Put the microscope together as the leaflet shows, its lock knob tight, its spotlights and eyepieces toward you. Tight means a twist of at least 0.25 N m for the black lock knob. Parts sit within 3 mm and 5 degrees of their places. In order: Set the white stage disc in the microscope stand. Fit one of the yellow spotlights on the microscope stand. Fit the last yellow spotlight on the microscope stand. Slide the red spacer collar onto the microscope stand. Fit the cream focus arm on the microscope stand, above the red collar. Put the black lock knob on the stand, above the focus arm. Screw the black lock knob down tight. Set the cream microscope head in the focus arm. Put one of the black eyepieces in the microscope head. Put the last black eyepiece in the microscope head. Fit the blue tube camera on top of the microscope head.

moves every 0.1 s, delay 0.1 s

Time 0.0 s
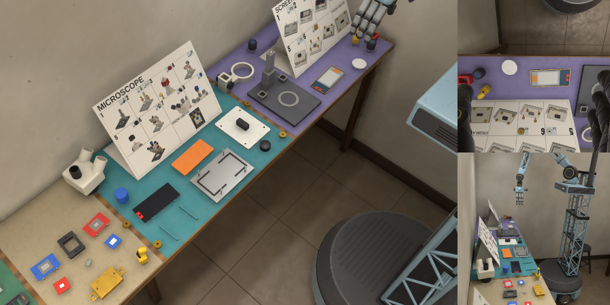C554 R630743571500600500429500430152t500408676i530590678m500590678r470590678e648567531

hold
R501505504t500503500i500497500m500497500r500497500
R502512510t500507500i500493500m500493500r500493500
R503524516t500510500i500490500m500490500r500490500
R503537520t500510499i500490499m500490499r500490499
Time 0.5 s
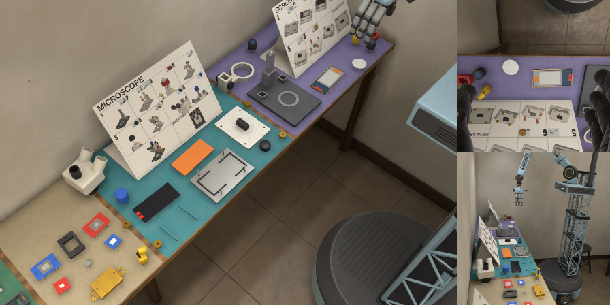C554 R631749575500600500429500430145t500415677i530583679m500583679r470583679e648572536

R504545521t500509499i500490499m500490499r500490499
R506548521500500501500t500507500i500490500m500490500r500490500
R507549520t500507500i500490500m500490500r500490500
R506549519t500507500i500489500m500489500r500489500
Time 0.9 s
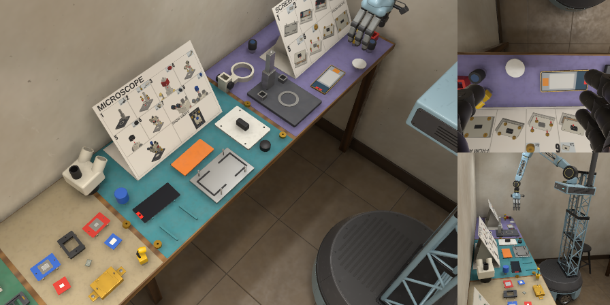C554 R633769584499600499429499430122t500424676i530570678m500570678r470570678e650591548

R505550519t500507500i500489500m500489500r500489500
R505551520t500508499i500489500m500489500r500489500
R505549519t500508499i500489500m500489500r500489500
R505545516500500501500t500509499i500489500m500489500r500489500
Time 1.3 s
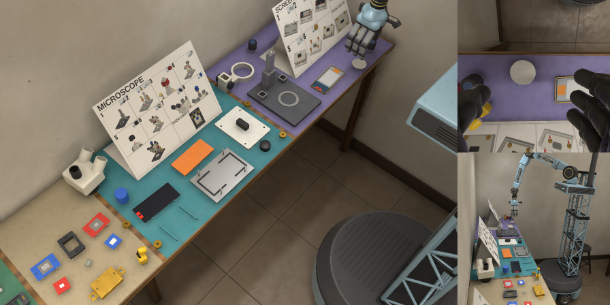C554 R635790592499600499429499430099t500433676i530556678m500556678r470556678e651612557

R503536511t500509500i500488500m500488500r500488500
R501526506501500500500t500510500i500495500m500495500r500495500e496524505
R499514503t500511500i500495500m500495500r500495500e492513502
R499506500t500510500e497506501
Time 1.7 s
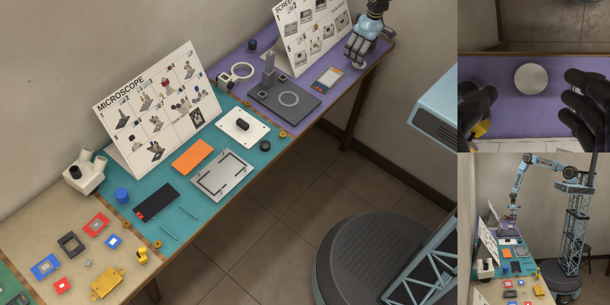C554 R636802596499600498429498430080t500444676i530547678m500547678r470547678e652624560

Rt500510500e499500500
Rt500505500i500496500m500496500r500496500
Rt500501500i500499500m500499500r500499500
Rt500502500
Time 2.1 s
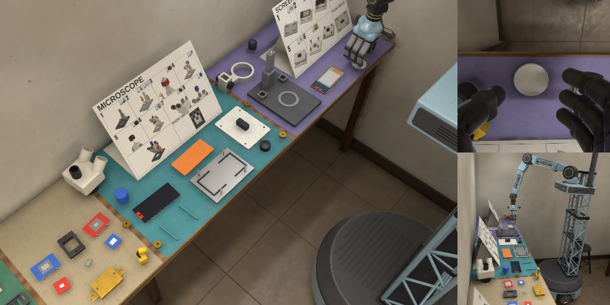C554 R636802596499600499429499430069t500451676i530543678m500543678r470543678e651624560

R500503500
R500508500
R500513500
R500517500t500501500
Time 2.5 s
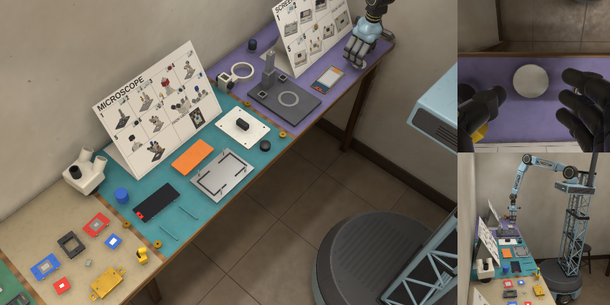C554 R636806596499600499429499430068t500453676i530544678m500544678r470544678e651627560

R500516500
R500513500
R500507500
hold
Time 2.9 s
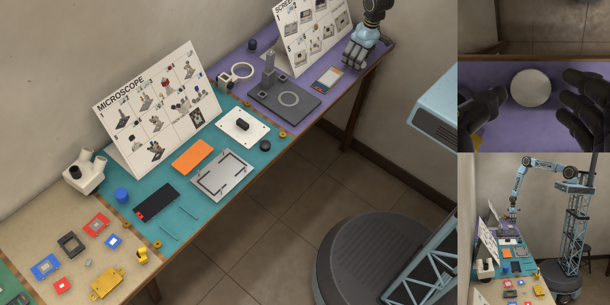C554 R636811596499600499429499430067t500453676i530544678m500544678r470544678e651633561

hold
R500500500
hold
Rt500504500i500496500m500496500r500496500
Rt500507500i500493500m500493500r500493500
Rt500510500i500490500m500490500r500490500
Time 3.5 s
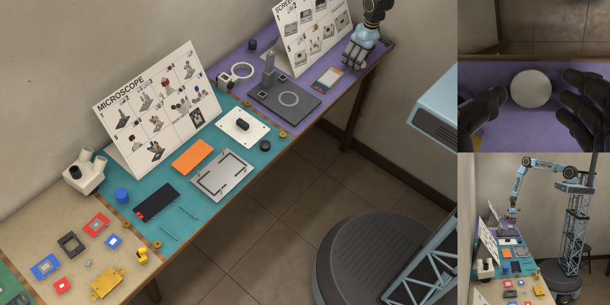C554 R636811596499600499429499430064t500455676i530542678m500542678r470542678e651633561

Rt500512500i500489500m500489500r500489500
Rt500512500i500488500m500488500r500488500
Rt500512500i500488500m500488500r500488500
Rt500504499i500500499m500498499r500500499
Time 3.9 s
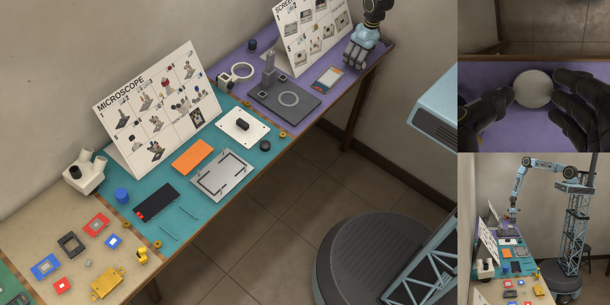C554 R636811596499600499429499430043t500465676i530529678m500532679r470529678e651632561

Rt500507498i500498499m500494498r500498499
Rt500508498i500498500m500493499r500498500
Rt500508498i500496500m500493499r500496500
hold
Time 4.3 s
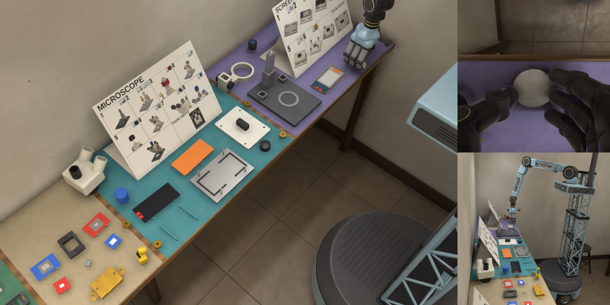C554 R636811596499600499429499430035t500471675i530525678m500530678r470525678e651632561

R501501500t500506498i500498499m500493498r500498499
Ri500498499r500498499
R500500500t500507498m500492498
hold
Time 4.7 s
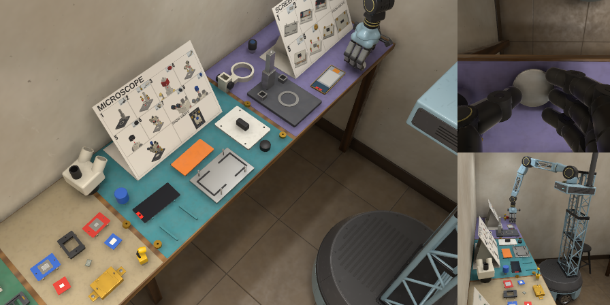C554 R636811596499600499429499430034t500473675i530523677m500530679r470522677e651632561

R500499500t500508498i500498500m500491498r500498500
Rt500509498
R500499500t500510497i500497499m500490497
R500498500t500510497m500489497r500499499
Rt500511496r500498499
R500498500i500496499
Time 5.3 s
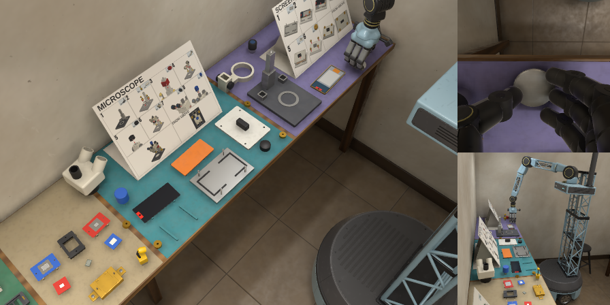C554 R636810596499600499429499430034t500473675i530523677m500530679r470520676e651632561

hold
R500493501
R499484500
R494475496
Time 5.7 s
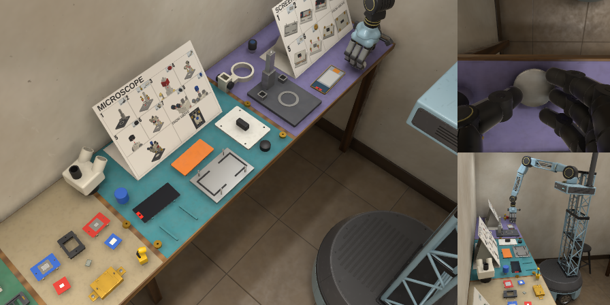C554 R636808596499600499429499430033t500474675i530523677m500530679r470519676e651628561

R487470488
R476470482
R466475477499499501500m500488497
R460482473t500513496i500495499m500487497r500499500
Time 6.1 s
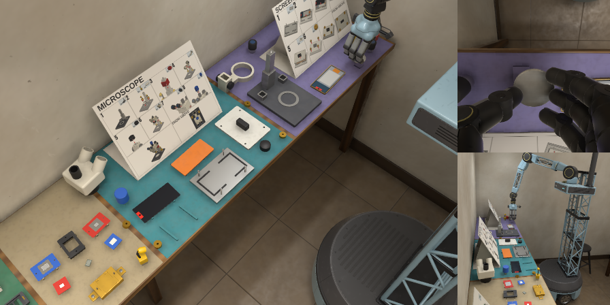C554 R629796590499600500429499430033t500474675i530522677m500531679r470519676e644616557

R458487472t500515495i500496499m500485496r500498500
R456490471t500512496i500498499m500486496r500499500
R455493471499499501500t500506498i500502500m500488497r500502501
R455496471498499501500t500503499i500504501m500489497r500504501
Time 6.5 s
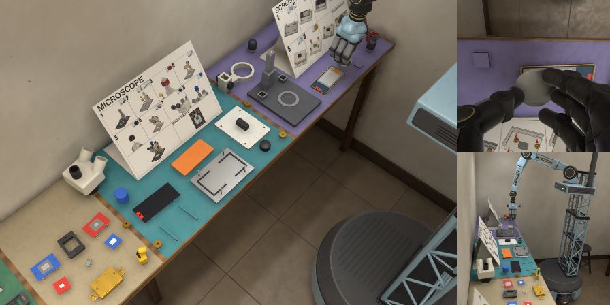C554 R611791578498600499430498429033t500476674i530518676m500533680r470518676e629610551

R456499472e462498485
R455501472e460500484
R454503471499499501500e462502484
R456504471e463503483
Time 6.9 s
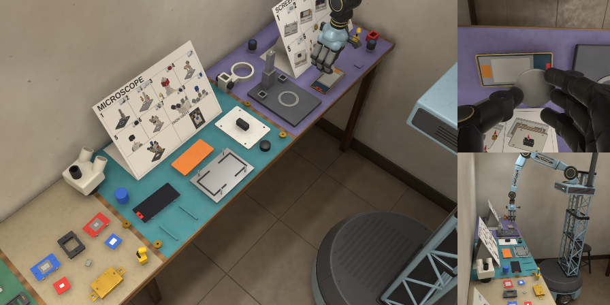C554 R591790566497600497430496429033t500475675i530521677m500531679r470521677e613610545

R457507472e466507484
R456510473e465510483
R456513474499499501500e465514483
R461517476t500506498m500490497e469517485
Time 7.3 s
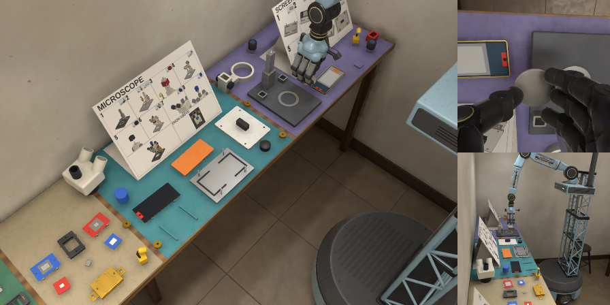C554 R573794554496600496431495428033t500475675i530521677m500531679r470521677e597614537

R468521480t500505498
R478522485500500501500t500506498
R487520492t500505498
R495513497t500507498i500499500m500489498r500499500
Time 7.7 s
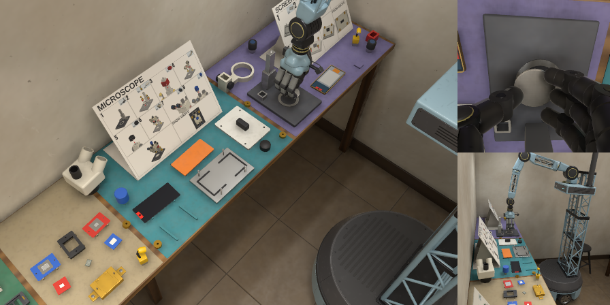C554 R561803546496600495431494428033t500474675i530521677m500531679r470522677e588623533

Rt500505498i500501500m500491498r500501500
R500500500
hold
hold
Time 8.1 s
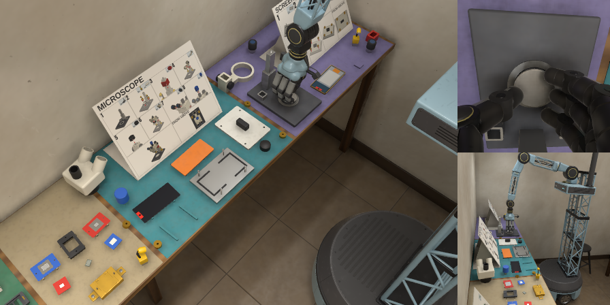C554 R560805546495600496431493428033t500474675i530522677m500531679r470522677e588624533

R500501501
R500502501
R499503501500500499500
R499504501
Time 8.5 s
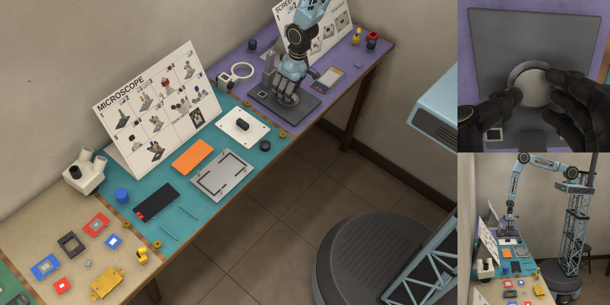C554 R560806546496600496431494428033t500474675i530522677m500531679r470522677e588625533

R500504500
R500504500
R500504500
R500504499
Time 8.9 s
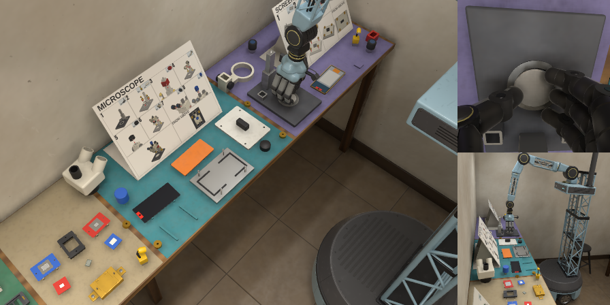C554 R560808546496600496431494428034t500474674i530522677m500531679r470522677e587627533

R500500500
Rt500507498i500498500m500489497r500498500
hold
hold
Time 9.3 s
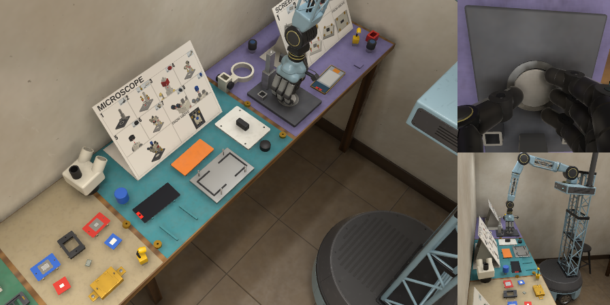C554 R560808546496600496431494428034t500474674i530521677m500531679r470521677e587627533

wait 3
Rt500505498i500502500m500491497r500502500
Rt500497500i500508501m500497498r500508501
Rt500489501i500514501m500503498r500514501
Rt500487501i500514501m500505499r500514501
Rt500487502i500510501m500506500
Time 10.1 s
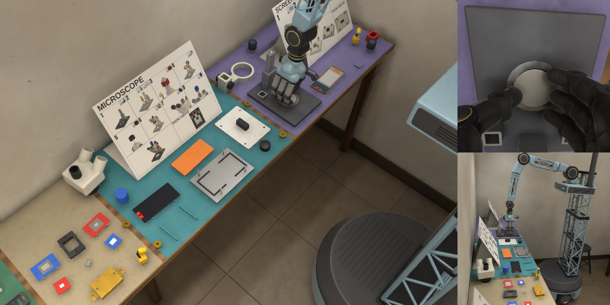C554 R559808546496600496431494428039t500470675i530530677m500532678r470530678e587627533

Rt500490501
Rt500495501
Rt500499500
Rt500502500
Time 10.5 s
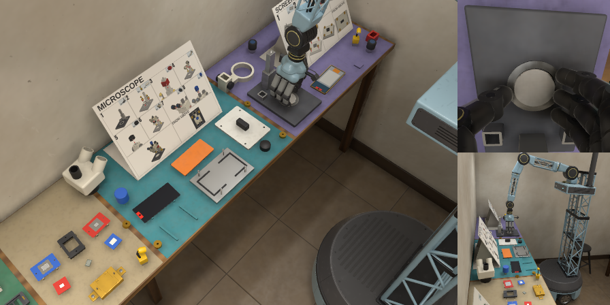C554 R560808546496600496431494428053t500460676i530537678m500537678r470536678e587627533

hold
R500498499
R500496499
R500493500
R500490500
R501486501
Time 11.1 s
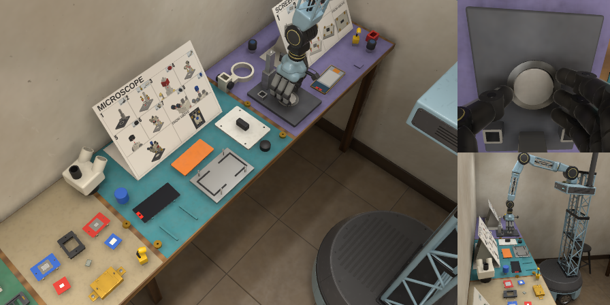C554 R560806546496600496431494428052t500461676i530537678m500537678r470536678e588624533

R501483501
R507479506500502502500
R517476514500505504500
R528478524500507505500
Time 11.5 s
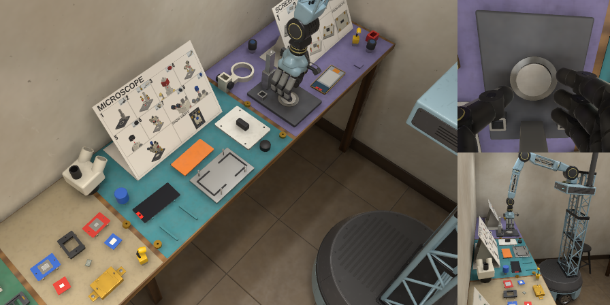C554 R561798548494600496430493429052t500461676i530537678m500537678r470537678e594616535

R535483529499508506500
R537489531500508507500
R537491532500508507500
R537492531500509507500
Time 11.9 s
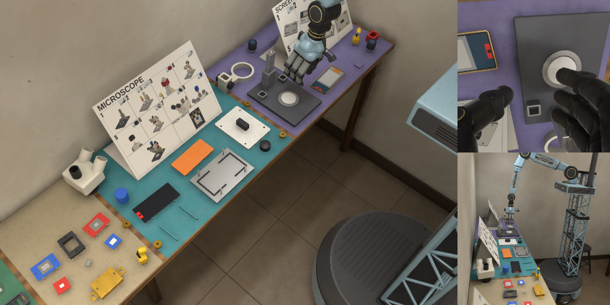C554 R575791560485599498423487437052t500461676i530537678m500537678r470537678e618611548

R538493531500509507500
R538494530501509507500
R538494531502509508500
R538494530502509508500
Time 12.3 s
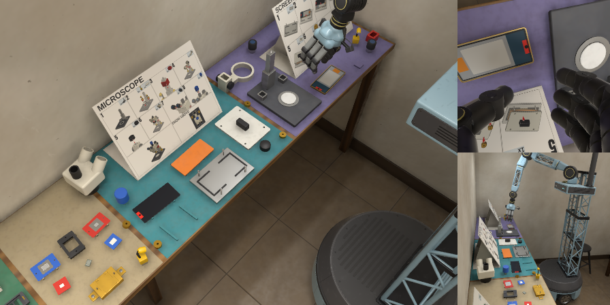C554 R591788573475597501417480448052t500461676i530537678m500537678r470537678e646612556

R539494530502510508500
R539494531502510508500
R539495532502510508500
R540495532503510508500
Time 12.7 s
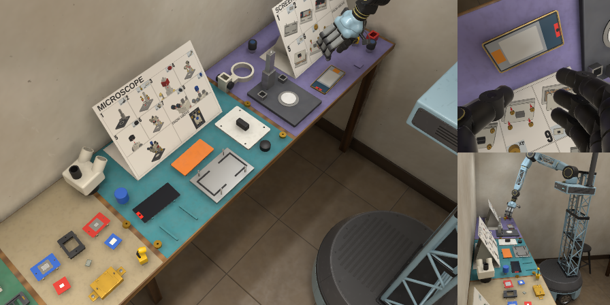C554 R607785587465593508413472460052t500461676i530537678m500537678r470537678e675616558

R541494532504510508500
R543494532504511508500
R545494532504511508500
R546494532504510508500
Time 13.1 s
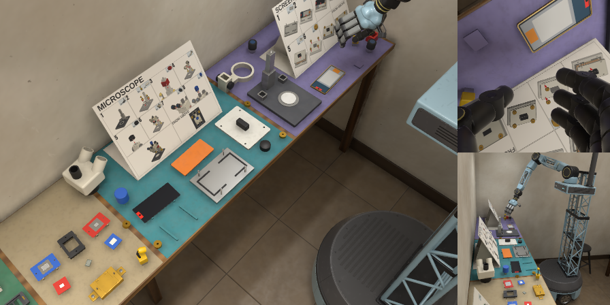C554 R625783601458589519411464472052t500461676i530537678m500537678r470537678e704622554

R545495533504509507500
R541498532504508506500
R535501529504507505500
R521507521503505504500
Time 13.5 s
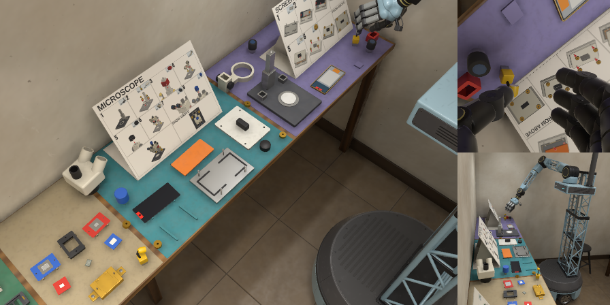C554 R643781615453583529412457481052t500461676i530537678m500537678r470537678e726632546

R508510514502503502500
R499507507501502501500
hold
R500500499
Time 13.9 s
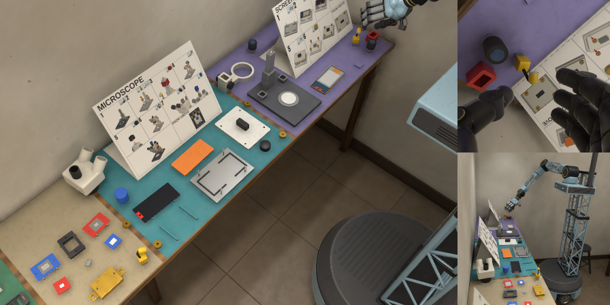C554 R646784621452581532413454484052t500461676i530537678m500537678r470537678e729637545

hold
hold
hold
hold
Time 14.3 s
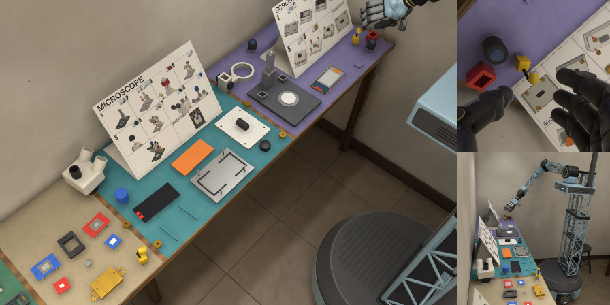C554 R646784621452581533412454484052t500461676i530537678m500537678r470537678e729637545

hold
R499500500
hold
hold
hold
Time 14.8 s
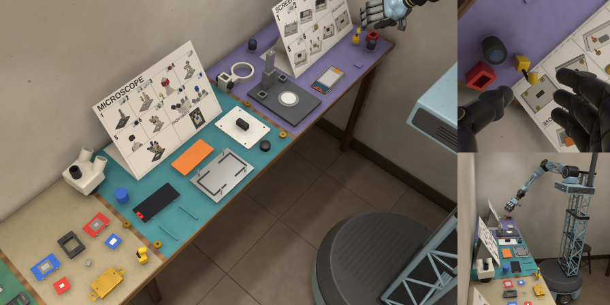C554 R646784621452581533412454484052t500461676i530537678m500537678r470537678e729637545

R495506502t500504500i500496500m500497500r500497500
R490514505500500499500t500505500i500495500m500495500r500495500
R485522508t500505500i500495500
R484525511t500505500i500495500m500495500r500495500
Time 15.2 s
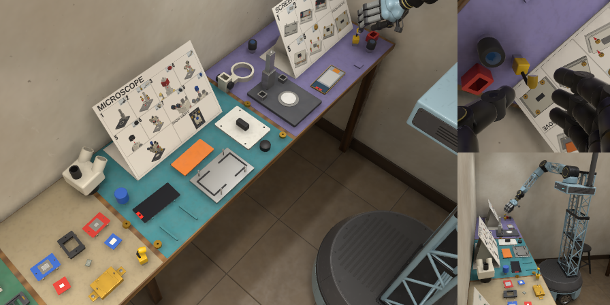C554 R642790623452582532412455484044t500465676i530532678m500533678r470533678e724642548

R487522509t500501500i500499500m500500501r500500501
R491516506t500506499i500497500m500497500r500497500
R495508503t500501500i500499500m500499500r500499500
Rt500503499i500498499m500497499r500498499
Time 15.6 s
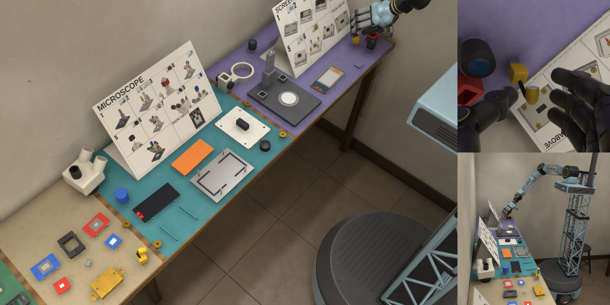C554 R638797626452582532412455484038t500469676i530529678m500530678r470530678e720649550

Rt500508498i500495499m500495499r500495499
Rt500501500i500499500m500499500r500499500
Rt500504500i500498500m500498500r500498500
Rt500496502i500502501m500501501r500501501
Rt500501501i500498501m500497501r500497501
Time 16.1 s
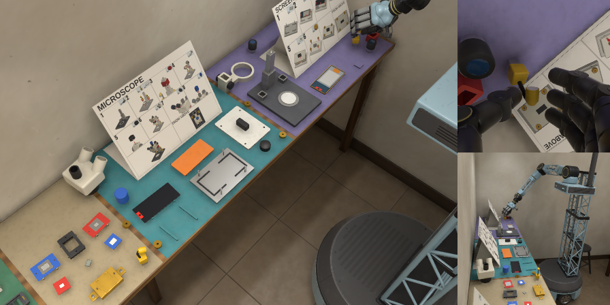C554 R638797626452582533412455484033t500472676i530527678m500528678r470528678e720649550

Rt500505500i500494500m500494500r500494500
Rt500509500i500490500m500491500r500491500
Rt500511500i500489500m500489500r500489500
Rt500501500i500499500m500499500r500499500
Rt500508497i500496498m500495498r500495498
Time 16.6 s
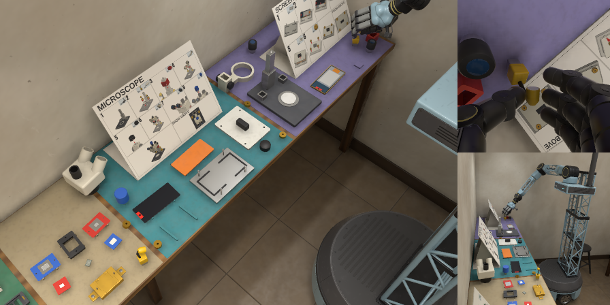C554 R638797626452582533412455484015t500480676i530517678m500518679r470518679e720649550

Rt500515494i500493497m500491496r500493497
Rt500520491i500490496m500488496r500489496
Rt500517493
Ri500495499m500484495
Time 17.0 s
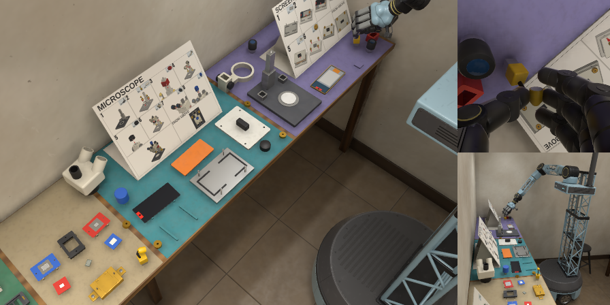C554 R638797626452582533412455484012t500486673i530510675m500521679r470510675e720649550

R500495499t500512495m500480493r500497500
R499486499500499500500i500498500r500498500
R496476496500497500500i500498500m500479493
R489469489500493501500t500511496
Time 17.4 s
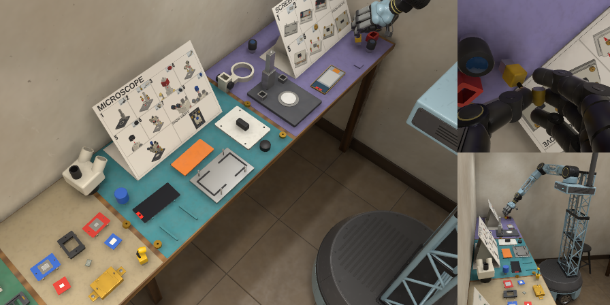C554 R638793625452582532412455483011t500487673i530507674m500522679r470507674e720644550

R480467481500490501500
R472469475500488501500t500510496
R465474472500487501500t500510497i500501501r500500501
R462480470499486501500t500509497m500481494r500501501
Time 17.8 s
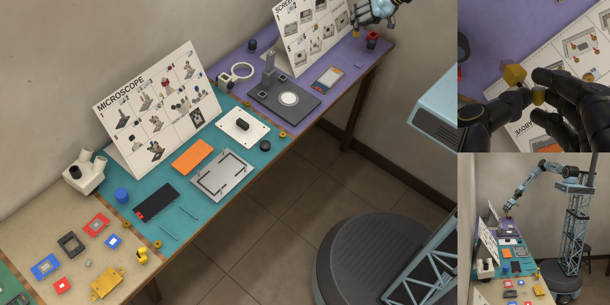C554 R629780616447581525416454470011t500487674i530506674m500522680r470506674e720634549

R461485470499486502500t500508497i500502501m500482494
R458488470499485502500t500507498m500485495r500502501
R457490470499485502500t500506498i500502501m500486495
R456492470499485501500t500505498i500503501r500503501
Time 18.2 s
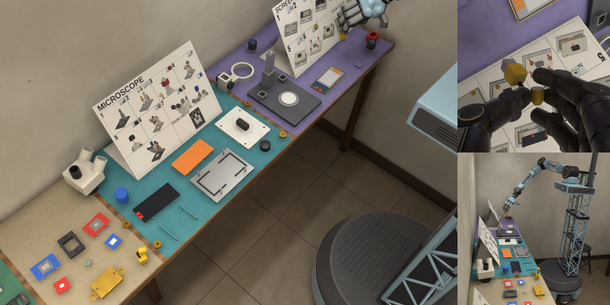C554 R611774603442580513425453454012t500485675i530507675m500521680r470508676e716632551

R456493469499485501500t500504499m500487496e479501509
R457495470499485501500t500503499m500488496e479504509
R456497471499485502500m500486495e476508510
R454498472499485502500i500501500m500487495r500501500e475511510
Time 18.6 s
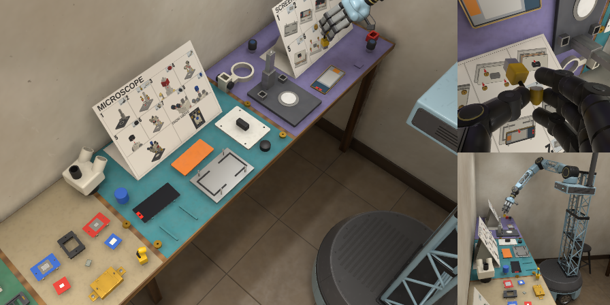C554 R593771590439579499437451439013t500484676i530510676m500520679r470510676e706633555

R454500473499485501500e473513510
R455503473499486501500t500506498e470514510
R456507474499487501500
R457512475499488501500t500508497i500499500r500499500
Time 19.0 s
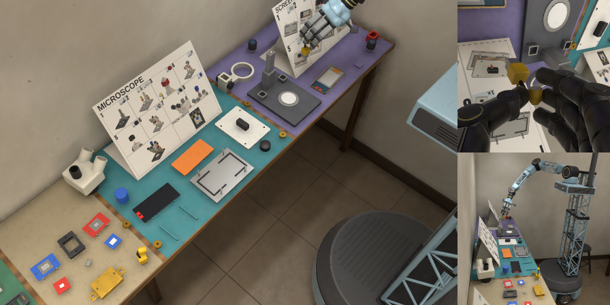C554 R574772578440578485452449428013t500483676i530511676m500519679r470511676e693639560

R462519479499489501500m500487496
R471526485499492501500
R482528491500495500500
R492524497
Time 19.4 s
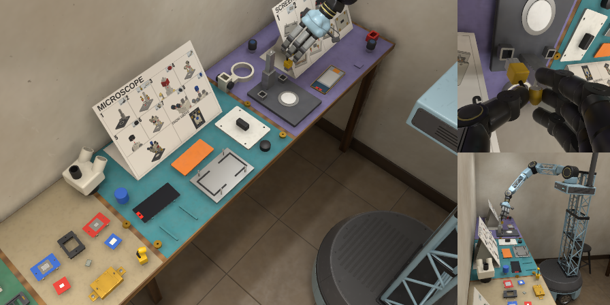C554 R559781570442577475464448423012t500483676i530510676m500519679r470510676e681651562

R498515499
R500506500
hold
Rt500507497m500488495
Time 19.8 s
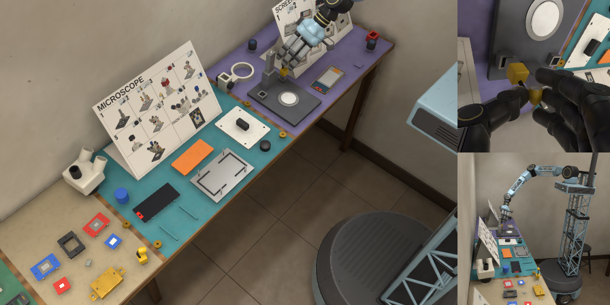C554 R558786569442578475464448422012t500483676i530510676m500519679r470510676e680655562

R500500500i500501500
Rr500501500
hold
R501500500t500508497i500499500m500487495r500499500
Rt500509497
hold
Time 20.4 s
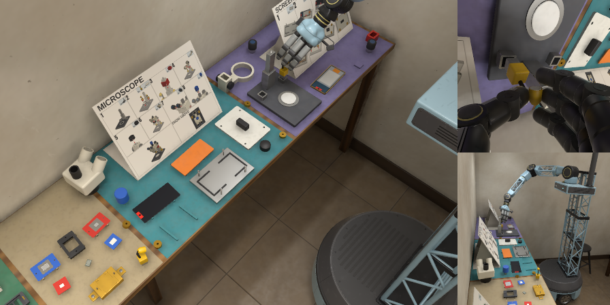C554 R558787569442578475464448422012t500483676i530510676m500519679r470510676e680655562

hold
R501500501500501502500t500508497
R502501502501503504500m500488496r500501500
R503502502501503504500t500507498
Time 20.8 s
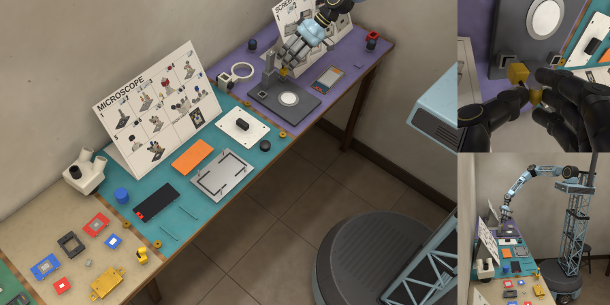C554 R558787570440576477464448423012t500483676i530509676m500519679r470509676e683657561

R502503501i500501500
R500504500m500487495
R499502500
R499501501t500506497
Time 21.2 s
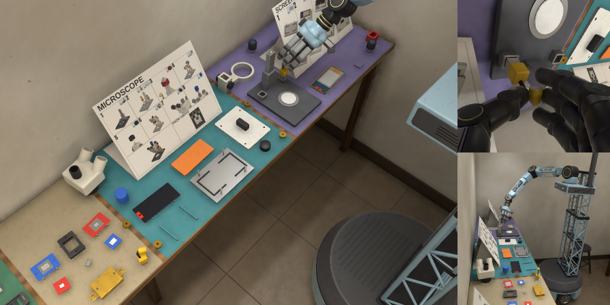C554 R559788570438575478464447423013t500483676i530510676m500519679r470510676e684659561

R500501501
R500502500t500506498m500488496
R500502499t500508497
R500503500t500509497i500499500m500487495r500499500
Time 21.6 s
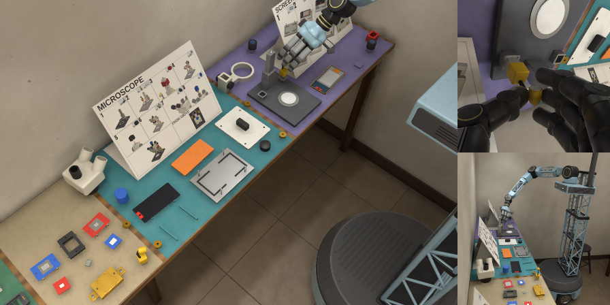C554 R559789570438575478464447423013t500483676i530510676m500519679r470510676e684660561

R500504500
R501505500
R501505499
R501505499
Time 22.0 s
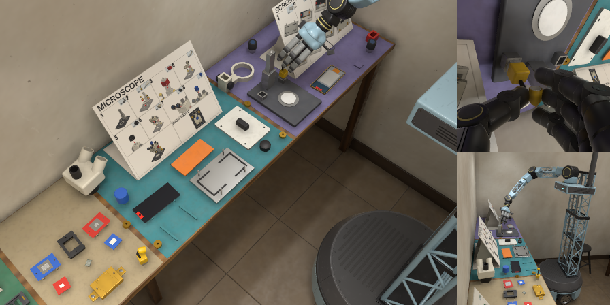C554 R559791570438575478464447423012t500483676i530509676m500519679r470509676e684661561

R500505500t500507497m500488495r500501500
R500504500
Ri500501500
Rt500507498m500487495
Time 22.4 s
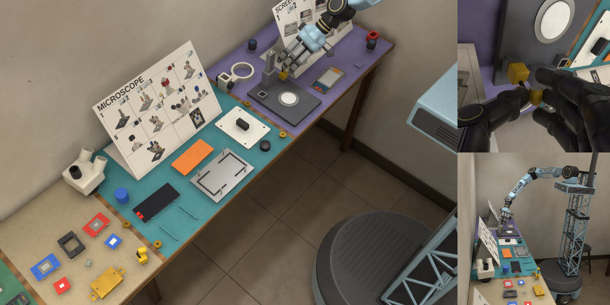C554 R559792570438575478464447423012t500483676i530510676m500519679r470510676e684663561

Ri500499500m500486495r500499500
Rt500508497
R500500500t500504499i500499500m500493498
R500499500t500500499i500501500m500499500r500501500
Rt500499500i500502500m500501500
R499498500i500502500r500502500
R501494500t500499500i500502500m500501500r500502500
R504488501t500499500i500502500r500503500
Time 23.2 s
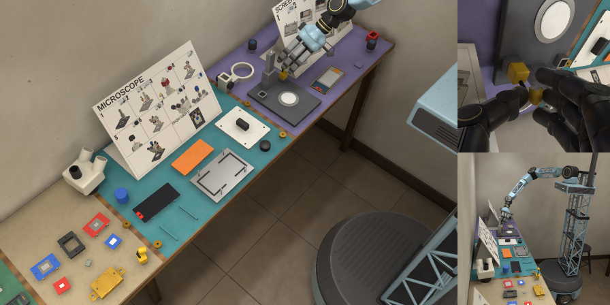C554 R559792570438575478464448423016t500482676i530510676m500521679r470510676e684662561

R508478501t500495499i500506500m500505499r500506500
R511467500500499500500t500492500i500511501m500507499r500511501
R509461491501498499500t500489500i500515501m500509499r500514501
R503461474502496498500i500512501m500506499r500512501
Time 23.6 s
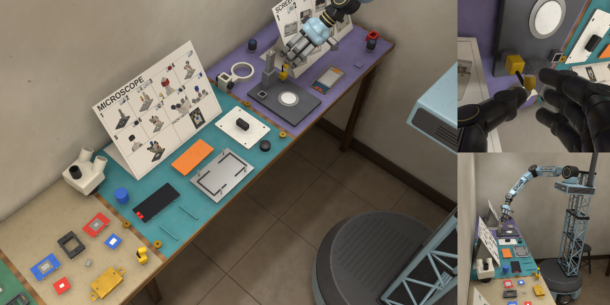C554 R562781570438575478464448422026t500476676i530518677m500526678r470519677e689650561

R494468460503495497500i500507501m500502500r500507501
R486477453504494497500i500503501m500499500
R480485450504494497500
R479491449503494497500i500501500r500501500
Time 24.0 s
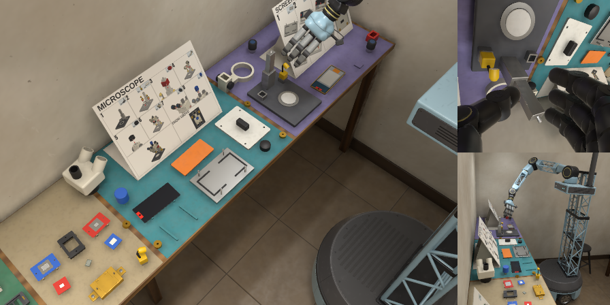C554 R559769553443579478468454417036t500470676i530528678m500529678r470528678e677629561

R478494450503494497500
R478496451504494497500
R477497453504494497500
R476498454504494498500
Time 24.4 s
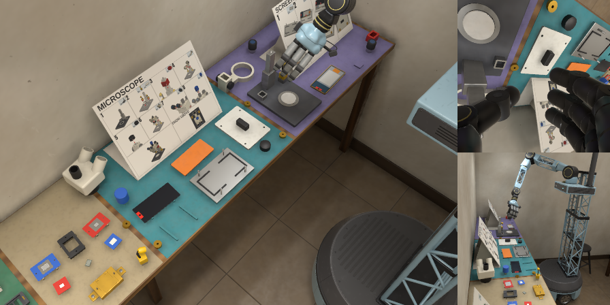C554 R550766532448582478474460412036t500470676i530528678m500529678r470528678e651615558

R476499456504495498500
R476500458505495497500
R475500460505495497500e434479472
R475500461504494498500e440484470
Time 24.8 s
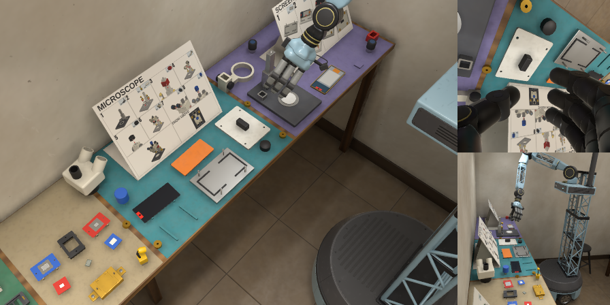C554 R540766514452585479480466408036t500470676i530528678m500529678r470528678e623605548

R477501463504495498500e442485467
R476501462505495498500
R475502461505495498500
R476503460505494498500
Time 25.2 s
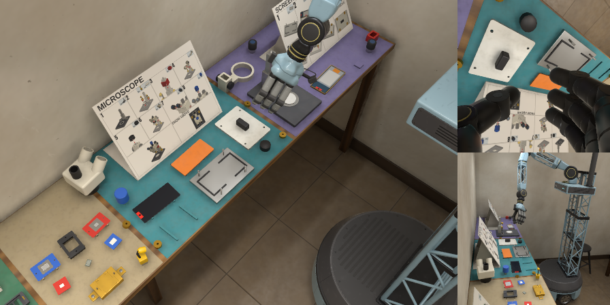C554 R530767497456588481486472405036t500470676i530528678m500529678r470528678e599600532

R477503462505495498500
R475502462505495498500
R474502461505494499500
R473502461505494499500
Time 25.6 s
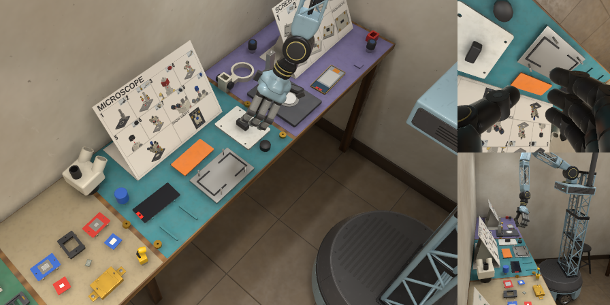C554 R520768481459590484493479402036t500470676i530528678m500529678r470528678e578597512

R473503462505495499500
R473504461506495499500e464497443
R473504460506494499500e467499440
R473503459506494499500e470499437
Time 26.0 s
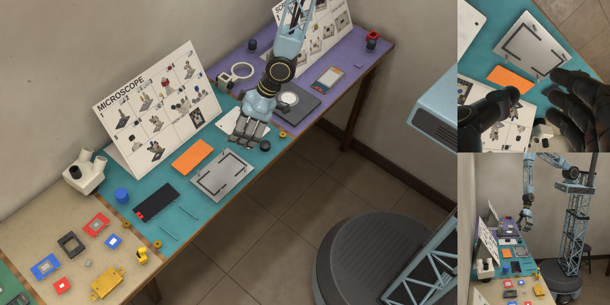C554 R508770464461591487501486401036t500470676i530528678m500529678r470528678e563596489

R472502459506495500500e473500435
R472503458506495500500e476501434
R471503458506494500500e480503435
R469504458506494500500e483506433
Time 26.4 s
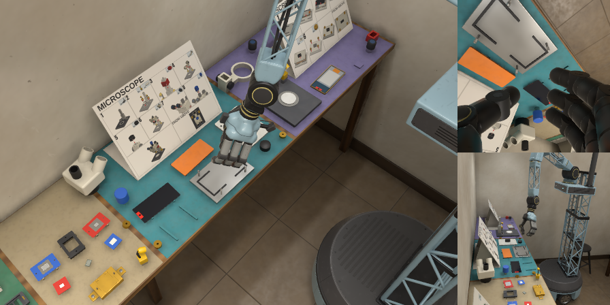C554 R496771447463592491510494401036t500470676i530528678m500529678r470528678e554597463

R468504457506494500500
R467504455506494500500
R466505455506494501500
R466506455506494501500
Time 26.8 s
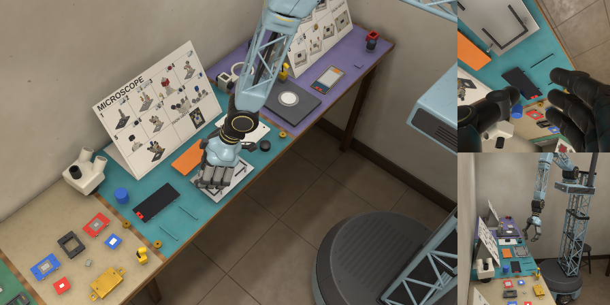C554 R483773428464593495519502402036t500470676i530528678m500529678r470528678e549602435

R467505456506495501500
R467504456506495501500
R466504456505495501500
R466505456505494502500
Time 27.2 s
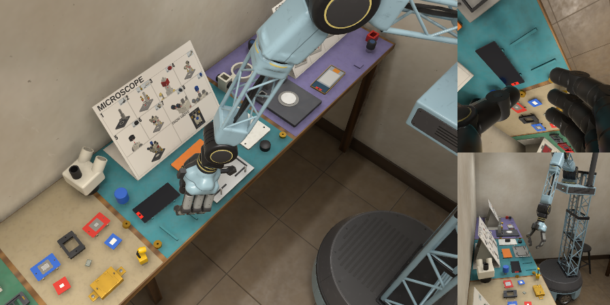C554 R468776409463593499527510404036t500470676i530528678m500529678r470528678e549611411

R466507458505495502500
R466508458505495502500
R468509461505495502500
R472511467504496502500
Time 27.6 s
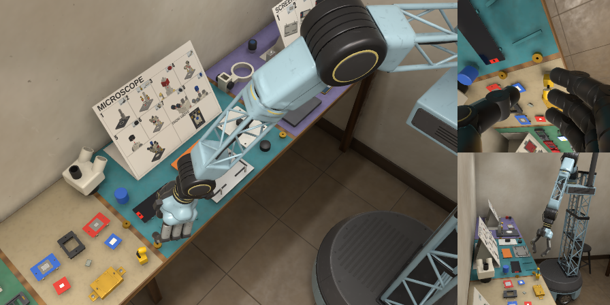C554 R454779391462592502534517408036t500470676i530528678m500529678r470528678e550625394

R480513479502498502500e502532480
R488513490501499502500
R495508498
hold
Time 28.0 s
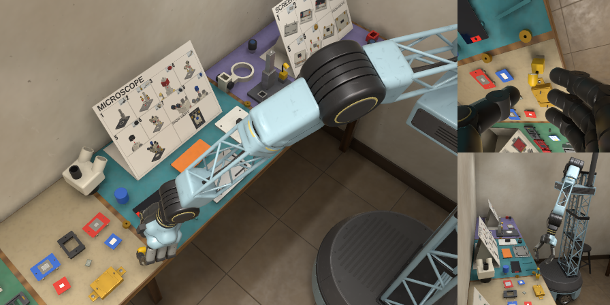C554 R446784382460592504537520409036t500470676i530528678m500529678r470528678e551635389

hold
hold
R497507501500499500500
R494515501
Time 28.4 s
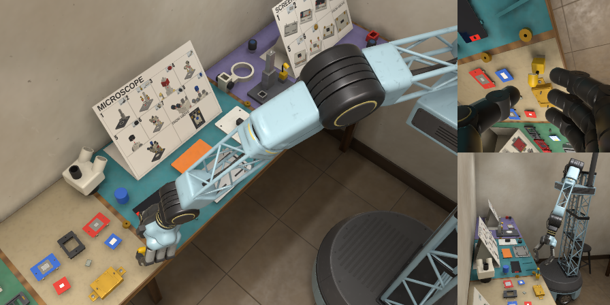C554 R446784382459591504537521409036t500470676i530528678m500529678r470528678e551636389

R491523502
R490525501500500500500
R491521501
R494515501
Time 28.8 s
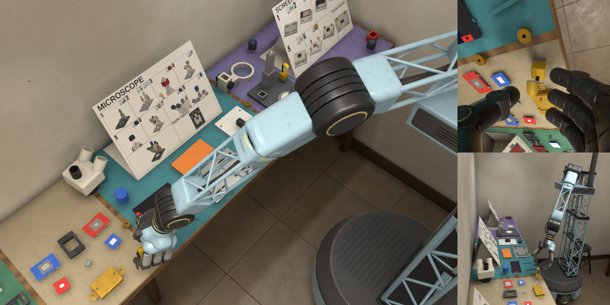C554 R442794383460592504538521410036t500470676i530528678m500529678r470528678e549648391

R497507501
hold
hold
hold
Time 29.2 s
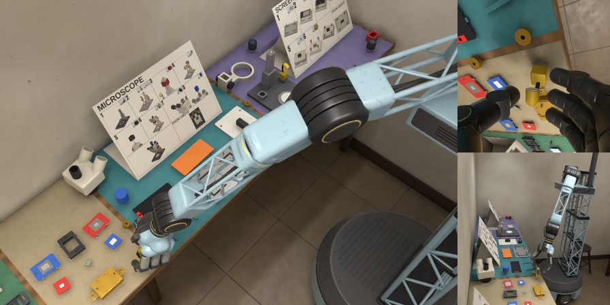C554 R440797383460592504538521410036t500470676i530528678m500529678r470528678e549651392

Rt500502500i500499500m500499500r500499500
Rt500505500i500495500m500495500r500496500
Rt500509500i500492500m500492500r500492500
Rt500511500i500489500m500489500r500490500
Rt500511500i500489500m500489500r500489500
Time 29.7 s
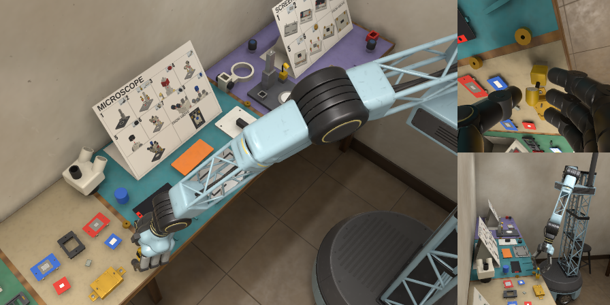C554 R440797383460591504538521410024t500475676i530523678m500523678r470523678e549651392

Rt500503499i500499500m500499500r500499500
Rt500509496i500497498m500496498r500497498
Rt500516493i500494497m500491496r500494497
Rt500518492i500491497m500488496r500491497
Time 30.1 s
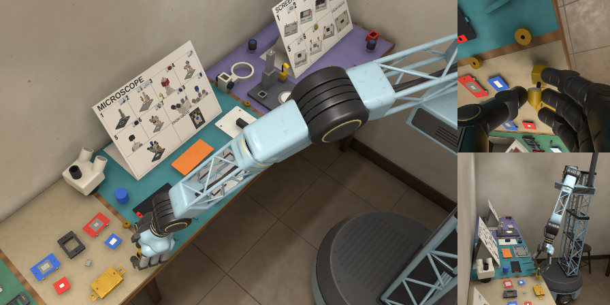C554 R440797383460591504538521410014t500482675i530516677m500519678r470517677e549651392

Rm500487495
R500498501i500495499m500482494r500495499
R501490501t500512495m500480493
R502480502
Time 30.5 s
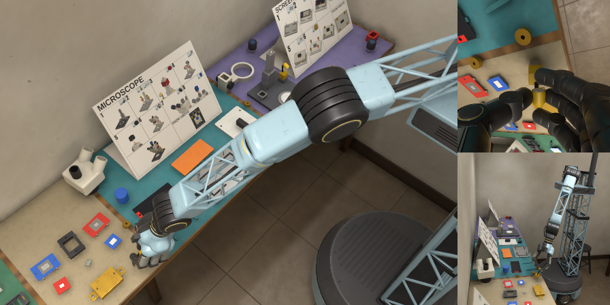C554 R440796383460591504538521410011t500488673i530508675m500522679r470508674e549649392

R506471511500503500500t500511496i500499500m500479493r500499500
R512467522500506499500
R517468533500507499500
R521473540500508500500
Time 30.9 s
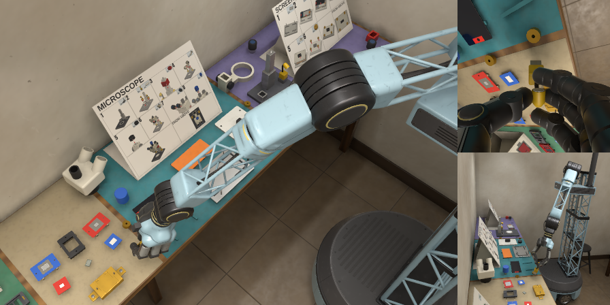C554 R444784389460591506533520408011t500487674i530507675m500522679r470507674e549633393

R524479545499509499500t500510496
R525482546499509499500t500509497m500480493r500501501
R526485546500510499500t500508498i500501501
R527489545500510499500t500508497m500481493
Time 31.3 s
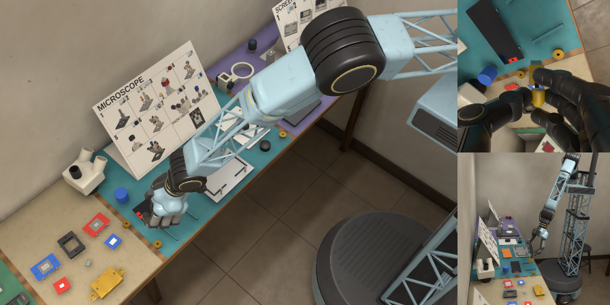C554 R454775408461592510521519404012t500487674i530507675m500522679r470508675e550618399

R527491545500510499500m500482494
R526492548500510499500t500508497i500501500m500485495r500501500
R527492550500511499500t500507497m500486495
R528492549499511500500t500506498i500501501r500502501
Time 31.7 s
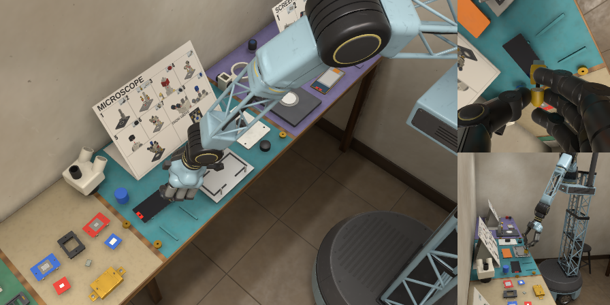C554 R465771428463592515507519402012t500486675i530508675m500521679r470509675e551609407

R528494548499511500500t500505498i500501501m500484495
R527496547500511499500m500484494
R527498547500511499500i500501500m500485495
R527498546499511500500t500506498
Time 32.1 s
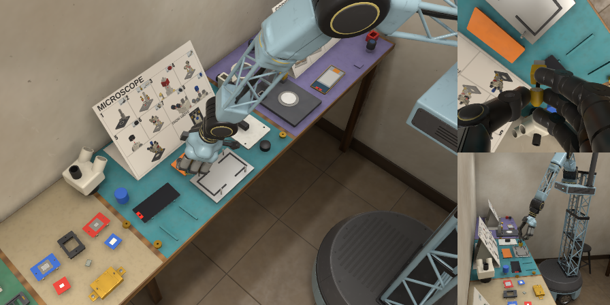C554 R477769449466592520491518402012t500484675i530509676m500520679r470510676e551603416

R528499548499511500500r500501500
R529500549500511499500
R529501547500511500500
R529502545499512500500
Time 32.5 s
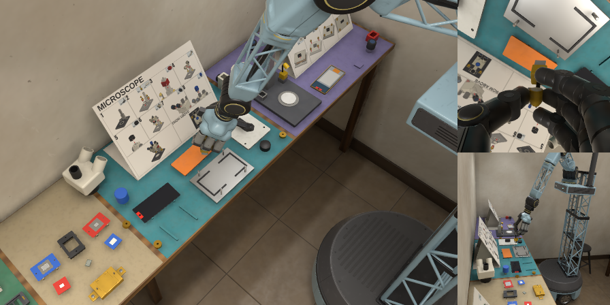C554 R488769469470592524475516405012t500484676i530510676m500520679r470511676e550600428

R529502547499512500500e500496535
R528502548500511500500
R528503547500510500500
R529503545499510500500
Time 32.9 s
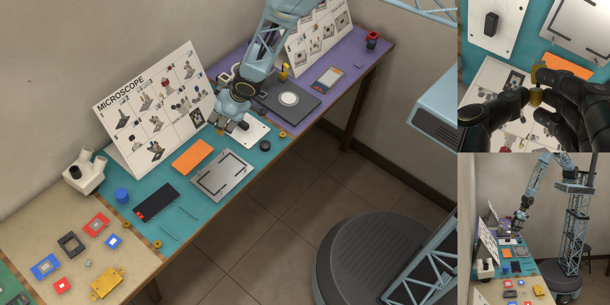C554 R500770489473592528459515410012t500484676i530510676m500520679r470511676e550599443

R530504544499511500500
R529505545499511500500
R529506544500510500500
R529506545500510500500
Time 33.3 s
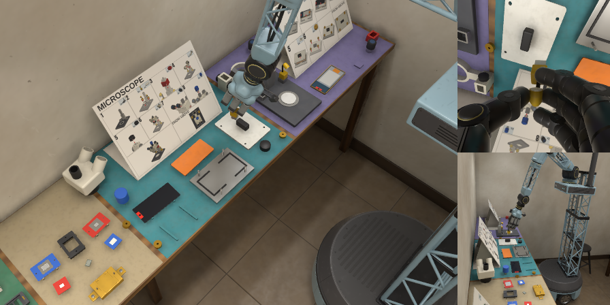C554 R513772509478593530445514417012t500484676i530510676m500520679r470511676e552599458

R530506545499510500500
R529506545499509500500
R530507546500509501500
R530509545500509501500e513507544
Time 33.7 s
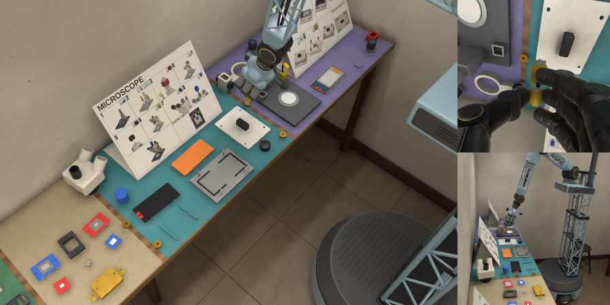C554 R525775528482593532434513426012t500484676i530510676m500520679r470511676e555601475

R527513540500508500500
R523516534500506500500
R515518521500504500500
R507516510500503500500
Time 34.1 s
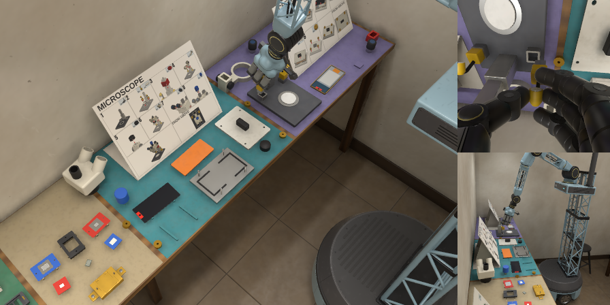C554 R536781544485593534427513433012t500484676i530510676m500520679r470511676e559607489

R503510503
hold
hold
hold
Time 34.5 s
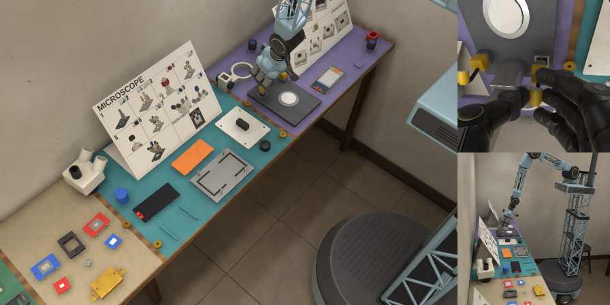C554 R537785546486593534426513434012t500484676i530510676m500520679r470511676e558610490

R500501500500500501500
R500504499500499502500
R501506499500499503500
R501505500
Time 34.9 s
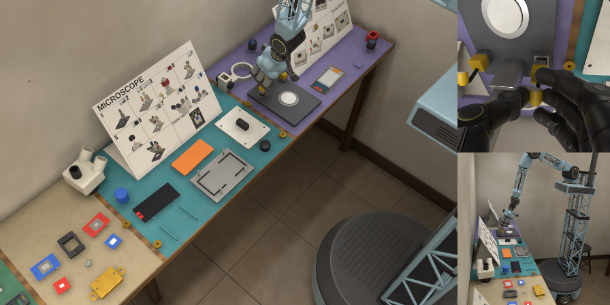C554 R537786545484593534426512434012t500484676i530510676m500520679r470511676e559611493

R501504500
R500503500
hold
R500501501
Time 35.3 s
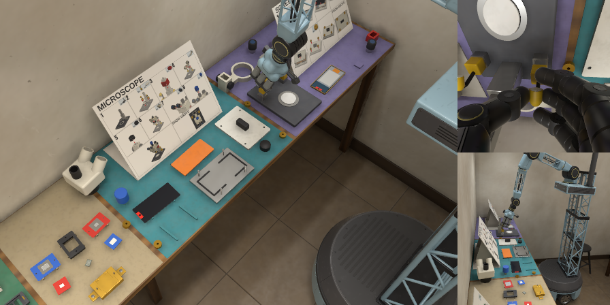C554 R537788545483592534426511434012t500484676i530510676m500520679r470511676e559612494

R500502500
R499502500
R499502500
R501504500
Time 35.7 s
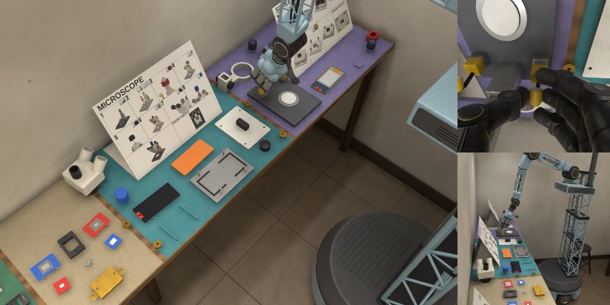C554 R537788546483592534426511434012t500484676i530510676m500520679r470511676e559613494

R501505500
R501505499
R501505499
R501505499
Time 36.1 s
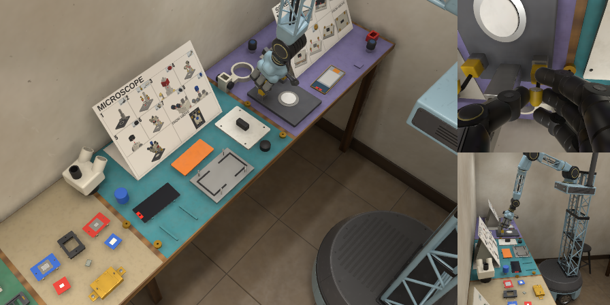C554 R537790545483592534426511434012t500484676i530510676m500520679r470511676e559615494

R500504500
R500503501
R500500500
hold
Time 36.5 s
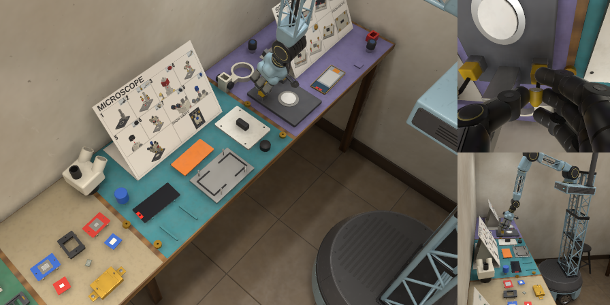C554 R537792545483592534426511434012t500484676i530510676m500519679r470511676e559615495

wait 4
R500499500t500504498m500490496
Rt500501500m500497499
R500498500t500499500m500501500
R500496500i500501500r500501500
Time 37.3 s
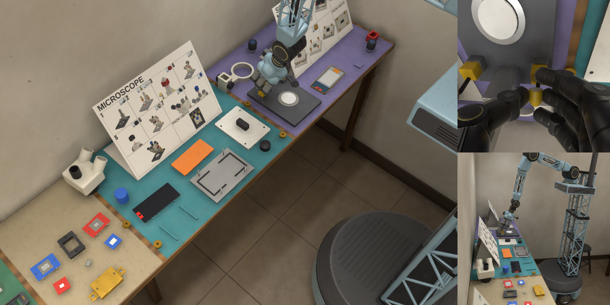C554 R537791545483592534426511434015t500483676i530510676m500521679r470511676e559615494

R501490498t500499500i500502500m500501500r500502500
R503483497r500502500
R511475497t500497499i500504500m500503499r500504500
R521471499t500493500i500509501m500506499r500508501
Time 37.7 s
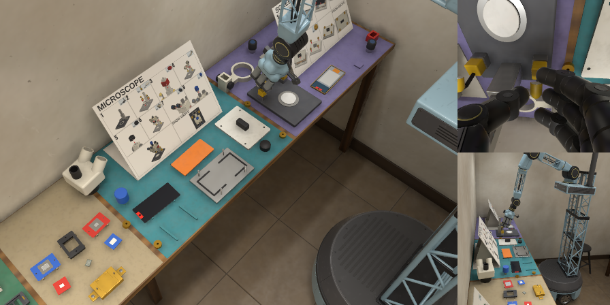C554 R539784544483592534426511434017t500481676i530512676m500522679r470513676e560608493

R535479507t500490500i500513501m500508499r500512501
R545490514499501500500t500488500i500515501m500509499r500514501
R552499520498506499500t500488500i500514501m500510500r500514501
R553502523497512499500t500488500i500513501m500510500r500513501
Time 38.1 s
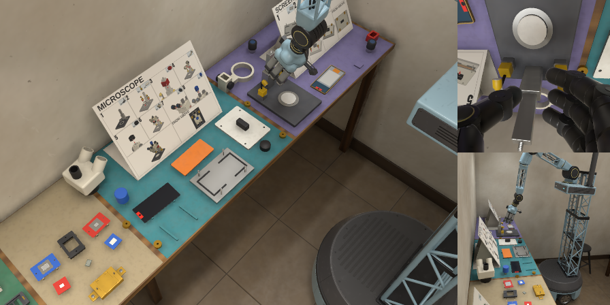C554 R557779549484593534424510436039t500470676i530528678m500532678r470528678e570601503

R550502525496515499500t500490500i500510500m500508500r500510500e529498536
R547502528495516499500i500507500m500504500e531498536
R547503531495517499500m500501500r500503500e531500534
R547504532495518499500e532502533
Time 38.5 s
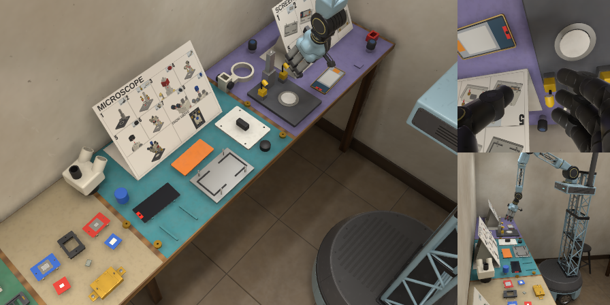C554 R577780561493595531411508455055t500460676i530538678m500539678r470538678e582600518

R546504532495519499500e533503532
R544504533495519500500
R543505534495519500500
R541505534495519500500
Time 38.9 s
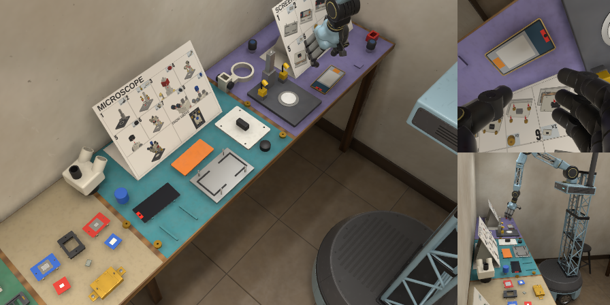C554 R597782575501597524402506481056t500460676i530538678m500539678r470538678e597602532

R540505534495519501500
R539505534495519502500
R539505535495519502500
R538505535496518502500
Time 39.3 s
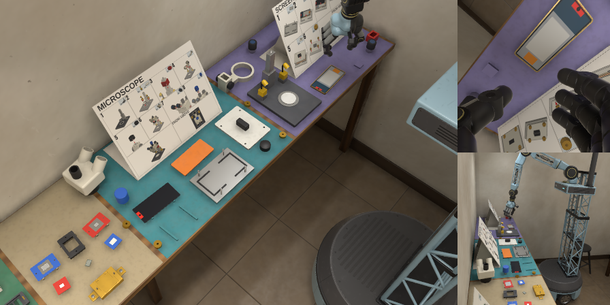C554 R613784590505599516400503509056t500460676i530538678m500539678r470538678e611606543

R539506536496518502500
R540507537496519503500
R540507540496519503500e532520518
R540508541497518503500e530523517
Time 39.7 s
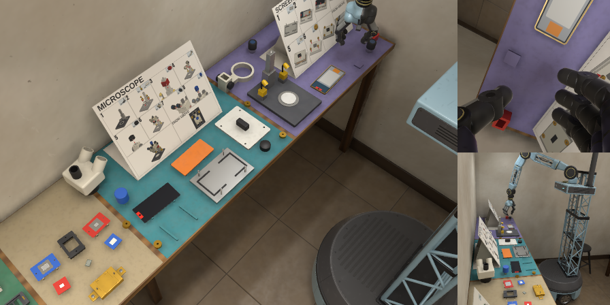C554 R630787606505600508407502536056t500460676i530538678m500539678r470538678e625613551

R538508540497518503500
R539510538497518504500
R538513539498517504500
R536515539499515504500
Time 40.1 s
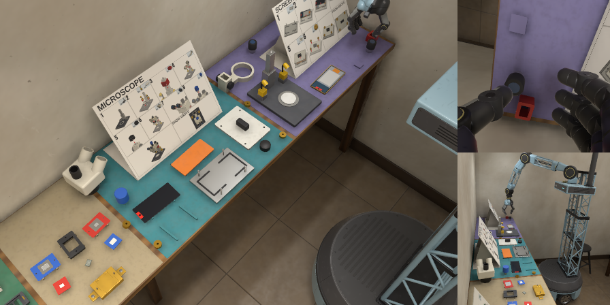C554 R646792623501600503420500559056t500460676i530538678m500539678r470538678e639625558

R530517536499512503500
R526519531500509502500
R517520520500505501500
R508518509
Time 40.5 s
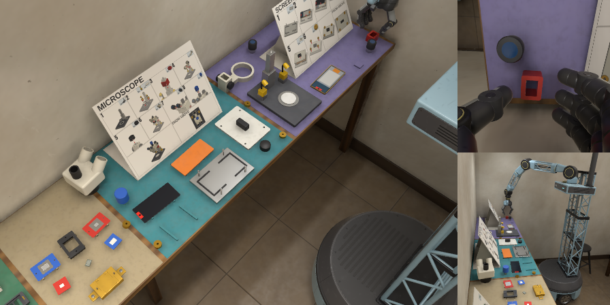C554 R657800635499600500428499570056t500460676i530538678m500539678r470538678e648641562

R502510502
hold
R500500500501500500500
hold
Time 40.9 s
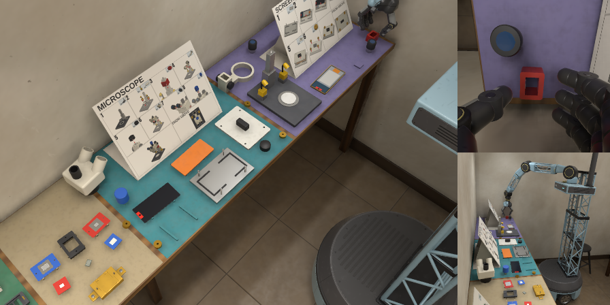C554 R658802636498600501429498570056t500460676i530538678m500539678r470538678e649644562

R499501500
R499505499501500500500
R500511499
R501516499501501500500
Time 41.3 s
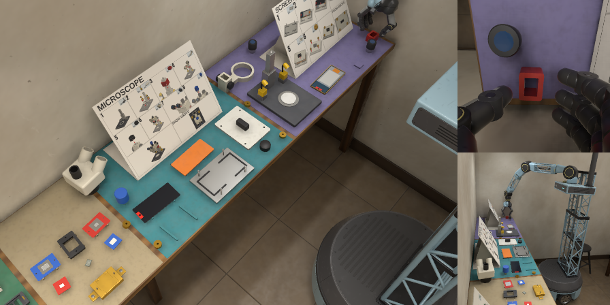C554 R658805636499600502429498570056t500460676i530538678m500539678r470538678e649646562

R501517501
R500515500e498514499
R500511499
R499506499
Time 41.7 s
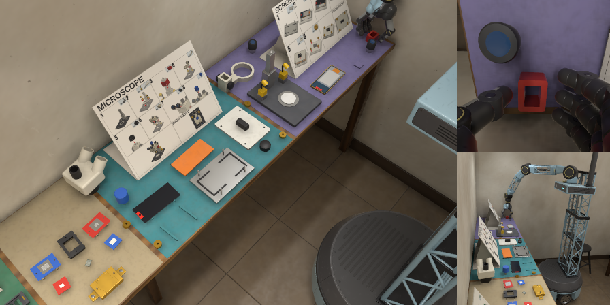C554 R658811636498600502429497571056t500460676i530538678m500539678r470538678e649652562

R500502500
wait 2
Rt500502500i500499500m500498500r500499500
Rt500506500i500495500m500495500r500495500
Rt500509500i500492500m500492500r500492500
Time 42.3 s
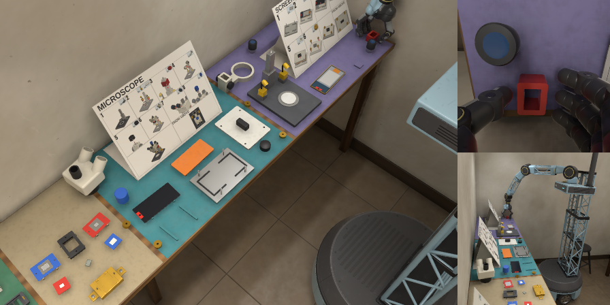C554 R658812636498600503429497571054t500460676i530538678m500538678r470538678e649653562

Rt500511500i500489500m500490500r500489500
Rt500507500i500489500m500489500r500490500
Rt500505499i500499500m500498500r500498500
Rt500513496i500496498m500495498r500495498
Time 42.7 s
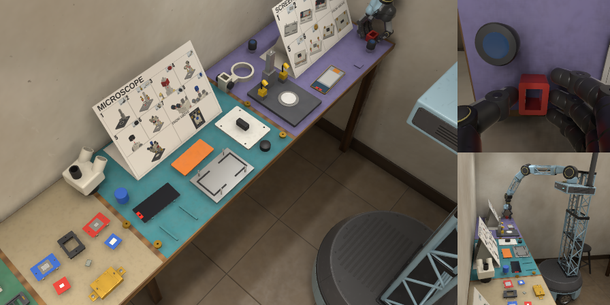C554 R658812636498600503429497571034t500470676i530526678m500528678r470526678e649653562

Rt500520493i500493497m500491497r500493497
Rt500519493i500491498m500488497r500491498
Rt500518493i500490498m500486496r500491498
R500498500
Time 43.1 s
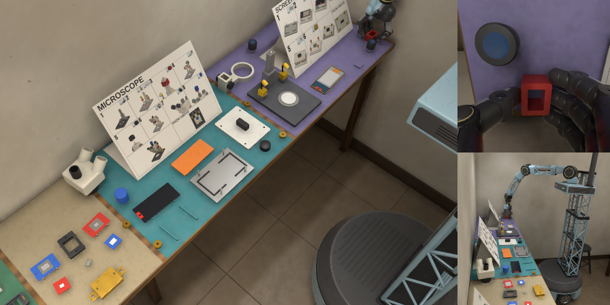C554 R658812636498600503429497571031t500474675i530526677m500529678r470524677e649653562

R499490499t500518494
R496480499t500517494r500494498
R487471500
R476465502
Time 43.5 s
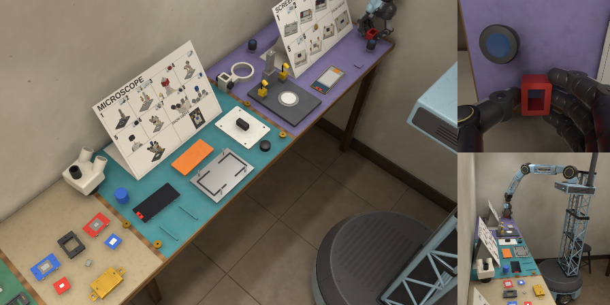C554 R657806636498600503429497571031t500474675i530526677m500529678r470523677e647645562

R466463502t500516495i500491498r500495499
R460464500t500515495
R457467498
R456469495i500492498m500487497r500496499
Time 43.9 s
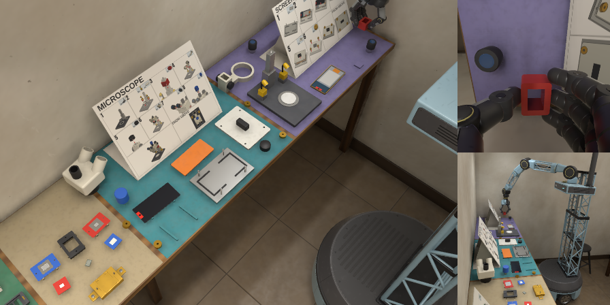C554 R642791636498600503429497571031t500474675i530526678m500528678r470523677e636632559

R455472491499499500500t500515495e466477487
R454475488e466479486
R453477485t500514496m500488497
R454476484i500493498
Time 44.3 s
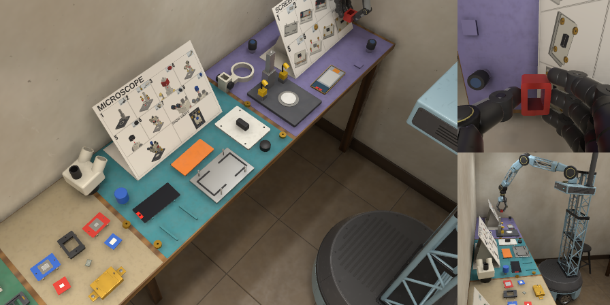C554 R622780632498600503429497570031t500474675i530526678m500528678r470523677e623622553

R456478480t500513496r500497499
R457479477
R458480475
R458481472t500512496m500489497
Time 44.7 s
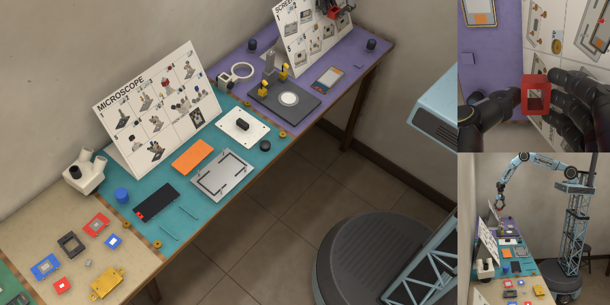C554 R604770623498600503429497570031t500474675i530526678m500528678r470523677e611612545

R458484469i500494498
R458485467500499500500r500498499
R459486465e470483474
R461487464
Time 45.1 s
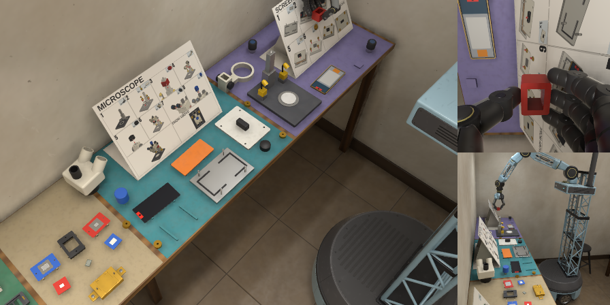C554 R586764610498600503428496570031t500474675i530526678m500528678r470523677e599603534

R462488463
R462488462
R462489461
R462491460499499499500
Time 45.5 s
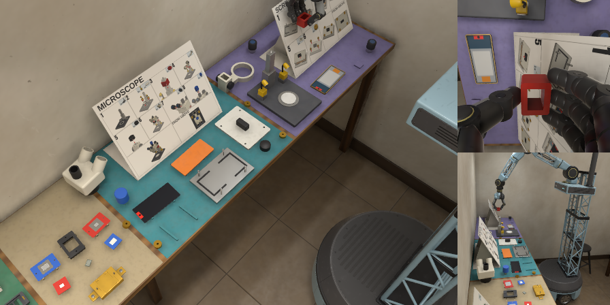C554 R570759594498600503428496570031t500474675i530526678m500528678r470523677e589596523

R462492460
R463494460
R464496460e477494470
R464498461e477497471
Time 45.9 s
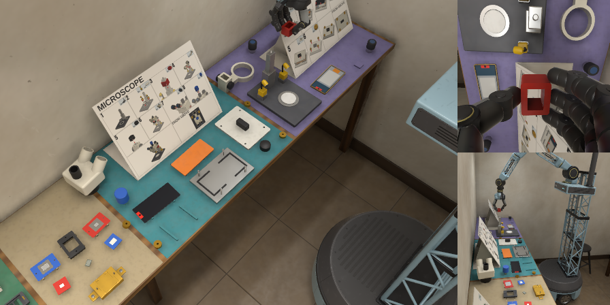C554 R554756576499600503428497569031t500474675i530526678m500528678r470523677e579593510

R466504466e479502475
R471510473e482508483
R483515486e488512493
R494516496e494513502
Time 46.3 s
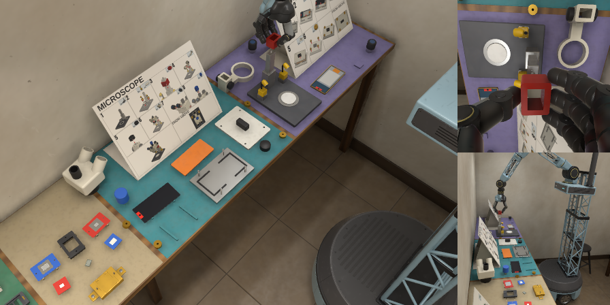C554 R540758563499600503428498569031t500474675i530526678m500528678r470523677e572595502

R500512500e498509504
Re500503503
hold
hold
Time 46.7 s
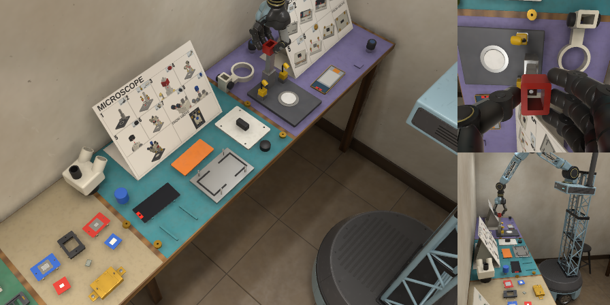C554 R540762563499600502428498569031t500474675i530526678m500528678r470523677e571598503

R501500501500500501500
R503501500500501502500
R505501499501502503500
R506502499501502503500
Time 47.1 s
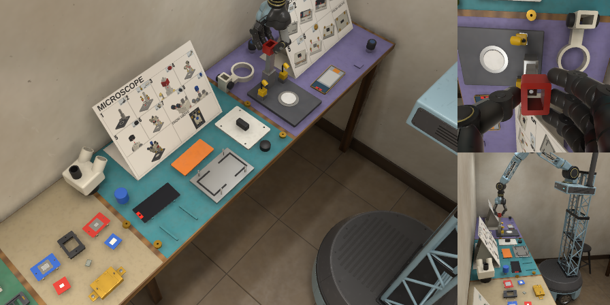C554 R540763563497600503428496570031t500474675i530526678m500528678r470523677e573597505

R504503499
R502504499
R500504500
R500504500
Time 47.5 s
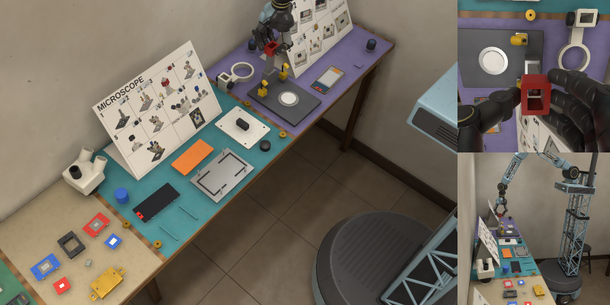C554 R542764562495600503429494571031t500474675i530526678m500528678r470523677e574597506

R501504501
R501504501
R501504501
R501505500i500493498m500488496r500498500
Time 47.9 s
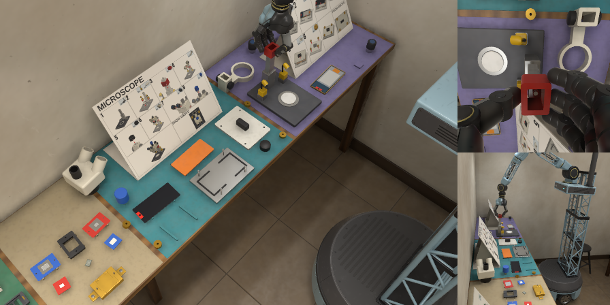C554 R542766563495600503429494571031t500474675i530526677m500528678r470523677e574598507

R502505500
R502504500
hold
hold
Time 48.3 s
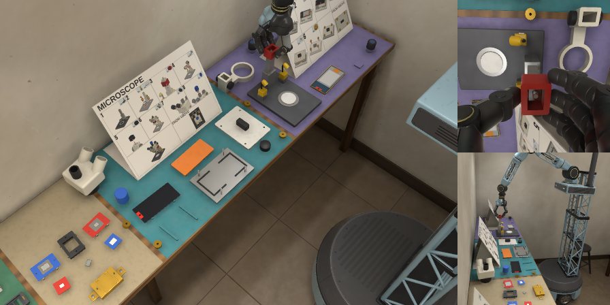C554 R542767563495600503429494571031t500474675i530526677m500528678r470523677e574599508

R502507500
R502514500
R502520500
R502523501
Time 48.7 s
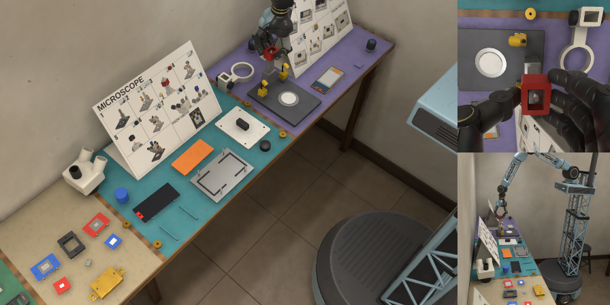C554 R542771563495600503429494571031t500474675i530526677m500528678r470523677e573603509

R502525501
R502526501
R503523501
R503519500
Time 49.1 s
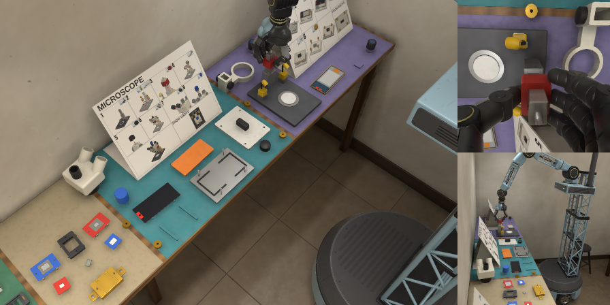C554 R542782562495600503429495571031t500474675i530526677m500528678r470523677e572611512

R503514500
R503510500
R503506500
hold
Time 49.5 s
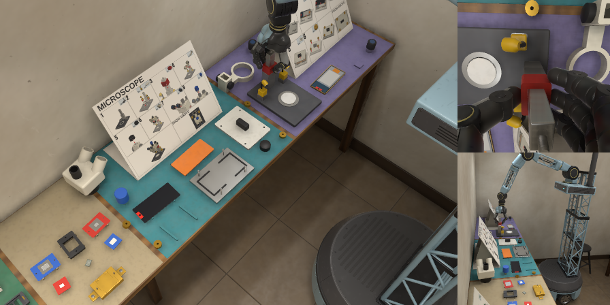C554 R542787562495600503429494571031t500474675i530526677m500529678r470523677e571615514

hold
Rt500508497i500494498m500490497
R502500500t500503499i500498499m500497499r500499500
R502499500t500499500i500501500m500501500r500501500
hold
R502498500t500499500r500501500
R501497499t500499500i500500499m500501500r500502500
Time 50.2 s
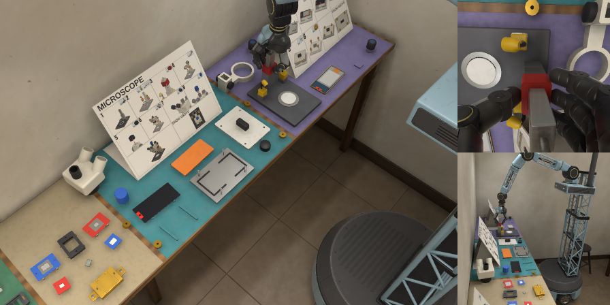C554 R542787563495600503429494571035t500472675i530528678m500531678r470524677e572614514

R496495494t500497500i500502500m500503500r500504500
R489493487t500492500i500506500m500507500r500508500e489495484
R480489478t500489500i500510500m500510499r500512500e484492475
R473484470500499499500t500490501m500508500r500511500e483488470
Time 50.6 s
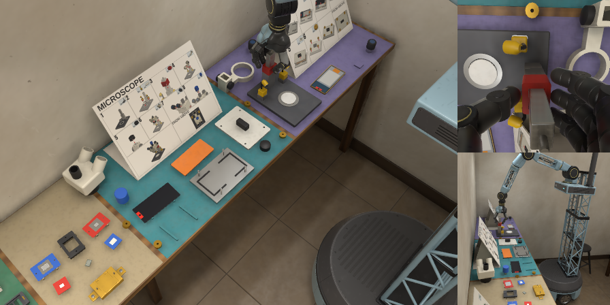C554 R539784560495600503430494571044t500468675i530532678m500535678r470532678e568612508

R470475472500492499500t500493500i500505500m500503500e487481470
R469467477500484500500m500499500r500503500
R473462488500478500500t500498500r500499500
R476460500500474499500
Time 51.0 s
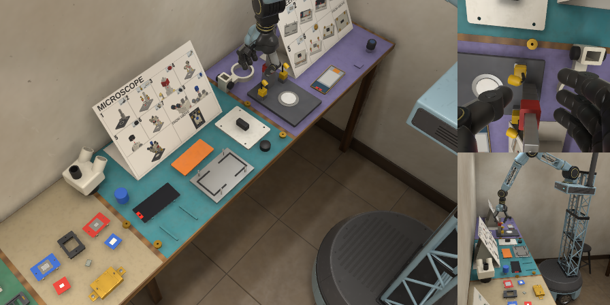C554 R526773548495600503419494559057t500460676i530539678m500540678r470541678e565603498

R477463509499472499500
R475470513499471499500
R474485517500472499500
R472501519500472499500
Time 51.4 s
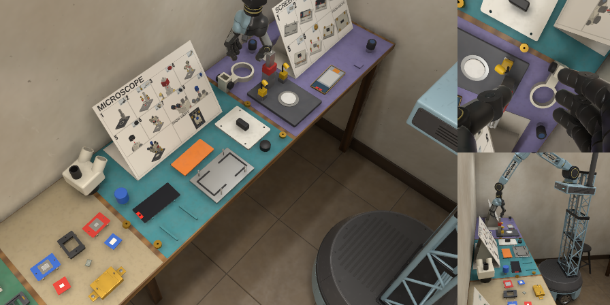C554 R516758552496600501402495521057t500459676i530539678m500539678r470539678e568599500

R475517518500472499500e496533517
R479527516500472500500e496538517
R483535512500472500500
R485538511501472501500
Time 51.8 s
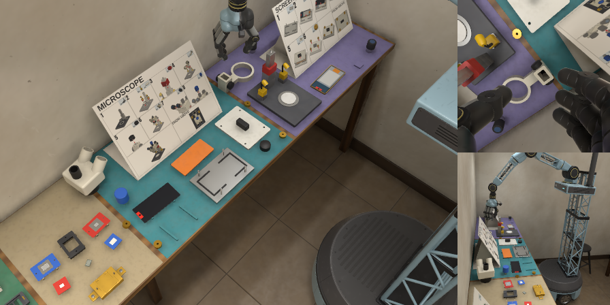C554 R506766559497600499402497479057t500459676i530539678m500539678r470539678e566615507

R488540510501472501500
R490541508501472501500
R493540506501475501500
R494537505501479501500
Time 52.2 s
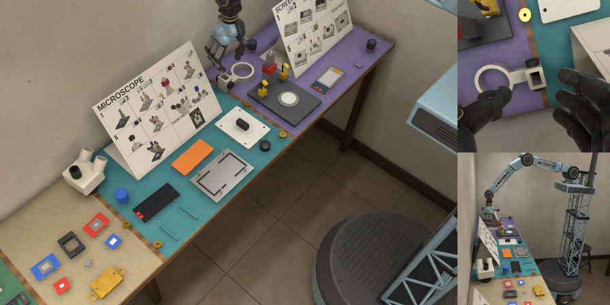C554 R501783563498600498419498441057t500459676i530539678m500539678r470539678e567635514

R496529503501485501500
R498521501501491501500
R499511500
R500503500500499500500
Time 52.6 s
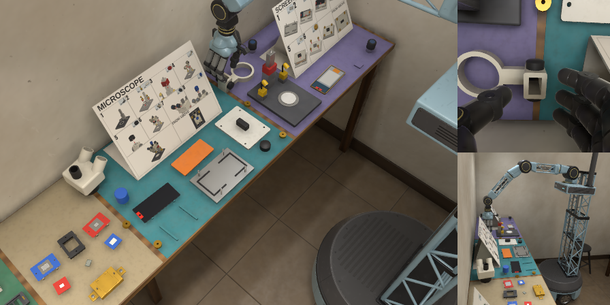C554 R500795564498600499433498426057t500459676i530539678m500539678r470539678e567645515

hold
hold
R498505499
R495511498
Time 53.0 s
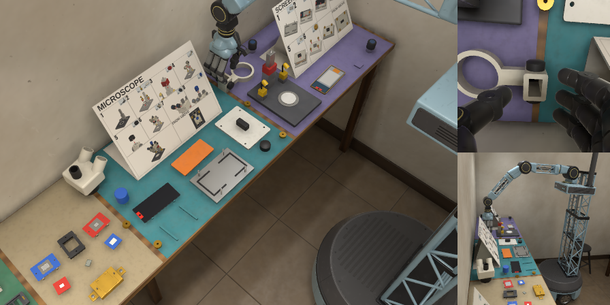C554 R500795564498600499433498426057t500459676i530539678m500539678r470539678e567646515

R496518498
R499519499
R501517499
R500512500
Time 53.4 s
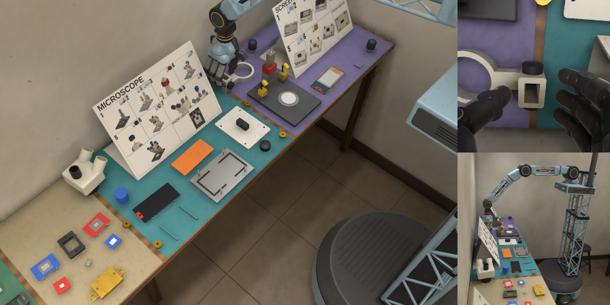C554 R498802563499600498433498426057t500459676i530539678m500539678r470539678e567654515

hold
R500502500
hold
R501500500
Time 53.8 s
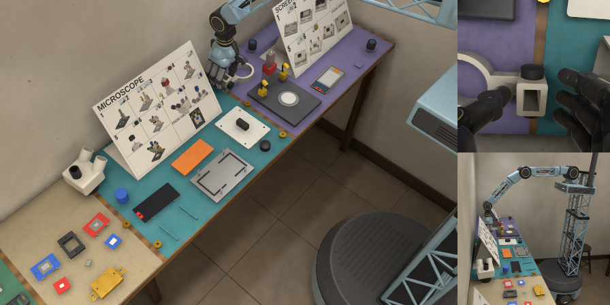C554 R498805563498600499433498426057t500459676i530539678m500539678r470539678e567656514

Rt500502500i500499500m500499500r500499500
Rt500505500i500495500m500495500r500495500
Rt500508500i500492500m500492500r500492500
Rt500511500i500490500m500489500r500489500
Rt500512500i500489500m500489500r500489500
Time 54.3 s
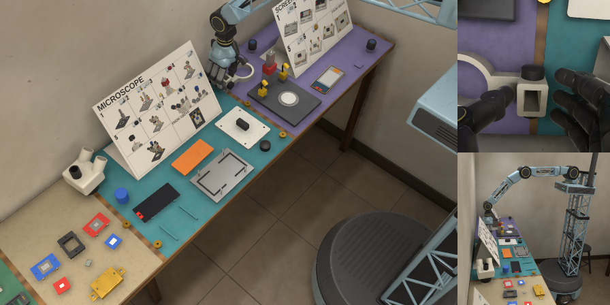C554 R498805563498600499433498426043t500466676i530532678m500532678r470532678e567656515

Rt500512500i500489500m500489500r500488500
Rt500501499i500502500m500501500r500501500
Rt500507497i500501499m500499499r500501499
Rt500515494i500497498m500494497r500498498
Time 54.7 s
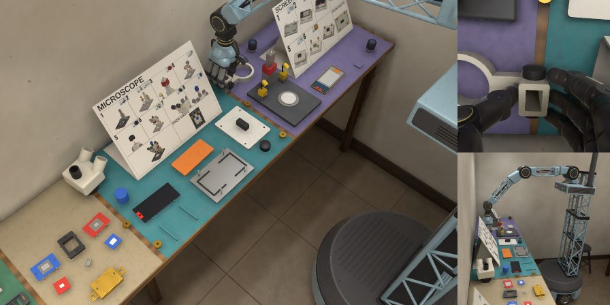C554 R498805563498600499433498426034t500470676i530527678m500528678r470526678e567656515

Rt500519493i500493498m500491497r500493498
Rt500516494m500490497r500493498
Rt500518494i500490498m500486497r500490498
hold
Rt500519494
R500498500t500519493
R500490500500501500500
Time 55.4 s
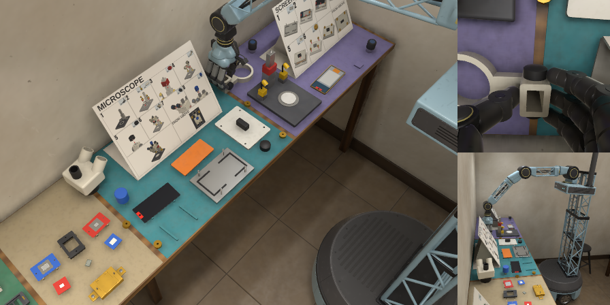C554 R498805563498600498433498426031t500473675i530524677m500527678r470524677e567656515

R500480500500503500500
R500466502501507500500
R501456503501512500500
R502449507500515500500
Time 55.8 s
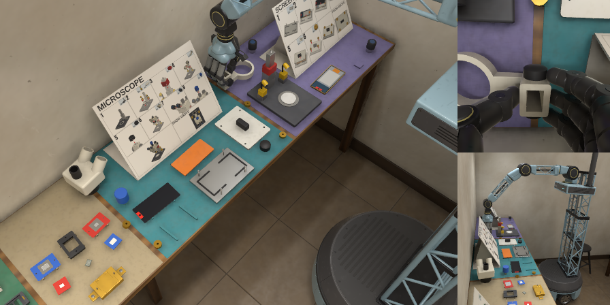C554 R498795564498600499427498431031t500473675i530524677m500527678r470523677e567643514

R505448510500517499500e500458496
R507449513500519499500e501460494
R507450514500519499500e503462494
R508453516500518499500e504468497
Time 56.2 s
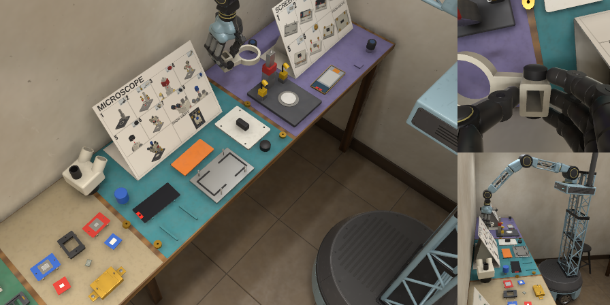C554 R500774568497600500412497452031t500473675i530524677m500527678r470523677e568625513

R508455517500518499500e504472497
R510457518500519499500e506473497
R510457517500519499500e506474497
R513458516500518499500e507474497
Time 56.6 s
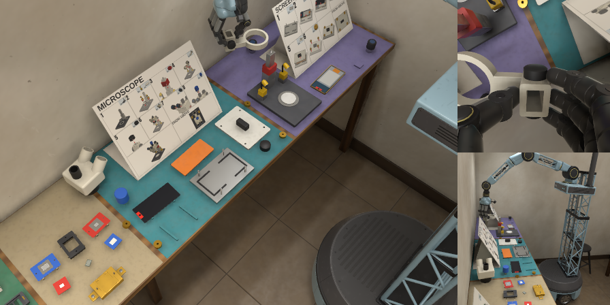C554 R504756575497600501402497478031t500473675i530524677m500527678r470523677e571612512

R515459515499518499500e507475496
R518460515500518499500
R522462513500518499500
R528465508500519499500
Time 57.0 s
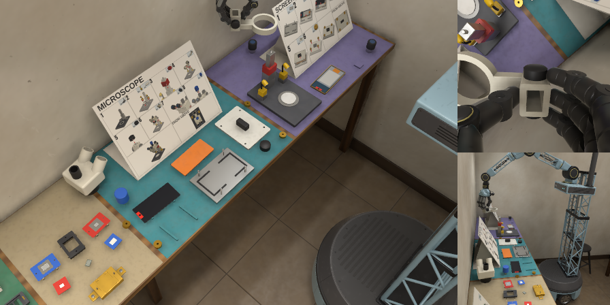C554 R511739582497600501400497505031t500473675i530524677m500527678r470523677e575600510

R533470503500519499500
R537482493500518499500
R538495482499518499500
R535508474499518499500
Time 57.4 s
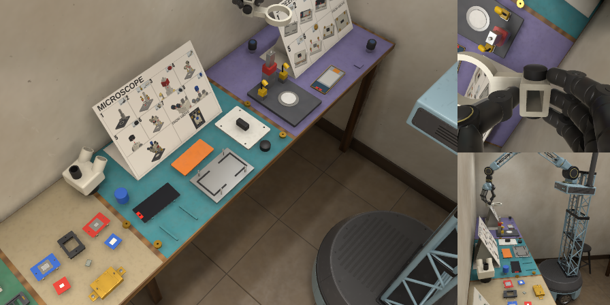C554 R525729581498600502405497532031t500473675i530524677m500527678r470523677e580587506

R531518470500518499500
R525528467500518499500
R519534468499518499500e487506489
R513537476499516499500
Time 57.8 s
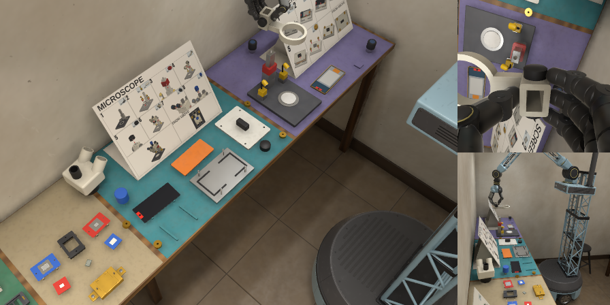C554 R537739569498600502418497557031t500473675i530524677m500527678r470523677e579584501

R508536484500513499500
R504529492500507499500
R501520497
R500510499499501500500
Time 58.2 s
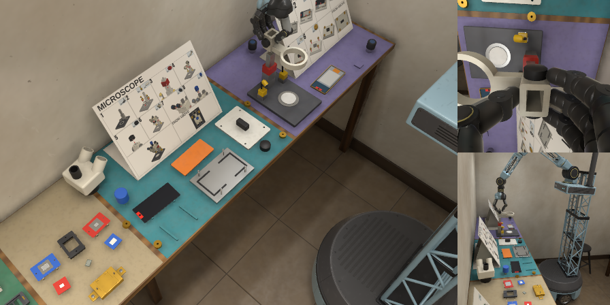C554 R540753563499600502428498569031t500473675i530524677m500527678r470523677e574591502

hold
Rt500518493m500486495
R501498500
hold
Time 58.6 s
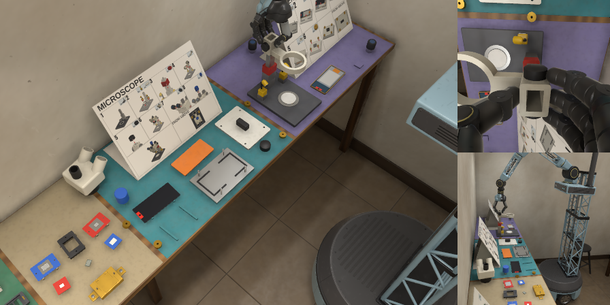C554 R540755563499600502428498569031t500473675i530524677m500527678r470523677e574592502

hold
R501499500499499499500
R503501499499499498500
R504503500499500498500
R503503500
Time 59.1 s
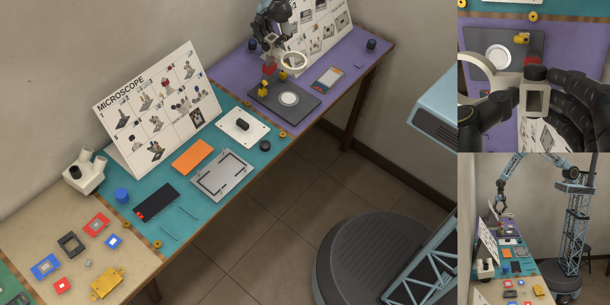C554 R541756563500600501427499569031t500473675i530524677m500527678r470523677e574593503

R502503500
R501504499
R500504499
R500504500
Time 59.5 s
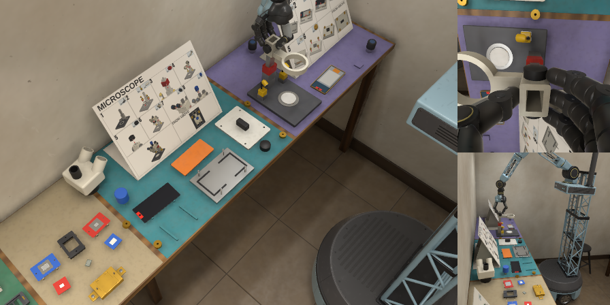C554 R541758563500600501428500569031t500473675i530524677m500527678r470523677e573594503

R501504501
R501504500
R501504500
R501504500
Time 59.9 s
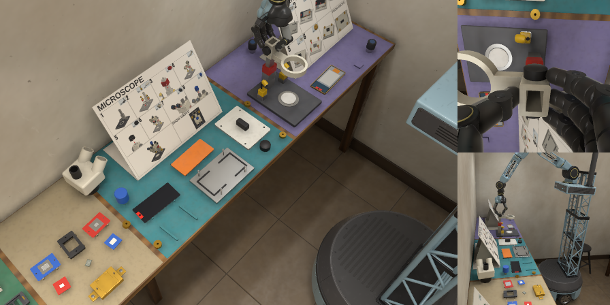C554 R541760563500600501428500569031t500473675i530524677m500527678r470523677e573596504

R501503500
hold
hold
hold
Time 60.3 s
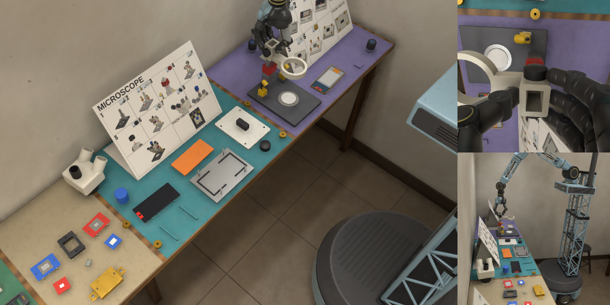C554 R541762563500600501428499569031t500473675i530524677m500527678r470523677e573597505

R500503500
R500509501
R501515500
R501517500
R501516500
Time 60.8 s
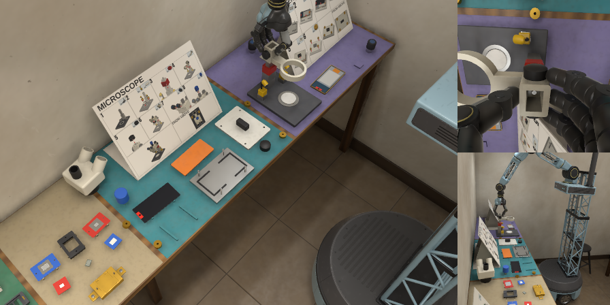C554 R541767563500600501428500569031t500473675i530524677m500527678r470523677e572601507

R501514500
R501511500
R501507500
hold
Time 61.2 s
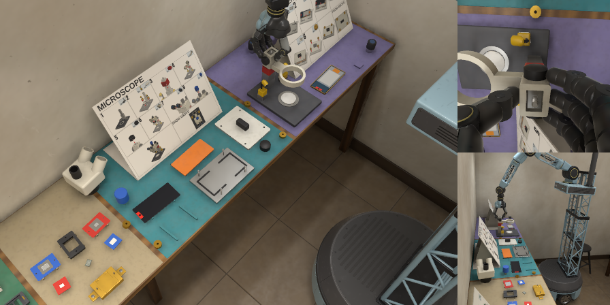C554 R541772563500600501428500569031t500473675i530524677m500527678r470523677e571605508

R502502500
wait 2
Rt500509498i500496499m500493499r500496499
Rt500499500i500499500m500499500r500499500
R501501500i500501500m500501500r500501500
hold
R502501500t500500499i500501500m500501500r500501500
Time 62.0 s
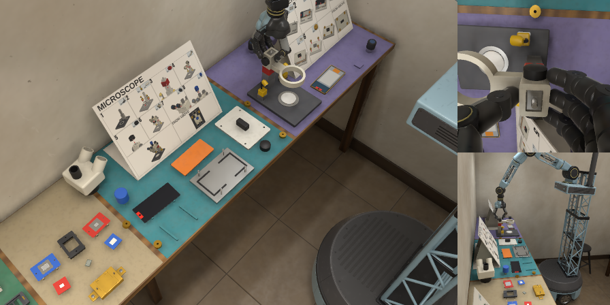C554 R541772563500600501428500569035t500471676i530526677m500529678r470524677e571605508

R501500500t500499500i500501500m500501500r500502500
Rt500495500i500505500m500505500r500506500
R500498499t500490500i500511500m500509500r500513500
R495496495t500488500i500515500m500511500r500514500
R488492489t500492500i500510500m500507500r500509500
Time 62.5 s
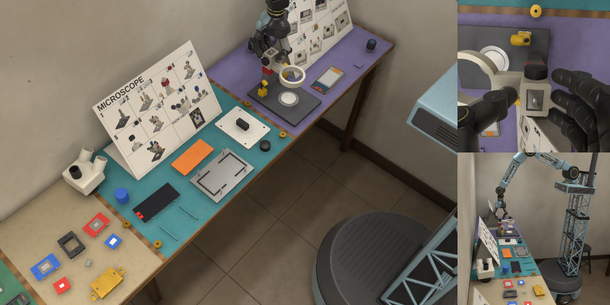C554 R541772562501600501428500569051t500463675i530536678m500537678r470535678e571605507

R479488480i500504500m500502500
R473484472500498500500e486489472
R470481465500492500500e487486469
R472481461500486500500e491483471
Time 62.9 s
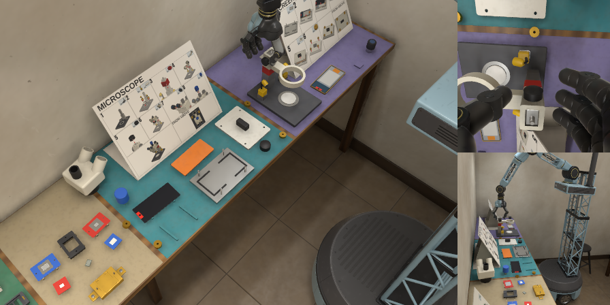C554 R530766551500600501424500565057t500459675i530540678m500539678r470539678e566600497

R481484459500479500500e497480477
R492489457500473500500e501480484
R500496458500471500500e504483490
R504502461499471500500e504488495
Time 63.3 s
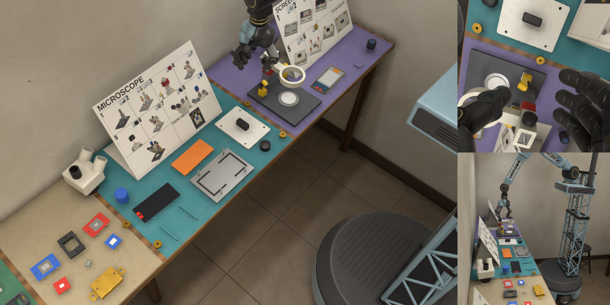C554 R526761533500600501406499534057t500459675i530540678m500539678r470539678e566592489

R506508463499471500500
R506512465499472500500
R506515467500472500500
R506517469500471501500
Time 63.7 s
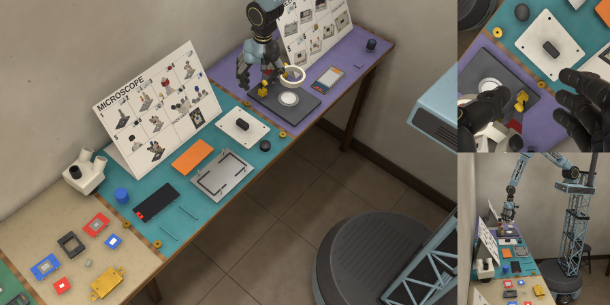C554 R528765518499600501400499492057t500459675i530540678m500539678r470539678e566591488

R507520470499471501500
R509522473499472500500
R509524474500472500500
R508526473500471500500
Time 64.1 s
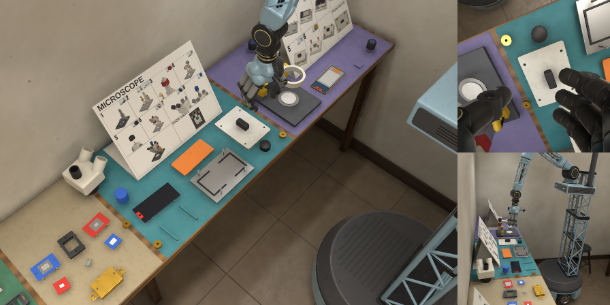C554 R531775506499600500413499451057t500459675i530540678m500539678r470539678e564595490

R508529475500471500500
R506531478499472500500
R506533480499472500500
R505535481500472501500
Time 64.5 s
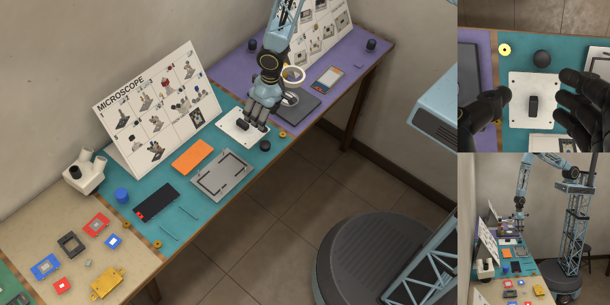C554 R534788496500600499441499419057t500459675i530540678m500539678r470539678e560606490

R504534483500475501500
R504531488500479500500
R502526494500484500500
R501519497500490501500
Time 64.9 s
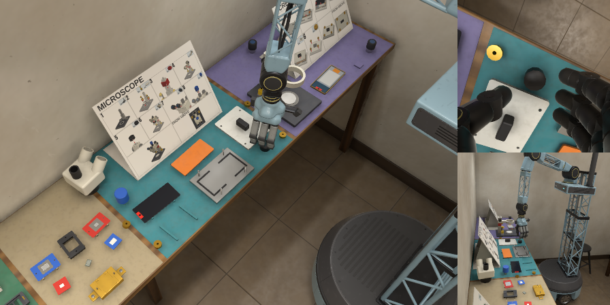C554 R536801491500600498470498405057t500459675i530540678m500539678r470539678e555618489

R500510499
R500503500500499500500
hold
hold
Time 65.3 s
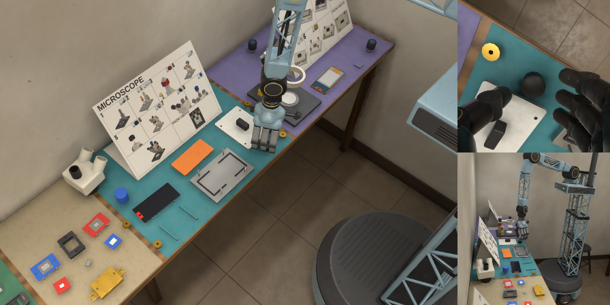C554 R536804490500600498474498403057t500459675i530540678m500539678r470539678e555621489

R499505500
R497510499500501501500
R498515499
R499516500
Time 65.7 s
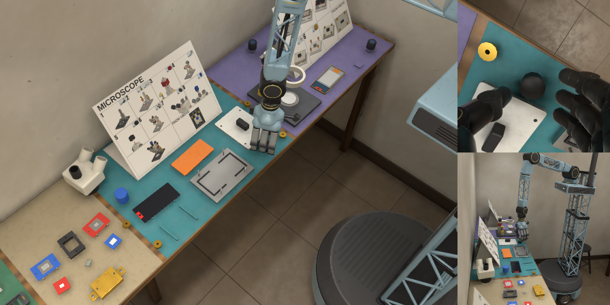C554 R535808490499600498473498404057t500459675i530540678m500539678r470539678e554624489

R500514501
R500511500
hold
hold
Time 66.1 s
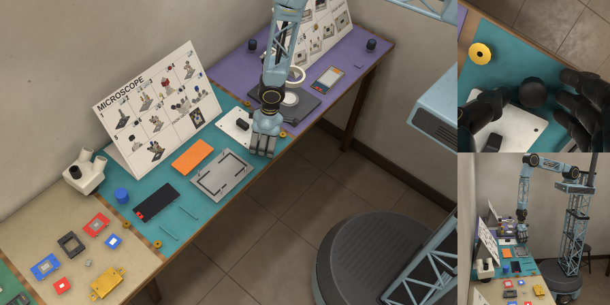C554 R535813490499600498473498404057t500459675i530540678m500539678r470539678e553629489

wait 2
Rt500501500i500499500m500498500r500499500
Rt500505500i500495500m500495500r500495500
Rt500508500i500492500m500492500r500492500
Rt500511500i500490500m500490500r500490500
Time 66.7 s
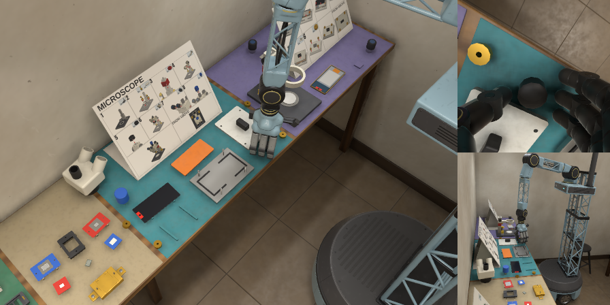C554 R535812490499600498473498404052t500461675i530537678m500536678r470537678e553629489

Rt500511500i500489500m500490500r500490500
Rt500504499i500498500m500498499r500498500
Rt500510497i500496499m500494498r500496499
Rt500517494i500493498m500490497r500493498
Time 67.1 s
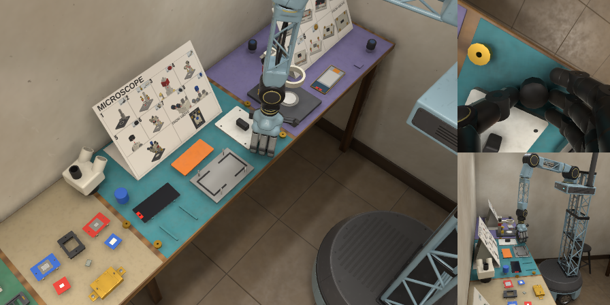C554 R535812490499600498473498404037t500469675i530528678m500530678r470528678e553629489

Rt500518494i500492498m500488497r500492498
Rt500517494i500492498m500484496r500492498
R500499500t500514496m500481495
R500491500t500512497m500479495
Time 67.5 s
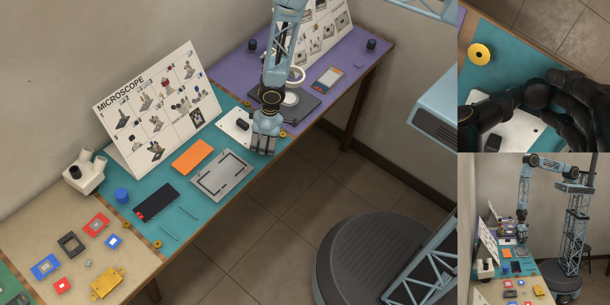C554 R535812490499600498473498404033t500476673i530520675m500533679r470519675e553629489

R500480502t500511497i500499500m500480495r500499500
R502469510t500509498i500500501m500483497r500500501
R504463520t500507498i500501501m500484496r500501501
R506460530t500506499i500502501m500485497r500502501
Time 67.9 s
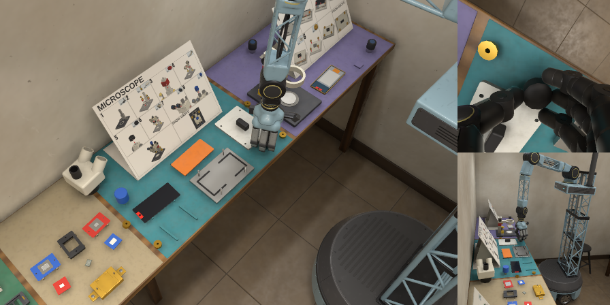C554 R535803493499600498473498404034t500476674i530519676m500533679r470518676e557618492

R507460537500499500500t500504499i500503501m500486497r500503501
R509462541t500503499i500503501m500487497r500503501
R509464543499499499500t500503499i500503501m500488497r500503501e533472532
R508466545t500503499m500489497e534475531
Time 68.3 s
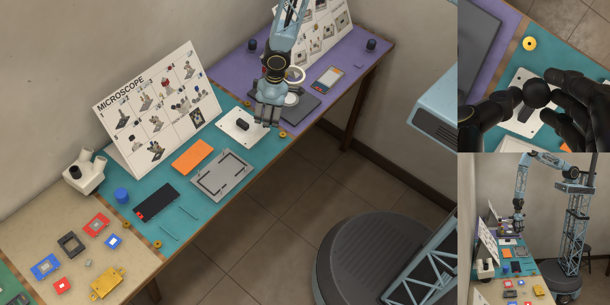C554 R538786509498600499474498403035t500473675i530522677m500532679r470521677e569604505

R507466546i500502500m500489497
R506467545500499500500m500488497
R506467546t500506499
R505468546t500507498i500499500m500488497
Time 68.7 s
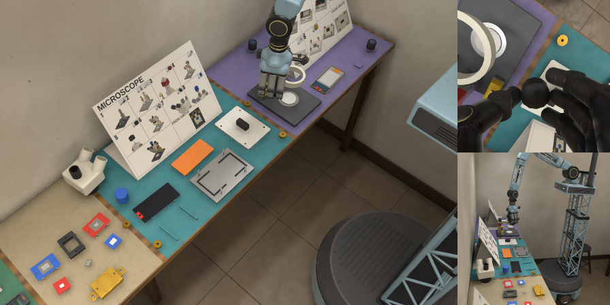C554 R541772528499600498476498403035t500472676i530524677m500530679r470522677e584594516

R505470547t500508498r500499500
R503472548m500488497
R501476547500499500500i500499500
R497484546
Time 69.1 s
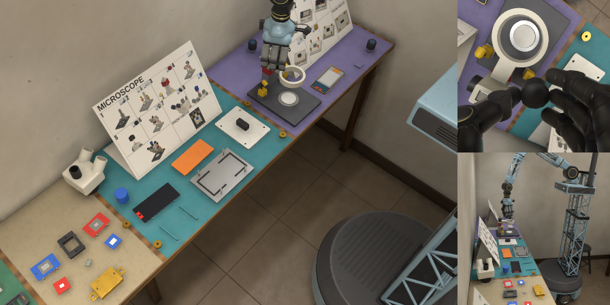C554 R543759548499600498476498403035t500472676i530523677m500530679r470521677e597590525

R494493541
R495506527t500506498m500490497
R496514512i500501500r500501500
R498511502
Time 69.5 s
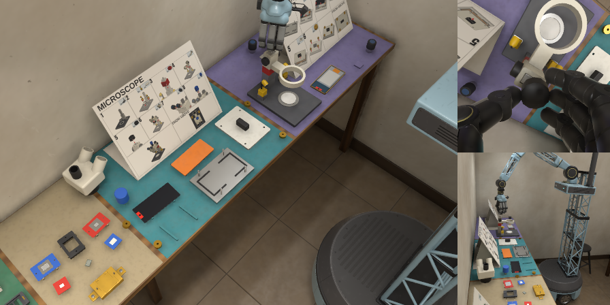C554 R541758563499600498476498403035t500472676i530522677m500530679r470521677e600596531

Rt500506499m500489497
R500500500m500488497
Rt500507498i500499500r500499500
hold
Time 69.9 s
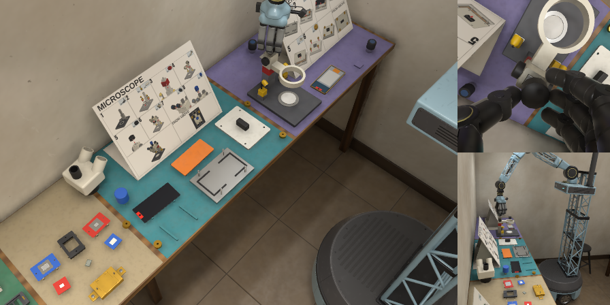C554 R541760563499600498476498403035t500472676i530523677m500530679r470522677e599597531

R501501500499500500500
R502502501499500501500t500507498m500490498
R501504502t500506498i500501500r500501500
R500505501
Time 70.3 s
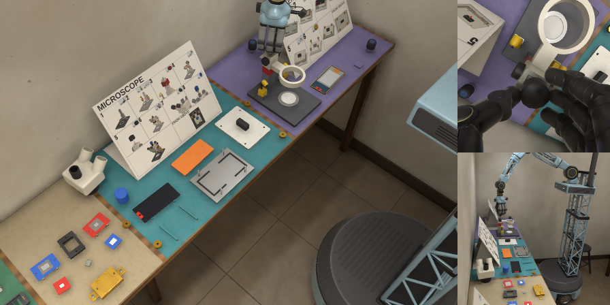C554 R541761563498600497476497403035t500472676i530522677m500530679r470521677e600598532

R500505500
R501504500t500505499m500489497
R501504500
R500504500t500506498m500488497
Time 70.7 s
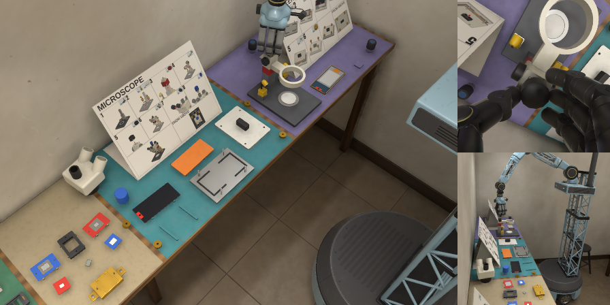C554 R541763563498600497476497403035t500472676i530523677m500530679r470522677e600599533

hold
hold
Rt500505499m500492498
Rt500502500m500497500
Rt500499500m500501500
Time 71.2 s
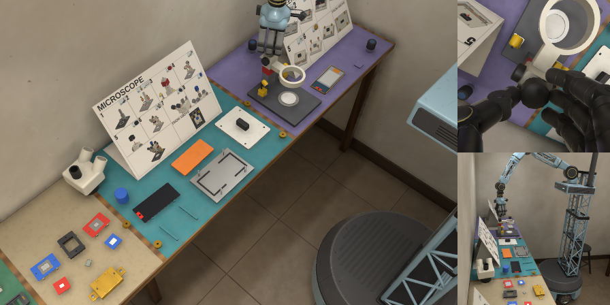C554 R541764563498600497476497403038t500470676i530523677m500531679r470523677e600600533

Ri500501500r500501500
Rt500499500i500502500m500501500r500502500
Rt500499500i500502500r500502500
Rt500497500i500504500m500503500r500504500
Rt500492500i500508501m500506500r500509501
Rt500490500i500511501m500508499r500512501
Rt500493500i500509501m500505499r500510501
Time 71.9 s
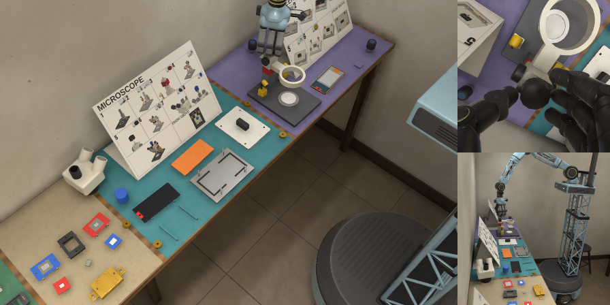C554 R541764563498600497476497403049t500464676i530531678m500537679r470531678e600600533

Ri500506500m500501499
Ri500503500r500503500
hold
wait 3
R498500500
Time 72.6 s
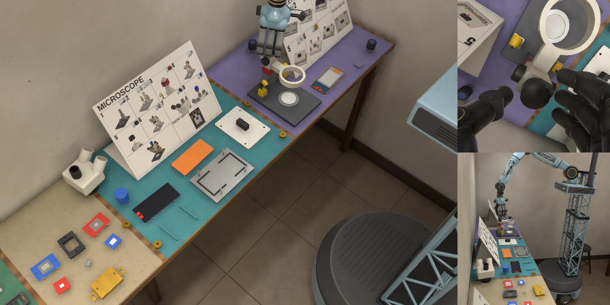C554 R541764563498600497476497403054t500461676i530537678m500538678r470537678e600600533

R488500499500500499500
R478501496
R479502483
R489502475
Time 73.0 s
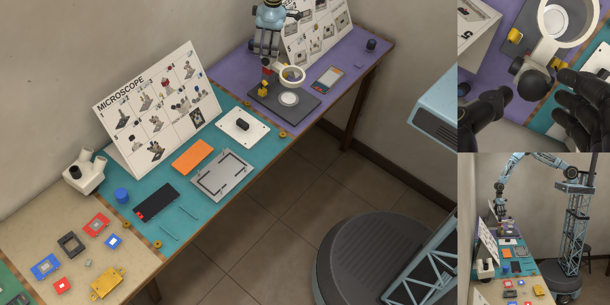C554 R535764562499600497476497403054t500461676i530537678m500538678r470537678e595602531

R505501485501500500500
R517500501
R526501502t500506499
R529500495t500507499
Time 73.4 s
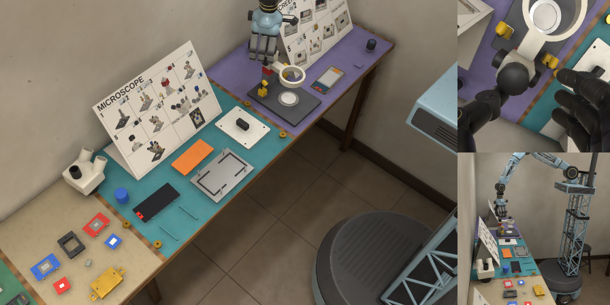C554 R536765559499600498477498403060t500455677i530537678m500538678r470537678e596599530

R523500485t500509499
R515500482t500510498
R509499499t500512498
R502499519t500512498
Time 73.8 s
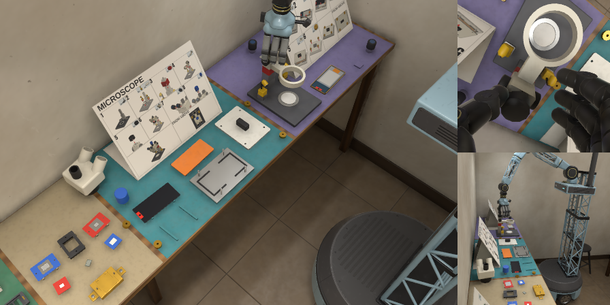C554 R545765555499600498476498403059t500456676i530537678m500538678r470537678e598596530

R480499525t500510499
R461500516
R464501492t500498501e479511490
R481500477t500496501e482498485
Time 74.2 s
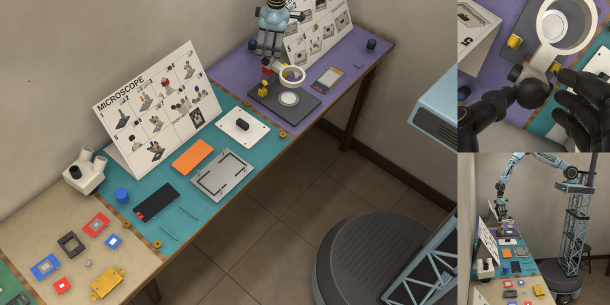C554 R535765562499600497476497403048t500466675i530537678m500538678r470537678e595602530

R504499486t500495501
R518499501t500498500
R528500503
R530500495t500504499
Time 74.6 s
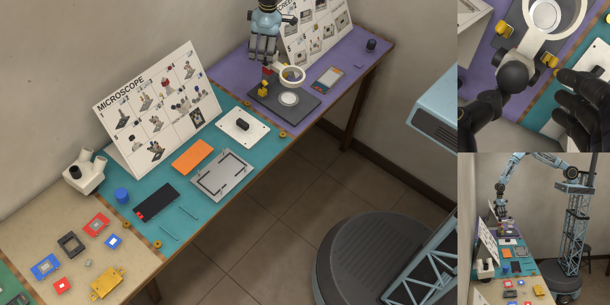C554 R536765559499600498478498403059t500456677i530537678m500538678r470537678e596599530

R524500484t500507499
R516501481t500509498
R509501499t500511498
R502501519t500511498
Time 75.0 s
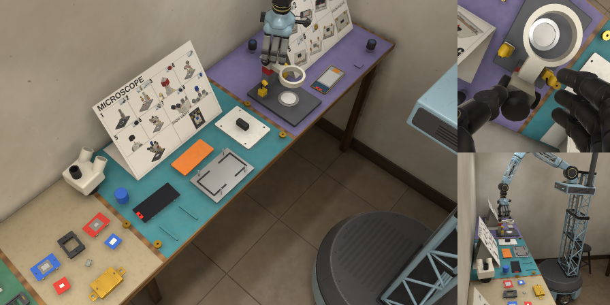C554 R545765555499600498476498403059t500455676i530537678m500538678r470537678e598596529

R480500525t500509499
R461500517t500503500
R464500494t500498501
R483499478t500496501
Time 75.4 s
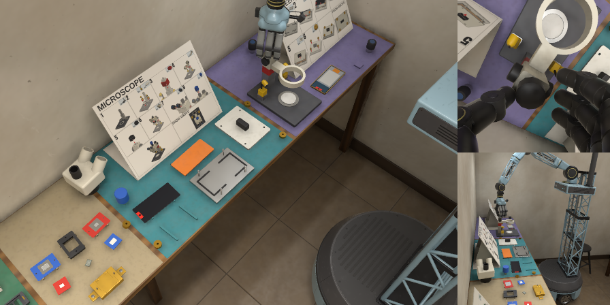C554 R535765562499600497476497403050t500465675i530537678m500538678r470537678e595602530

R505499486
R518500502t500499500
R527501503
R529500494
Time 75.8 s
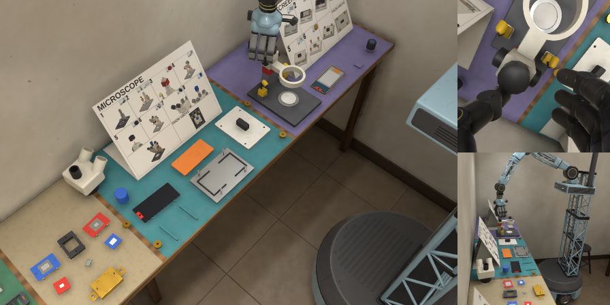C554 R536765559499600498477498403058t500457676i530537678m500538678r470537678e596600530

R523500484t500506499
R516500481t500508499
R509499498t500510499
R501498518t500511499
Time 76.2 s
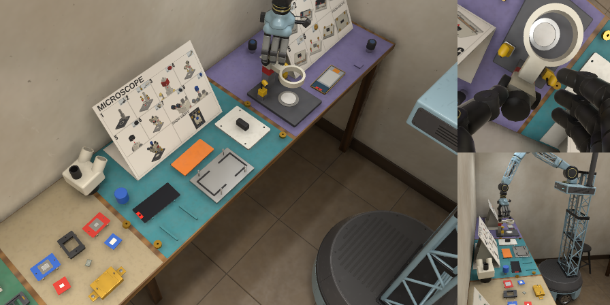C554 R545765555499600498476498403060t500455676i530537678m500538678r470537678e598596530

R479499524t500509499
R460499516
R464500493t500499500e479510490
R482499478t500497500
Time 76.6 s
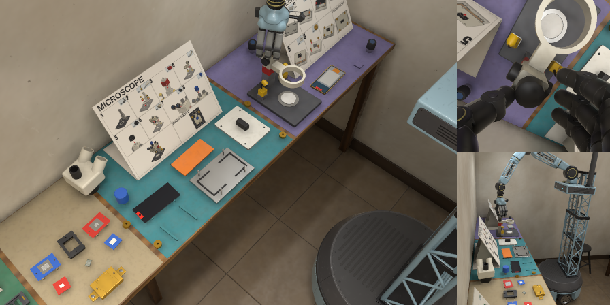C554 R535764562499600497476497403050t500464675i530537678m500538678r470537678e595602530

R505499486
R519500502t500498500
R528501503
R531501494t500503500
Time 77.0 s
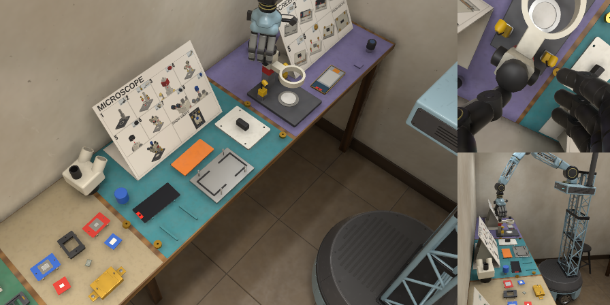C554 R536764559499600498478498403059t500456676i530537678m500538678r470537678e596599529

R526501483t500507500
R518501482t500510499
R510500499t500511499
R501500520t500511499
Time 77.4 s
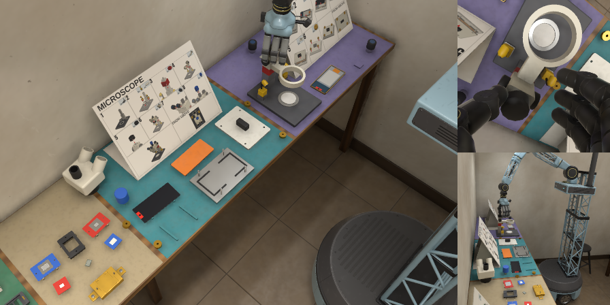C554 R545764555499600498476498403059t500456676i530537678m500538678r470537678e598595529

R480501525t500509499
R462502516t500504499
R465502493t500498500
R482501478t500496500
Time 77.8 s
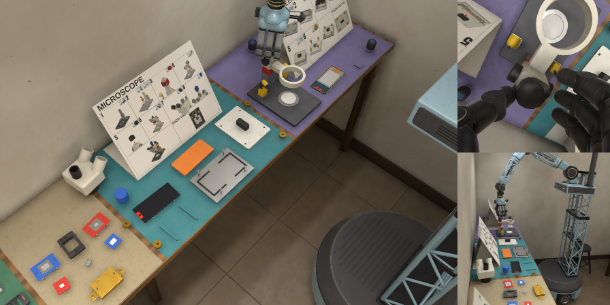C554 R535765562499600497476497403050t500465675i530537678m500538678r470537678e595602531

R504500485
R518500500t500499500
R527501502t500503500
R529500495t500505500
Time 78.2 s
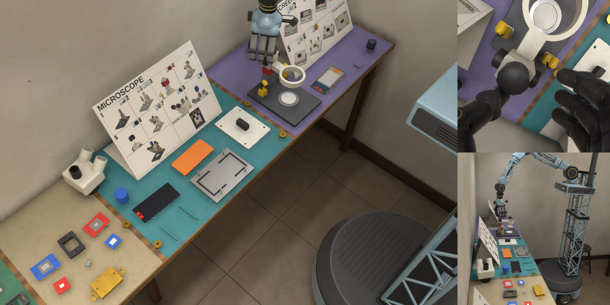C554 R536765559499600498477498403059t500455676i530537678m500538678r470537678e596600530

R523499484t500508499
R516499481t500510499
R510499499t500511498
R501499519t500512498
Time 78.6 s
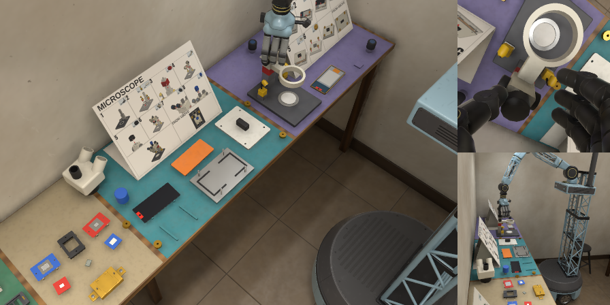C554 R545765554499600498476498403059t500455677i530537678m500538678r470537678e598596530

R480499525t500509498
R461500516
R464500492t500498501
R482500477t500496501e482497485
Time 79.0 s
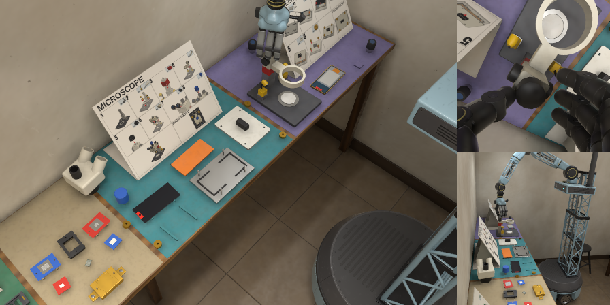C554 R535765562499600497476497403049t500465675i530537678m500538678r470537678e595602531

R505500486t500495501
R519500501
R528501503
R530501495t500504500
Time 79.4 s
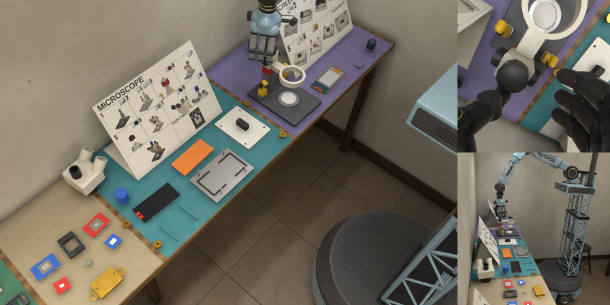C554 R536765559499600498478498403059t500456676i530537678m500538678r470537678e596599530

R524500484t500507499
R517500481t500509499
R510500498t500511499
R504500518t500512499
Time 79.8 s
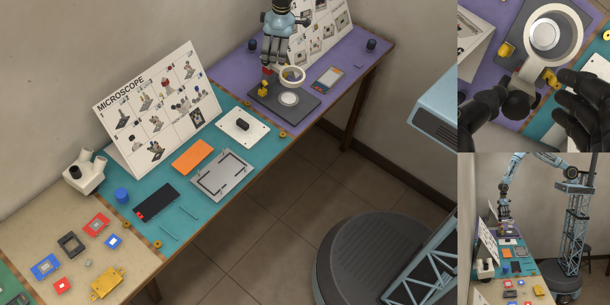C554 R545765555499600498476498403059t500455676i530537678m500538678r470537678e598596530

R493500524t500509499
R484501517t500502499
R486501506t500497500
hold
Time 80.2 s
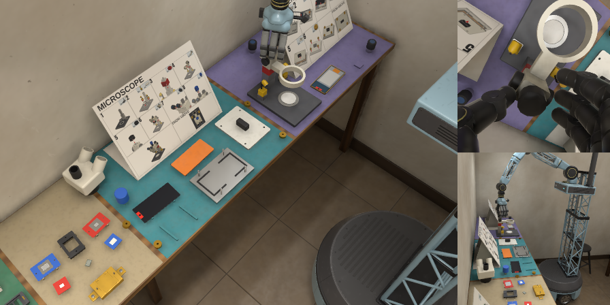C554 R541765562499600498476497403050t500465675i530537678m500538678r470537678e598601532

Rt500496501
hold
R497500500
R486498501
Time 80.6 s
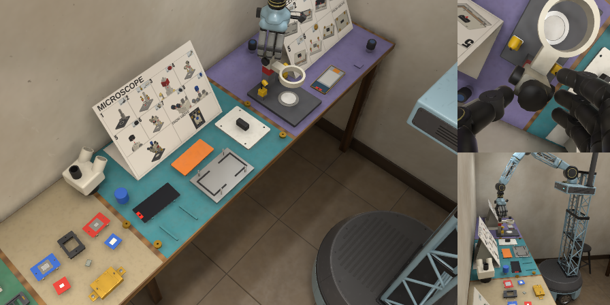C554 R541765562499600498476498403054t500461676i530537678m500538678r470537678e598601532

R477497500
R479498488
R489500477
R504500486
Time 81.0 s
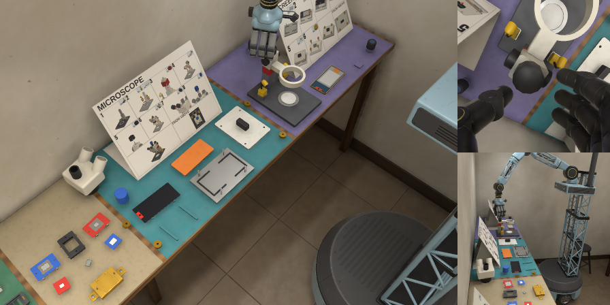C554 R533765559499600498476498403054t500460676i530537678m500538678r470537678e594601529

R517499502
R526500504t500504499
R529500496t500506499
R522499484t500507499
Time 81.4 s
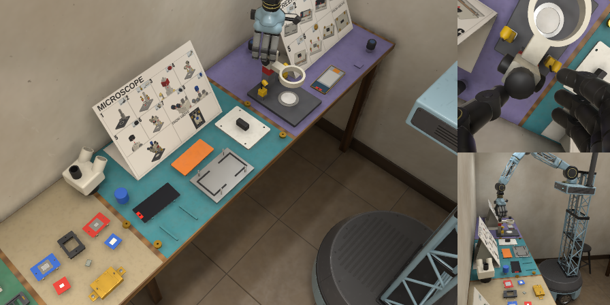C554 R539764559499600498477498403059t500455677i530537678m500538678r470537678e597598530

R516499480t500509498
R510499498t500511498
R502499519t500512498
R479499524t500509498
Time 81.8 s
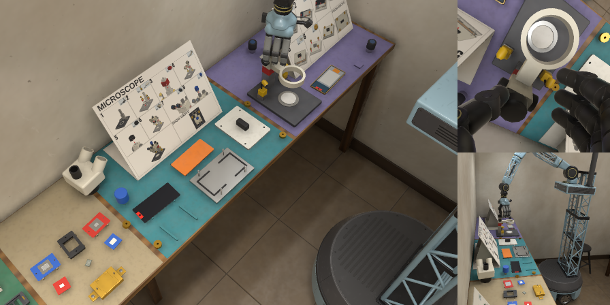C554 R546764557499600498476498403054t500460675i530537678m500538678r470537678e600597531

R459500514t500504499
R462501492t500498501
R482501478t500496501
R506500487
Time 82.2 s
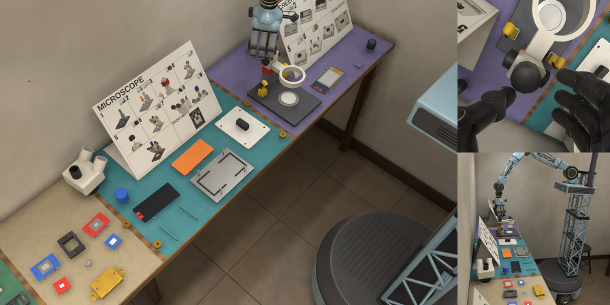C554 R532764559500600498476497403051t500464675i530537678m500538678r470537678e594601529

R519500503
R528501504e510492503
R531501495t500503500
R525500483t500506500
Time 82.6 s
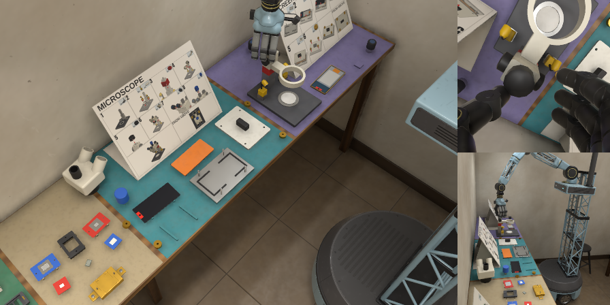C554 R539764559499600498477498403060t500455676i530537678m500538678r470537678e597598530

R518501481t500508500
R510501499t500510499
R501501520t500511499
R479501525t500508499
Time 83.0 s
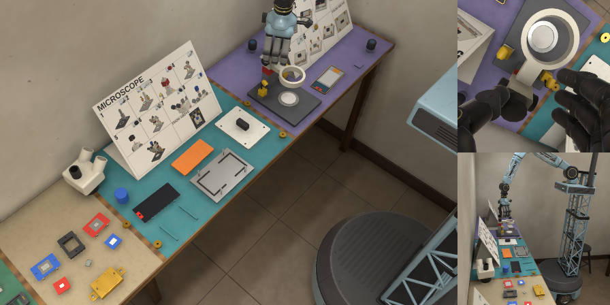C554 R546764557499600499476498403055t500460676i530537678m500538678r470537678e599597531

R459500516t500501500
R463499492t500498500
R482499477t500497500
R505499487t500497500
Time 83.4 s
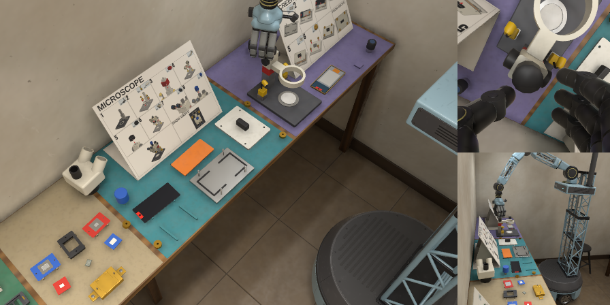C554 R532765559500600497476497403052t500463676i530537678m500538678r470537678e593601529

R519499504
R528501505
R531500495
R524499483t500505499
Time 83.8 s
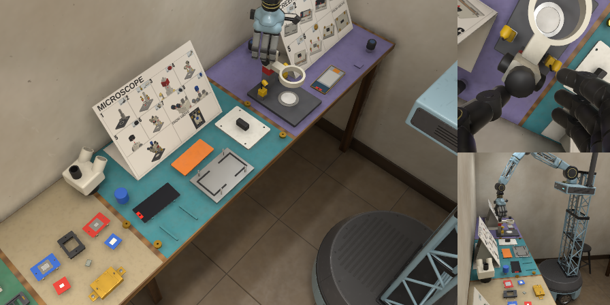C554 R539764559499600498477498403059t500456676i530537678m500538678r470537678e597598530

R517499481t500507499
R510500498t500510499
R502500518t500511499
R480501524t500509499
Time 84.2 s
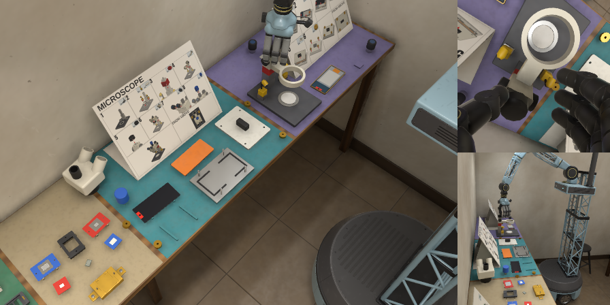C554 R545764557499600498476498403056t500459676i530537678m500538678r470537678e600597531

R461501516t500502500
R464500493t500498500
R483499478
R505498486t500497500
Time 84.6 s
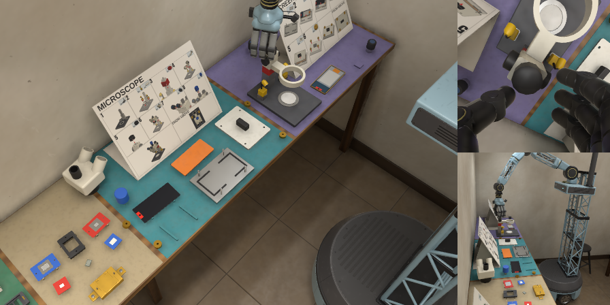C554 R533765559500600497476497403052t500463675i530537678m500538678r470537678e594601529

R518499501
R528500503t500503500
R531499495t500505500
R527500484
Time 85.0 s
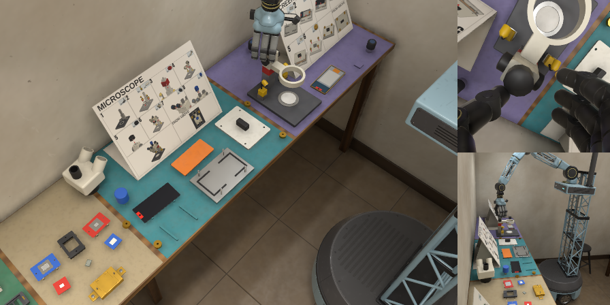C554 R539764559499600498478498403060t500455676i530537678m500538678r470537678e598598530

R517501481t500509499
R509502498t500511499
R502502518t500512498
R481501524t500510498e497516507
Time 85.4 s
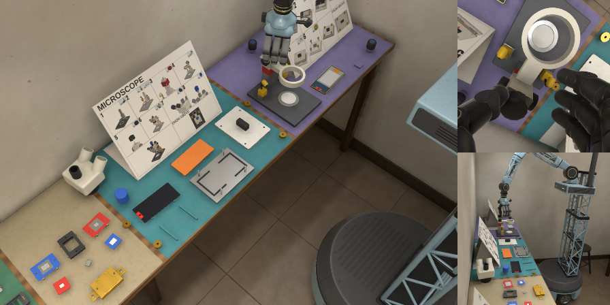C554 R545764557499600498476498403055t500459676i530537678m500538678r470537678e600597531

R461500516t500505499
R463500493t500498500
R482501478t500496501
R505500486
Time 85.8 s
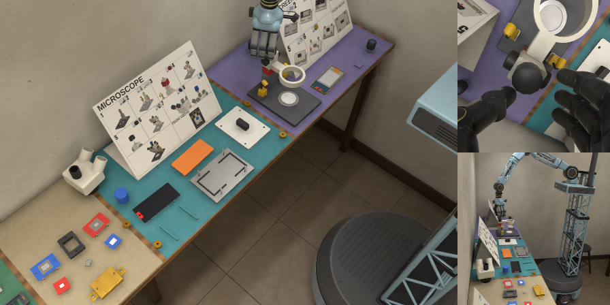C554 R533765559500600498476497403050t500464675i530537678m500538678r470537678e593601529

R519500502t500498500
R528501503t500501500
R534501496
R530500484t500504500
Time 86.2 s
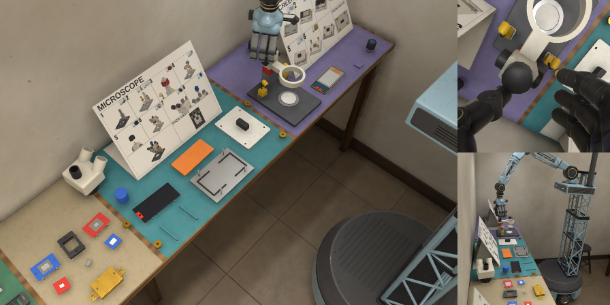C554 R538765559499600499478498402060t500455676i530537678m500538678r470537678e597598530

R520500480t500508499
R511501498t500510499
R503501519t500511499
R481500525t500510499
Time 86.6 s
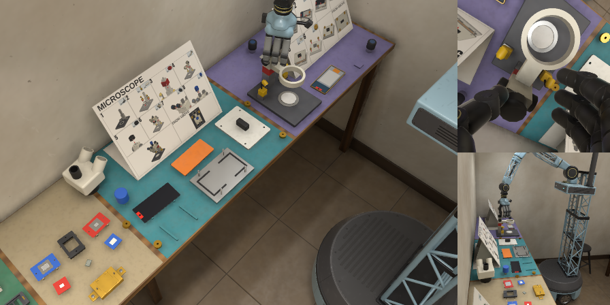C554 R546765557499600498477498403056t500458676i530537678m500538678r470537678e599597531

R461499516t500502500
R463500492t500498500
R481500477
R505499486
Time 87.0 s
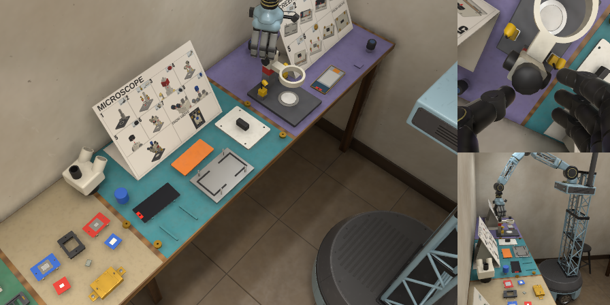C554 R533765559500600497476497403052t500462676i530537678m500538678r470537678e594601529

R518499502
R527500503
R533499496
R529500484t500506499
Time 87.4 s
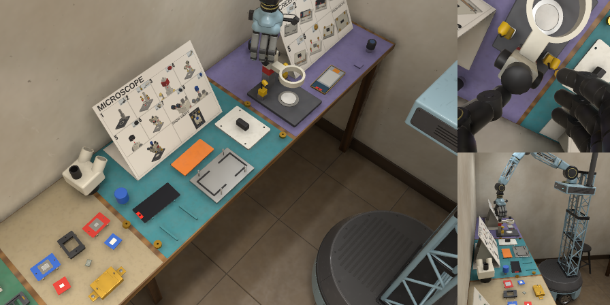C554 R538764559499600498478498402060t500454676i530537678m500538678r470537678e597598531

R520501480t500510499
R510501497t500512499
R504500518t500513498
R493500523t500512498
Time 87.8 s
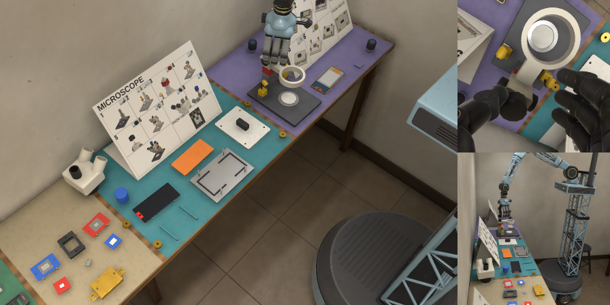C554 R545765556499600498476498403056t500458676i530537678m500538678r470537678e600597531

R485500516t500505499
R486500506t500498500
Rt500495501
Rt500495501
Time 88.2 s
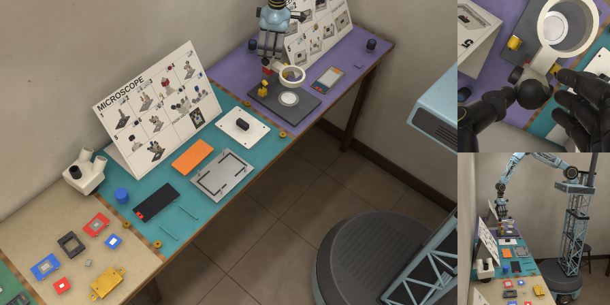C554 R540765562499600498476498403051t500464675i530537678m500538678r470537678e599600533

Rt500497501
Rt500501500i500499500m500499500r500498500
R500500502499500500500t500506500i500495500m500495500r500495500
R501500505497500501500t500509500i500492500m500492500r500491500
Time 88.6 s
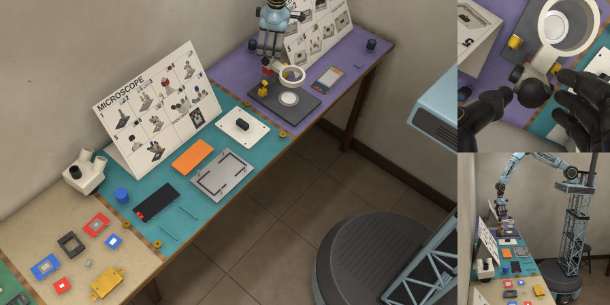C554 R541765562499600498476498403053t500461676i530537678m500537678r470537678e600600533

R502500506496500501500t500511500i500489500m500489500r500489500
R502500504497501501500t500512500i500489500m500489500r500489500
R501500502t500511500i500488500m500500499r500489500
R501501503499502500500t500502499i500501500m500497499r500500499
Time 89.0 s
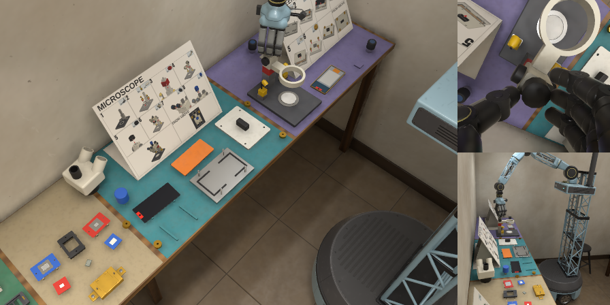C554 R541764564498600493476493403036t500472676i530525678m500532679r470524678e603602536

R501501502499504500500t500508496i500500498m500492497r500499498
R501500501500507500500t500514493i500497497m500485496r500496497
R501500500501512500500t500515494m500484496
R501499500500516500500t500515495i500493499m500481496r500493499e493495493
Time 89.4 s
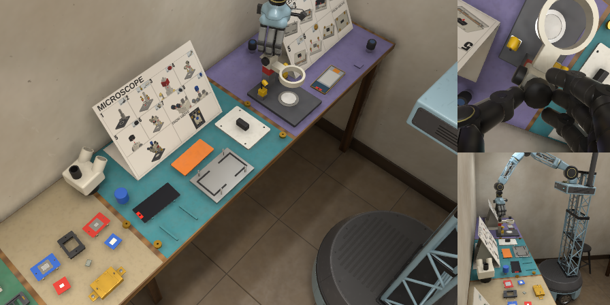C554 R541765565498600493468493405034t500477674i530521676m500534678r470520676e603602536

R501499500500519500500
R500500500500520500500t500515495m500479496
R500499499501519500500i500497500m500477495r500497500
R501500499500519500500t500515494m500477494r500497499
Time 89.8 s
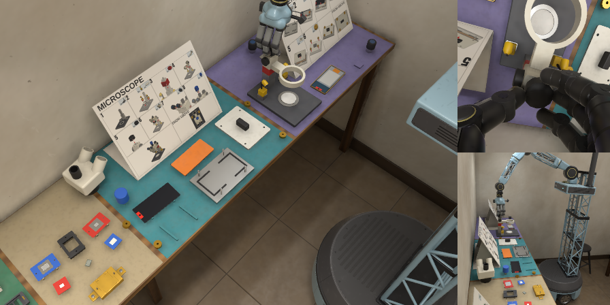C554 R542765565496600494444492417033t500478674i530516675m500534679r470515675e600600533

R501500499500520500500t500516494i500498499m500476493
R501500499500520500500
R501500499500520500500
R500500499500520500500
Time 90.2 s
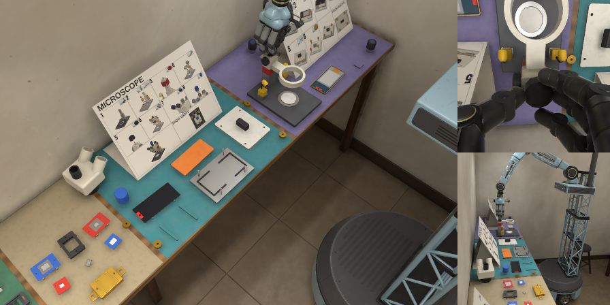C554 R542765565494600495424492436033t500478674i530513674m500534679r470512674e598599531

R501500498500520499500
R501500498500520499500t500516494i500502501m500475493
R500500498500520500500
R499500498500520500500
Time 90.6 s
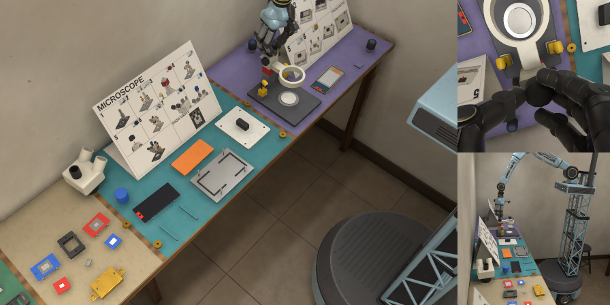C554 R542765564493600497409493459033t500478674i530511674m500534679r470512674e595597528

R499500499500520500500
R498500499500521500500
R499500499500521500500
R498500499500520500500i500505503
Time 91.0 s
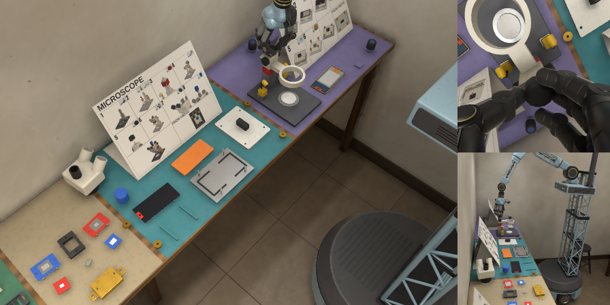C554 R543765564493600499401493486033t500478674i530510673m500534679r470512674e591596524

R498500499501520500500
R497500499501519500500
R497500501500513500500
hold
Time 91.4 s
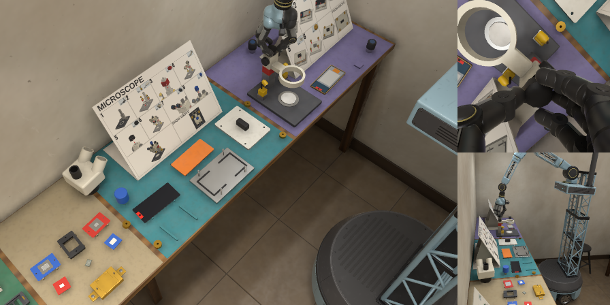C554 R543765563493600501401493512033t500477675i530511674m500534679r470512674e588596521

hold
R500500500500500500500
hold
hold
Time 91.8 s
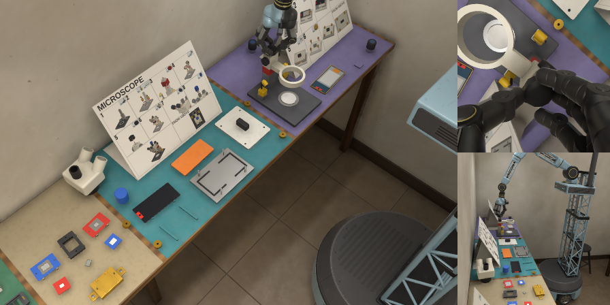C554 R543765563493600500401493513033t500478675i530511675m500534679r470512674e588595521

hold
Rt500514495i500503501m500482495
R498500500t500506498i500501500m500491498
R497500500501502500500t500499500i500501500m500500501
Rm500501500r500501500
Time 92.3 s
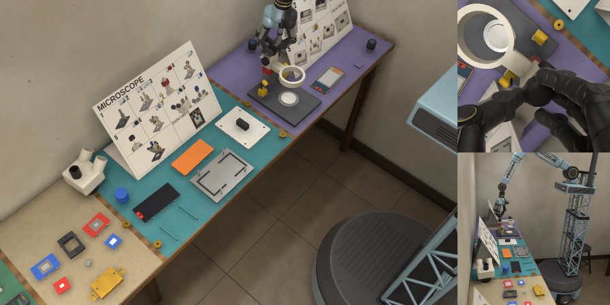C554 R543765563493600500401493513034t500477675i530511674m500534679r470512674e588596521

R497500500i500502501r500502500
R498500501t500500499i500503501m500501499
R499500501500501500500t500499499i500505501m500503500r500503500
Rt500495499i500513502m500505499r500509501
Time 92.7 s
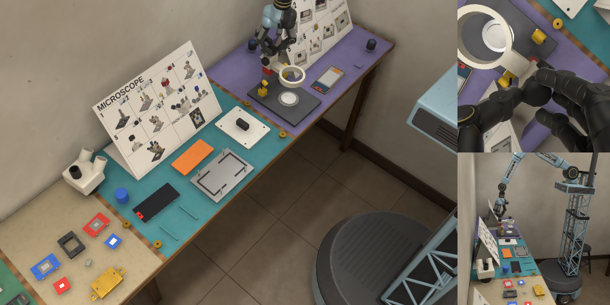C554 R542765563493600501401493514038t500474675i530510674m500535679r470514674e587595520

Rt500490500i500517503m500507499r500516502
Rt500485501i500526503m500508499r500519503
Rt500486501i500521502m500509499r500518502
Rt500492501i500513502m500505500
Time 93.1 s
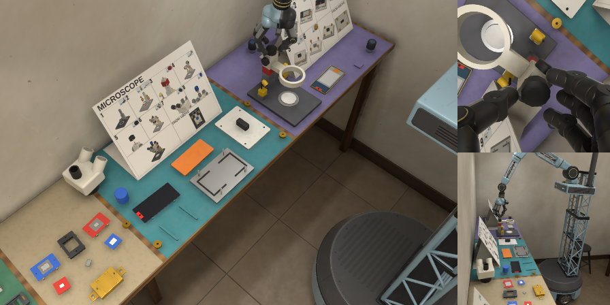C554 R542765563493600501401493515057t500463675i530532677m500543678r470531677e587596520

Ri500505501m500501500
Ri500501500m500498500r500503501
hold
Rm500497500
Rm500497500
R500499500m500497500
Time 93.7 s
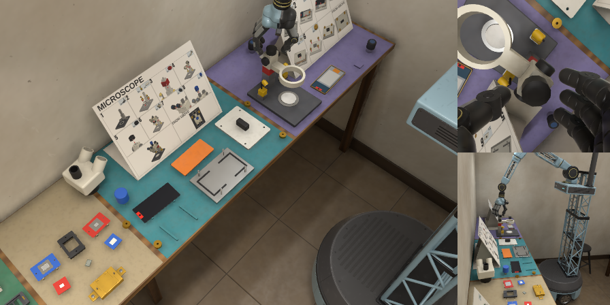C554 R542765564493600501401493515063t500457676i530540678m500544678r470541678e587596520

Rm500497500
R500499499
R500499499m500498500
R500494500
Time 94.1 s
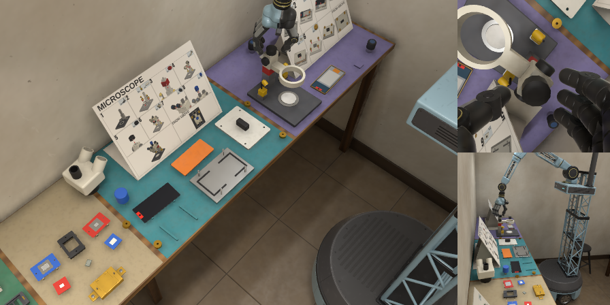C554 R542764563493600501401493515061t500457676i530540678m500541678r470541678e587595520

R500488501
R500481501500500498500
R500476500500500496500
R499478499499500495500
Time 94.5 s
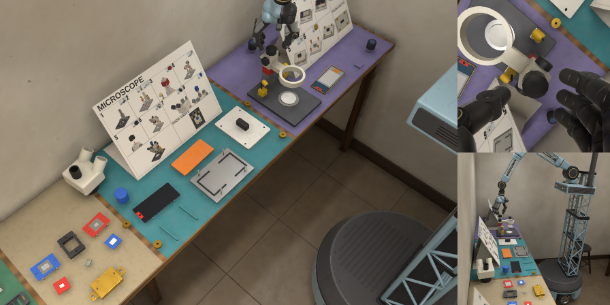C554 R542757564495600501401495515060t500457676i530540678m500541678r470540678e587590517

R499482499499500495500
R500490501500500496500
R499496500
hold
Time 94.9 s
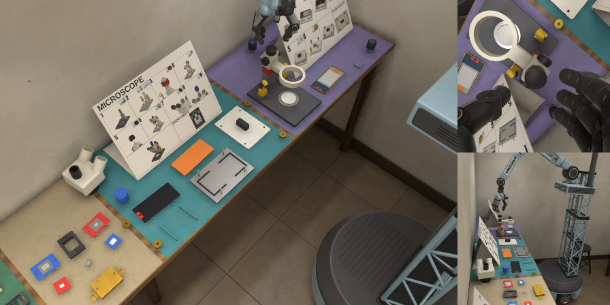C554 R542752563500600501401500515060t500457676i530540678m500541678r470541678e585588513

hold
hold
B500500503
B500500508
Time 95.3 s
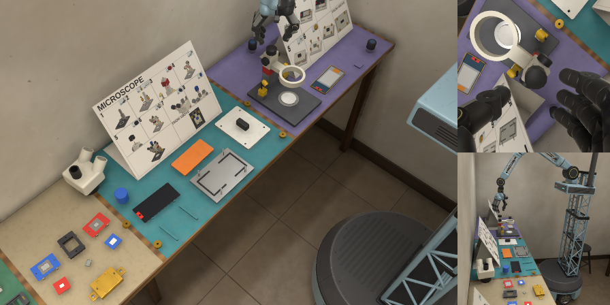C554 R542752563500600501401500515060t500457676i530540678m500541678r470540678e585588512

B500500516
B500500523
B500500530
R500500499 B500500537
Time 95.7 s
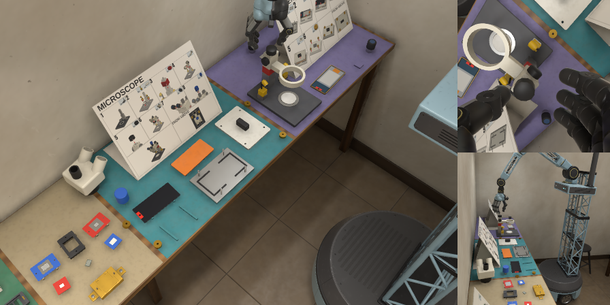C554 R533752554500600501400500508060t500457676i530540678m500541678r470541678e580588506

B500500544
R499500499 B500500549
R499499499 B500500555
B500500560
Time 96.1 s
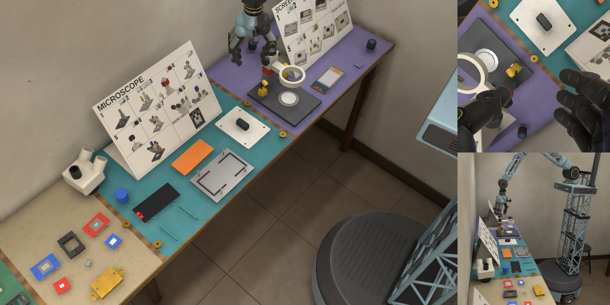C554 R516752533500600501400500494060t500457676i530540678m500541678r470541678e569588492

R500500499 B500500565
B500500569
R500500499 B500500573
B500500576
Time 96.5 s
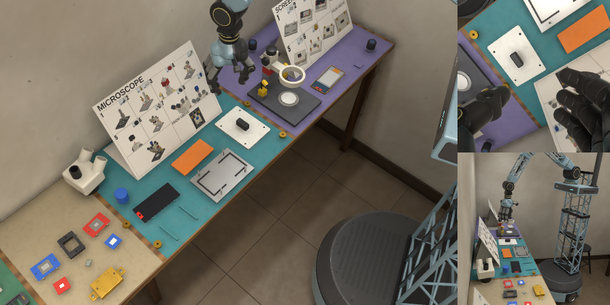C554 R498752498500600501403500474060t500457676i530540678m500541678r470541678e558588469

B500500578
B500500580
B500500581
B500500581
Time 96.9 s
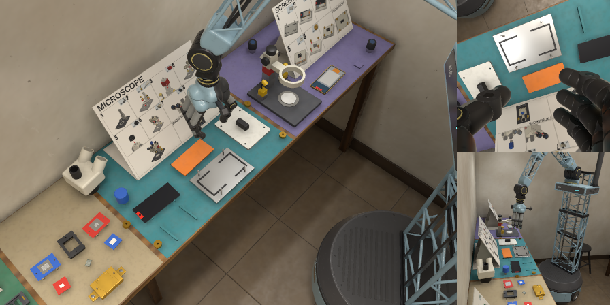C554 R487752454500600501412500452060t500457676i530540678m500541678r470541678e552588440

B500500581
B500500580
B500500579
B500500576
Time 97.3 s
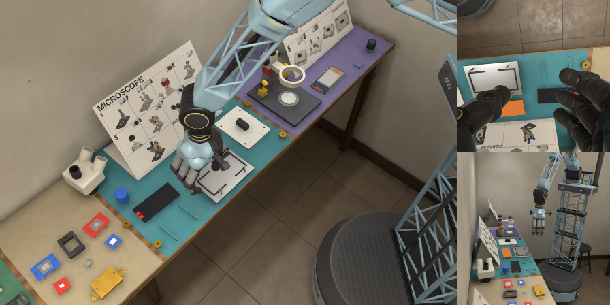C554 R485752409500600501426501433060t500457676i530540678m500541678r470541678e552588410

B500500573
B500500570
B500500566
B500500561
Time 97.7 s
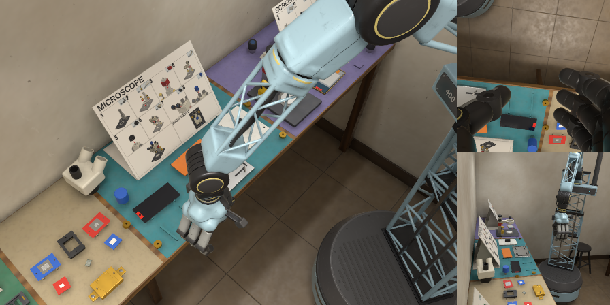C554 R493752370500600501441501419060t500457676i530540678m500541678r470541678e558588385

B500500556
B500500551
R500500501 B500500544
B500500538
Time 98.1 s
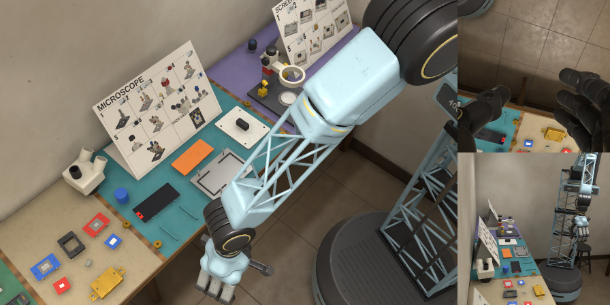C554 R504752342499600501454501411060t500457676i530540678m500541678r470541678e566588367

R499500502 B500500531
B500500524
B500500517
R499500501 B500500510
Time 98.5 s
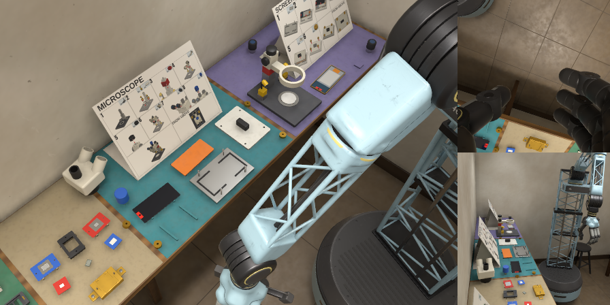C554 R511752330499600501461501408060t500457676i530540678m500541678r470541678e571588359

B501500502
B507500491
B515500478
R498501501 B524499465
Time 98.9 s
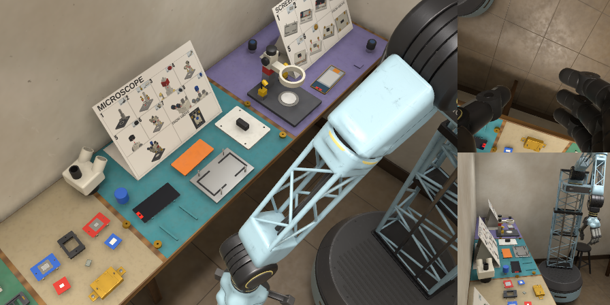C554 R507752332499600501459500409060t500457676i530540678m500541678r470541678e567588360

R498501502 B532499454
B539498445
R499500501 B544498437
B548497431
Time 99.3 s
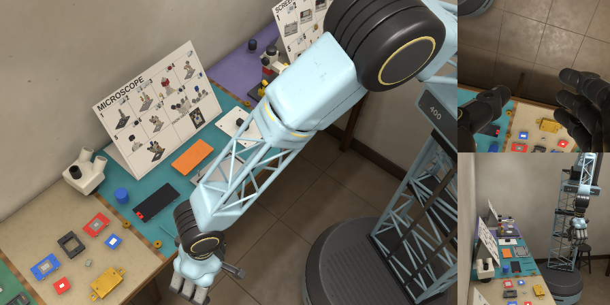C554 R479752354499600501446500416060t500457676i530540678m500541678r470541678e544588372

B551497428
R499500502 B552496427
B550497429
B547497433
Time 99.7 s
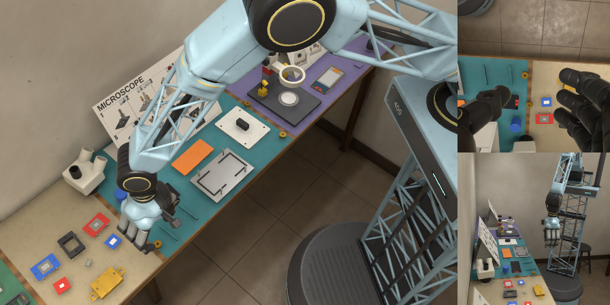C554 R448752389500600501429501430060t500457676i530540678m500541678r470541678e515588392

B544497439
R501499500 B538498446
B531498458
R502499498 B522499469
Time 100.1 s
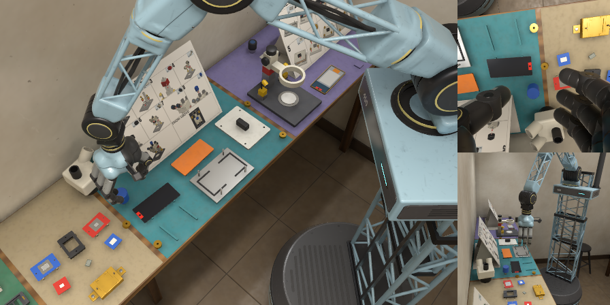C554 R430752419500600501418501442060t500457676i530540678m500541678r470541678e497588412

B514499482
R501499498
R501499498
hold
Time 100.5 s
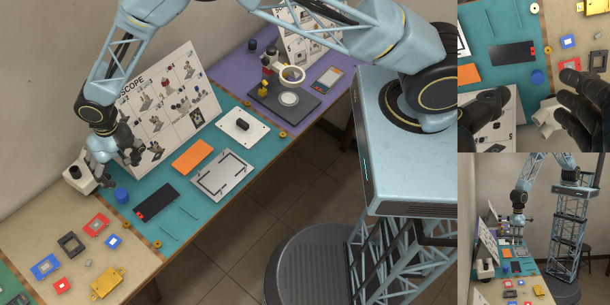C554 R427752424500600501417500445060t500457676i530540678m500541678r470541678e493588415

hold
hold
hold
hold
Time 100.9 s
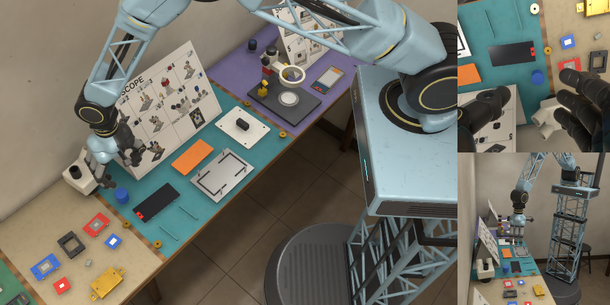C554 R427752424500600501417500445060t500457676i530540678m500541678r470541678e493588415

R494497505499503500500t500498500i500502500m500502500r500502500 B500500500
R487496510499508500500t500494500i500506500m500505500r500506500
R481498516498512500500t500491500i500509500m500509500r500509500
R478501517497516500500t500489500i500511500m500511500r500511500
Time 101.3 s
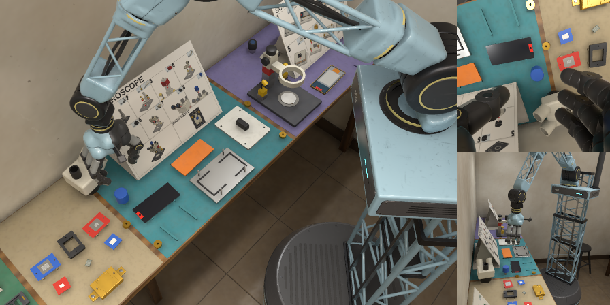C554 R423751428500600499411500454069t500453676i530545678m500545678r470545678e492590417

R477503518496518501500t500488500i500511500m500512500r500511500
R476505518496519502500t500488500i500512500m500512500r500512500
R478507518497519502500t500487500i500512500m500511500r500512500
R479508517497519502500t500487500i500512500m500511500r500512500
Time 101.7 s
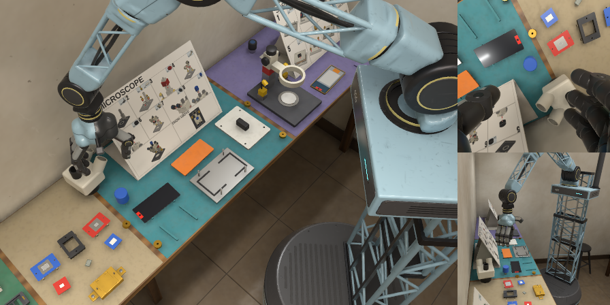C554 R413753435498600495402497480097t500439676i530560678m500560679r470560679e489597423

R481510517497519502500t500487500i500511500m500511500r500511500
R481511517497520502500t500490500i500508500m500509500r500508500
R481511516497519503500
R481511514497519503500
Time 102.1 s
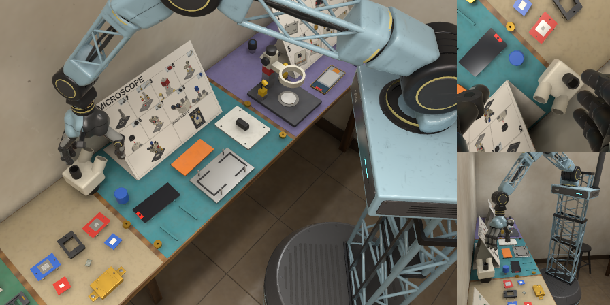C554 R404758442494599491401494509120t500427676i530570678m500571679r470570679e486605427

R481512515498519504500t500499500
R481514517498519504500
R481516517498519504500
R481519515498519503500
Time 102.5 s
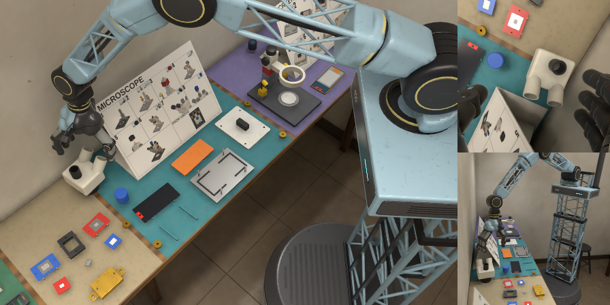C554 R396763449487599491407491537122t500426676i530571678m500571679r470571679e484614430

R483522510498518503500
R487524506499516504500
R492522503500511503500
R496517500500507502500
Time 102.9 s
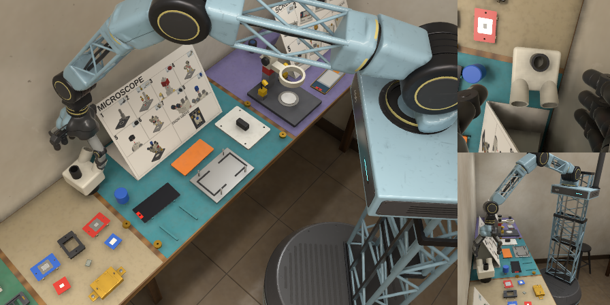C554 R390773452482598492419489557122t500426676i530571678m500571679r470571679e481625430

R497509499
R499503499500501501500
R500499500
hold
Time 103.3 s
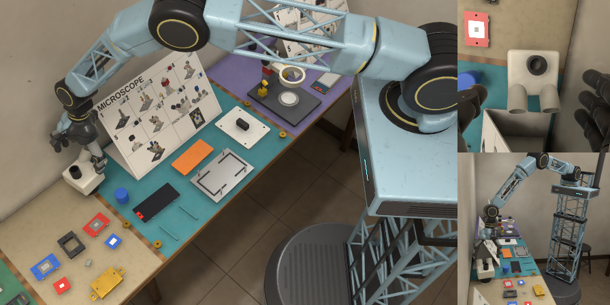C554 R389775452480598493421488560122t500426676i530571678m500572679r470571679e481627430

hold
hold
hold
R500499499
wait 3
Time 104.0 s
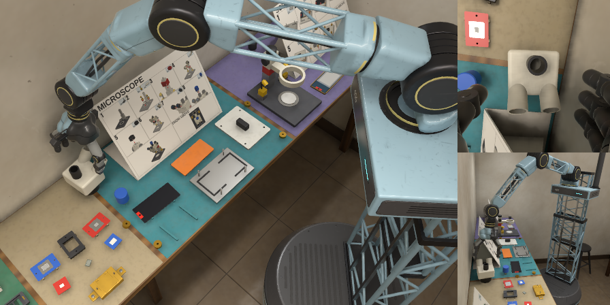C554 R389775452480598493421488560122t500426676i530571678m500572679r470571679e481626430

R499509501
R498518501
R496529500
R493534498
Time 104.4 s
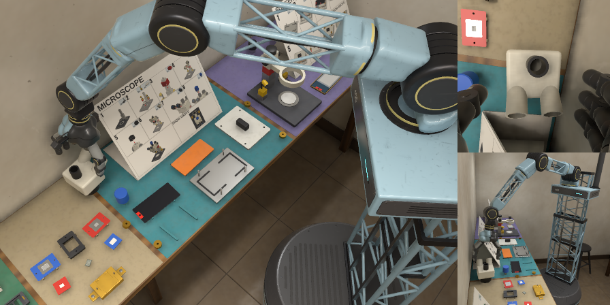C554 R388782452481598493420489560122t500426676i530571678m500572679r470571679e480633430

R493537497
R493534497
R495527498
R496519499
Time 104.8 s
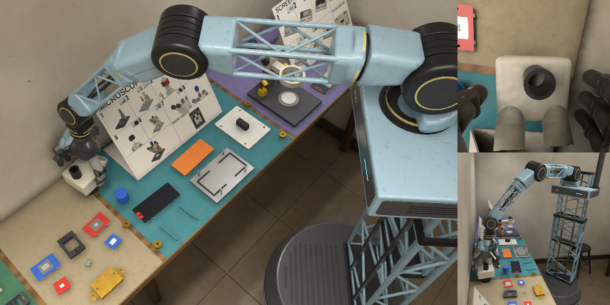C554 R385796451481598493420489560122t500426676i530571678m500572679r470571679e479649430

R498509500
hold
hold
hold
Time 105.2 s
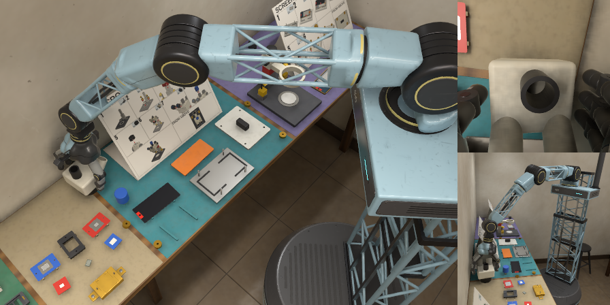C554 R385798451480598493421488560122t500426676i530571678m500572679r470571679e479652430

Rt500502500i500499500
Rt500506500i500495500m500496500r500497500
Rt500509500i500492500m500493500r500493500
Rt500510500i500490500m500490500r500490500
Rt500508500i500489500m500490500r500490500
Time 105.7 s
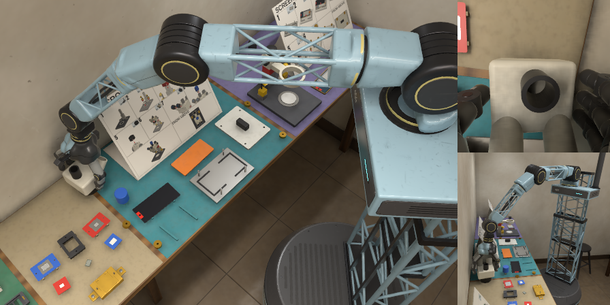C554 R385798451480598493421488560108t500434676i530564678m500565679r470565679e479652430

Rt500506500i500489500m500490500r500490500
Rt500493500i500495500m500490500r500491500
R500500500i500501500m500496500r500496500
Rt500502500i500498500m500501500r500501500
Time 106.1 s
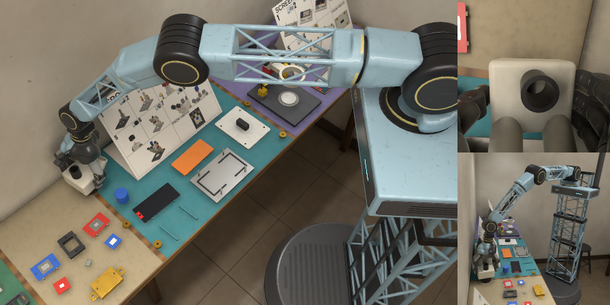C554 R384799451480598493421488560101t500432676i530557678m500556679r470556679e479652431

Rt500514500i500494500m500496500r500496500
Rt500524500i500489500m500491500r500491500
Rt500522499i500488499m500489499r500489499
Rt500523499i500484499m500485499r500486499
Rt500523498r500485499
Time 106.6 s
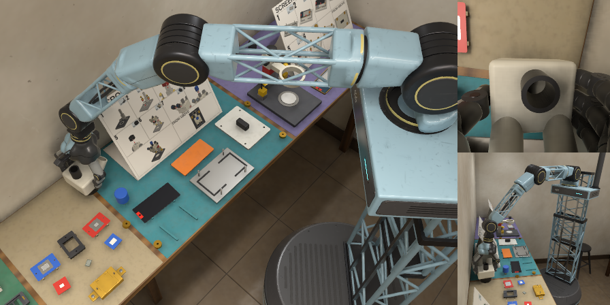C554 R385799451480598493421488560095t500438676i530556678m500556678r470556678e479652430

Rr500486499
hold
R501498499
R501489499500501500500
R502477499500502500500
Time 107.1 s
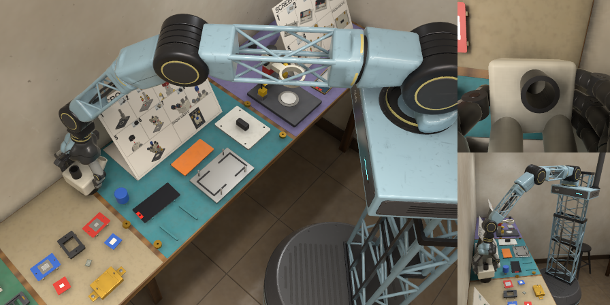C554 R385799451480598493421488560095t500437676i530556678m500556678r470556678e479651430

R505460499500505501500e498459489
R513447497500507500500
R524446495500509500500
R532449494500511499500
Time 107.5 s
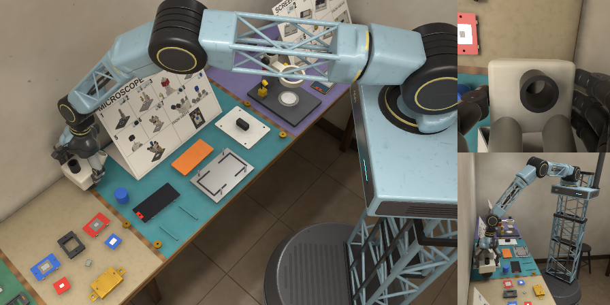C554 R389783450479598495426488566095t500437676i530555678m500555678r470555678e480629426

R540457495500512499500e511439483
R544460497500511499500
R548465498500511499500
R550468501500512499500
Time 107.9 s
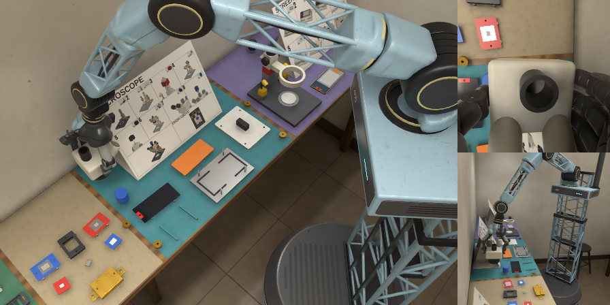C554 R406766448478598498438487577095t500437676i530555678m500555678r470555678e486604421

R552472502499513499500
R552475504499513499500
R553478508500513498500
R553479512500513498500
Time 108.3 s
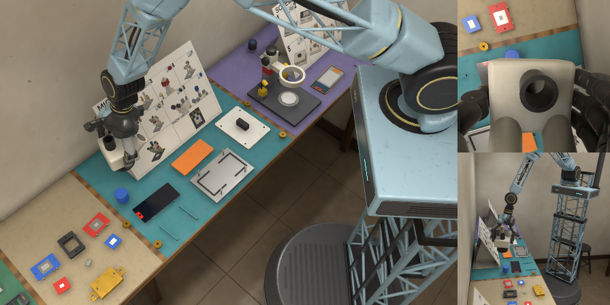C554 R427756449478597502454488588095t500437676i530555678m500555678r470555678e495586424

R554482514499514499500
R554484516499514499500
R555487519500514499500
R554490521500514499500
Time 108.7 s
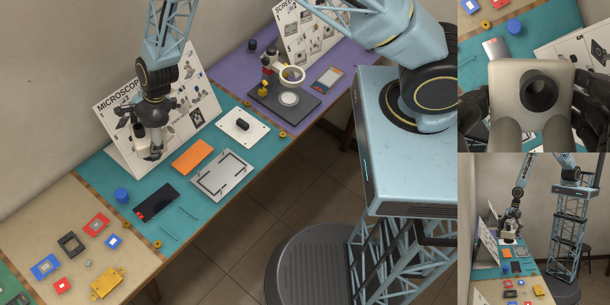C554 R450750455479598506472488595095t500437676i530555678m500555678r470555678e505573434

R553492522499514499500
R552493524499514499500
R550493525499514500500
R548494525500513500500
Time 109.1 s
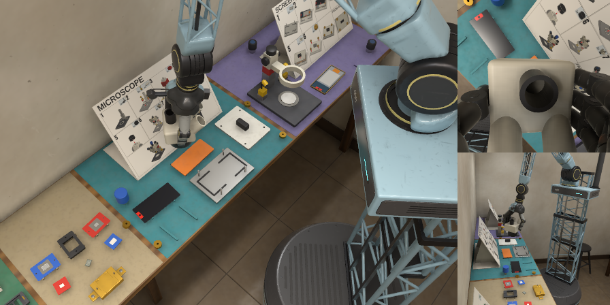C554 R472747465481598511493488599095t500437676i530555678m500555678r470555678e516567453

R548494528500513499500
R548495530499513499500
R546496531499514500500
R546497533500514500500
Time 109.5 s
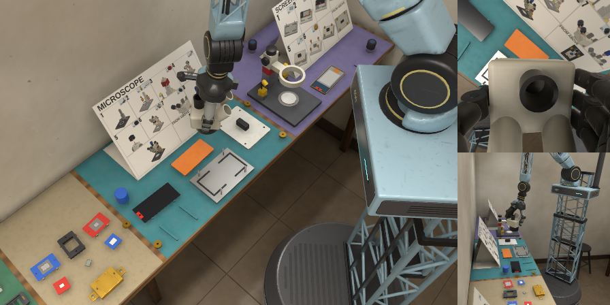C554 R492746477484598514512488599095t500437676i530555678m500555678r470555678e529565471

R545498535500514500500
R543498535499513500500
R542498536499513500500
R542499536500513499500
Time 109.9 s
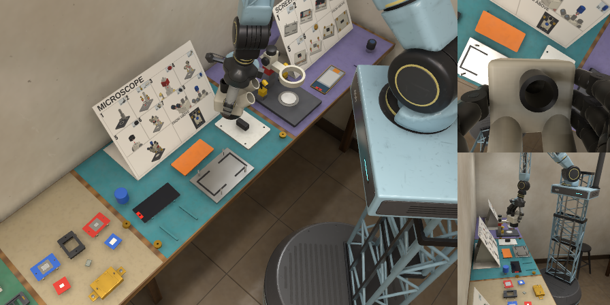C554 R510746493486598516532489594095t500437676i530555678m500555678r470555678e543565485

R543500535500513499500
R542501535500513500500
R543502537500513500500
R542502539500512500500
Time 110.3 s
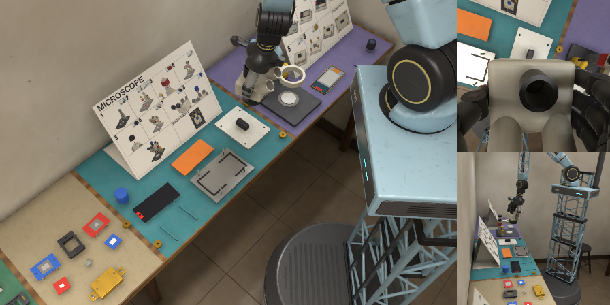C554 R528748508490598518550489586095t500437676i530555678m500555678r470555678e556566496

R540502539500511500500
R539502540501511500500
R539503542501511500500
R539504542500511500500
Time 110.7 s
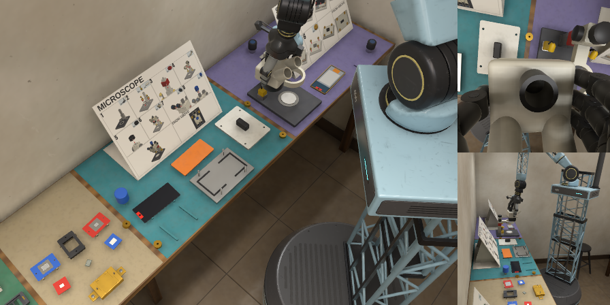C554 R545750526493598520563489577095t500437676i530555678m500555678r470555678e569569504

R535506539500508499500
R530508534501505499500
R520511523501502500500
R511512512
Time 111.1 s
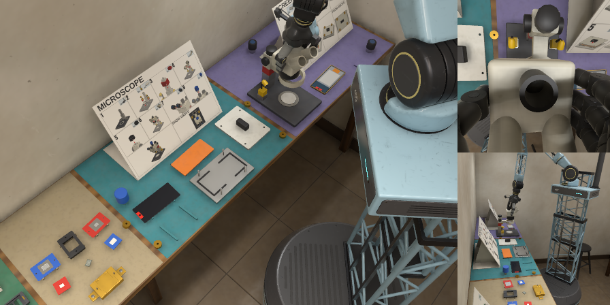C554 R559755542496598520571488569095t500437676i530555678m500555678r470555678e576574511

R504507503
hold
R499497499
hold
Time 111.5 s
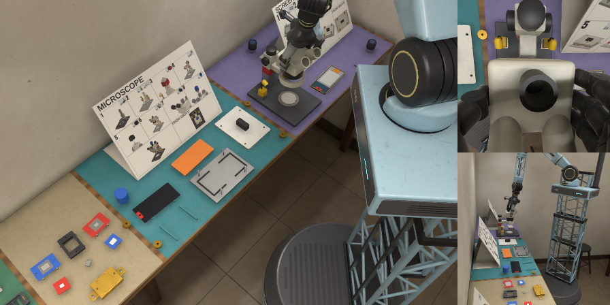C554 R561759544496598520571489570095t500437676i530555678m500555678r470555678e578577514

hold
R500496499
hold
R500495498
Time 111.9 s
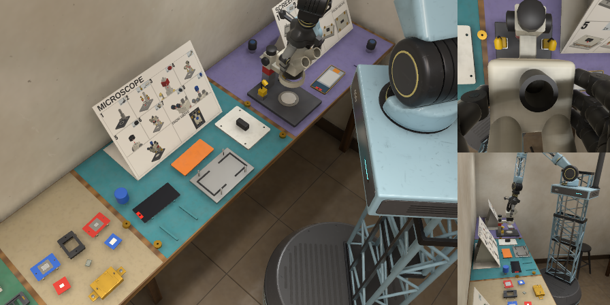C554 R561759544496598521571488570095t500437676i530555678m500555678r470555678e578577514

hold
hold
hold
R501497500
R502499500500499501500
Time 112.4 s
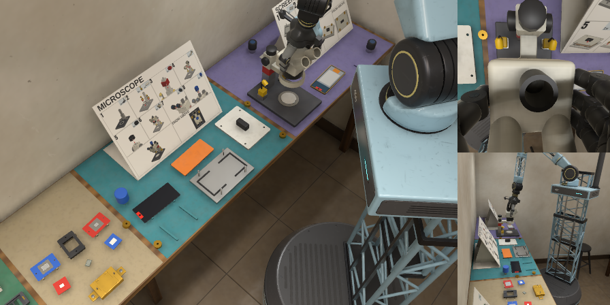C554 R561758544496598521571488570095t500437676i530555678m500555678r470555678e578577513

R502500500500498501500
R501501500
R500501500
R500502499
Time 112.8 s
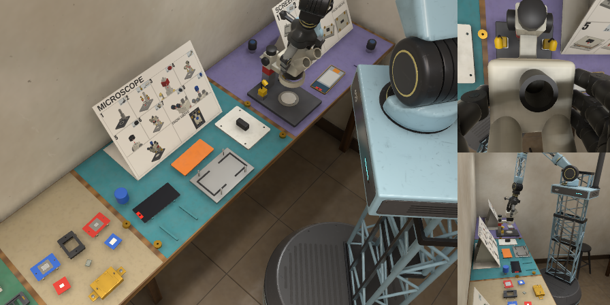C554 R561760544495598520570489571095t500437676i530555678m500555678r470555678e580579515

R502502499
R502501499
R500501499
R499501499
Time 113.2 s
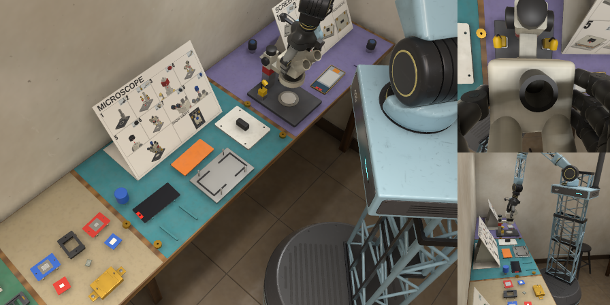C554 R561762544495598520570489571095t500437676i530555678m500555678r470555678e581580517

R500502499
R501502499
R501502499
R500502499
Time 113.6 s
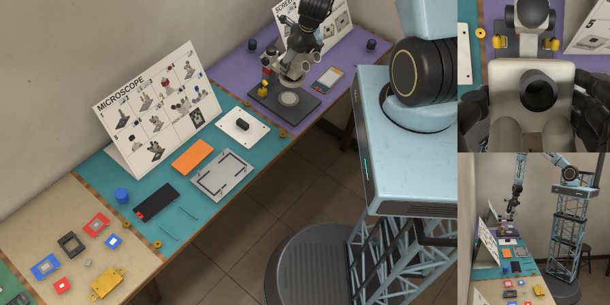C554 R561764544495598520570489571095t500437676i530555678m500555678r470555678e581583518

R500502499
R500502500
R501502500
R501503500
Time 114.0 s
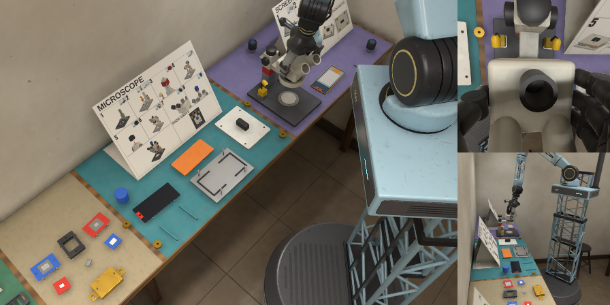C554 R561766544495598520570489571095t500437676i530555678m500555678r470555678e582585520

R501503500
R501503500
R501502499
R501502499
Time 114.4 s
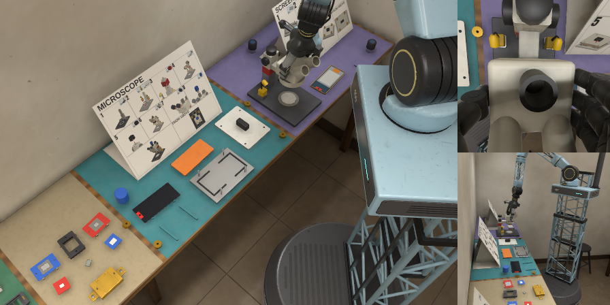C554 R561769544495598520570489571095t500437676i530555678m500555678r470555678e582588521

R501501499
R500500499
hold
hold
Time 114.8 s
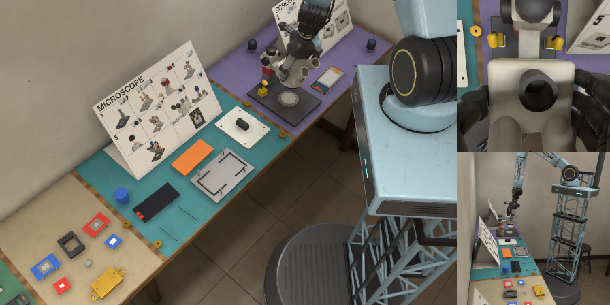C554 R562771544495598521570489571095t500437676i530555678m500555678r470555678e582589522

R500500499t500515501i500492500m500493500r500493500
Rt500503500i500499500m500499500r500499500
R500499499t500499500i500501500m500501500r500501500
R500499499
R500498499t500499500i500501500m500501500r500501500
hold
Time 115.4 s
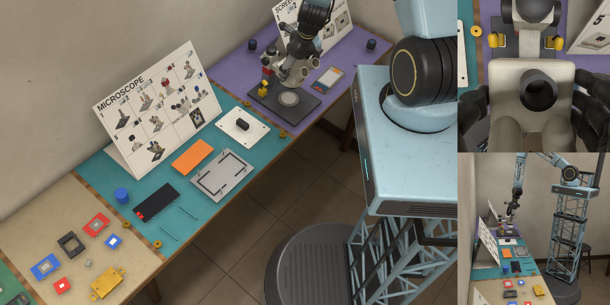C554 R562770544495598520570489571099t500435676i530557678m500557678r470557678e582588522

R500498499t500496500i500504500m500504500r500504500
R499497500t500493500i500510500m500510500r500510500
R495494504t500493500i500512500m500512500r500512500
R490491510t500496500i500508500m500508500r500508500
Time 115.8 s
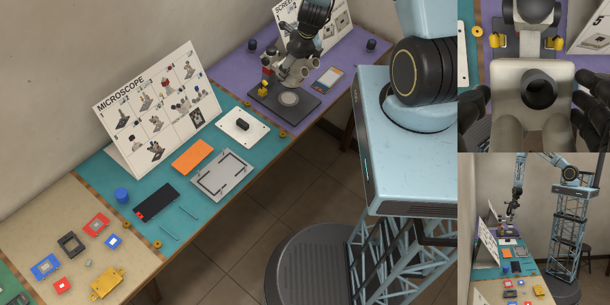C554 R561769545495598521570489571113t500429676i530566678m500566679r470566678e581587521

R482485516t500499500
R475479521t500501500
R470477523
R467478523
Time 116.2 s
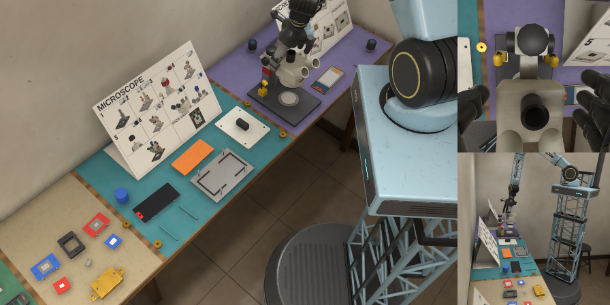C554 R551761553494598520570489571116t500430676i530569678m500569679r470569678e568581514

R466484523500503500500
R465491523500506500500
R464497524500509500500e448512480
R463503529500512501500
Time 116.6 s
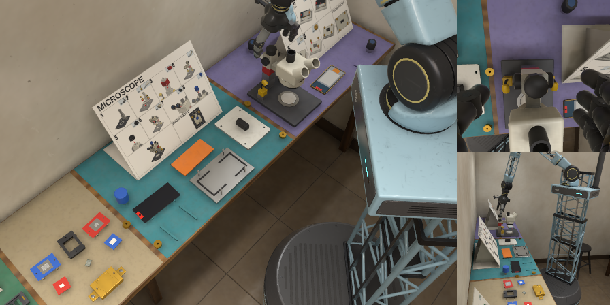C554 R536757563495598520575490565116t500430676i530569678m500569679r470569678e547582504

R466511535500515501500
R472520539500517501500
R477527540500518502500
R486531541500518502500
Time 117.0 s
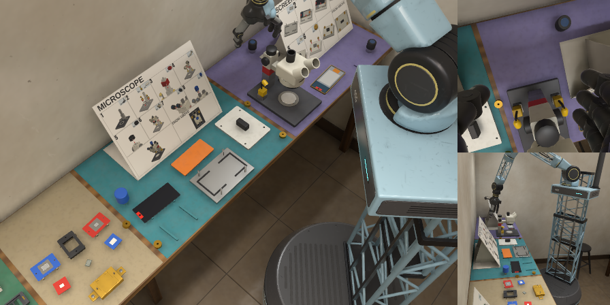C554 R524764579498598519589493545116t500430676i530569678m500569679r470569678e528600501

R494532543501518502500
R499533544501518502500
R502534544501518503500
R507534544502518503500
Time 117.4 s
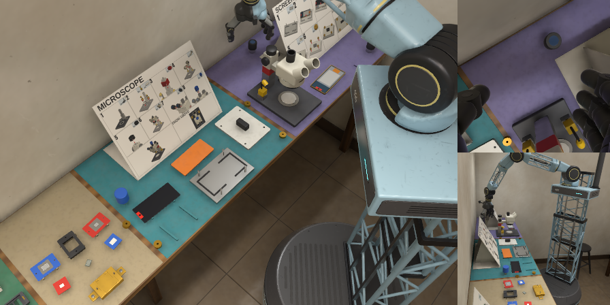C554 R521778597501598519598496519116t500430676i530569678m500569679r470569678e522625506

R511533542502516502500
R513531538502512502500
R513528533502508502500
R512522523501505501500
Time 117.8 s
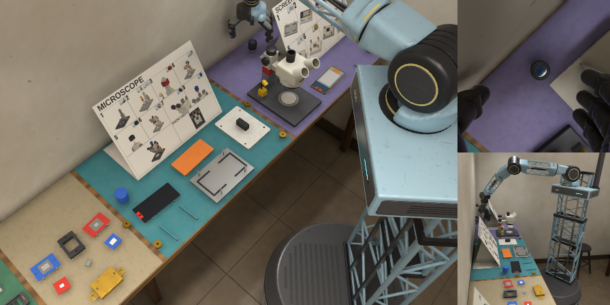C554 R525791613502598519600498501116t500430676i530569678m500569679r470569678e527647512

R509517512
R505509505
hold
hold
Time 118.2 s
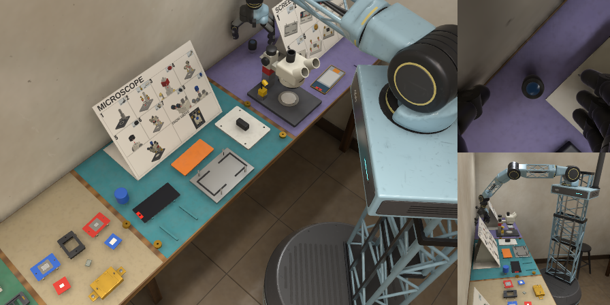C554 R527796616502598519600498499116t500430676i530569678m500569679r470569678e529653514

hold
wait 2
R501500501
hold
hold
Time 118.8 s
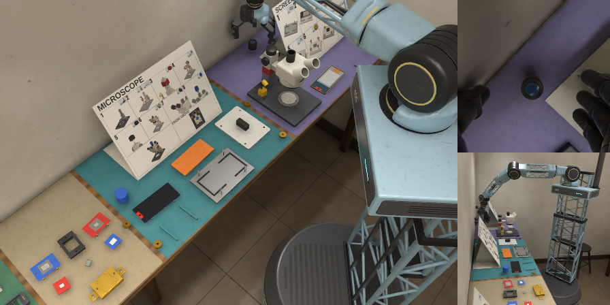C554 R528796617502598520600498499116t500430676i530569678m500569679r470569678e530653515

hold
R500506499501500500500t500502500i500499500m500499500r500499500
R499512498t500506500i500495500m500496500r500495500
R500518497t500509500i500492500m500492500r500492500
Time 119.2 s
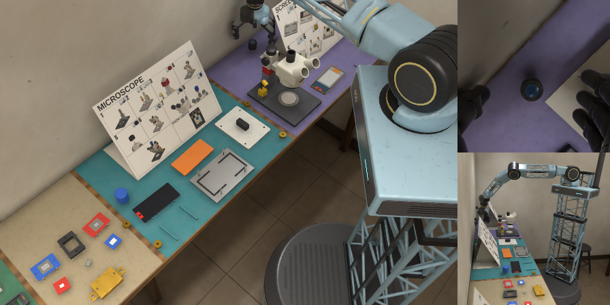C554 R528798616502598520600498499113t500431676i530567678m500567679r470567678e530655515

R500520498t500510500i500490500m500490500r500490500
R501518499t500508500i500489500m500489500r500489500
R500513500t500506500i500489500m500489500r500489500
R500507499t500505500i500488500m500489500r500489500
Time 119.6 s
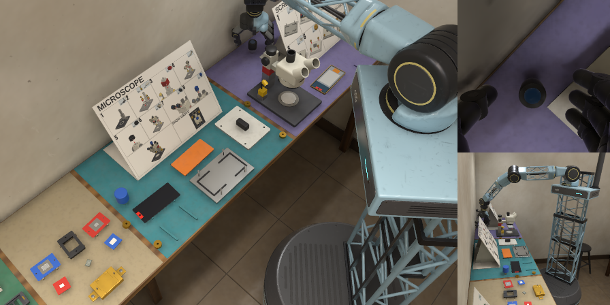C554 R528806616502598520600498499091t500441676i530554678m500555678r470554678e531662515

Rt500506500i500488500m500489500r500489500
Rt500507500i500488500m500489500r500488500
Rt500509500i500495500m500490500r500495500
Rt500510500i500495500m500495500r500495500
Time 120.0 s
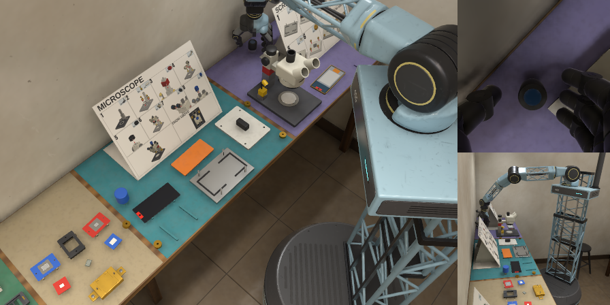C554 R528806616502598521600498499071t500448676i530542678m500542679r470542678e531662515

Rt500511500m500496500r500496500
Rt500502500r500498500
Rt500508499i500493499m500493499r500493499
Rt500502500i500499500m500499500r500499500
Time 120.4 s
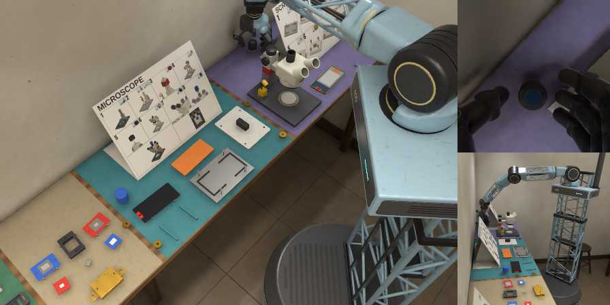C554 R528806616502598521600498499058t500455676i530538678m500537678r470539678e531662515

Rt500505500i500497500m500497500r500496500
Rt500507500i500495500m500495500r500494500
Rt500510500i500491500m500491500r500491500
Rt500511500i500489500m500490500r500489500
Rt500512500i500495500m500495500r500495500
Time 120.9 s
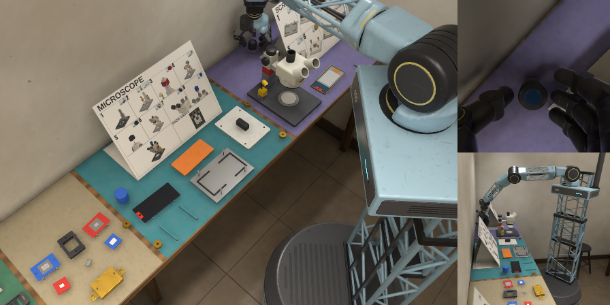C554 R528806616502598521600498499042t500465676i530530678m500530678r470530678e531662515

Rt500505500i500495500m500495500r500495500
Rt500502499i500498499m500497499r500498499
Rt500509497i500495499m500492498r500495499
Rt500517494i500492497m500489496r500492497
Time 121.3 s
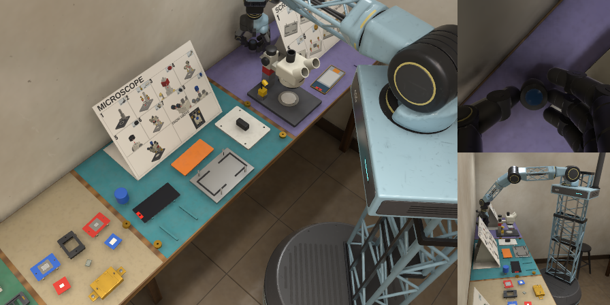C554 R528806616502598521600498499033t500470676i530524678m500527678r470524678e531662515

Rt500518493i500492497m500488496r500492497
Rt500517494i500493498m500485496r500493498
Rt500513496m500482495
R499494499t500510497
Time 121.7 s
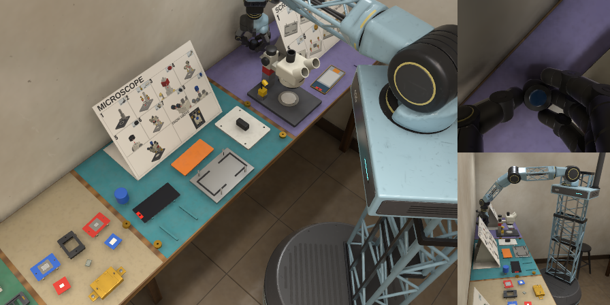C554 R528806616502598521600498499030t500476674i530516675m500530679r470516675e531662515

R498485497t500509498i500500501m500483496r500500501
R494474491t500507498i500501501m500485496r500501501
R491464483t500506498i500502501r500502501
R490458476500498499500t500505499i500502501m500487497r500502501
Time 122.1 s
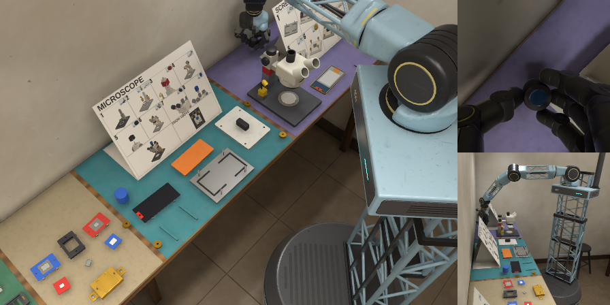C554 R526799613502598521600498499031t500476675i530516676m500530679r470515676e527650513

R491456471500494498500t500503499i500503501r500503501
R494460469500488496500m500488497
R497467472500480493500t500503499m500489497
R500473476500475491500i500502500m500488496r500502500
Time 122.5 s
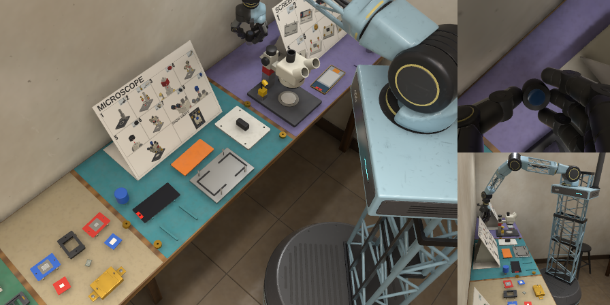C554 R523781602502597523599495512032t500473675i530518677m500528679r470518677e521627506

R501476479501473490500i500501500r500501500
R502477480502473490500t500506499m500488497
R502478479503473491500t500508498i500499500m500488497r500499500
R504479479505473492500t500510498i500498500m500488497r500498500
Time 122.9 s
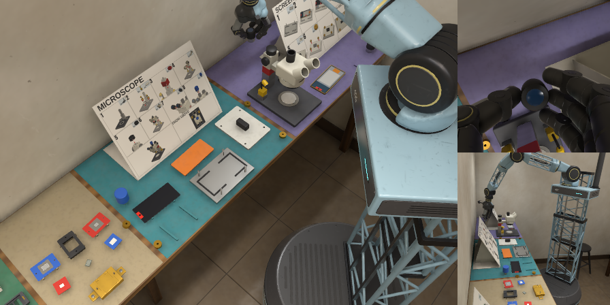C554 R523771593506596527585481549031t500472676i530519677m500527679r470519677e521612501

R506481479505473493500
R508482478506473493500t500509498m500487497
R508482478506473494500t500507498m500489497
R509482479507473495500t500505498i500502500m500490497r500501500
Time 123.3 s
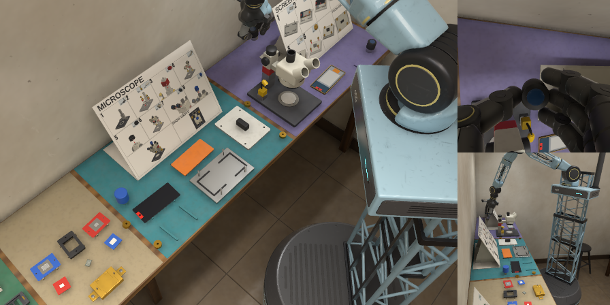C554 R526763584503592538557467576031t500473676i530517677m500528679r470517677e530596501

R510483481507474496500t500503499i500502501r500502501
R511484480508474497500t500502499i500503501m500491498r500503501
R510485479508473498500
R512486479508473499500t500504499i500501500m500490497
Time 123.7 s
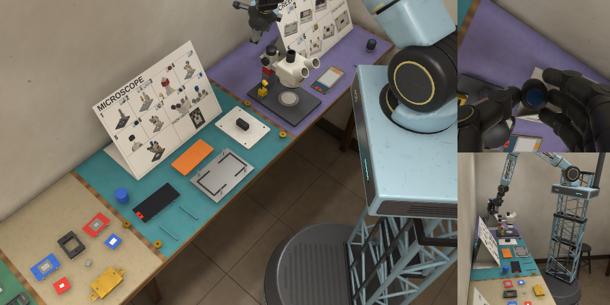C554 R530756575491587548521455587032t500472676i530520677m500527679r470519677e546585506

R514486480508473500500t500506499r500500499e545486514
R515487480509473501500t500507498i500499499
R516487480508473502500t500508498r500499500
R519488480508473503500i500499500
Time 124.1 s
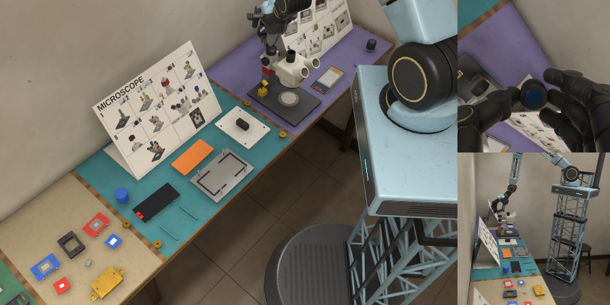C554 R535750566472581552486443581032t500471676i530520677m500526679r470519677e563580511

R521489479508472505500t500509497i500499500m500490497r500499500
R522490478507473505500t500508498
R523491478506473506500
R526491476505476506500t500507498
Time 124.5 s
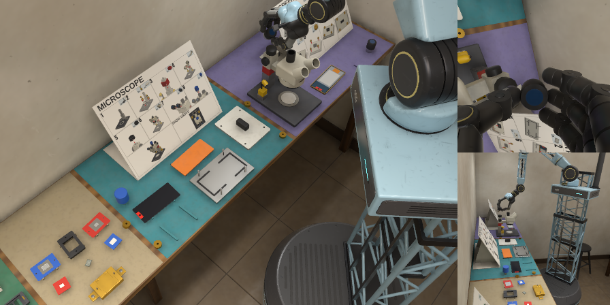C554 R542744557449573545460433563031t500472676i530519677m500527679r470519677e585579516

R533490471504481505500m500490497
R538491466502487504500t500506498
R542494461
R545500459500498501500i500501500
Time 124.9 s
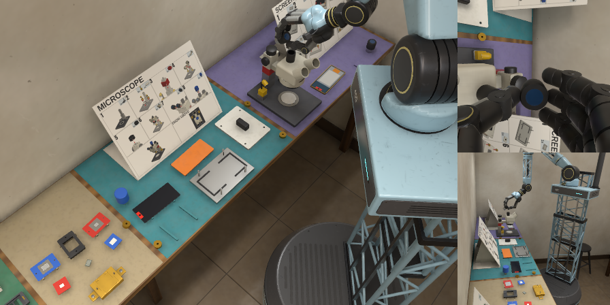C554 R555740544435567534450427548031t500472676i530519677m500526679r470519677e601577517

R544507458
R539515459499500500500
R530523463t500508498i500499500
R518526473
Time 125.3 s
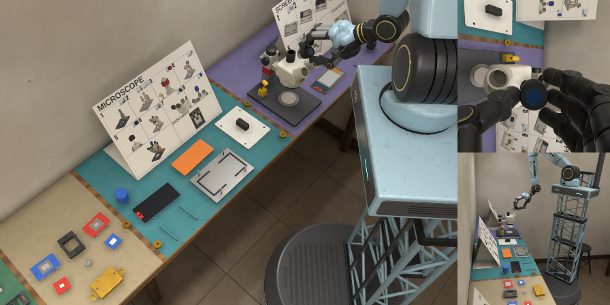C554 R572743526434567534451427547031t500472676i530519677m500526679r470519677e612585521

R505523487m500489497e509528514
R498516497
R498508500
hold
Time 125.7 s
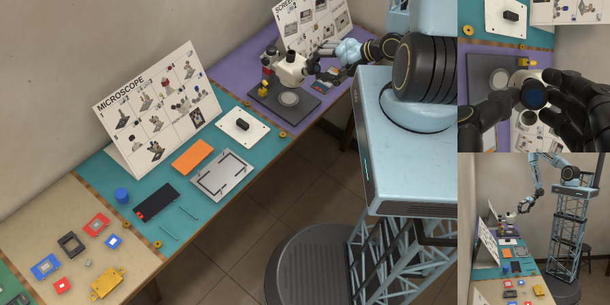C554 R575752521434567534451427548031t500472676i530518677m500526679r470519677e614593526

hold
hold
Rt500507498i500501500m500490497
R500501502501500501500
R500502502
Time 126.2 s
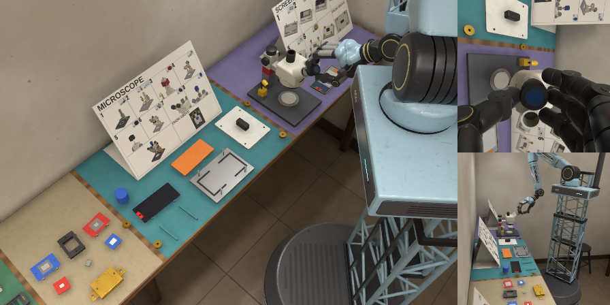C554 R575752521434567534450427548031t500472676i530519677m500526679r470519677e614594526

R500502502
R499502501
R498502501
R498501501
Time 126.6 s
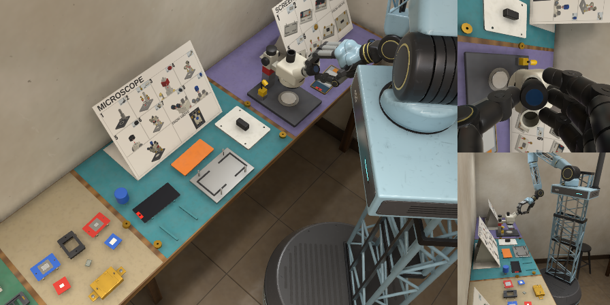C554 R574753522433566534451427547031t500472676i530519677m500526679r470519677e614595526

R499501501
R499502501
R499502501
R498502502i500499500
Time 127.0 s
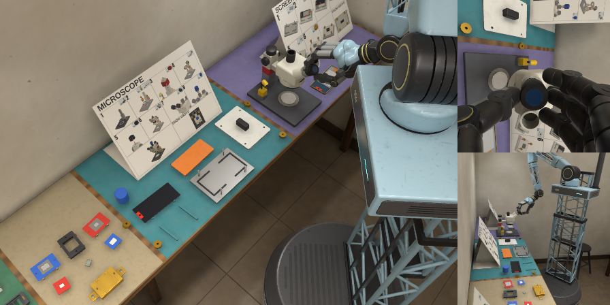C554 R574754523433566534451427547031t500472676i530519677m500526679r470519677e614596527

R498503502
R497503502
R497503503
R497503503
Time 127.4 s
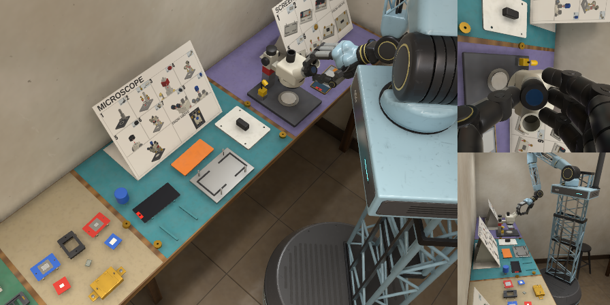C554 R573755524433566534451427547031t500472676i530518677m500526679r470519677e613597528

R497504503
R497504502
R497504502
R498503501
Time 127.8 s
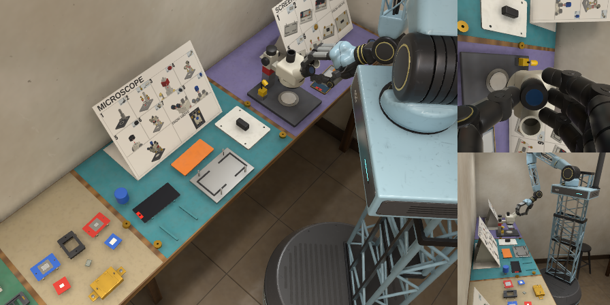C554 R571757525433566534451427547031t500472676i530518677m500526679r470519677e612599528

hold
R500499500
R500499500
hold
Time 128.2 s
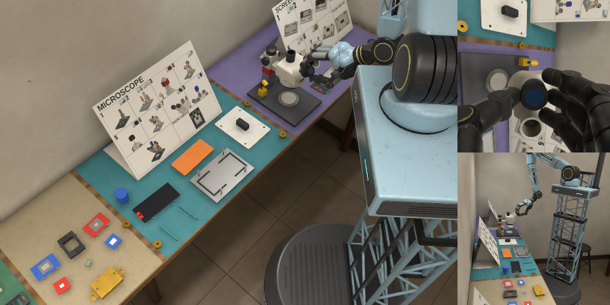C554 R571757525433566534451427547031t500472676i530518677m500527679r470519677e612599528

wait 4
R500499499t500504499m500494498
Rt500501500m500499500
R501499499t500499500i500501500m500501500r500501500
R501499499
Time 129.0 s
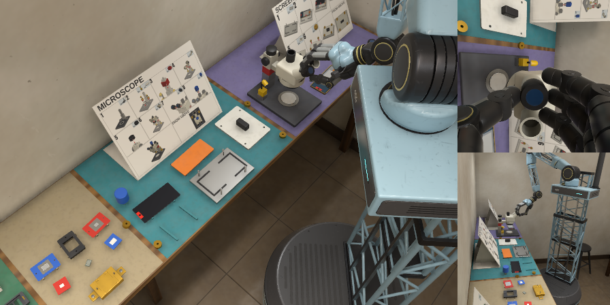C554 R571757525433566534451427547033t500471676i530518677m500528679r470519677e612599528

Rt500499500i500502500m500501500r500502500
R501498500t500499500i500502500r500502500
R507498504t500496500i500505500m500504500r500505500
R514498510t500491500i500512501m500506500r500511501
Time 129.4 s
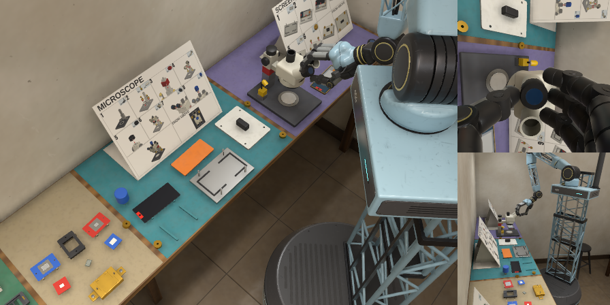C554 R572756525433566534451427547036t500470676i530520677m500529679r470521677e613598528

R523496518t500488499i500515501m500509499r500515501
R530495525t500492500i500513501r500513501
R536498530499501497500t500497499
R539502533498502494500i500504500
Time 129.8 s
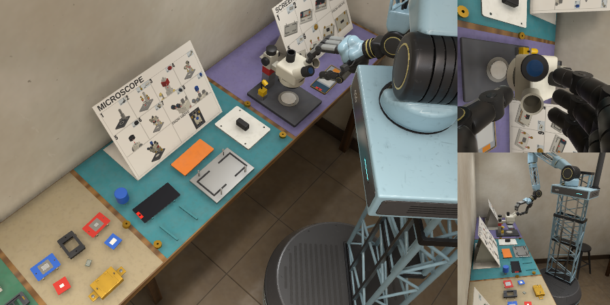C554 R582755534434567534451427547054t500460676i530535678m500537678r470535678e619594526

R537506536498502491500i500502500r500502500
R534510538497502489500
R532513540497503488500
R532515541497503488500t500500501
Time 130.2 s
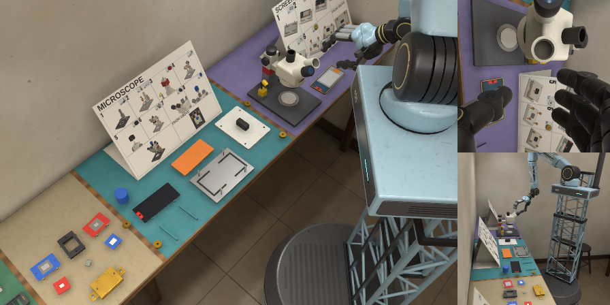C554 R598758549444576533443435551055t500460675i530538678m500538678r470538678e616592525

R531517541496504487500e489505504
R530518540496504487500
R530519540496504486500
R530520540496503486500
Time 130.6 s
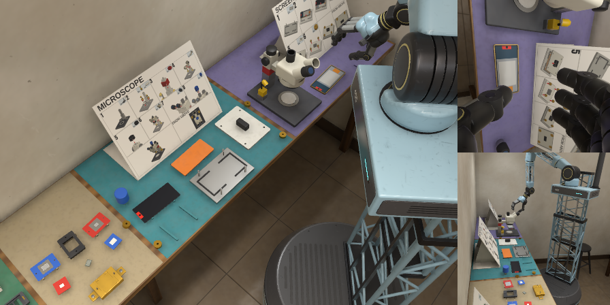C554 R612766567459586531436449557055t500460676i530538678m500538678r470538678e612596527

R528519540496503486500
R529518540497504486500
R528517540497504486500
R529518540496503486500
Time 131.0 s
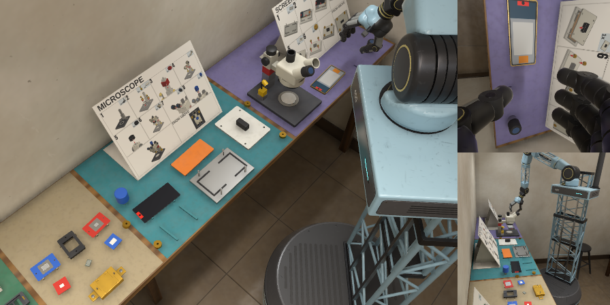C554 R625774584478594527430465563055t500460676i530538678m500538678r470538678e605606531

R528519540496503486500
R529519540496503487500
R529520539497503487500
R529521537497503488500
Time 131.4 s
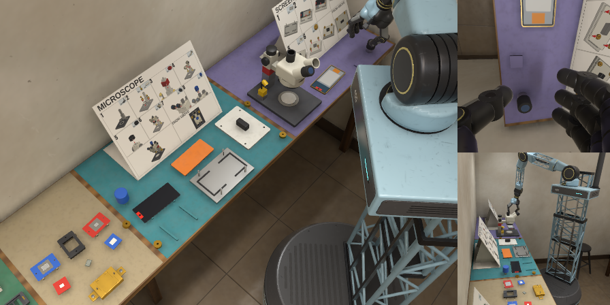C554 R638782601496598521428483567055t500460676i530538678m500538678r470538678e592624536

R526523533498503490500
R523523528498502491500
R515522519499501493500
R507519510500501496500
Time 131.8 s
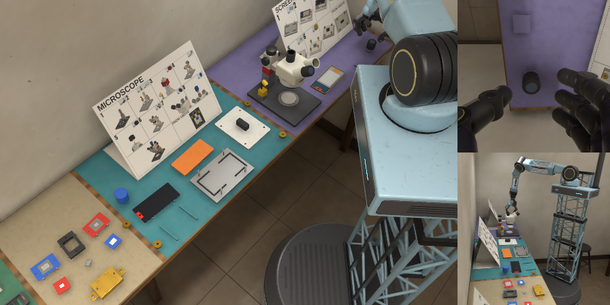C554 R649791614510598516429496570055t500460676i530538678m500538678r470538678e587647538

R502511504e500512501
R501504500501500499500e500503500
Re501497500
hold
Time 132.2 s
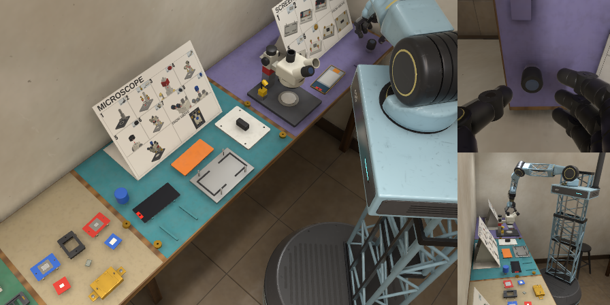C554 R650795616513598516429497571055t500460676i530538678m500538678r470538678e587650538

hold
R500505501
R501513502499500499500
R503520503
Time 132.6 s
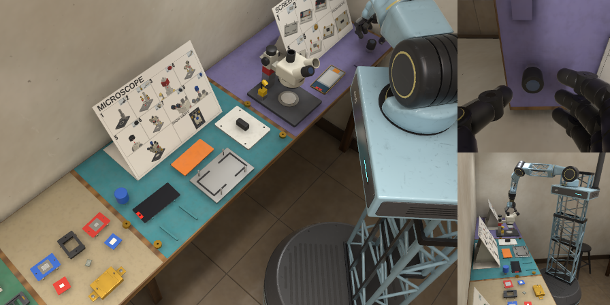C554 R650797616513598517429497571055t500460676i530538678m500538678r470538678e587653538

R503522503
R503519503
R502514502
R501507501
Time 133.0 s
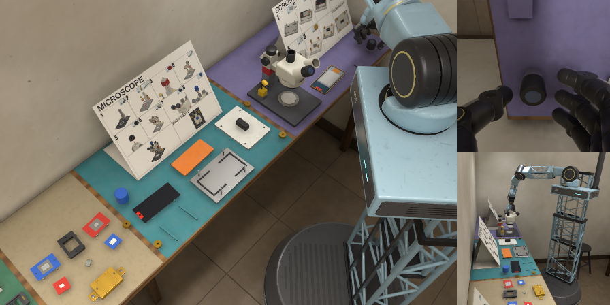C554 R652805617514598515429499571055t500460676i530538678m500538678r470538678e590662537

hold
hold
hold
Rt500502500i500499500m500498500r500498500
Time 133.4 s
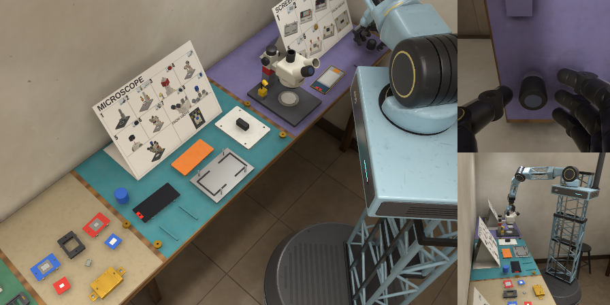C554 R652806618514598516429498571055t500460676i530538678m500538678r470538678e590662537

Rt500506500i500495500m500495500r500495500
Rt500509500i500492500m500491500r500492500
Rt500511500i500489500m500489500r500490500
Rt500506500i500489500m500489500r500489500
Rt500506500i500495500m500495500r500495500
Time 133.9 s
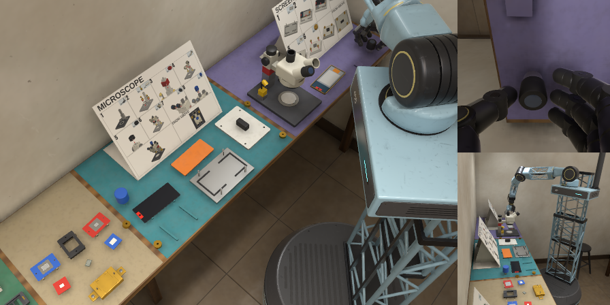C554 R652806618514598516429498571036t500469676i530529678m500529678r470529678e590662537

Rt500501500i500500501m500499500r500499500
Rt500509497i500498499m500497499r500498499
Rt500516494i500494498m500492497r500494498
Rt500519493i500492497m500489496r500492497
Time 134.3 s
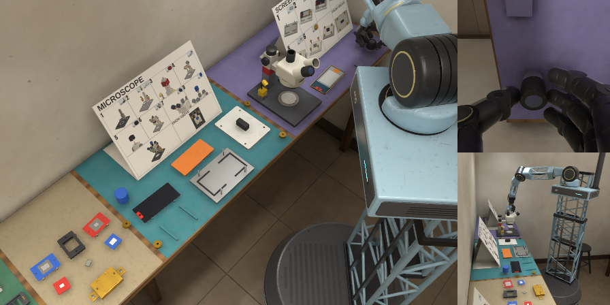C554 R652806618514598516429498571032t500472676i530525678m500528679r470524678e590662537

Rt500515495m500487496r500495498
Ri500496499m500483495r500496499
R500498500t500510497r500498500
R499490500500502500500t500509498i500499501r500499501
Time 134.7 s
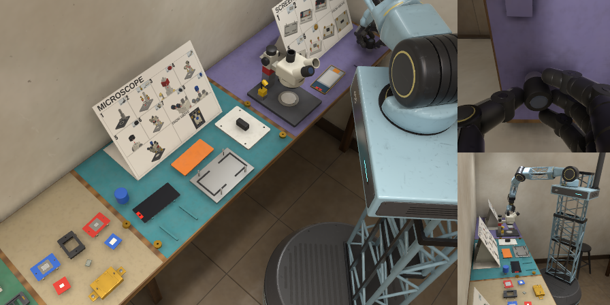C554 R652806618514598516429498571031t500477674i530517675m500531679r470518675e590662537

R498481498499504500500t500508498i500501501m500484496r500501501
R493471491497510501500t500508498m500486497e483479499
R487466482494517501500t500507498i500502500m500487497r500501500e475477498
R480465474492523502500t500505499m500488498r500502501
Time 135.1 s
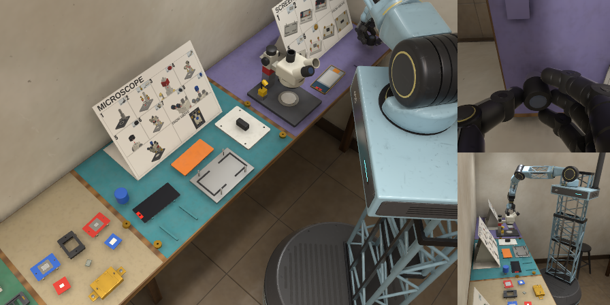C554 R650797615514598512437500578031t500476675i530518676m500530679r470518676e583654537

R476469467491526502500t500504499i500502501m500489498r500502501
R476472464491527503500t500504499i500502501r500502501
R477476463490527504500t500503499r500502500
R478478465491527506500i500502500m500490497r500502500e487482496
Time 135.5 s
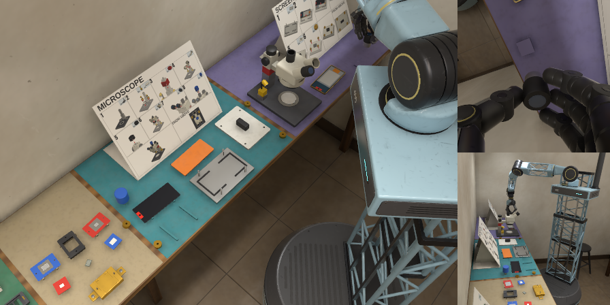C554 R640785601512599496470508595032t500475676i530520677m500530679r470520677e570645534

R478481466491527506500t500503499m500491497e492482497
R478481466492527507500m500490497
R478482466493526508500t500505499m500489497
R477481466494526508500t500507498i500499500r500499500
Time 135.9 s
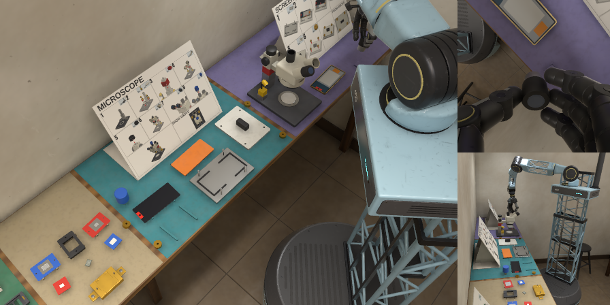C554 R631776586498599483507517598032t500473676i530522677m500528679r470521677e566636533

R476482466494527509500t500508498i500498500m500489497
R476482466495527509500
R477482465496527510500r500499500e506469496
R477482465497527510500t500507498m500490498e509467496
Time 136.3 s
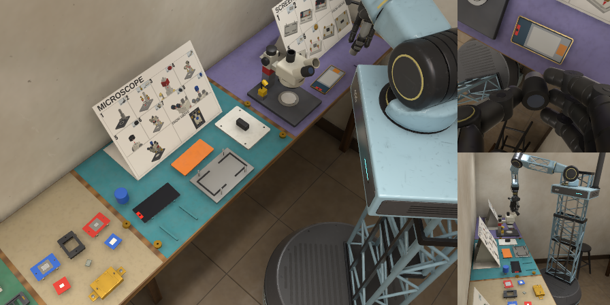C554 R620769572480596481541526588031t500474676i530520677m500528679r470521677e566624531

R477483465498527510500t500506498i500501500m500491498
R476484464499527510500r500501500
R475484462499527510500t500505498
R475483462500526510500t500504499
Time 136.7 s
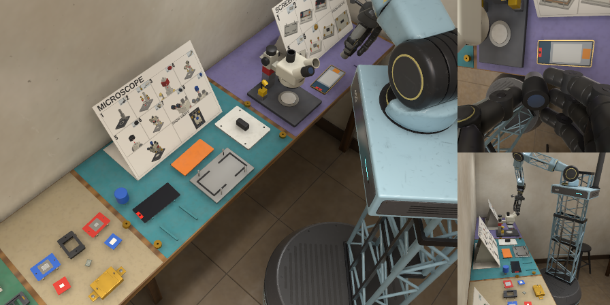C554 R610762557461592492568534565032t500474676i530521677m500529679r470520677e568610528

R473482462502526510500m500490497
R471482461503526509500t500505499m500489497
R469482460503526509500t500506498
R468485464503523508500
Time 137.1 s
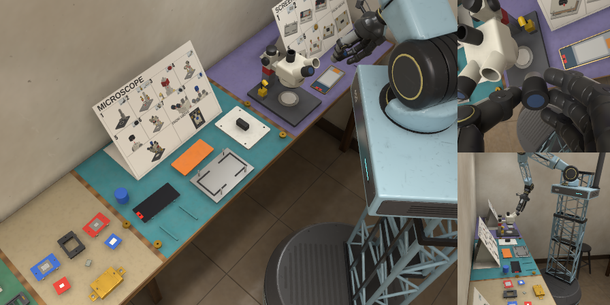C554 R598754541450586513583543537032t500473676i530521677m500528679r470521677e570596523

R469490471503519506500
R475498484502513504500
R482504496502508503500
R492505501
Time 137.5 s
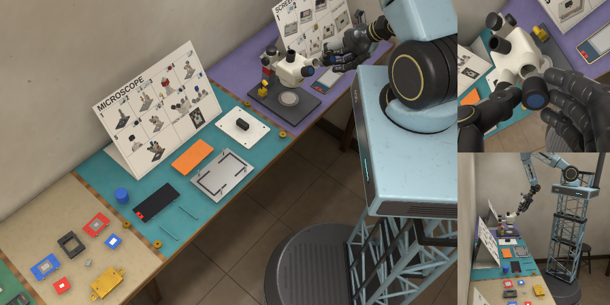C554 R586751532449581529586548517031t500473676i530521677m500528679r470521677e568593520

R498502501500501501500m500489497
Rr500499500
R500500499
hold
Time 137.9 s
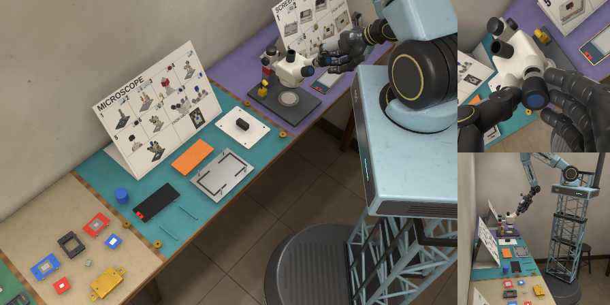C554 R585752532449580531586549516031t500473676i530521677m500528679r470521677e568593521

R499500501501501499500
R497500503502503498500
hold
R497501501
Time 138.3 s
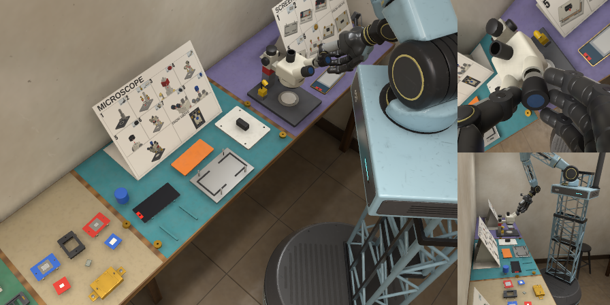C554 R584752533451580533587547515031t500473676i530521677m500528679r470520677e566593520

R499502501
hold
R499501500
R499501500
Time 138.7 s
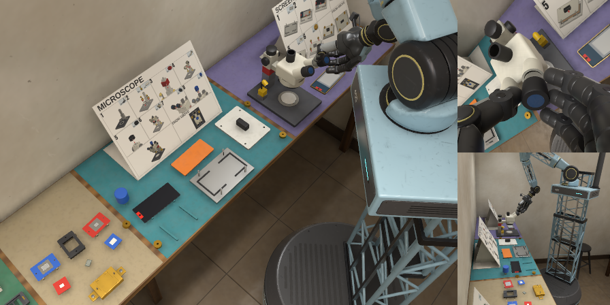C554 R584753533451581534587547514031t500473676i530521677m500528679r470520677e566594520

R499502501
R498502501
R498503502
R498503503e495505500
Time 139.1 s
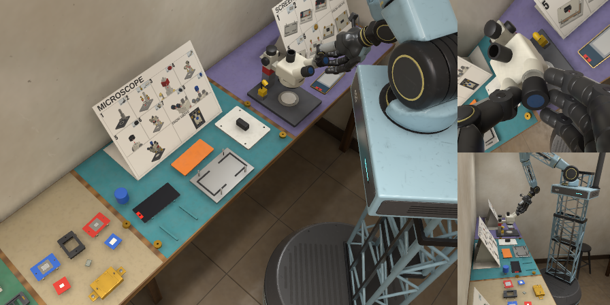C554 R583754534451581533587547514031t500473676i530521677m500528679r470520677e565595520

R498503503
R497503503
R497504502
R497504502
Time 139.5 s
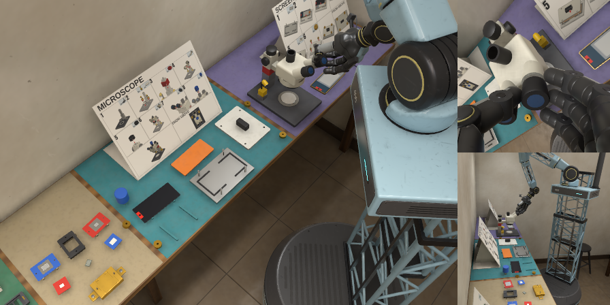C554 R582755535451581533587547514031t500473676i530521677m500528679r470520677e564597521

R497504502
R497504502
hold
R500499499
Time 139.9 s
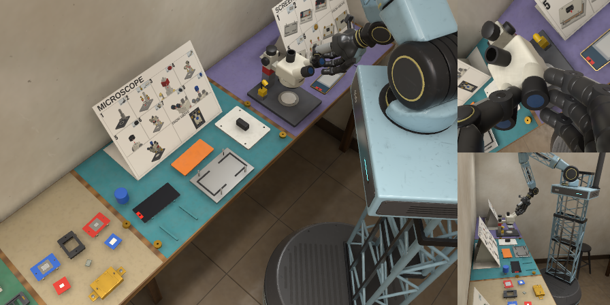C554 R581757536451581534587547514031t500473676i530521677m500528678r470520677e563598521

hold
R500500500
hold
hold
hold
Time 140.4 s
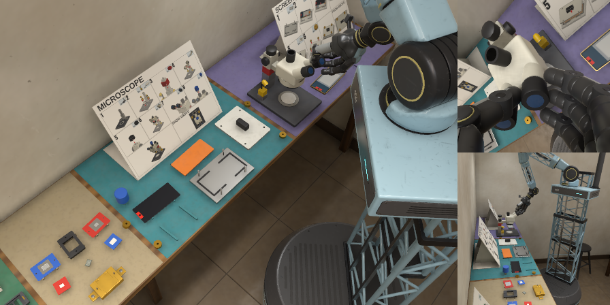C554 R581757536451581534587547514031t500473676i530521677m500528678r470520677e563597521

hold
R500501501t500507498i500499500m500489497
R500502502
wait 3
Re507498501
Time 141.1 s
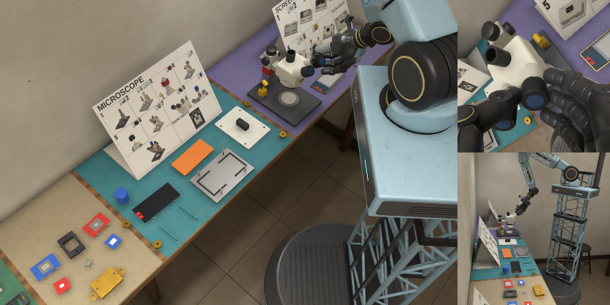C554 R581757536451580533587547514031t500473676i530520677m500527678r470520677e563598521

Re518493503
Re526490504
Re529489503
Re529490502
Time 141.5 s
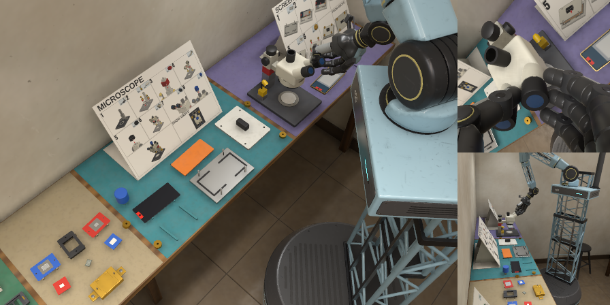C554 R581757536451580534587547514031t500473676i530520677m500527678r470520677e573594522

Re529491502
R499501501e529492502
Re529493501
Re529494501
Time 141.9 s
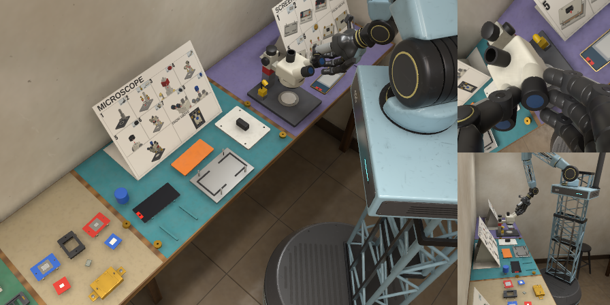C554 R581757536451580534587547514031t500473676i530520677m500527678r470520677e585590523

Re530494501
Re530495500
Re529496499
Re528497499
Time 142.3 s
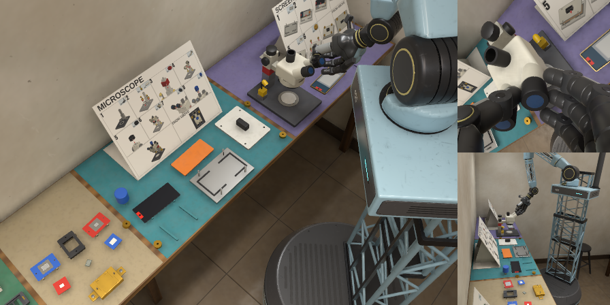C554 R581757536451580534587547514031t500473676i530520677m500527678r470520677e597587523

Re529498499
Re529498499
Re528499499
Re528500498
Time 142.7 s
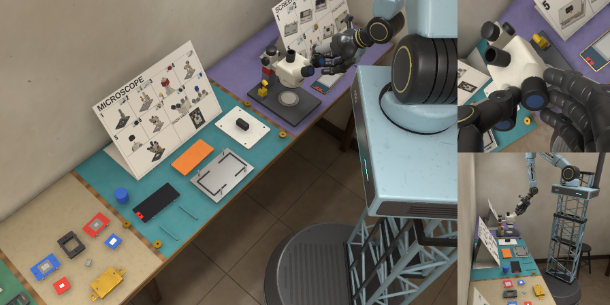C554 R581757536451580534587547514031t500473676i530520677m500527678r470520677e609586522

Re529501497
Re528501497
Re528502497
Re527503497
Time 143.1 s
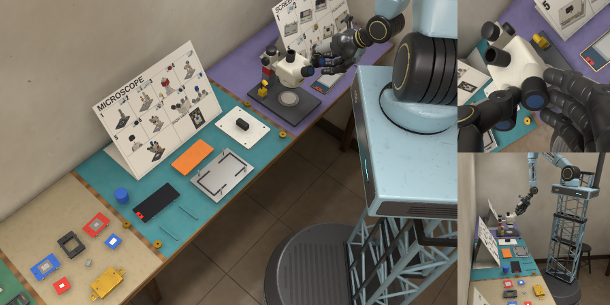C554 R581757536451581534587547514031t500473676i530520677m500527678r470520677e620586521

Re526503497
Re527504496
Re526504496
Re525505496
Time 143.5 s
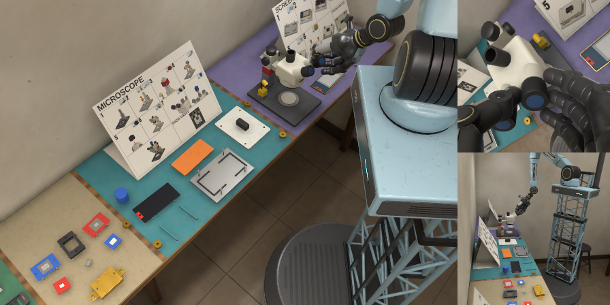C554 R581757536451581534587547514031t500473676i530520677m500527678r470520677e631587519

Re525506496
Re525506495
Re524507495
Re523507495
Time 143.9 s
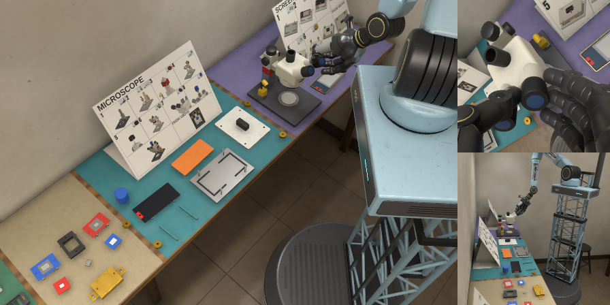C554 R581757536451581534587547514031t500473676i530520677m500527678r470520677e641589517

Re521507495
Re518506496
Rt500503499m500495499
R500501500t500499500m500501500e499500501
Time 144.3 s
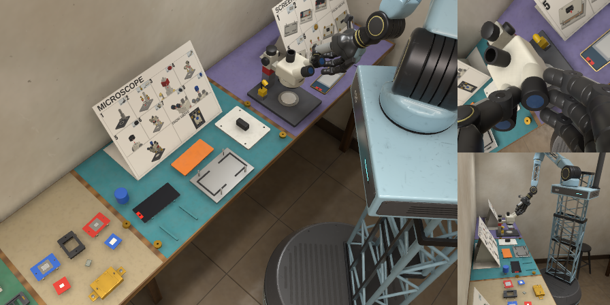C554 R581757536451581534587547514031t500473676i530520677m500527678r470520677e647590516

R500500500i500501500r500501500e492498502
R500499499m500501500e490497502
R504496497t500499500i500502500m500501500r500502500e489492500
R507490493t500498500i500503500m500502500r500503500e488485496
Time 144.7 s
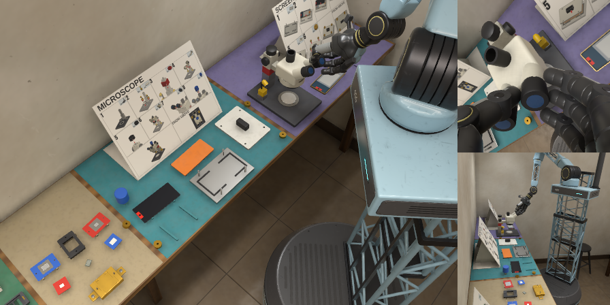C554 R581757536451580534587547514035t500471676i530521677m500529678r470521677e644589516

R506480490500498499500t500494500i500507500m500506500r500507500e481473490
R502469490499495498500t500491500i500512501m500508500r500512501e472460483
R487463495498491496500t500489500i500514501m500510500r500514501e464453479
R470461500496488494500t500490500i500513501m500509500r500513501e464454475
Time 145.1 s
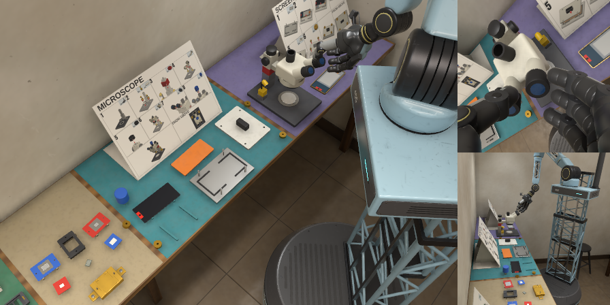C554 R583747532451582531587546518048t500465676i530530678m500536679r470530678e633574510

R457465503496486493500i500509500m500505499e470462476
R451469502496485493500i500505500m500501500
R457477500497487494500m500499500r500502500
R469484501498490495500
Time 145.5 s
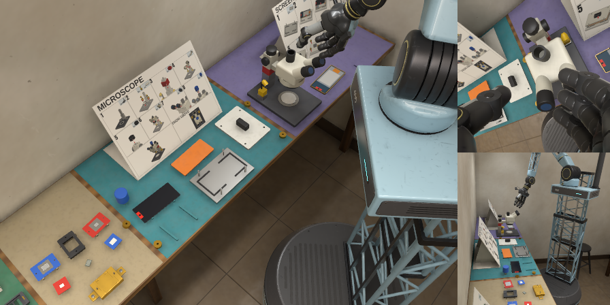C554 R565733532455588517586538533061t500457676i530540678m500542678r470540678e625561501

R475490500499492496500
R477492499499493497500
R472491499499492497500
R463488499499488495500e527523513
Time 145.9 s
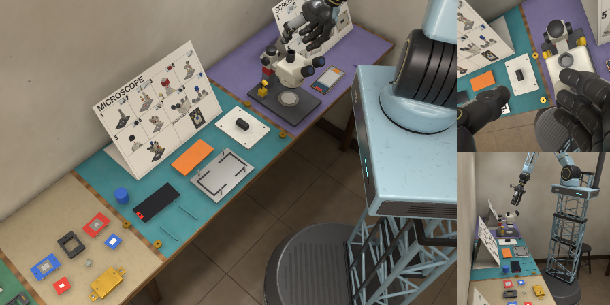C554 R554729532459591510584533543061t500457676i530541678m500541678r470541678e633564502

R454488495499485493500e498516516
R445491490499483491500e473511518
R442494485499483491500e461510519
R444497483500483491500e455511519
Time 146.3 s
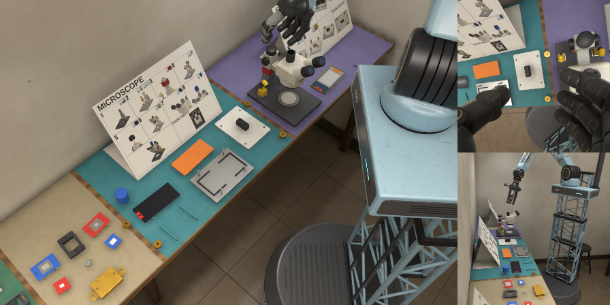C554 R534724529469595501576524560061t500457676i530541678m500541678r470541678e625570509

R446500483501483491500e449512518
R446504482502483492500e446514516
R447508480502484492500e443515513
R449510478502484492500e440515509
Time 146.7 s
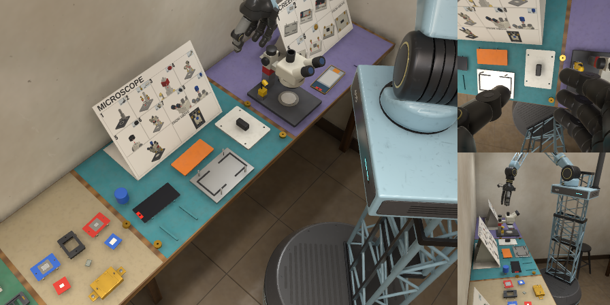C554 R511725521481598496561514578061t500457676i530541678m500541678r470541678e602576516

R450512476503484492500e438516506
R452513474504485492500e438516502
R454515472504485493500e439517499
R455516471504486494500e439518495
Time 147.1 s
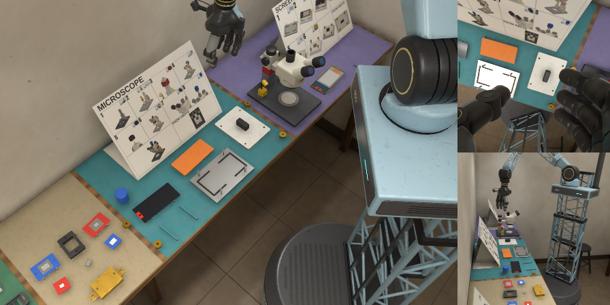C554 R491730511494600497543505590061t500457676i530541678m500541678r470541678e576584517

R456518470504487495500e440520492
R457521469503491496500e444521491
R459523468502495498500e448522489
R462524467e453522488
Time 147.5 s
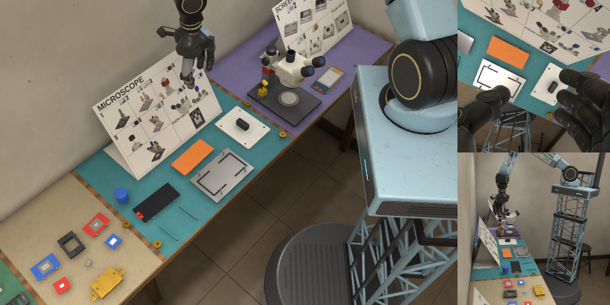C554 R472739498502600501528498596061t500457676i530541678m500541678r470541678e552593514

R463524466e457523488
R463524466e459524487
R464526466e459526485
R466527466e460526483
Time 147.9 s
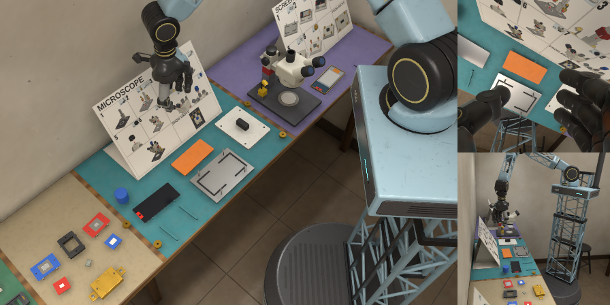C554 R456750483502600502527498596061t500457676i530541678m500541678r470541678e534604508

R466527467e461527481
R467528466e462528479
R467529464e463529477
R468529463e465530476
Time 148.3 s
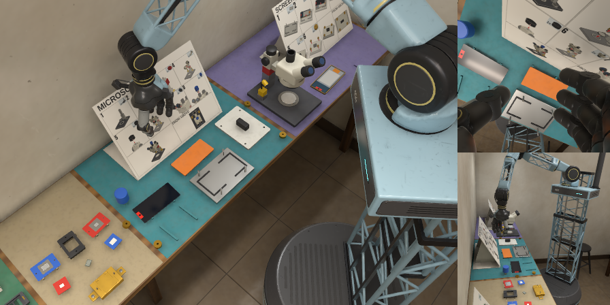C554 R442762469502600502527498596061t500457676i530541678m500541678r470541678e518616499

R470529463e467530475
R472530463e468531473
R472531463e470533472
R472533464e471536470
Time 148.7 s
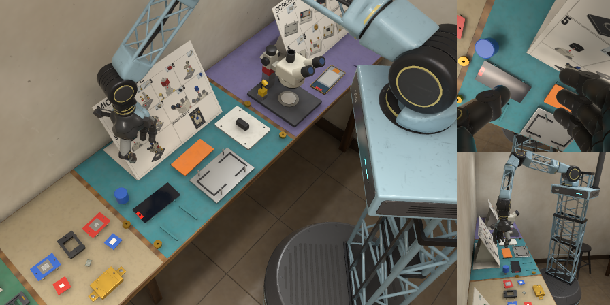C554 R429775453502600502527498596061t500457676i530541678m500541678r470541678e504631488

R473534465e473535468
R477533468e478533471
R481530473
R487525483
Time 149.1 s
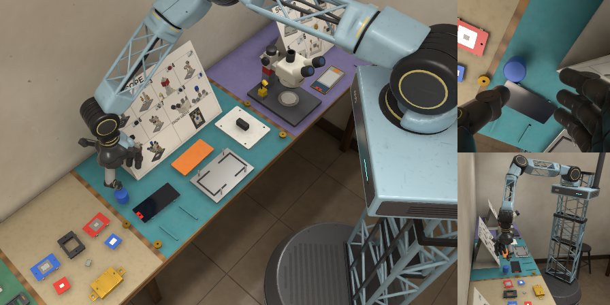C554 R419789438502600502527498596061t500457676i530541678m500541678r470541678e494645475

R493520491
R498510497
R500503500
hold
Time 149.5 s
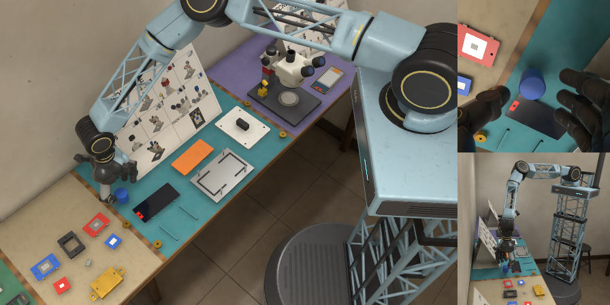C554 R416796435502600502527498596061t500457676i530541678m500541678r470541678e493650472

hold
R501506500
R502511500e501510501
R502516500500499501500e500513500
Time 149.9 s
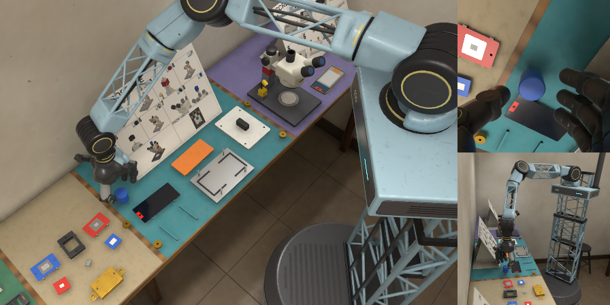C554 R416797435501600502527498596061t500457676i530541678m500541678r470541678e493652472

R501518501e500514499
R501516500
R500512500
R500507501
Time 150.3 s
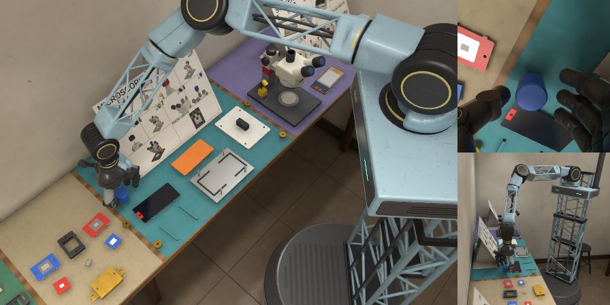C554 R416804435501600502526498597061t500457676i530541678m500541678r470541678e492657471

R500502500
hold
hold
Rt500502500i500498500m500498500r500498500
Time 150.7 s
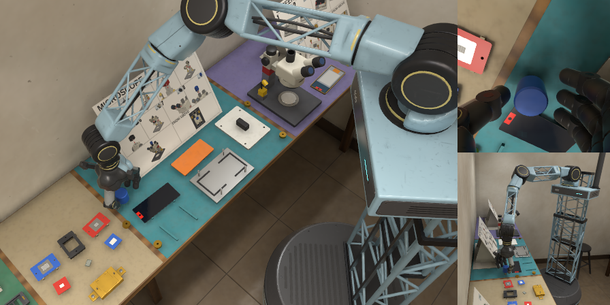C554 R416805435500600502526498597061t500457676i530541678m500541678r470541678e492657471

R500500500t500505500i500495500m500494500r500495500
Rt500509500i500492500m500491500r500491500
Rt500511500i500490500m500489500r500489500
Rt500512500i500489500m500489500r500489500
Rt500503500i500499500m500498500r500499500
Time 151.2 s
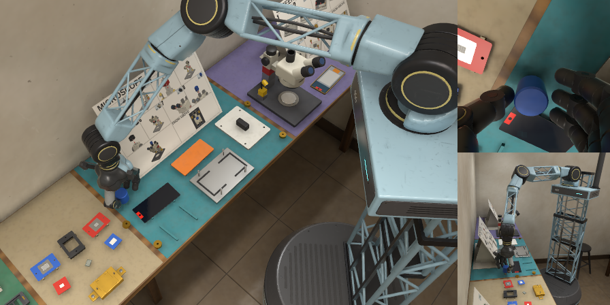C554 R416805435500600502526498597042t500466676i530532678m500531678r470531678e492657471

Rt500509498i500496499m500495499r500496499
Rt500516495i500493498m500491497r500493498
Rt500520492i500490497m500487496r500490497
Rt500517494m500486496
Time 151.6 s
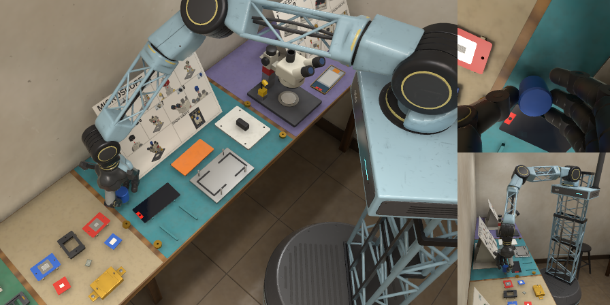C554 R416805435500600502526498597036t500472675i530525677m500531679r470524677e492658471

R500498500t500517495i500494499m500480495r500494499
R501489500t500514496
R504479502500498500500m500477494r500497500
R512471510500494500500m500480495e509472518
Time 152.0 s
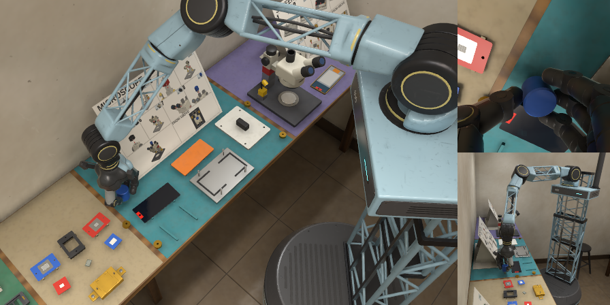C554 R417803435500600502526498597035t500475674i530518675m500534679r470517675e493653472

R523468518500490499500t500511497m500482496r500500501
R531467526500488499500t500509498i500502501m500483496r500502501e521465533
R537470530500487499500t500507498e526465536
R540475533500486499500t500506498i500503501m500484496r500502500e529468536
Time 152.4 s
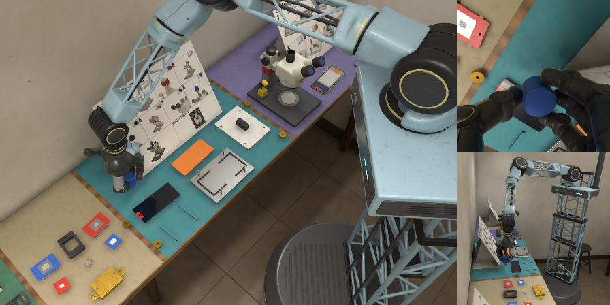C554 R427790443500600503511497599036t500474675i530518676m500534679r470517676e501638485

R541477535500485499500t500505499i500503501m500485497r500503501
R542479534500484499500t500505499m500486497
R541478532499484499500m500485497e534471530
R542481532499484499500t500506498m500487497e536476530
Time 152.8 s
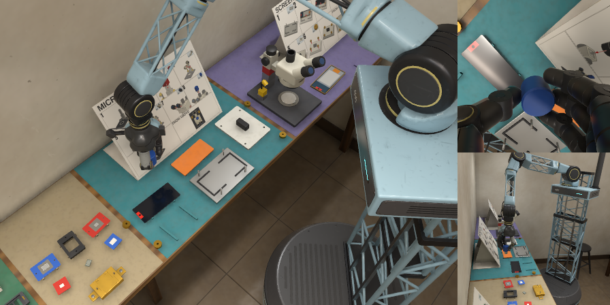C554 R444780458499600503488497599036t500472676i530521677m500532679r470520677e514624498

R542483533500484499500t500506498i500501500m500488497r500501500e536479528
R542483533500483499500t500505498e536479525
R541482532500483499500i500501500m500487497r500501500e538477523
R541482532500483499500t500506498m500486496e539477521
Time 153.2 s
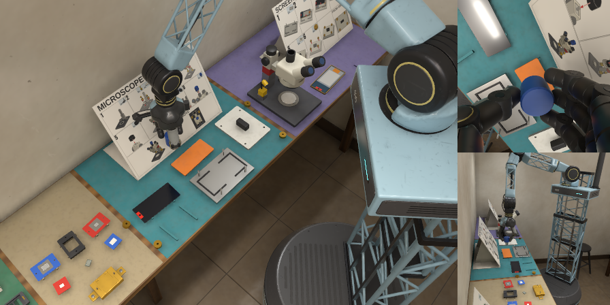C554 R462772472499600503464497593036t500471676i530522677m500531679r470521677e530614509

R541483533500483499500t500508498e541479520
R542484534500483499500t500510497i500499500r500499499e543480519
R544484534500483499500t500511497m500486497e546480518
R544483534500483499500
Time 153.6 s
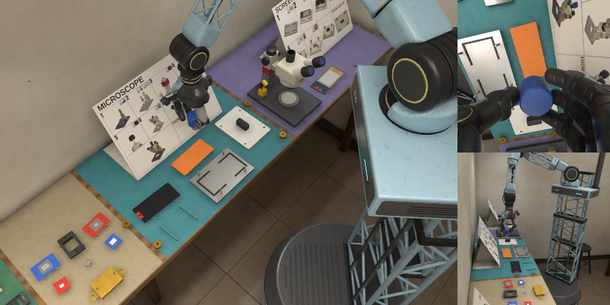C554 R479765486499600503442497581036t500471676i530522677m500530679r470520677e548605517

R542482535500483499500i500499500m500486496
R541483534499482499500e548481511
R541483533499482499500e550484511
R542484534500483500500t500508498m500487497e550485508
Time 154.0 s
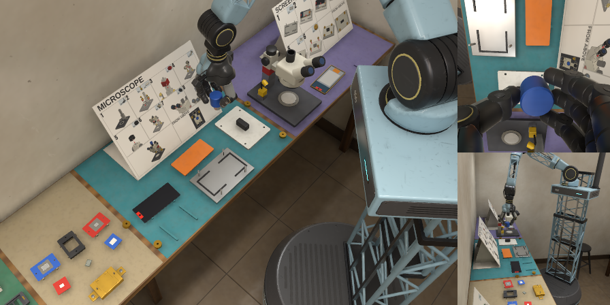C554 R497758501499600502422498563036t500472676i530521677m500531679r470520676e569596522

R542485534500484500500e550486506
R542485534500484499500e550487503
R542484534500483499500i500501500m500486496r500501501e550488501
R542485534500484499500t500508498e550490500
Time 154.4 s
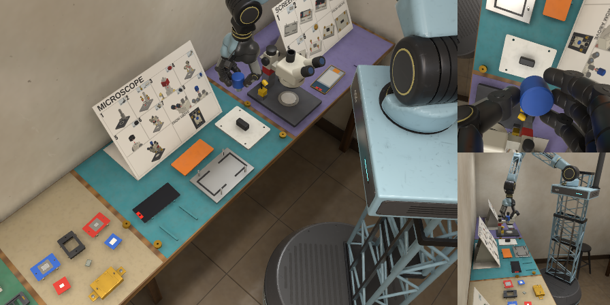C554 R515751515498600502409498542036t500472676i530521677m500531679r470520676e590590524

R542484534500484500500e550491498
R542485534500485500500m500487496e550493496
R543485534500485500500t500507498e550495494
R544486533500486499500
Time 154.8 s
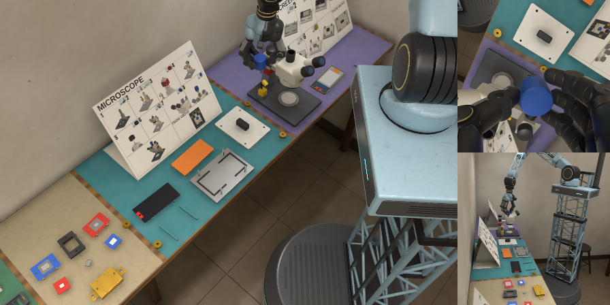C554 R533745530498600501402498520036t500471676i530521677m500531679r470521677e612587522

R544488532500486499500e531486488
R541491530500488500500e514480486
R535494528500490500500e503480487
R525501521500494499500t500509498m500487497e494488493
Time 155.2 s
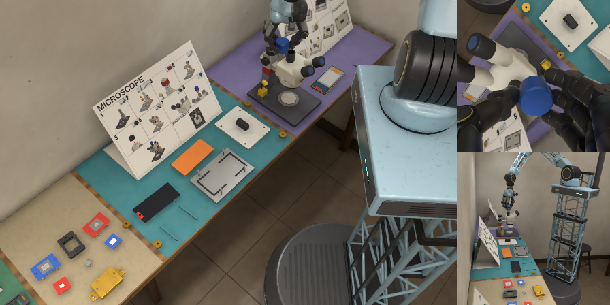C554 R551740543498600500400498501036t500471676i530521677m500531679r470521677e622580517

R514508512e488495499
R505507505e489498501
R501502501501500500500
Rt500508498m500488497
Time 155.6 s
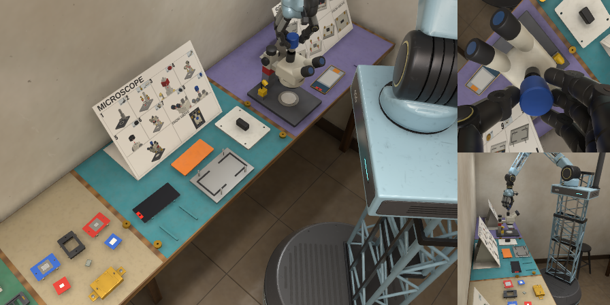C554 R556742548498600500400498497036t500471676i530521677m500531679r470521677e618579517

hold
R500500500t500507498i500501500
R501502501499499502500t500506498m500489497
R503504501499499505500e513506501
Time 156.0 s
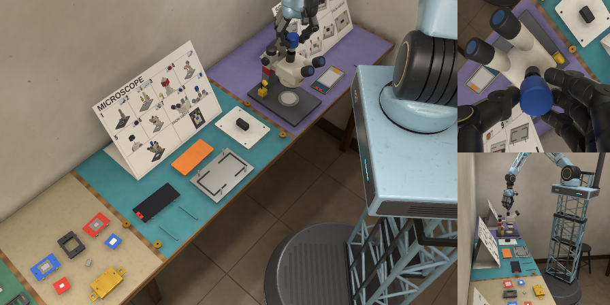C554 R556742548498600501400498497036t500471676i530522677m500531679r470521677e619579517

R504505502499500506500m500487497e513505501
R502504501e505502500
R500503500t500508498i500499500e497499500
Re495499500
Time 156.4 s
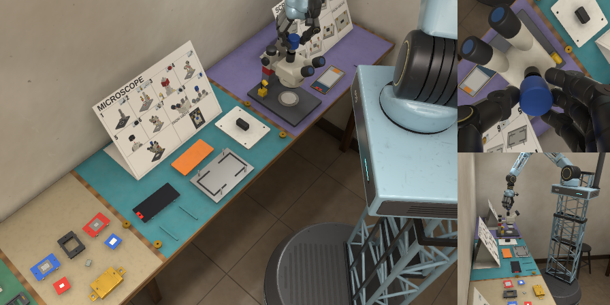C554 R557744549492600499400492497036t500471676i530522677m500530679r470521677e622581517

R500501500t500509498
Rm500487496
R500501501
R499502501t500508498m500488497
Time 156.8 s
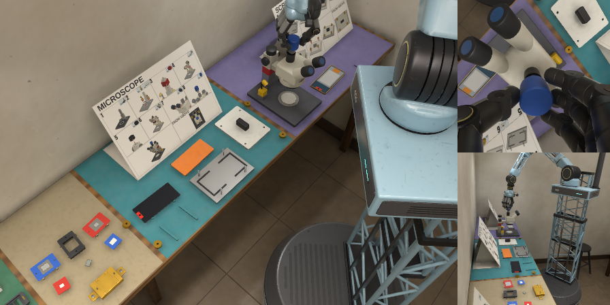C554 R557745549492600499400492497036t500471676i530521677m500530679r470521677e621581518

R500503500
R500503499
R500504499t500507498i500501500m500489497
R500504499
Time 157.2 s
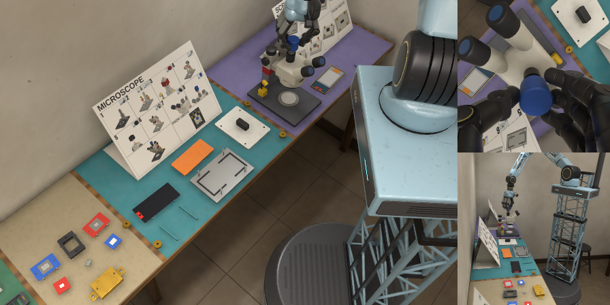C554 R557746549492600499400492497036t500471676i530521677m500530679r470521677e620582518

R500504500m500488497
R500504500m500487497
R500505499
R500505499
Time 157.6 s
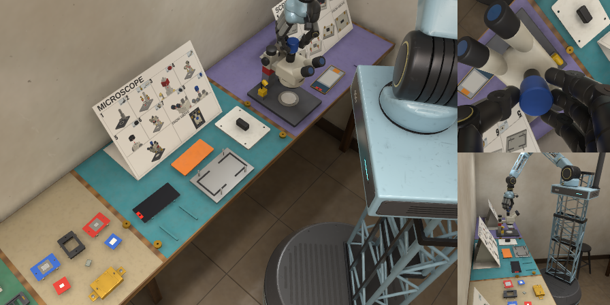C554 R557748549492600499400492497036t500471676i530522677m500530679r470521677e619583519

R500505499
R500505500
R500505500
hold
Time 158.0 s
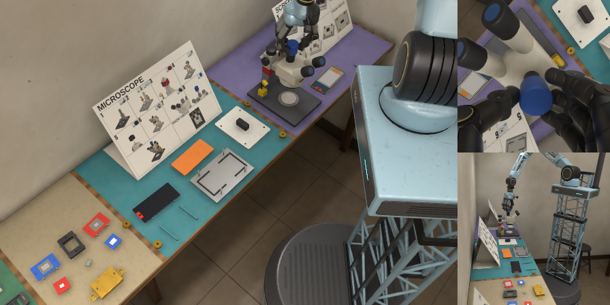C554 R557751549492600499400492497036t500471676i530522677m500530679r470521677e618584520

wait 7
Rt500504499m500493498
R500499500t500501500m500499500
Rt500499500m500501500r500501500
R500497500i500501500
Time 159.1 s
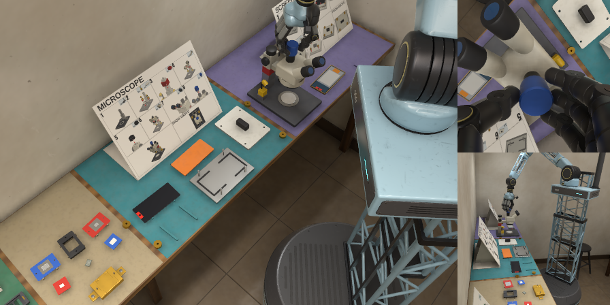C554 R557751549492600499400492497039t500470677i530522677m500532679r470521677e618584520

R500492500t500499500i500502500m500501500r500502500
R500486500t500499500i500503500r500502500
R500478500t500495499i500505500m500504499r500505500
R501470498t500492499i500509500m500506499r500511500e506478484
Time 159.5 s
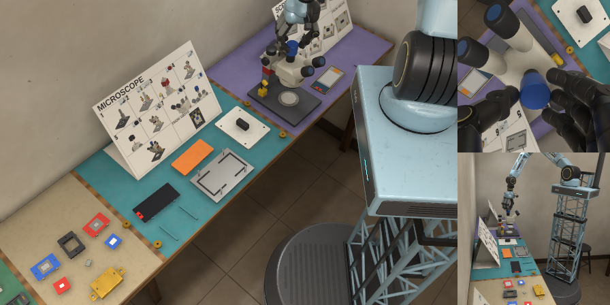C554 R557745549492600500400492497042t500468677i530525677m500533679r470524677e620580518

R506465490t500491499i500512501m500508499r500514501e502468477
R512465482t500490500i500514501m500509500r500515501e498462471
R517472476t500489500i500514501m500510500r500514501e497464471
R520481473t500491500i500510500m500508500r500510500e497470474
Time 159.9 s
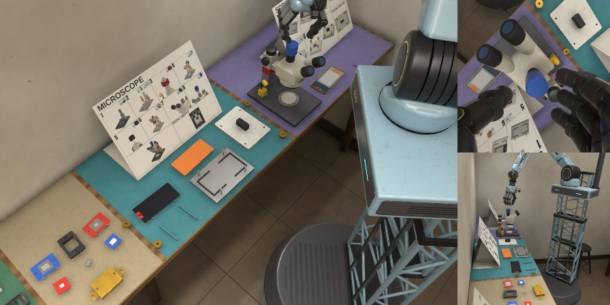C554 R562731542492600500400492496063t500457676i530540678m500544678r470541678e619565506

R517489477i500506500m500504500e500479480
R513493483m500500499e503487487
R507497490499500500500m500499500e503494494
hold
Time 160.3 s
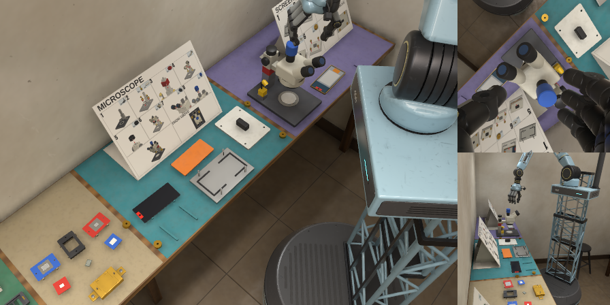C554 R568728535491600500400491497071t500452676i530546678m500547678r470546678e619559500

hold
hold
hold
hold
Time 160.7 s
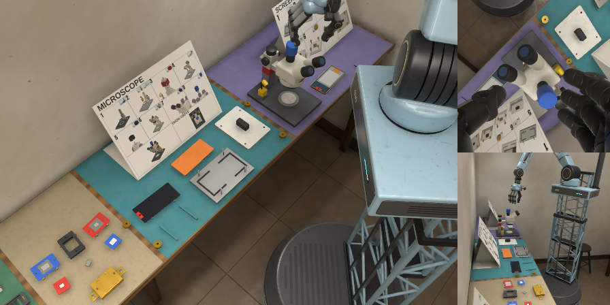C554 R567728535492600499400492497072t500452676i530546678m500547678r470546678e620559500

hold
hold
hold
hold
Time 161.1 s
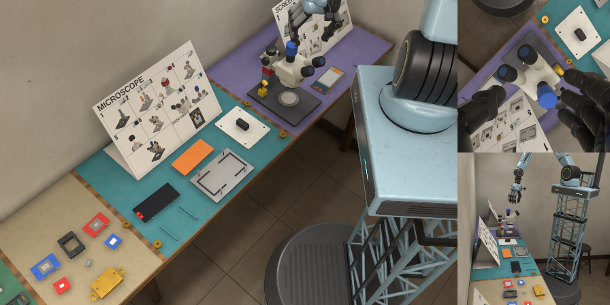C554 R567728535492600499400492497072t500452676i530546678m500547678r470546678e620559500

hold
hold
hold
hold
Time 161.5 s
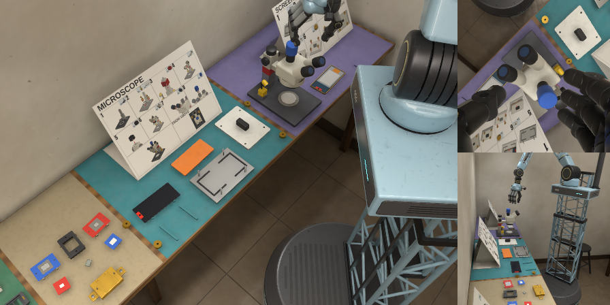C554 R567728535492600499400492497072t500452676i530546678m500547678r470546678e620559500

done
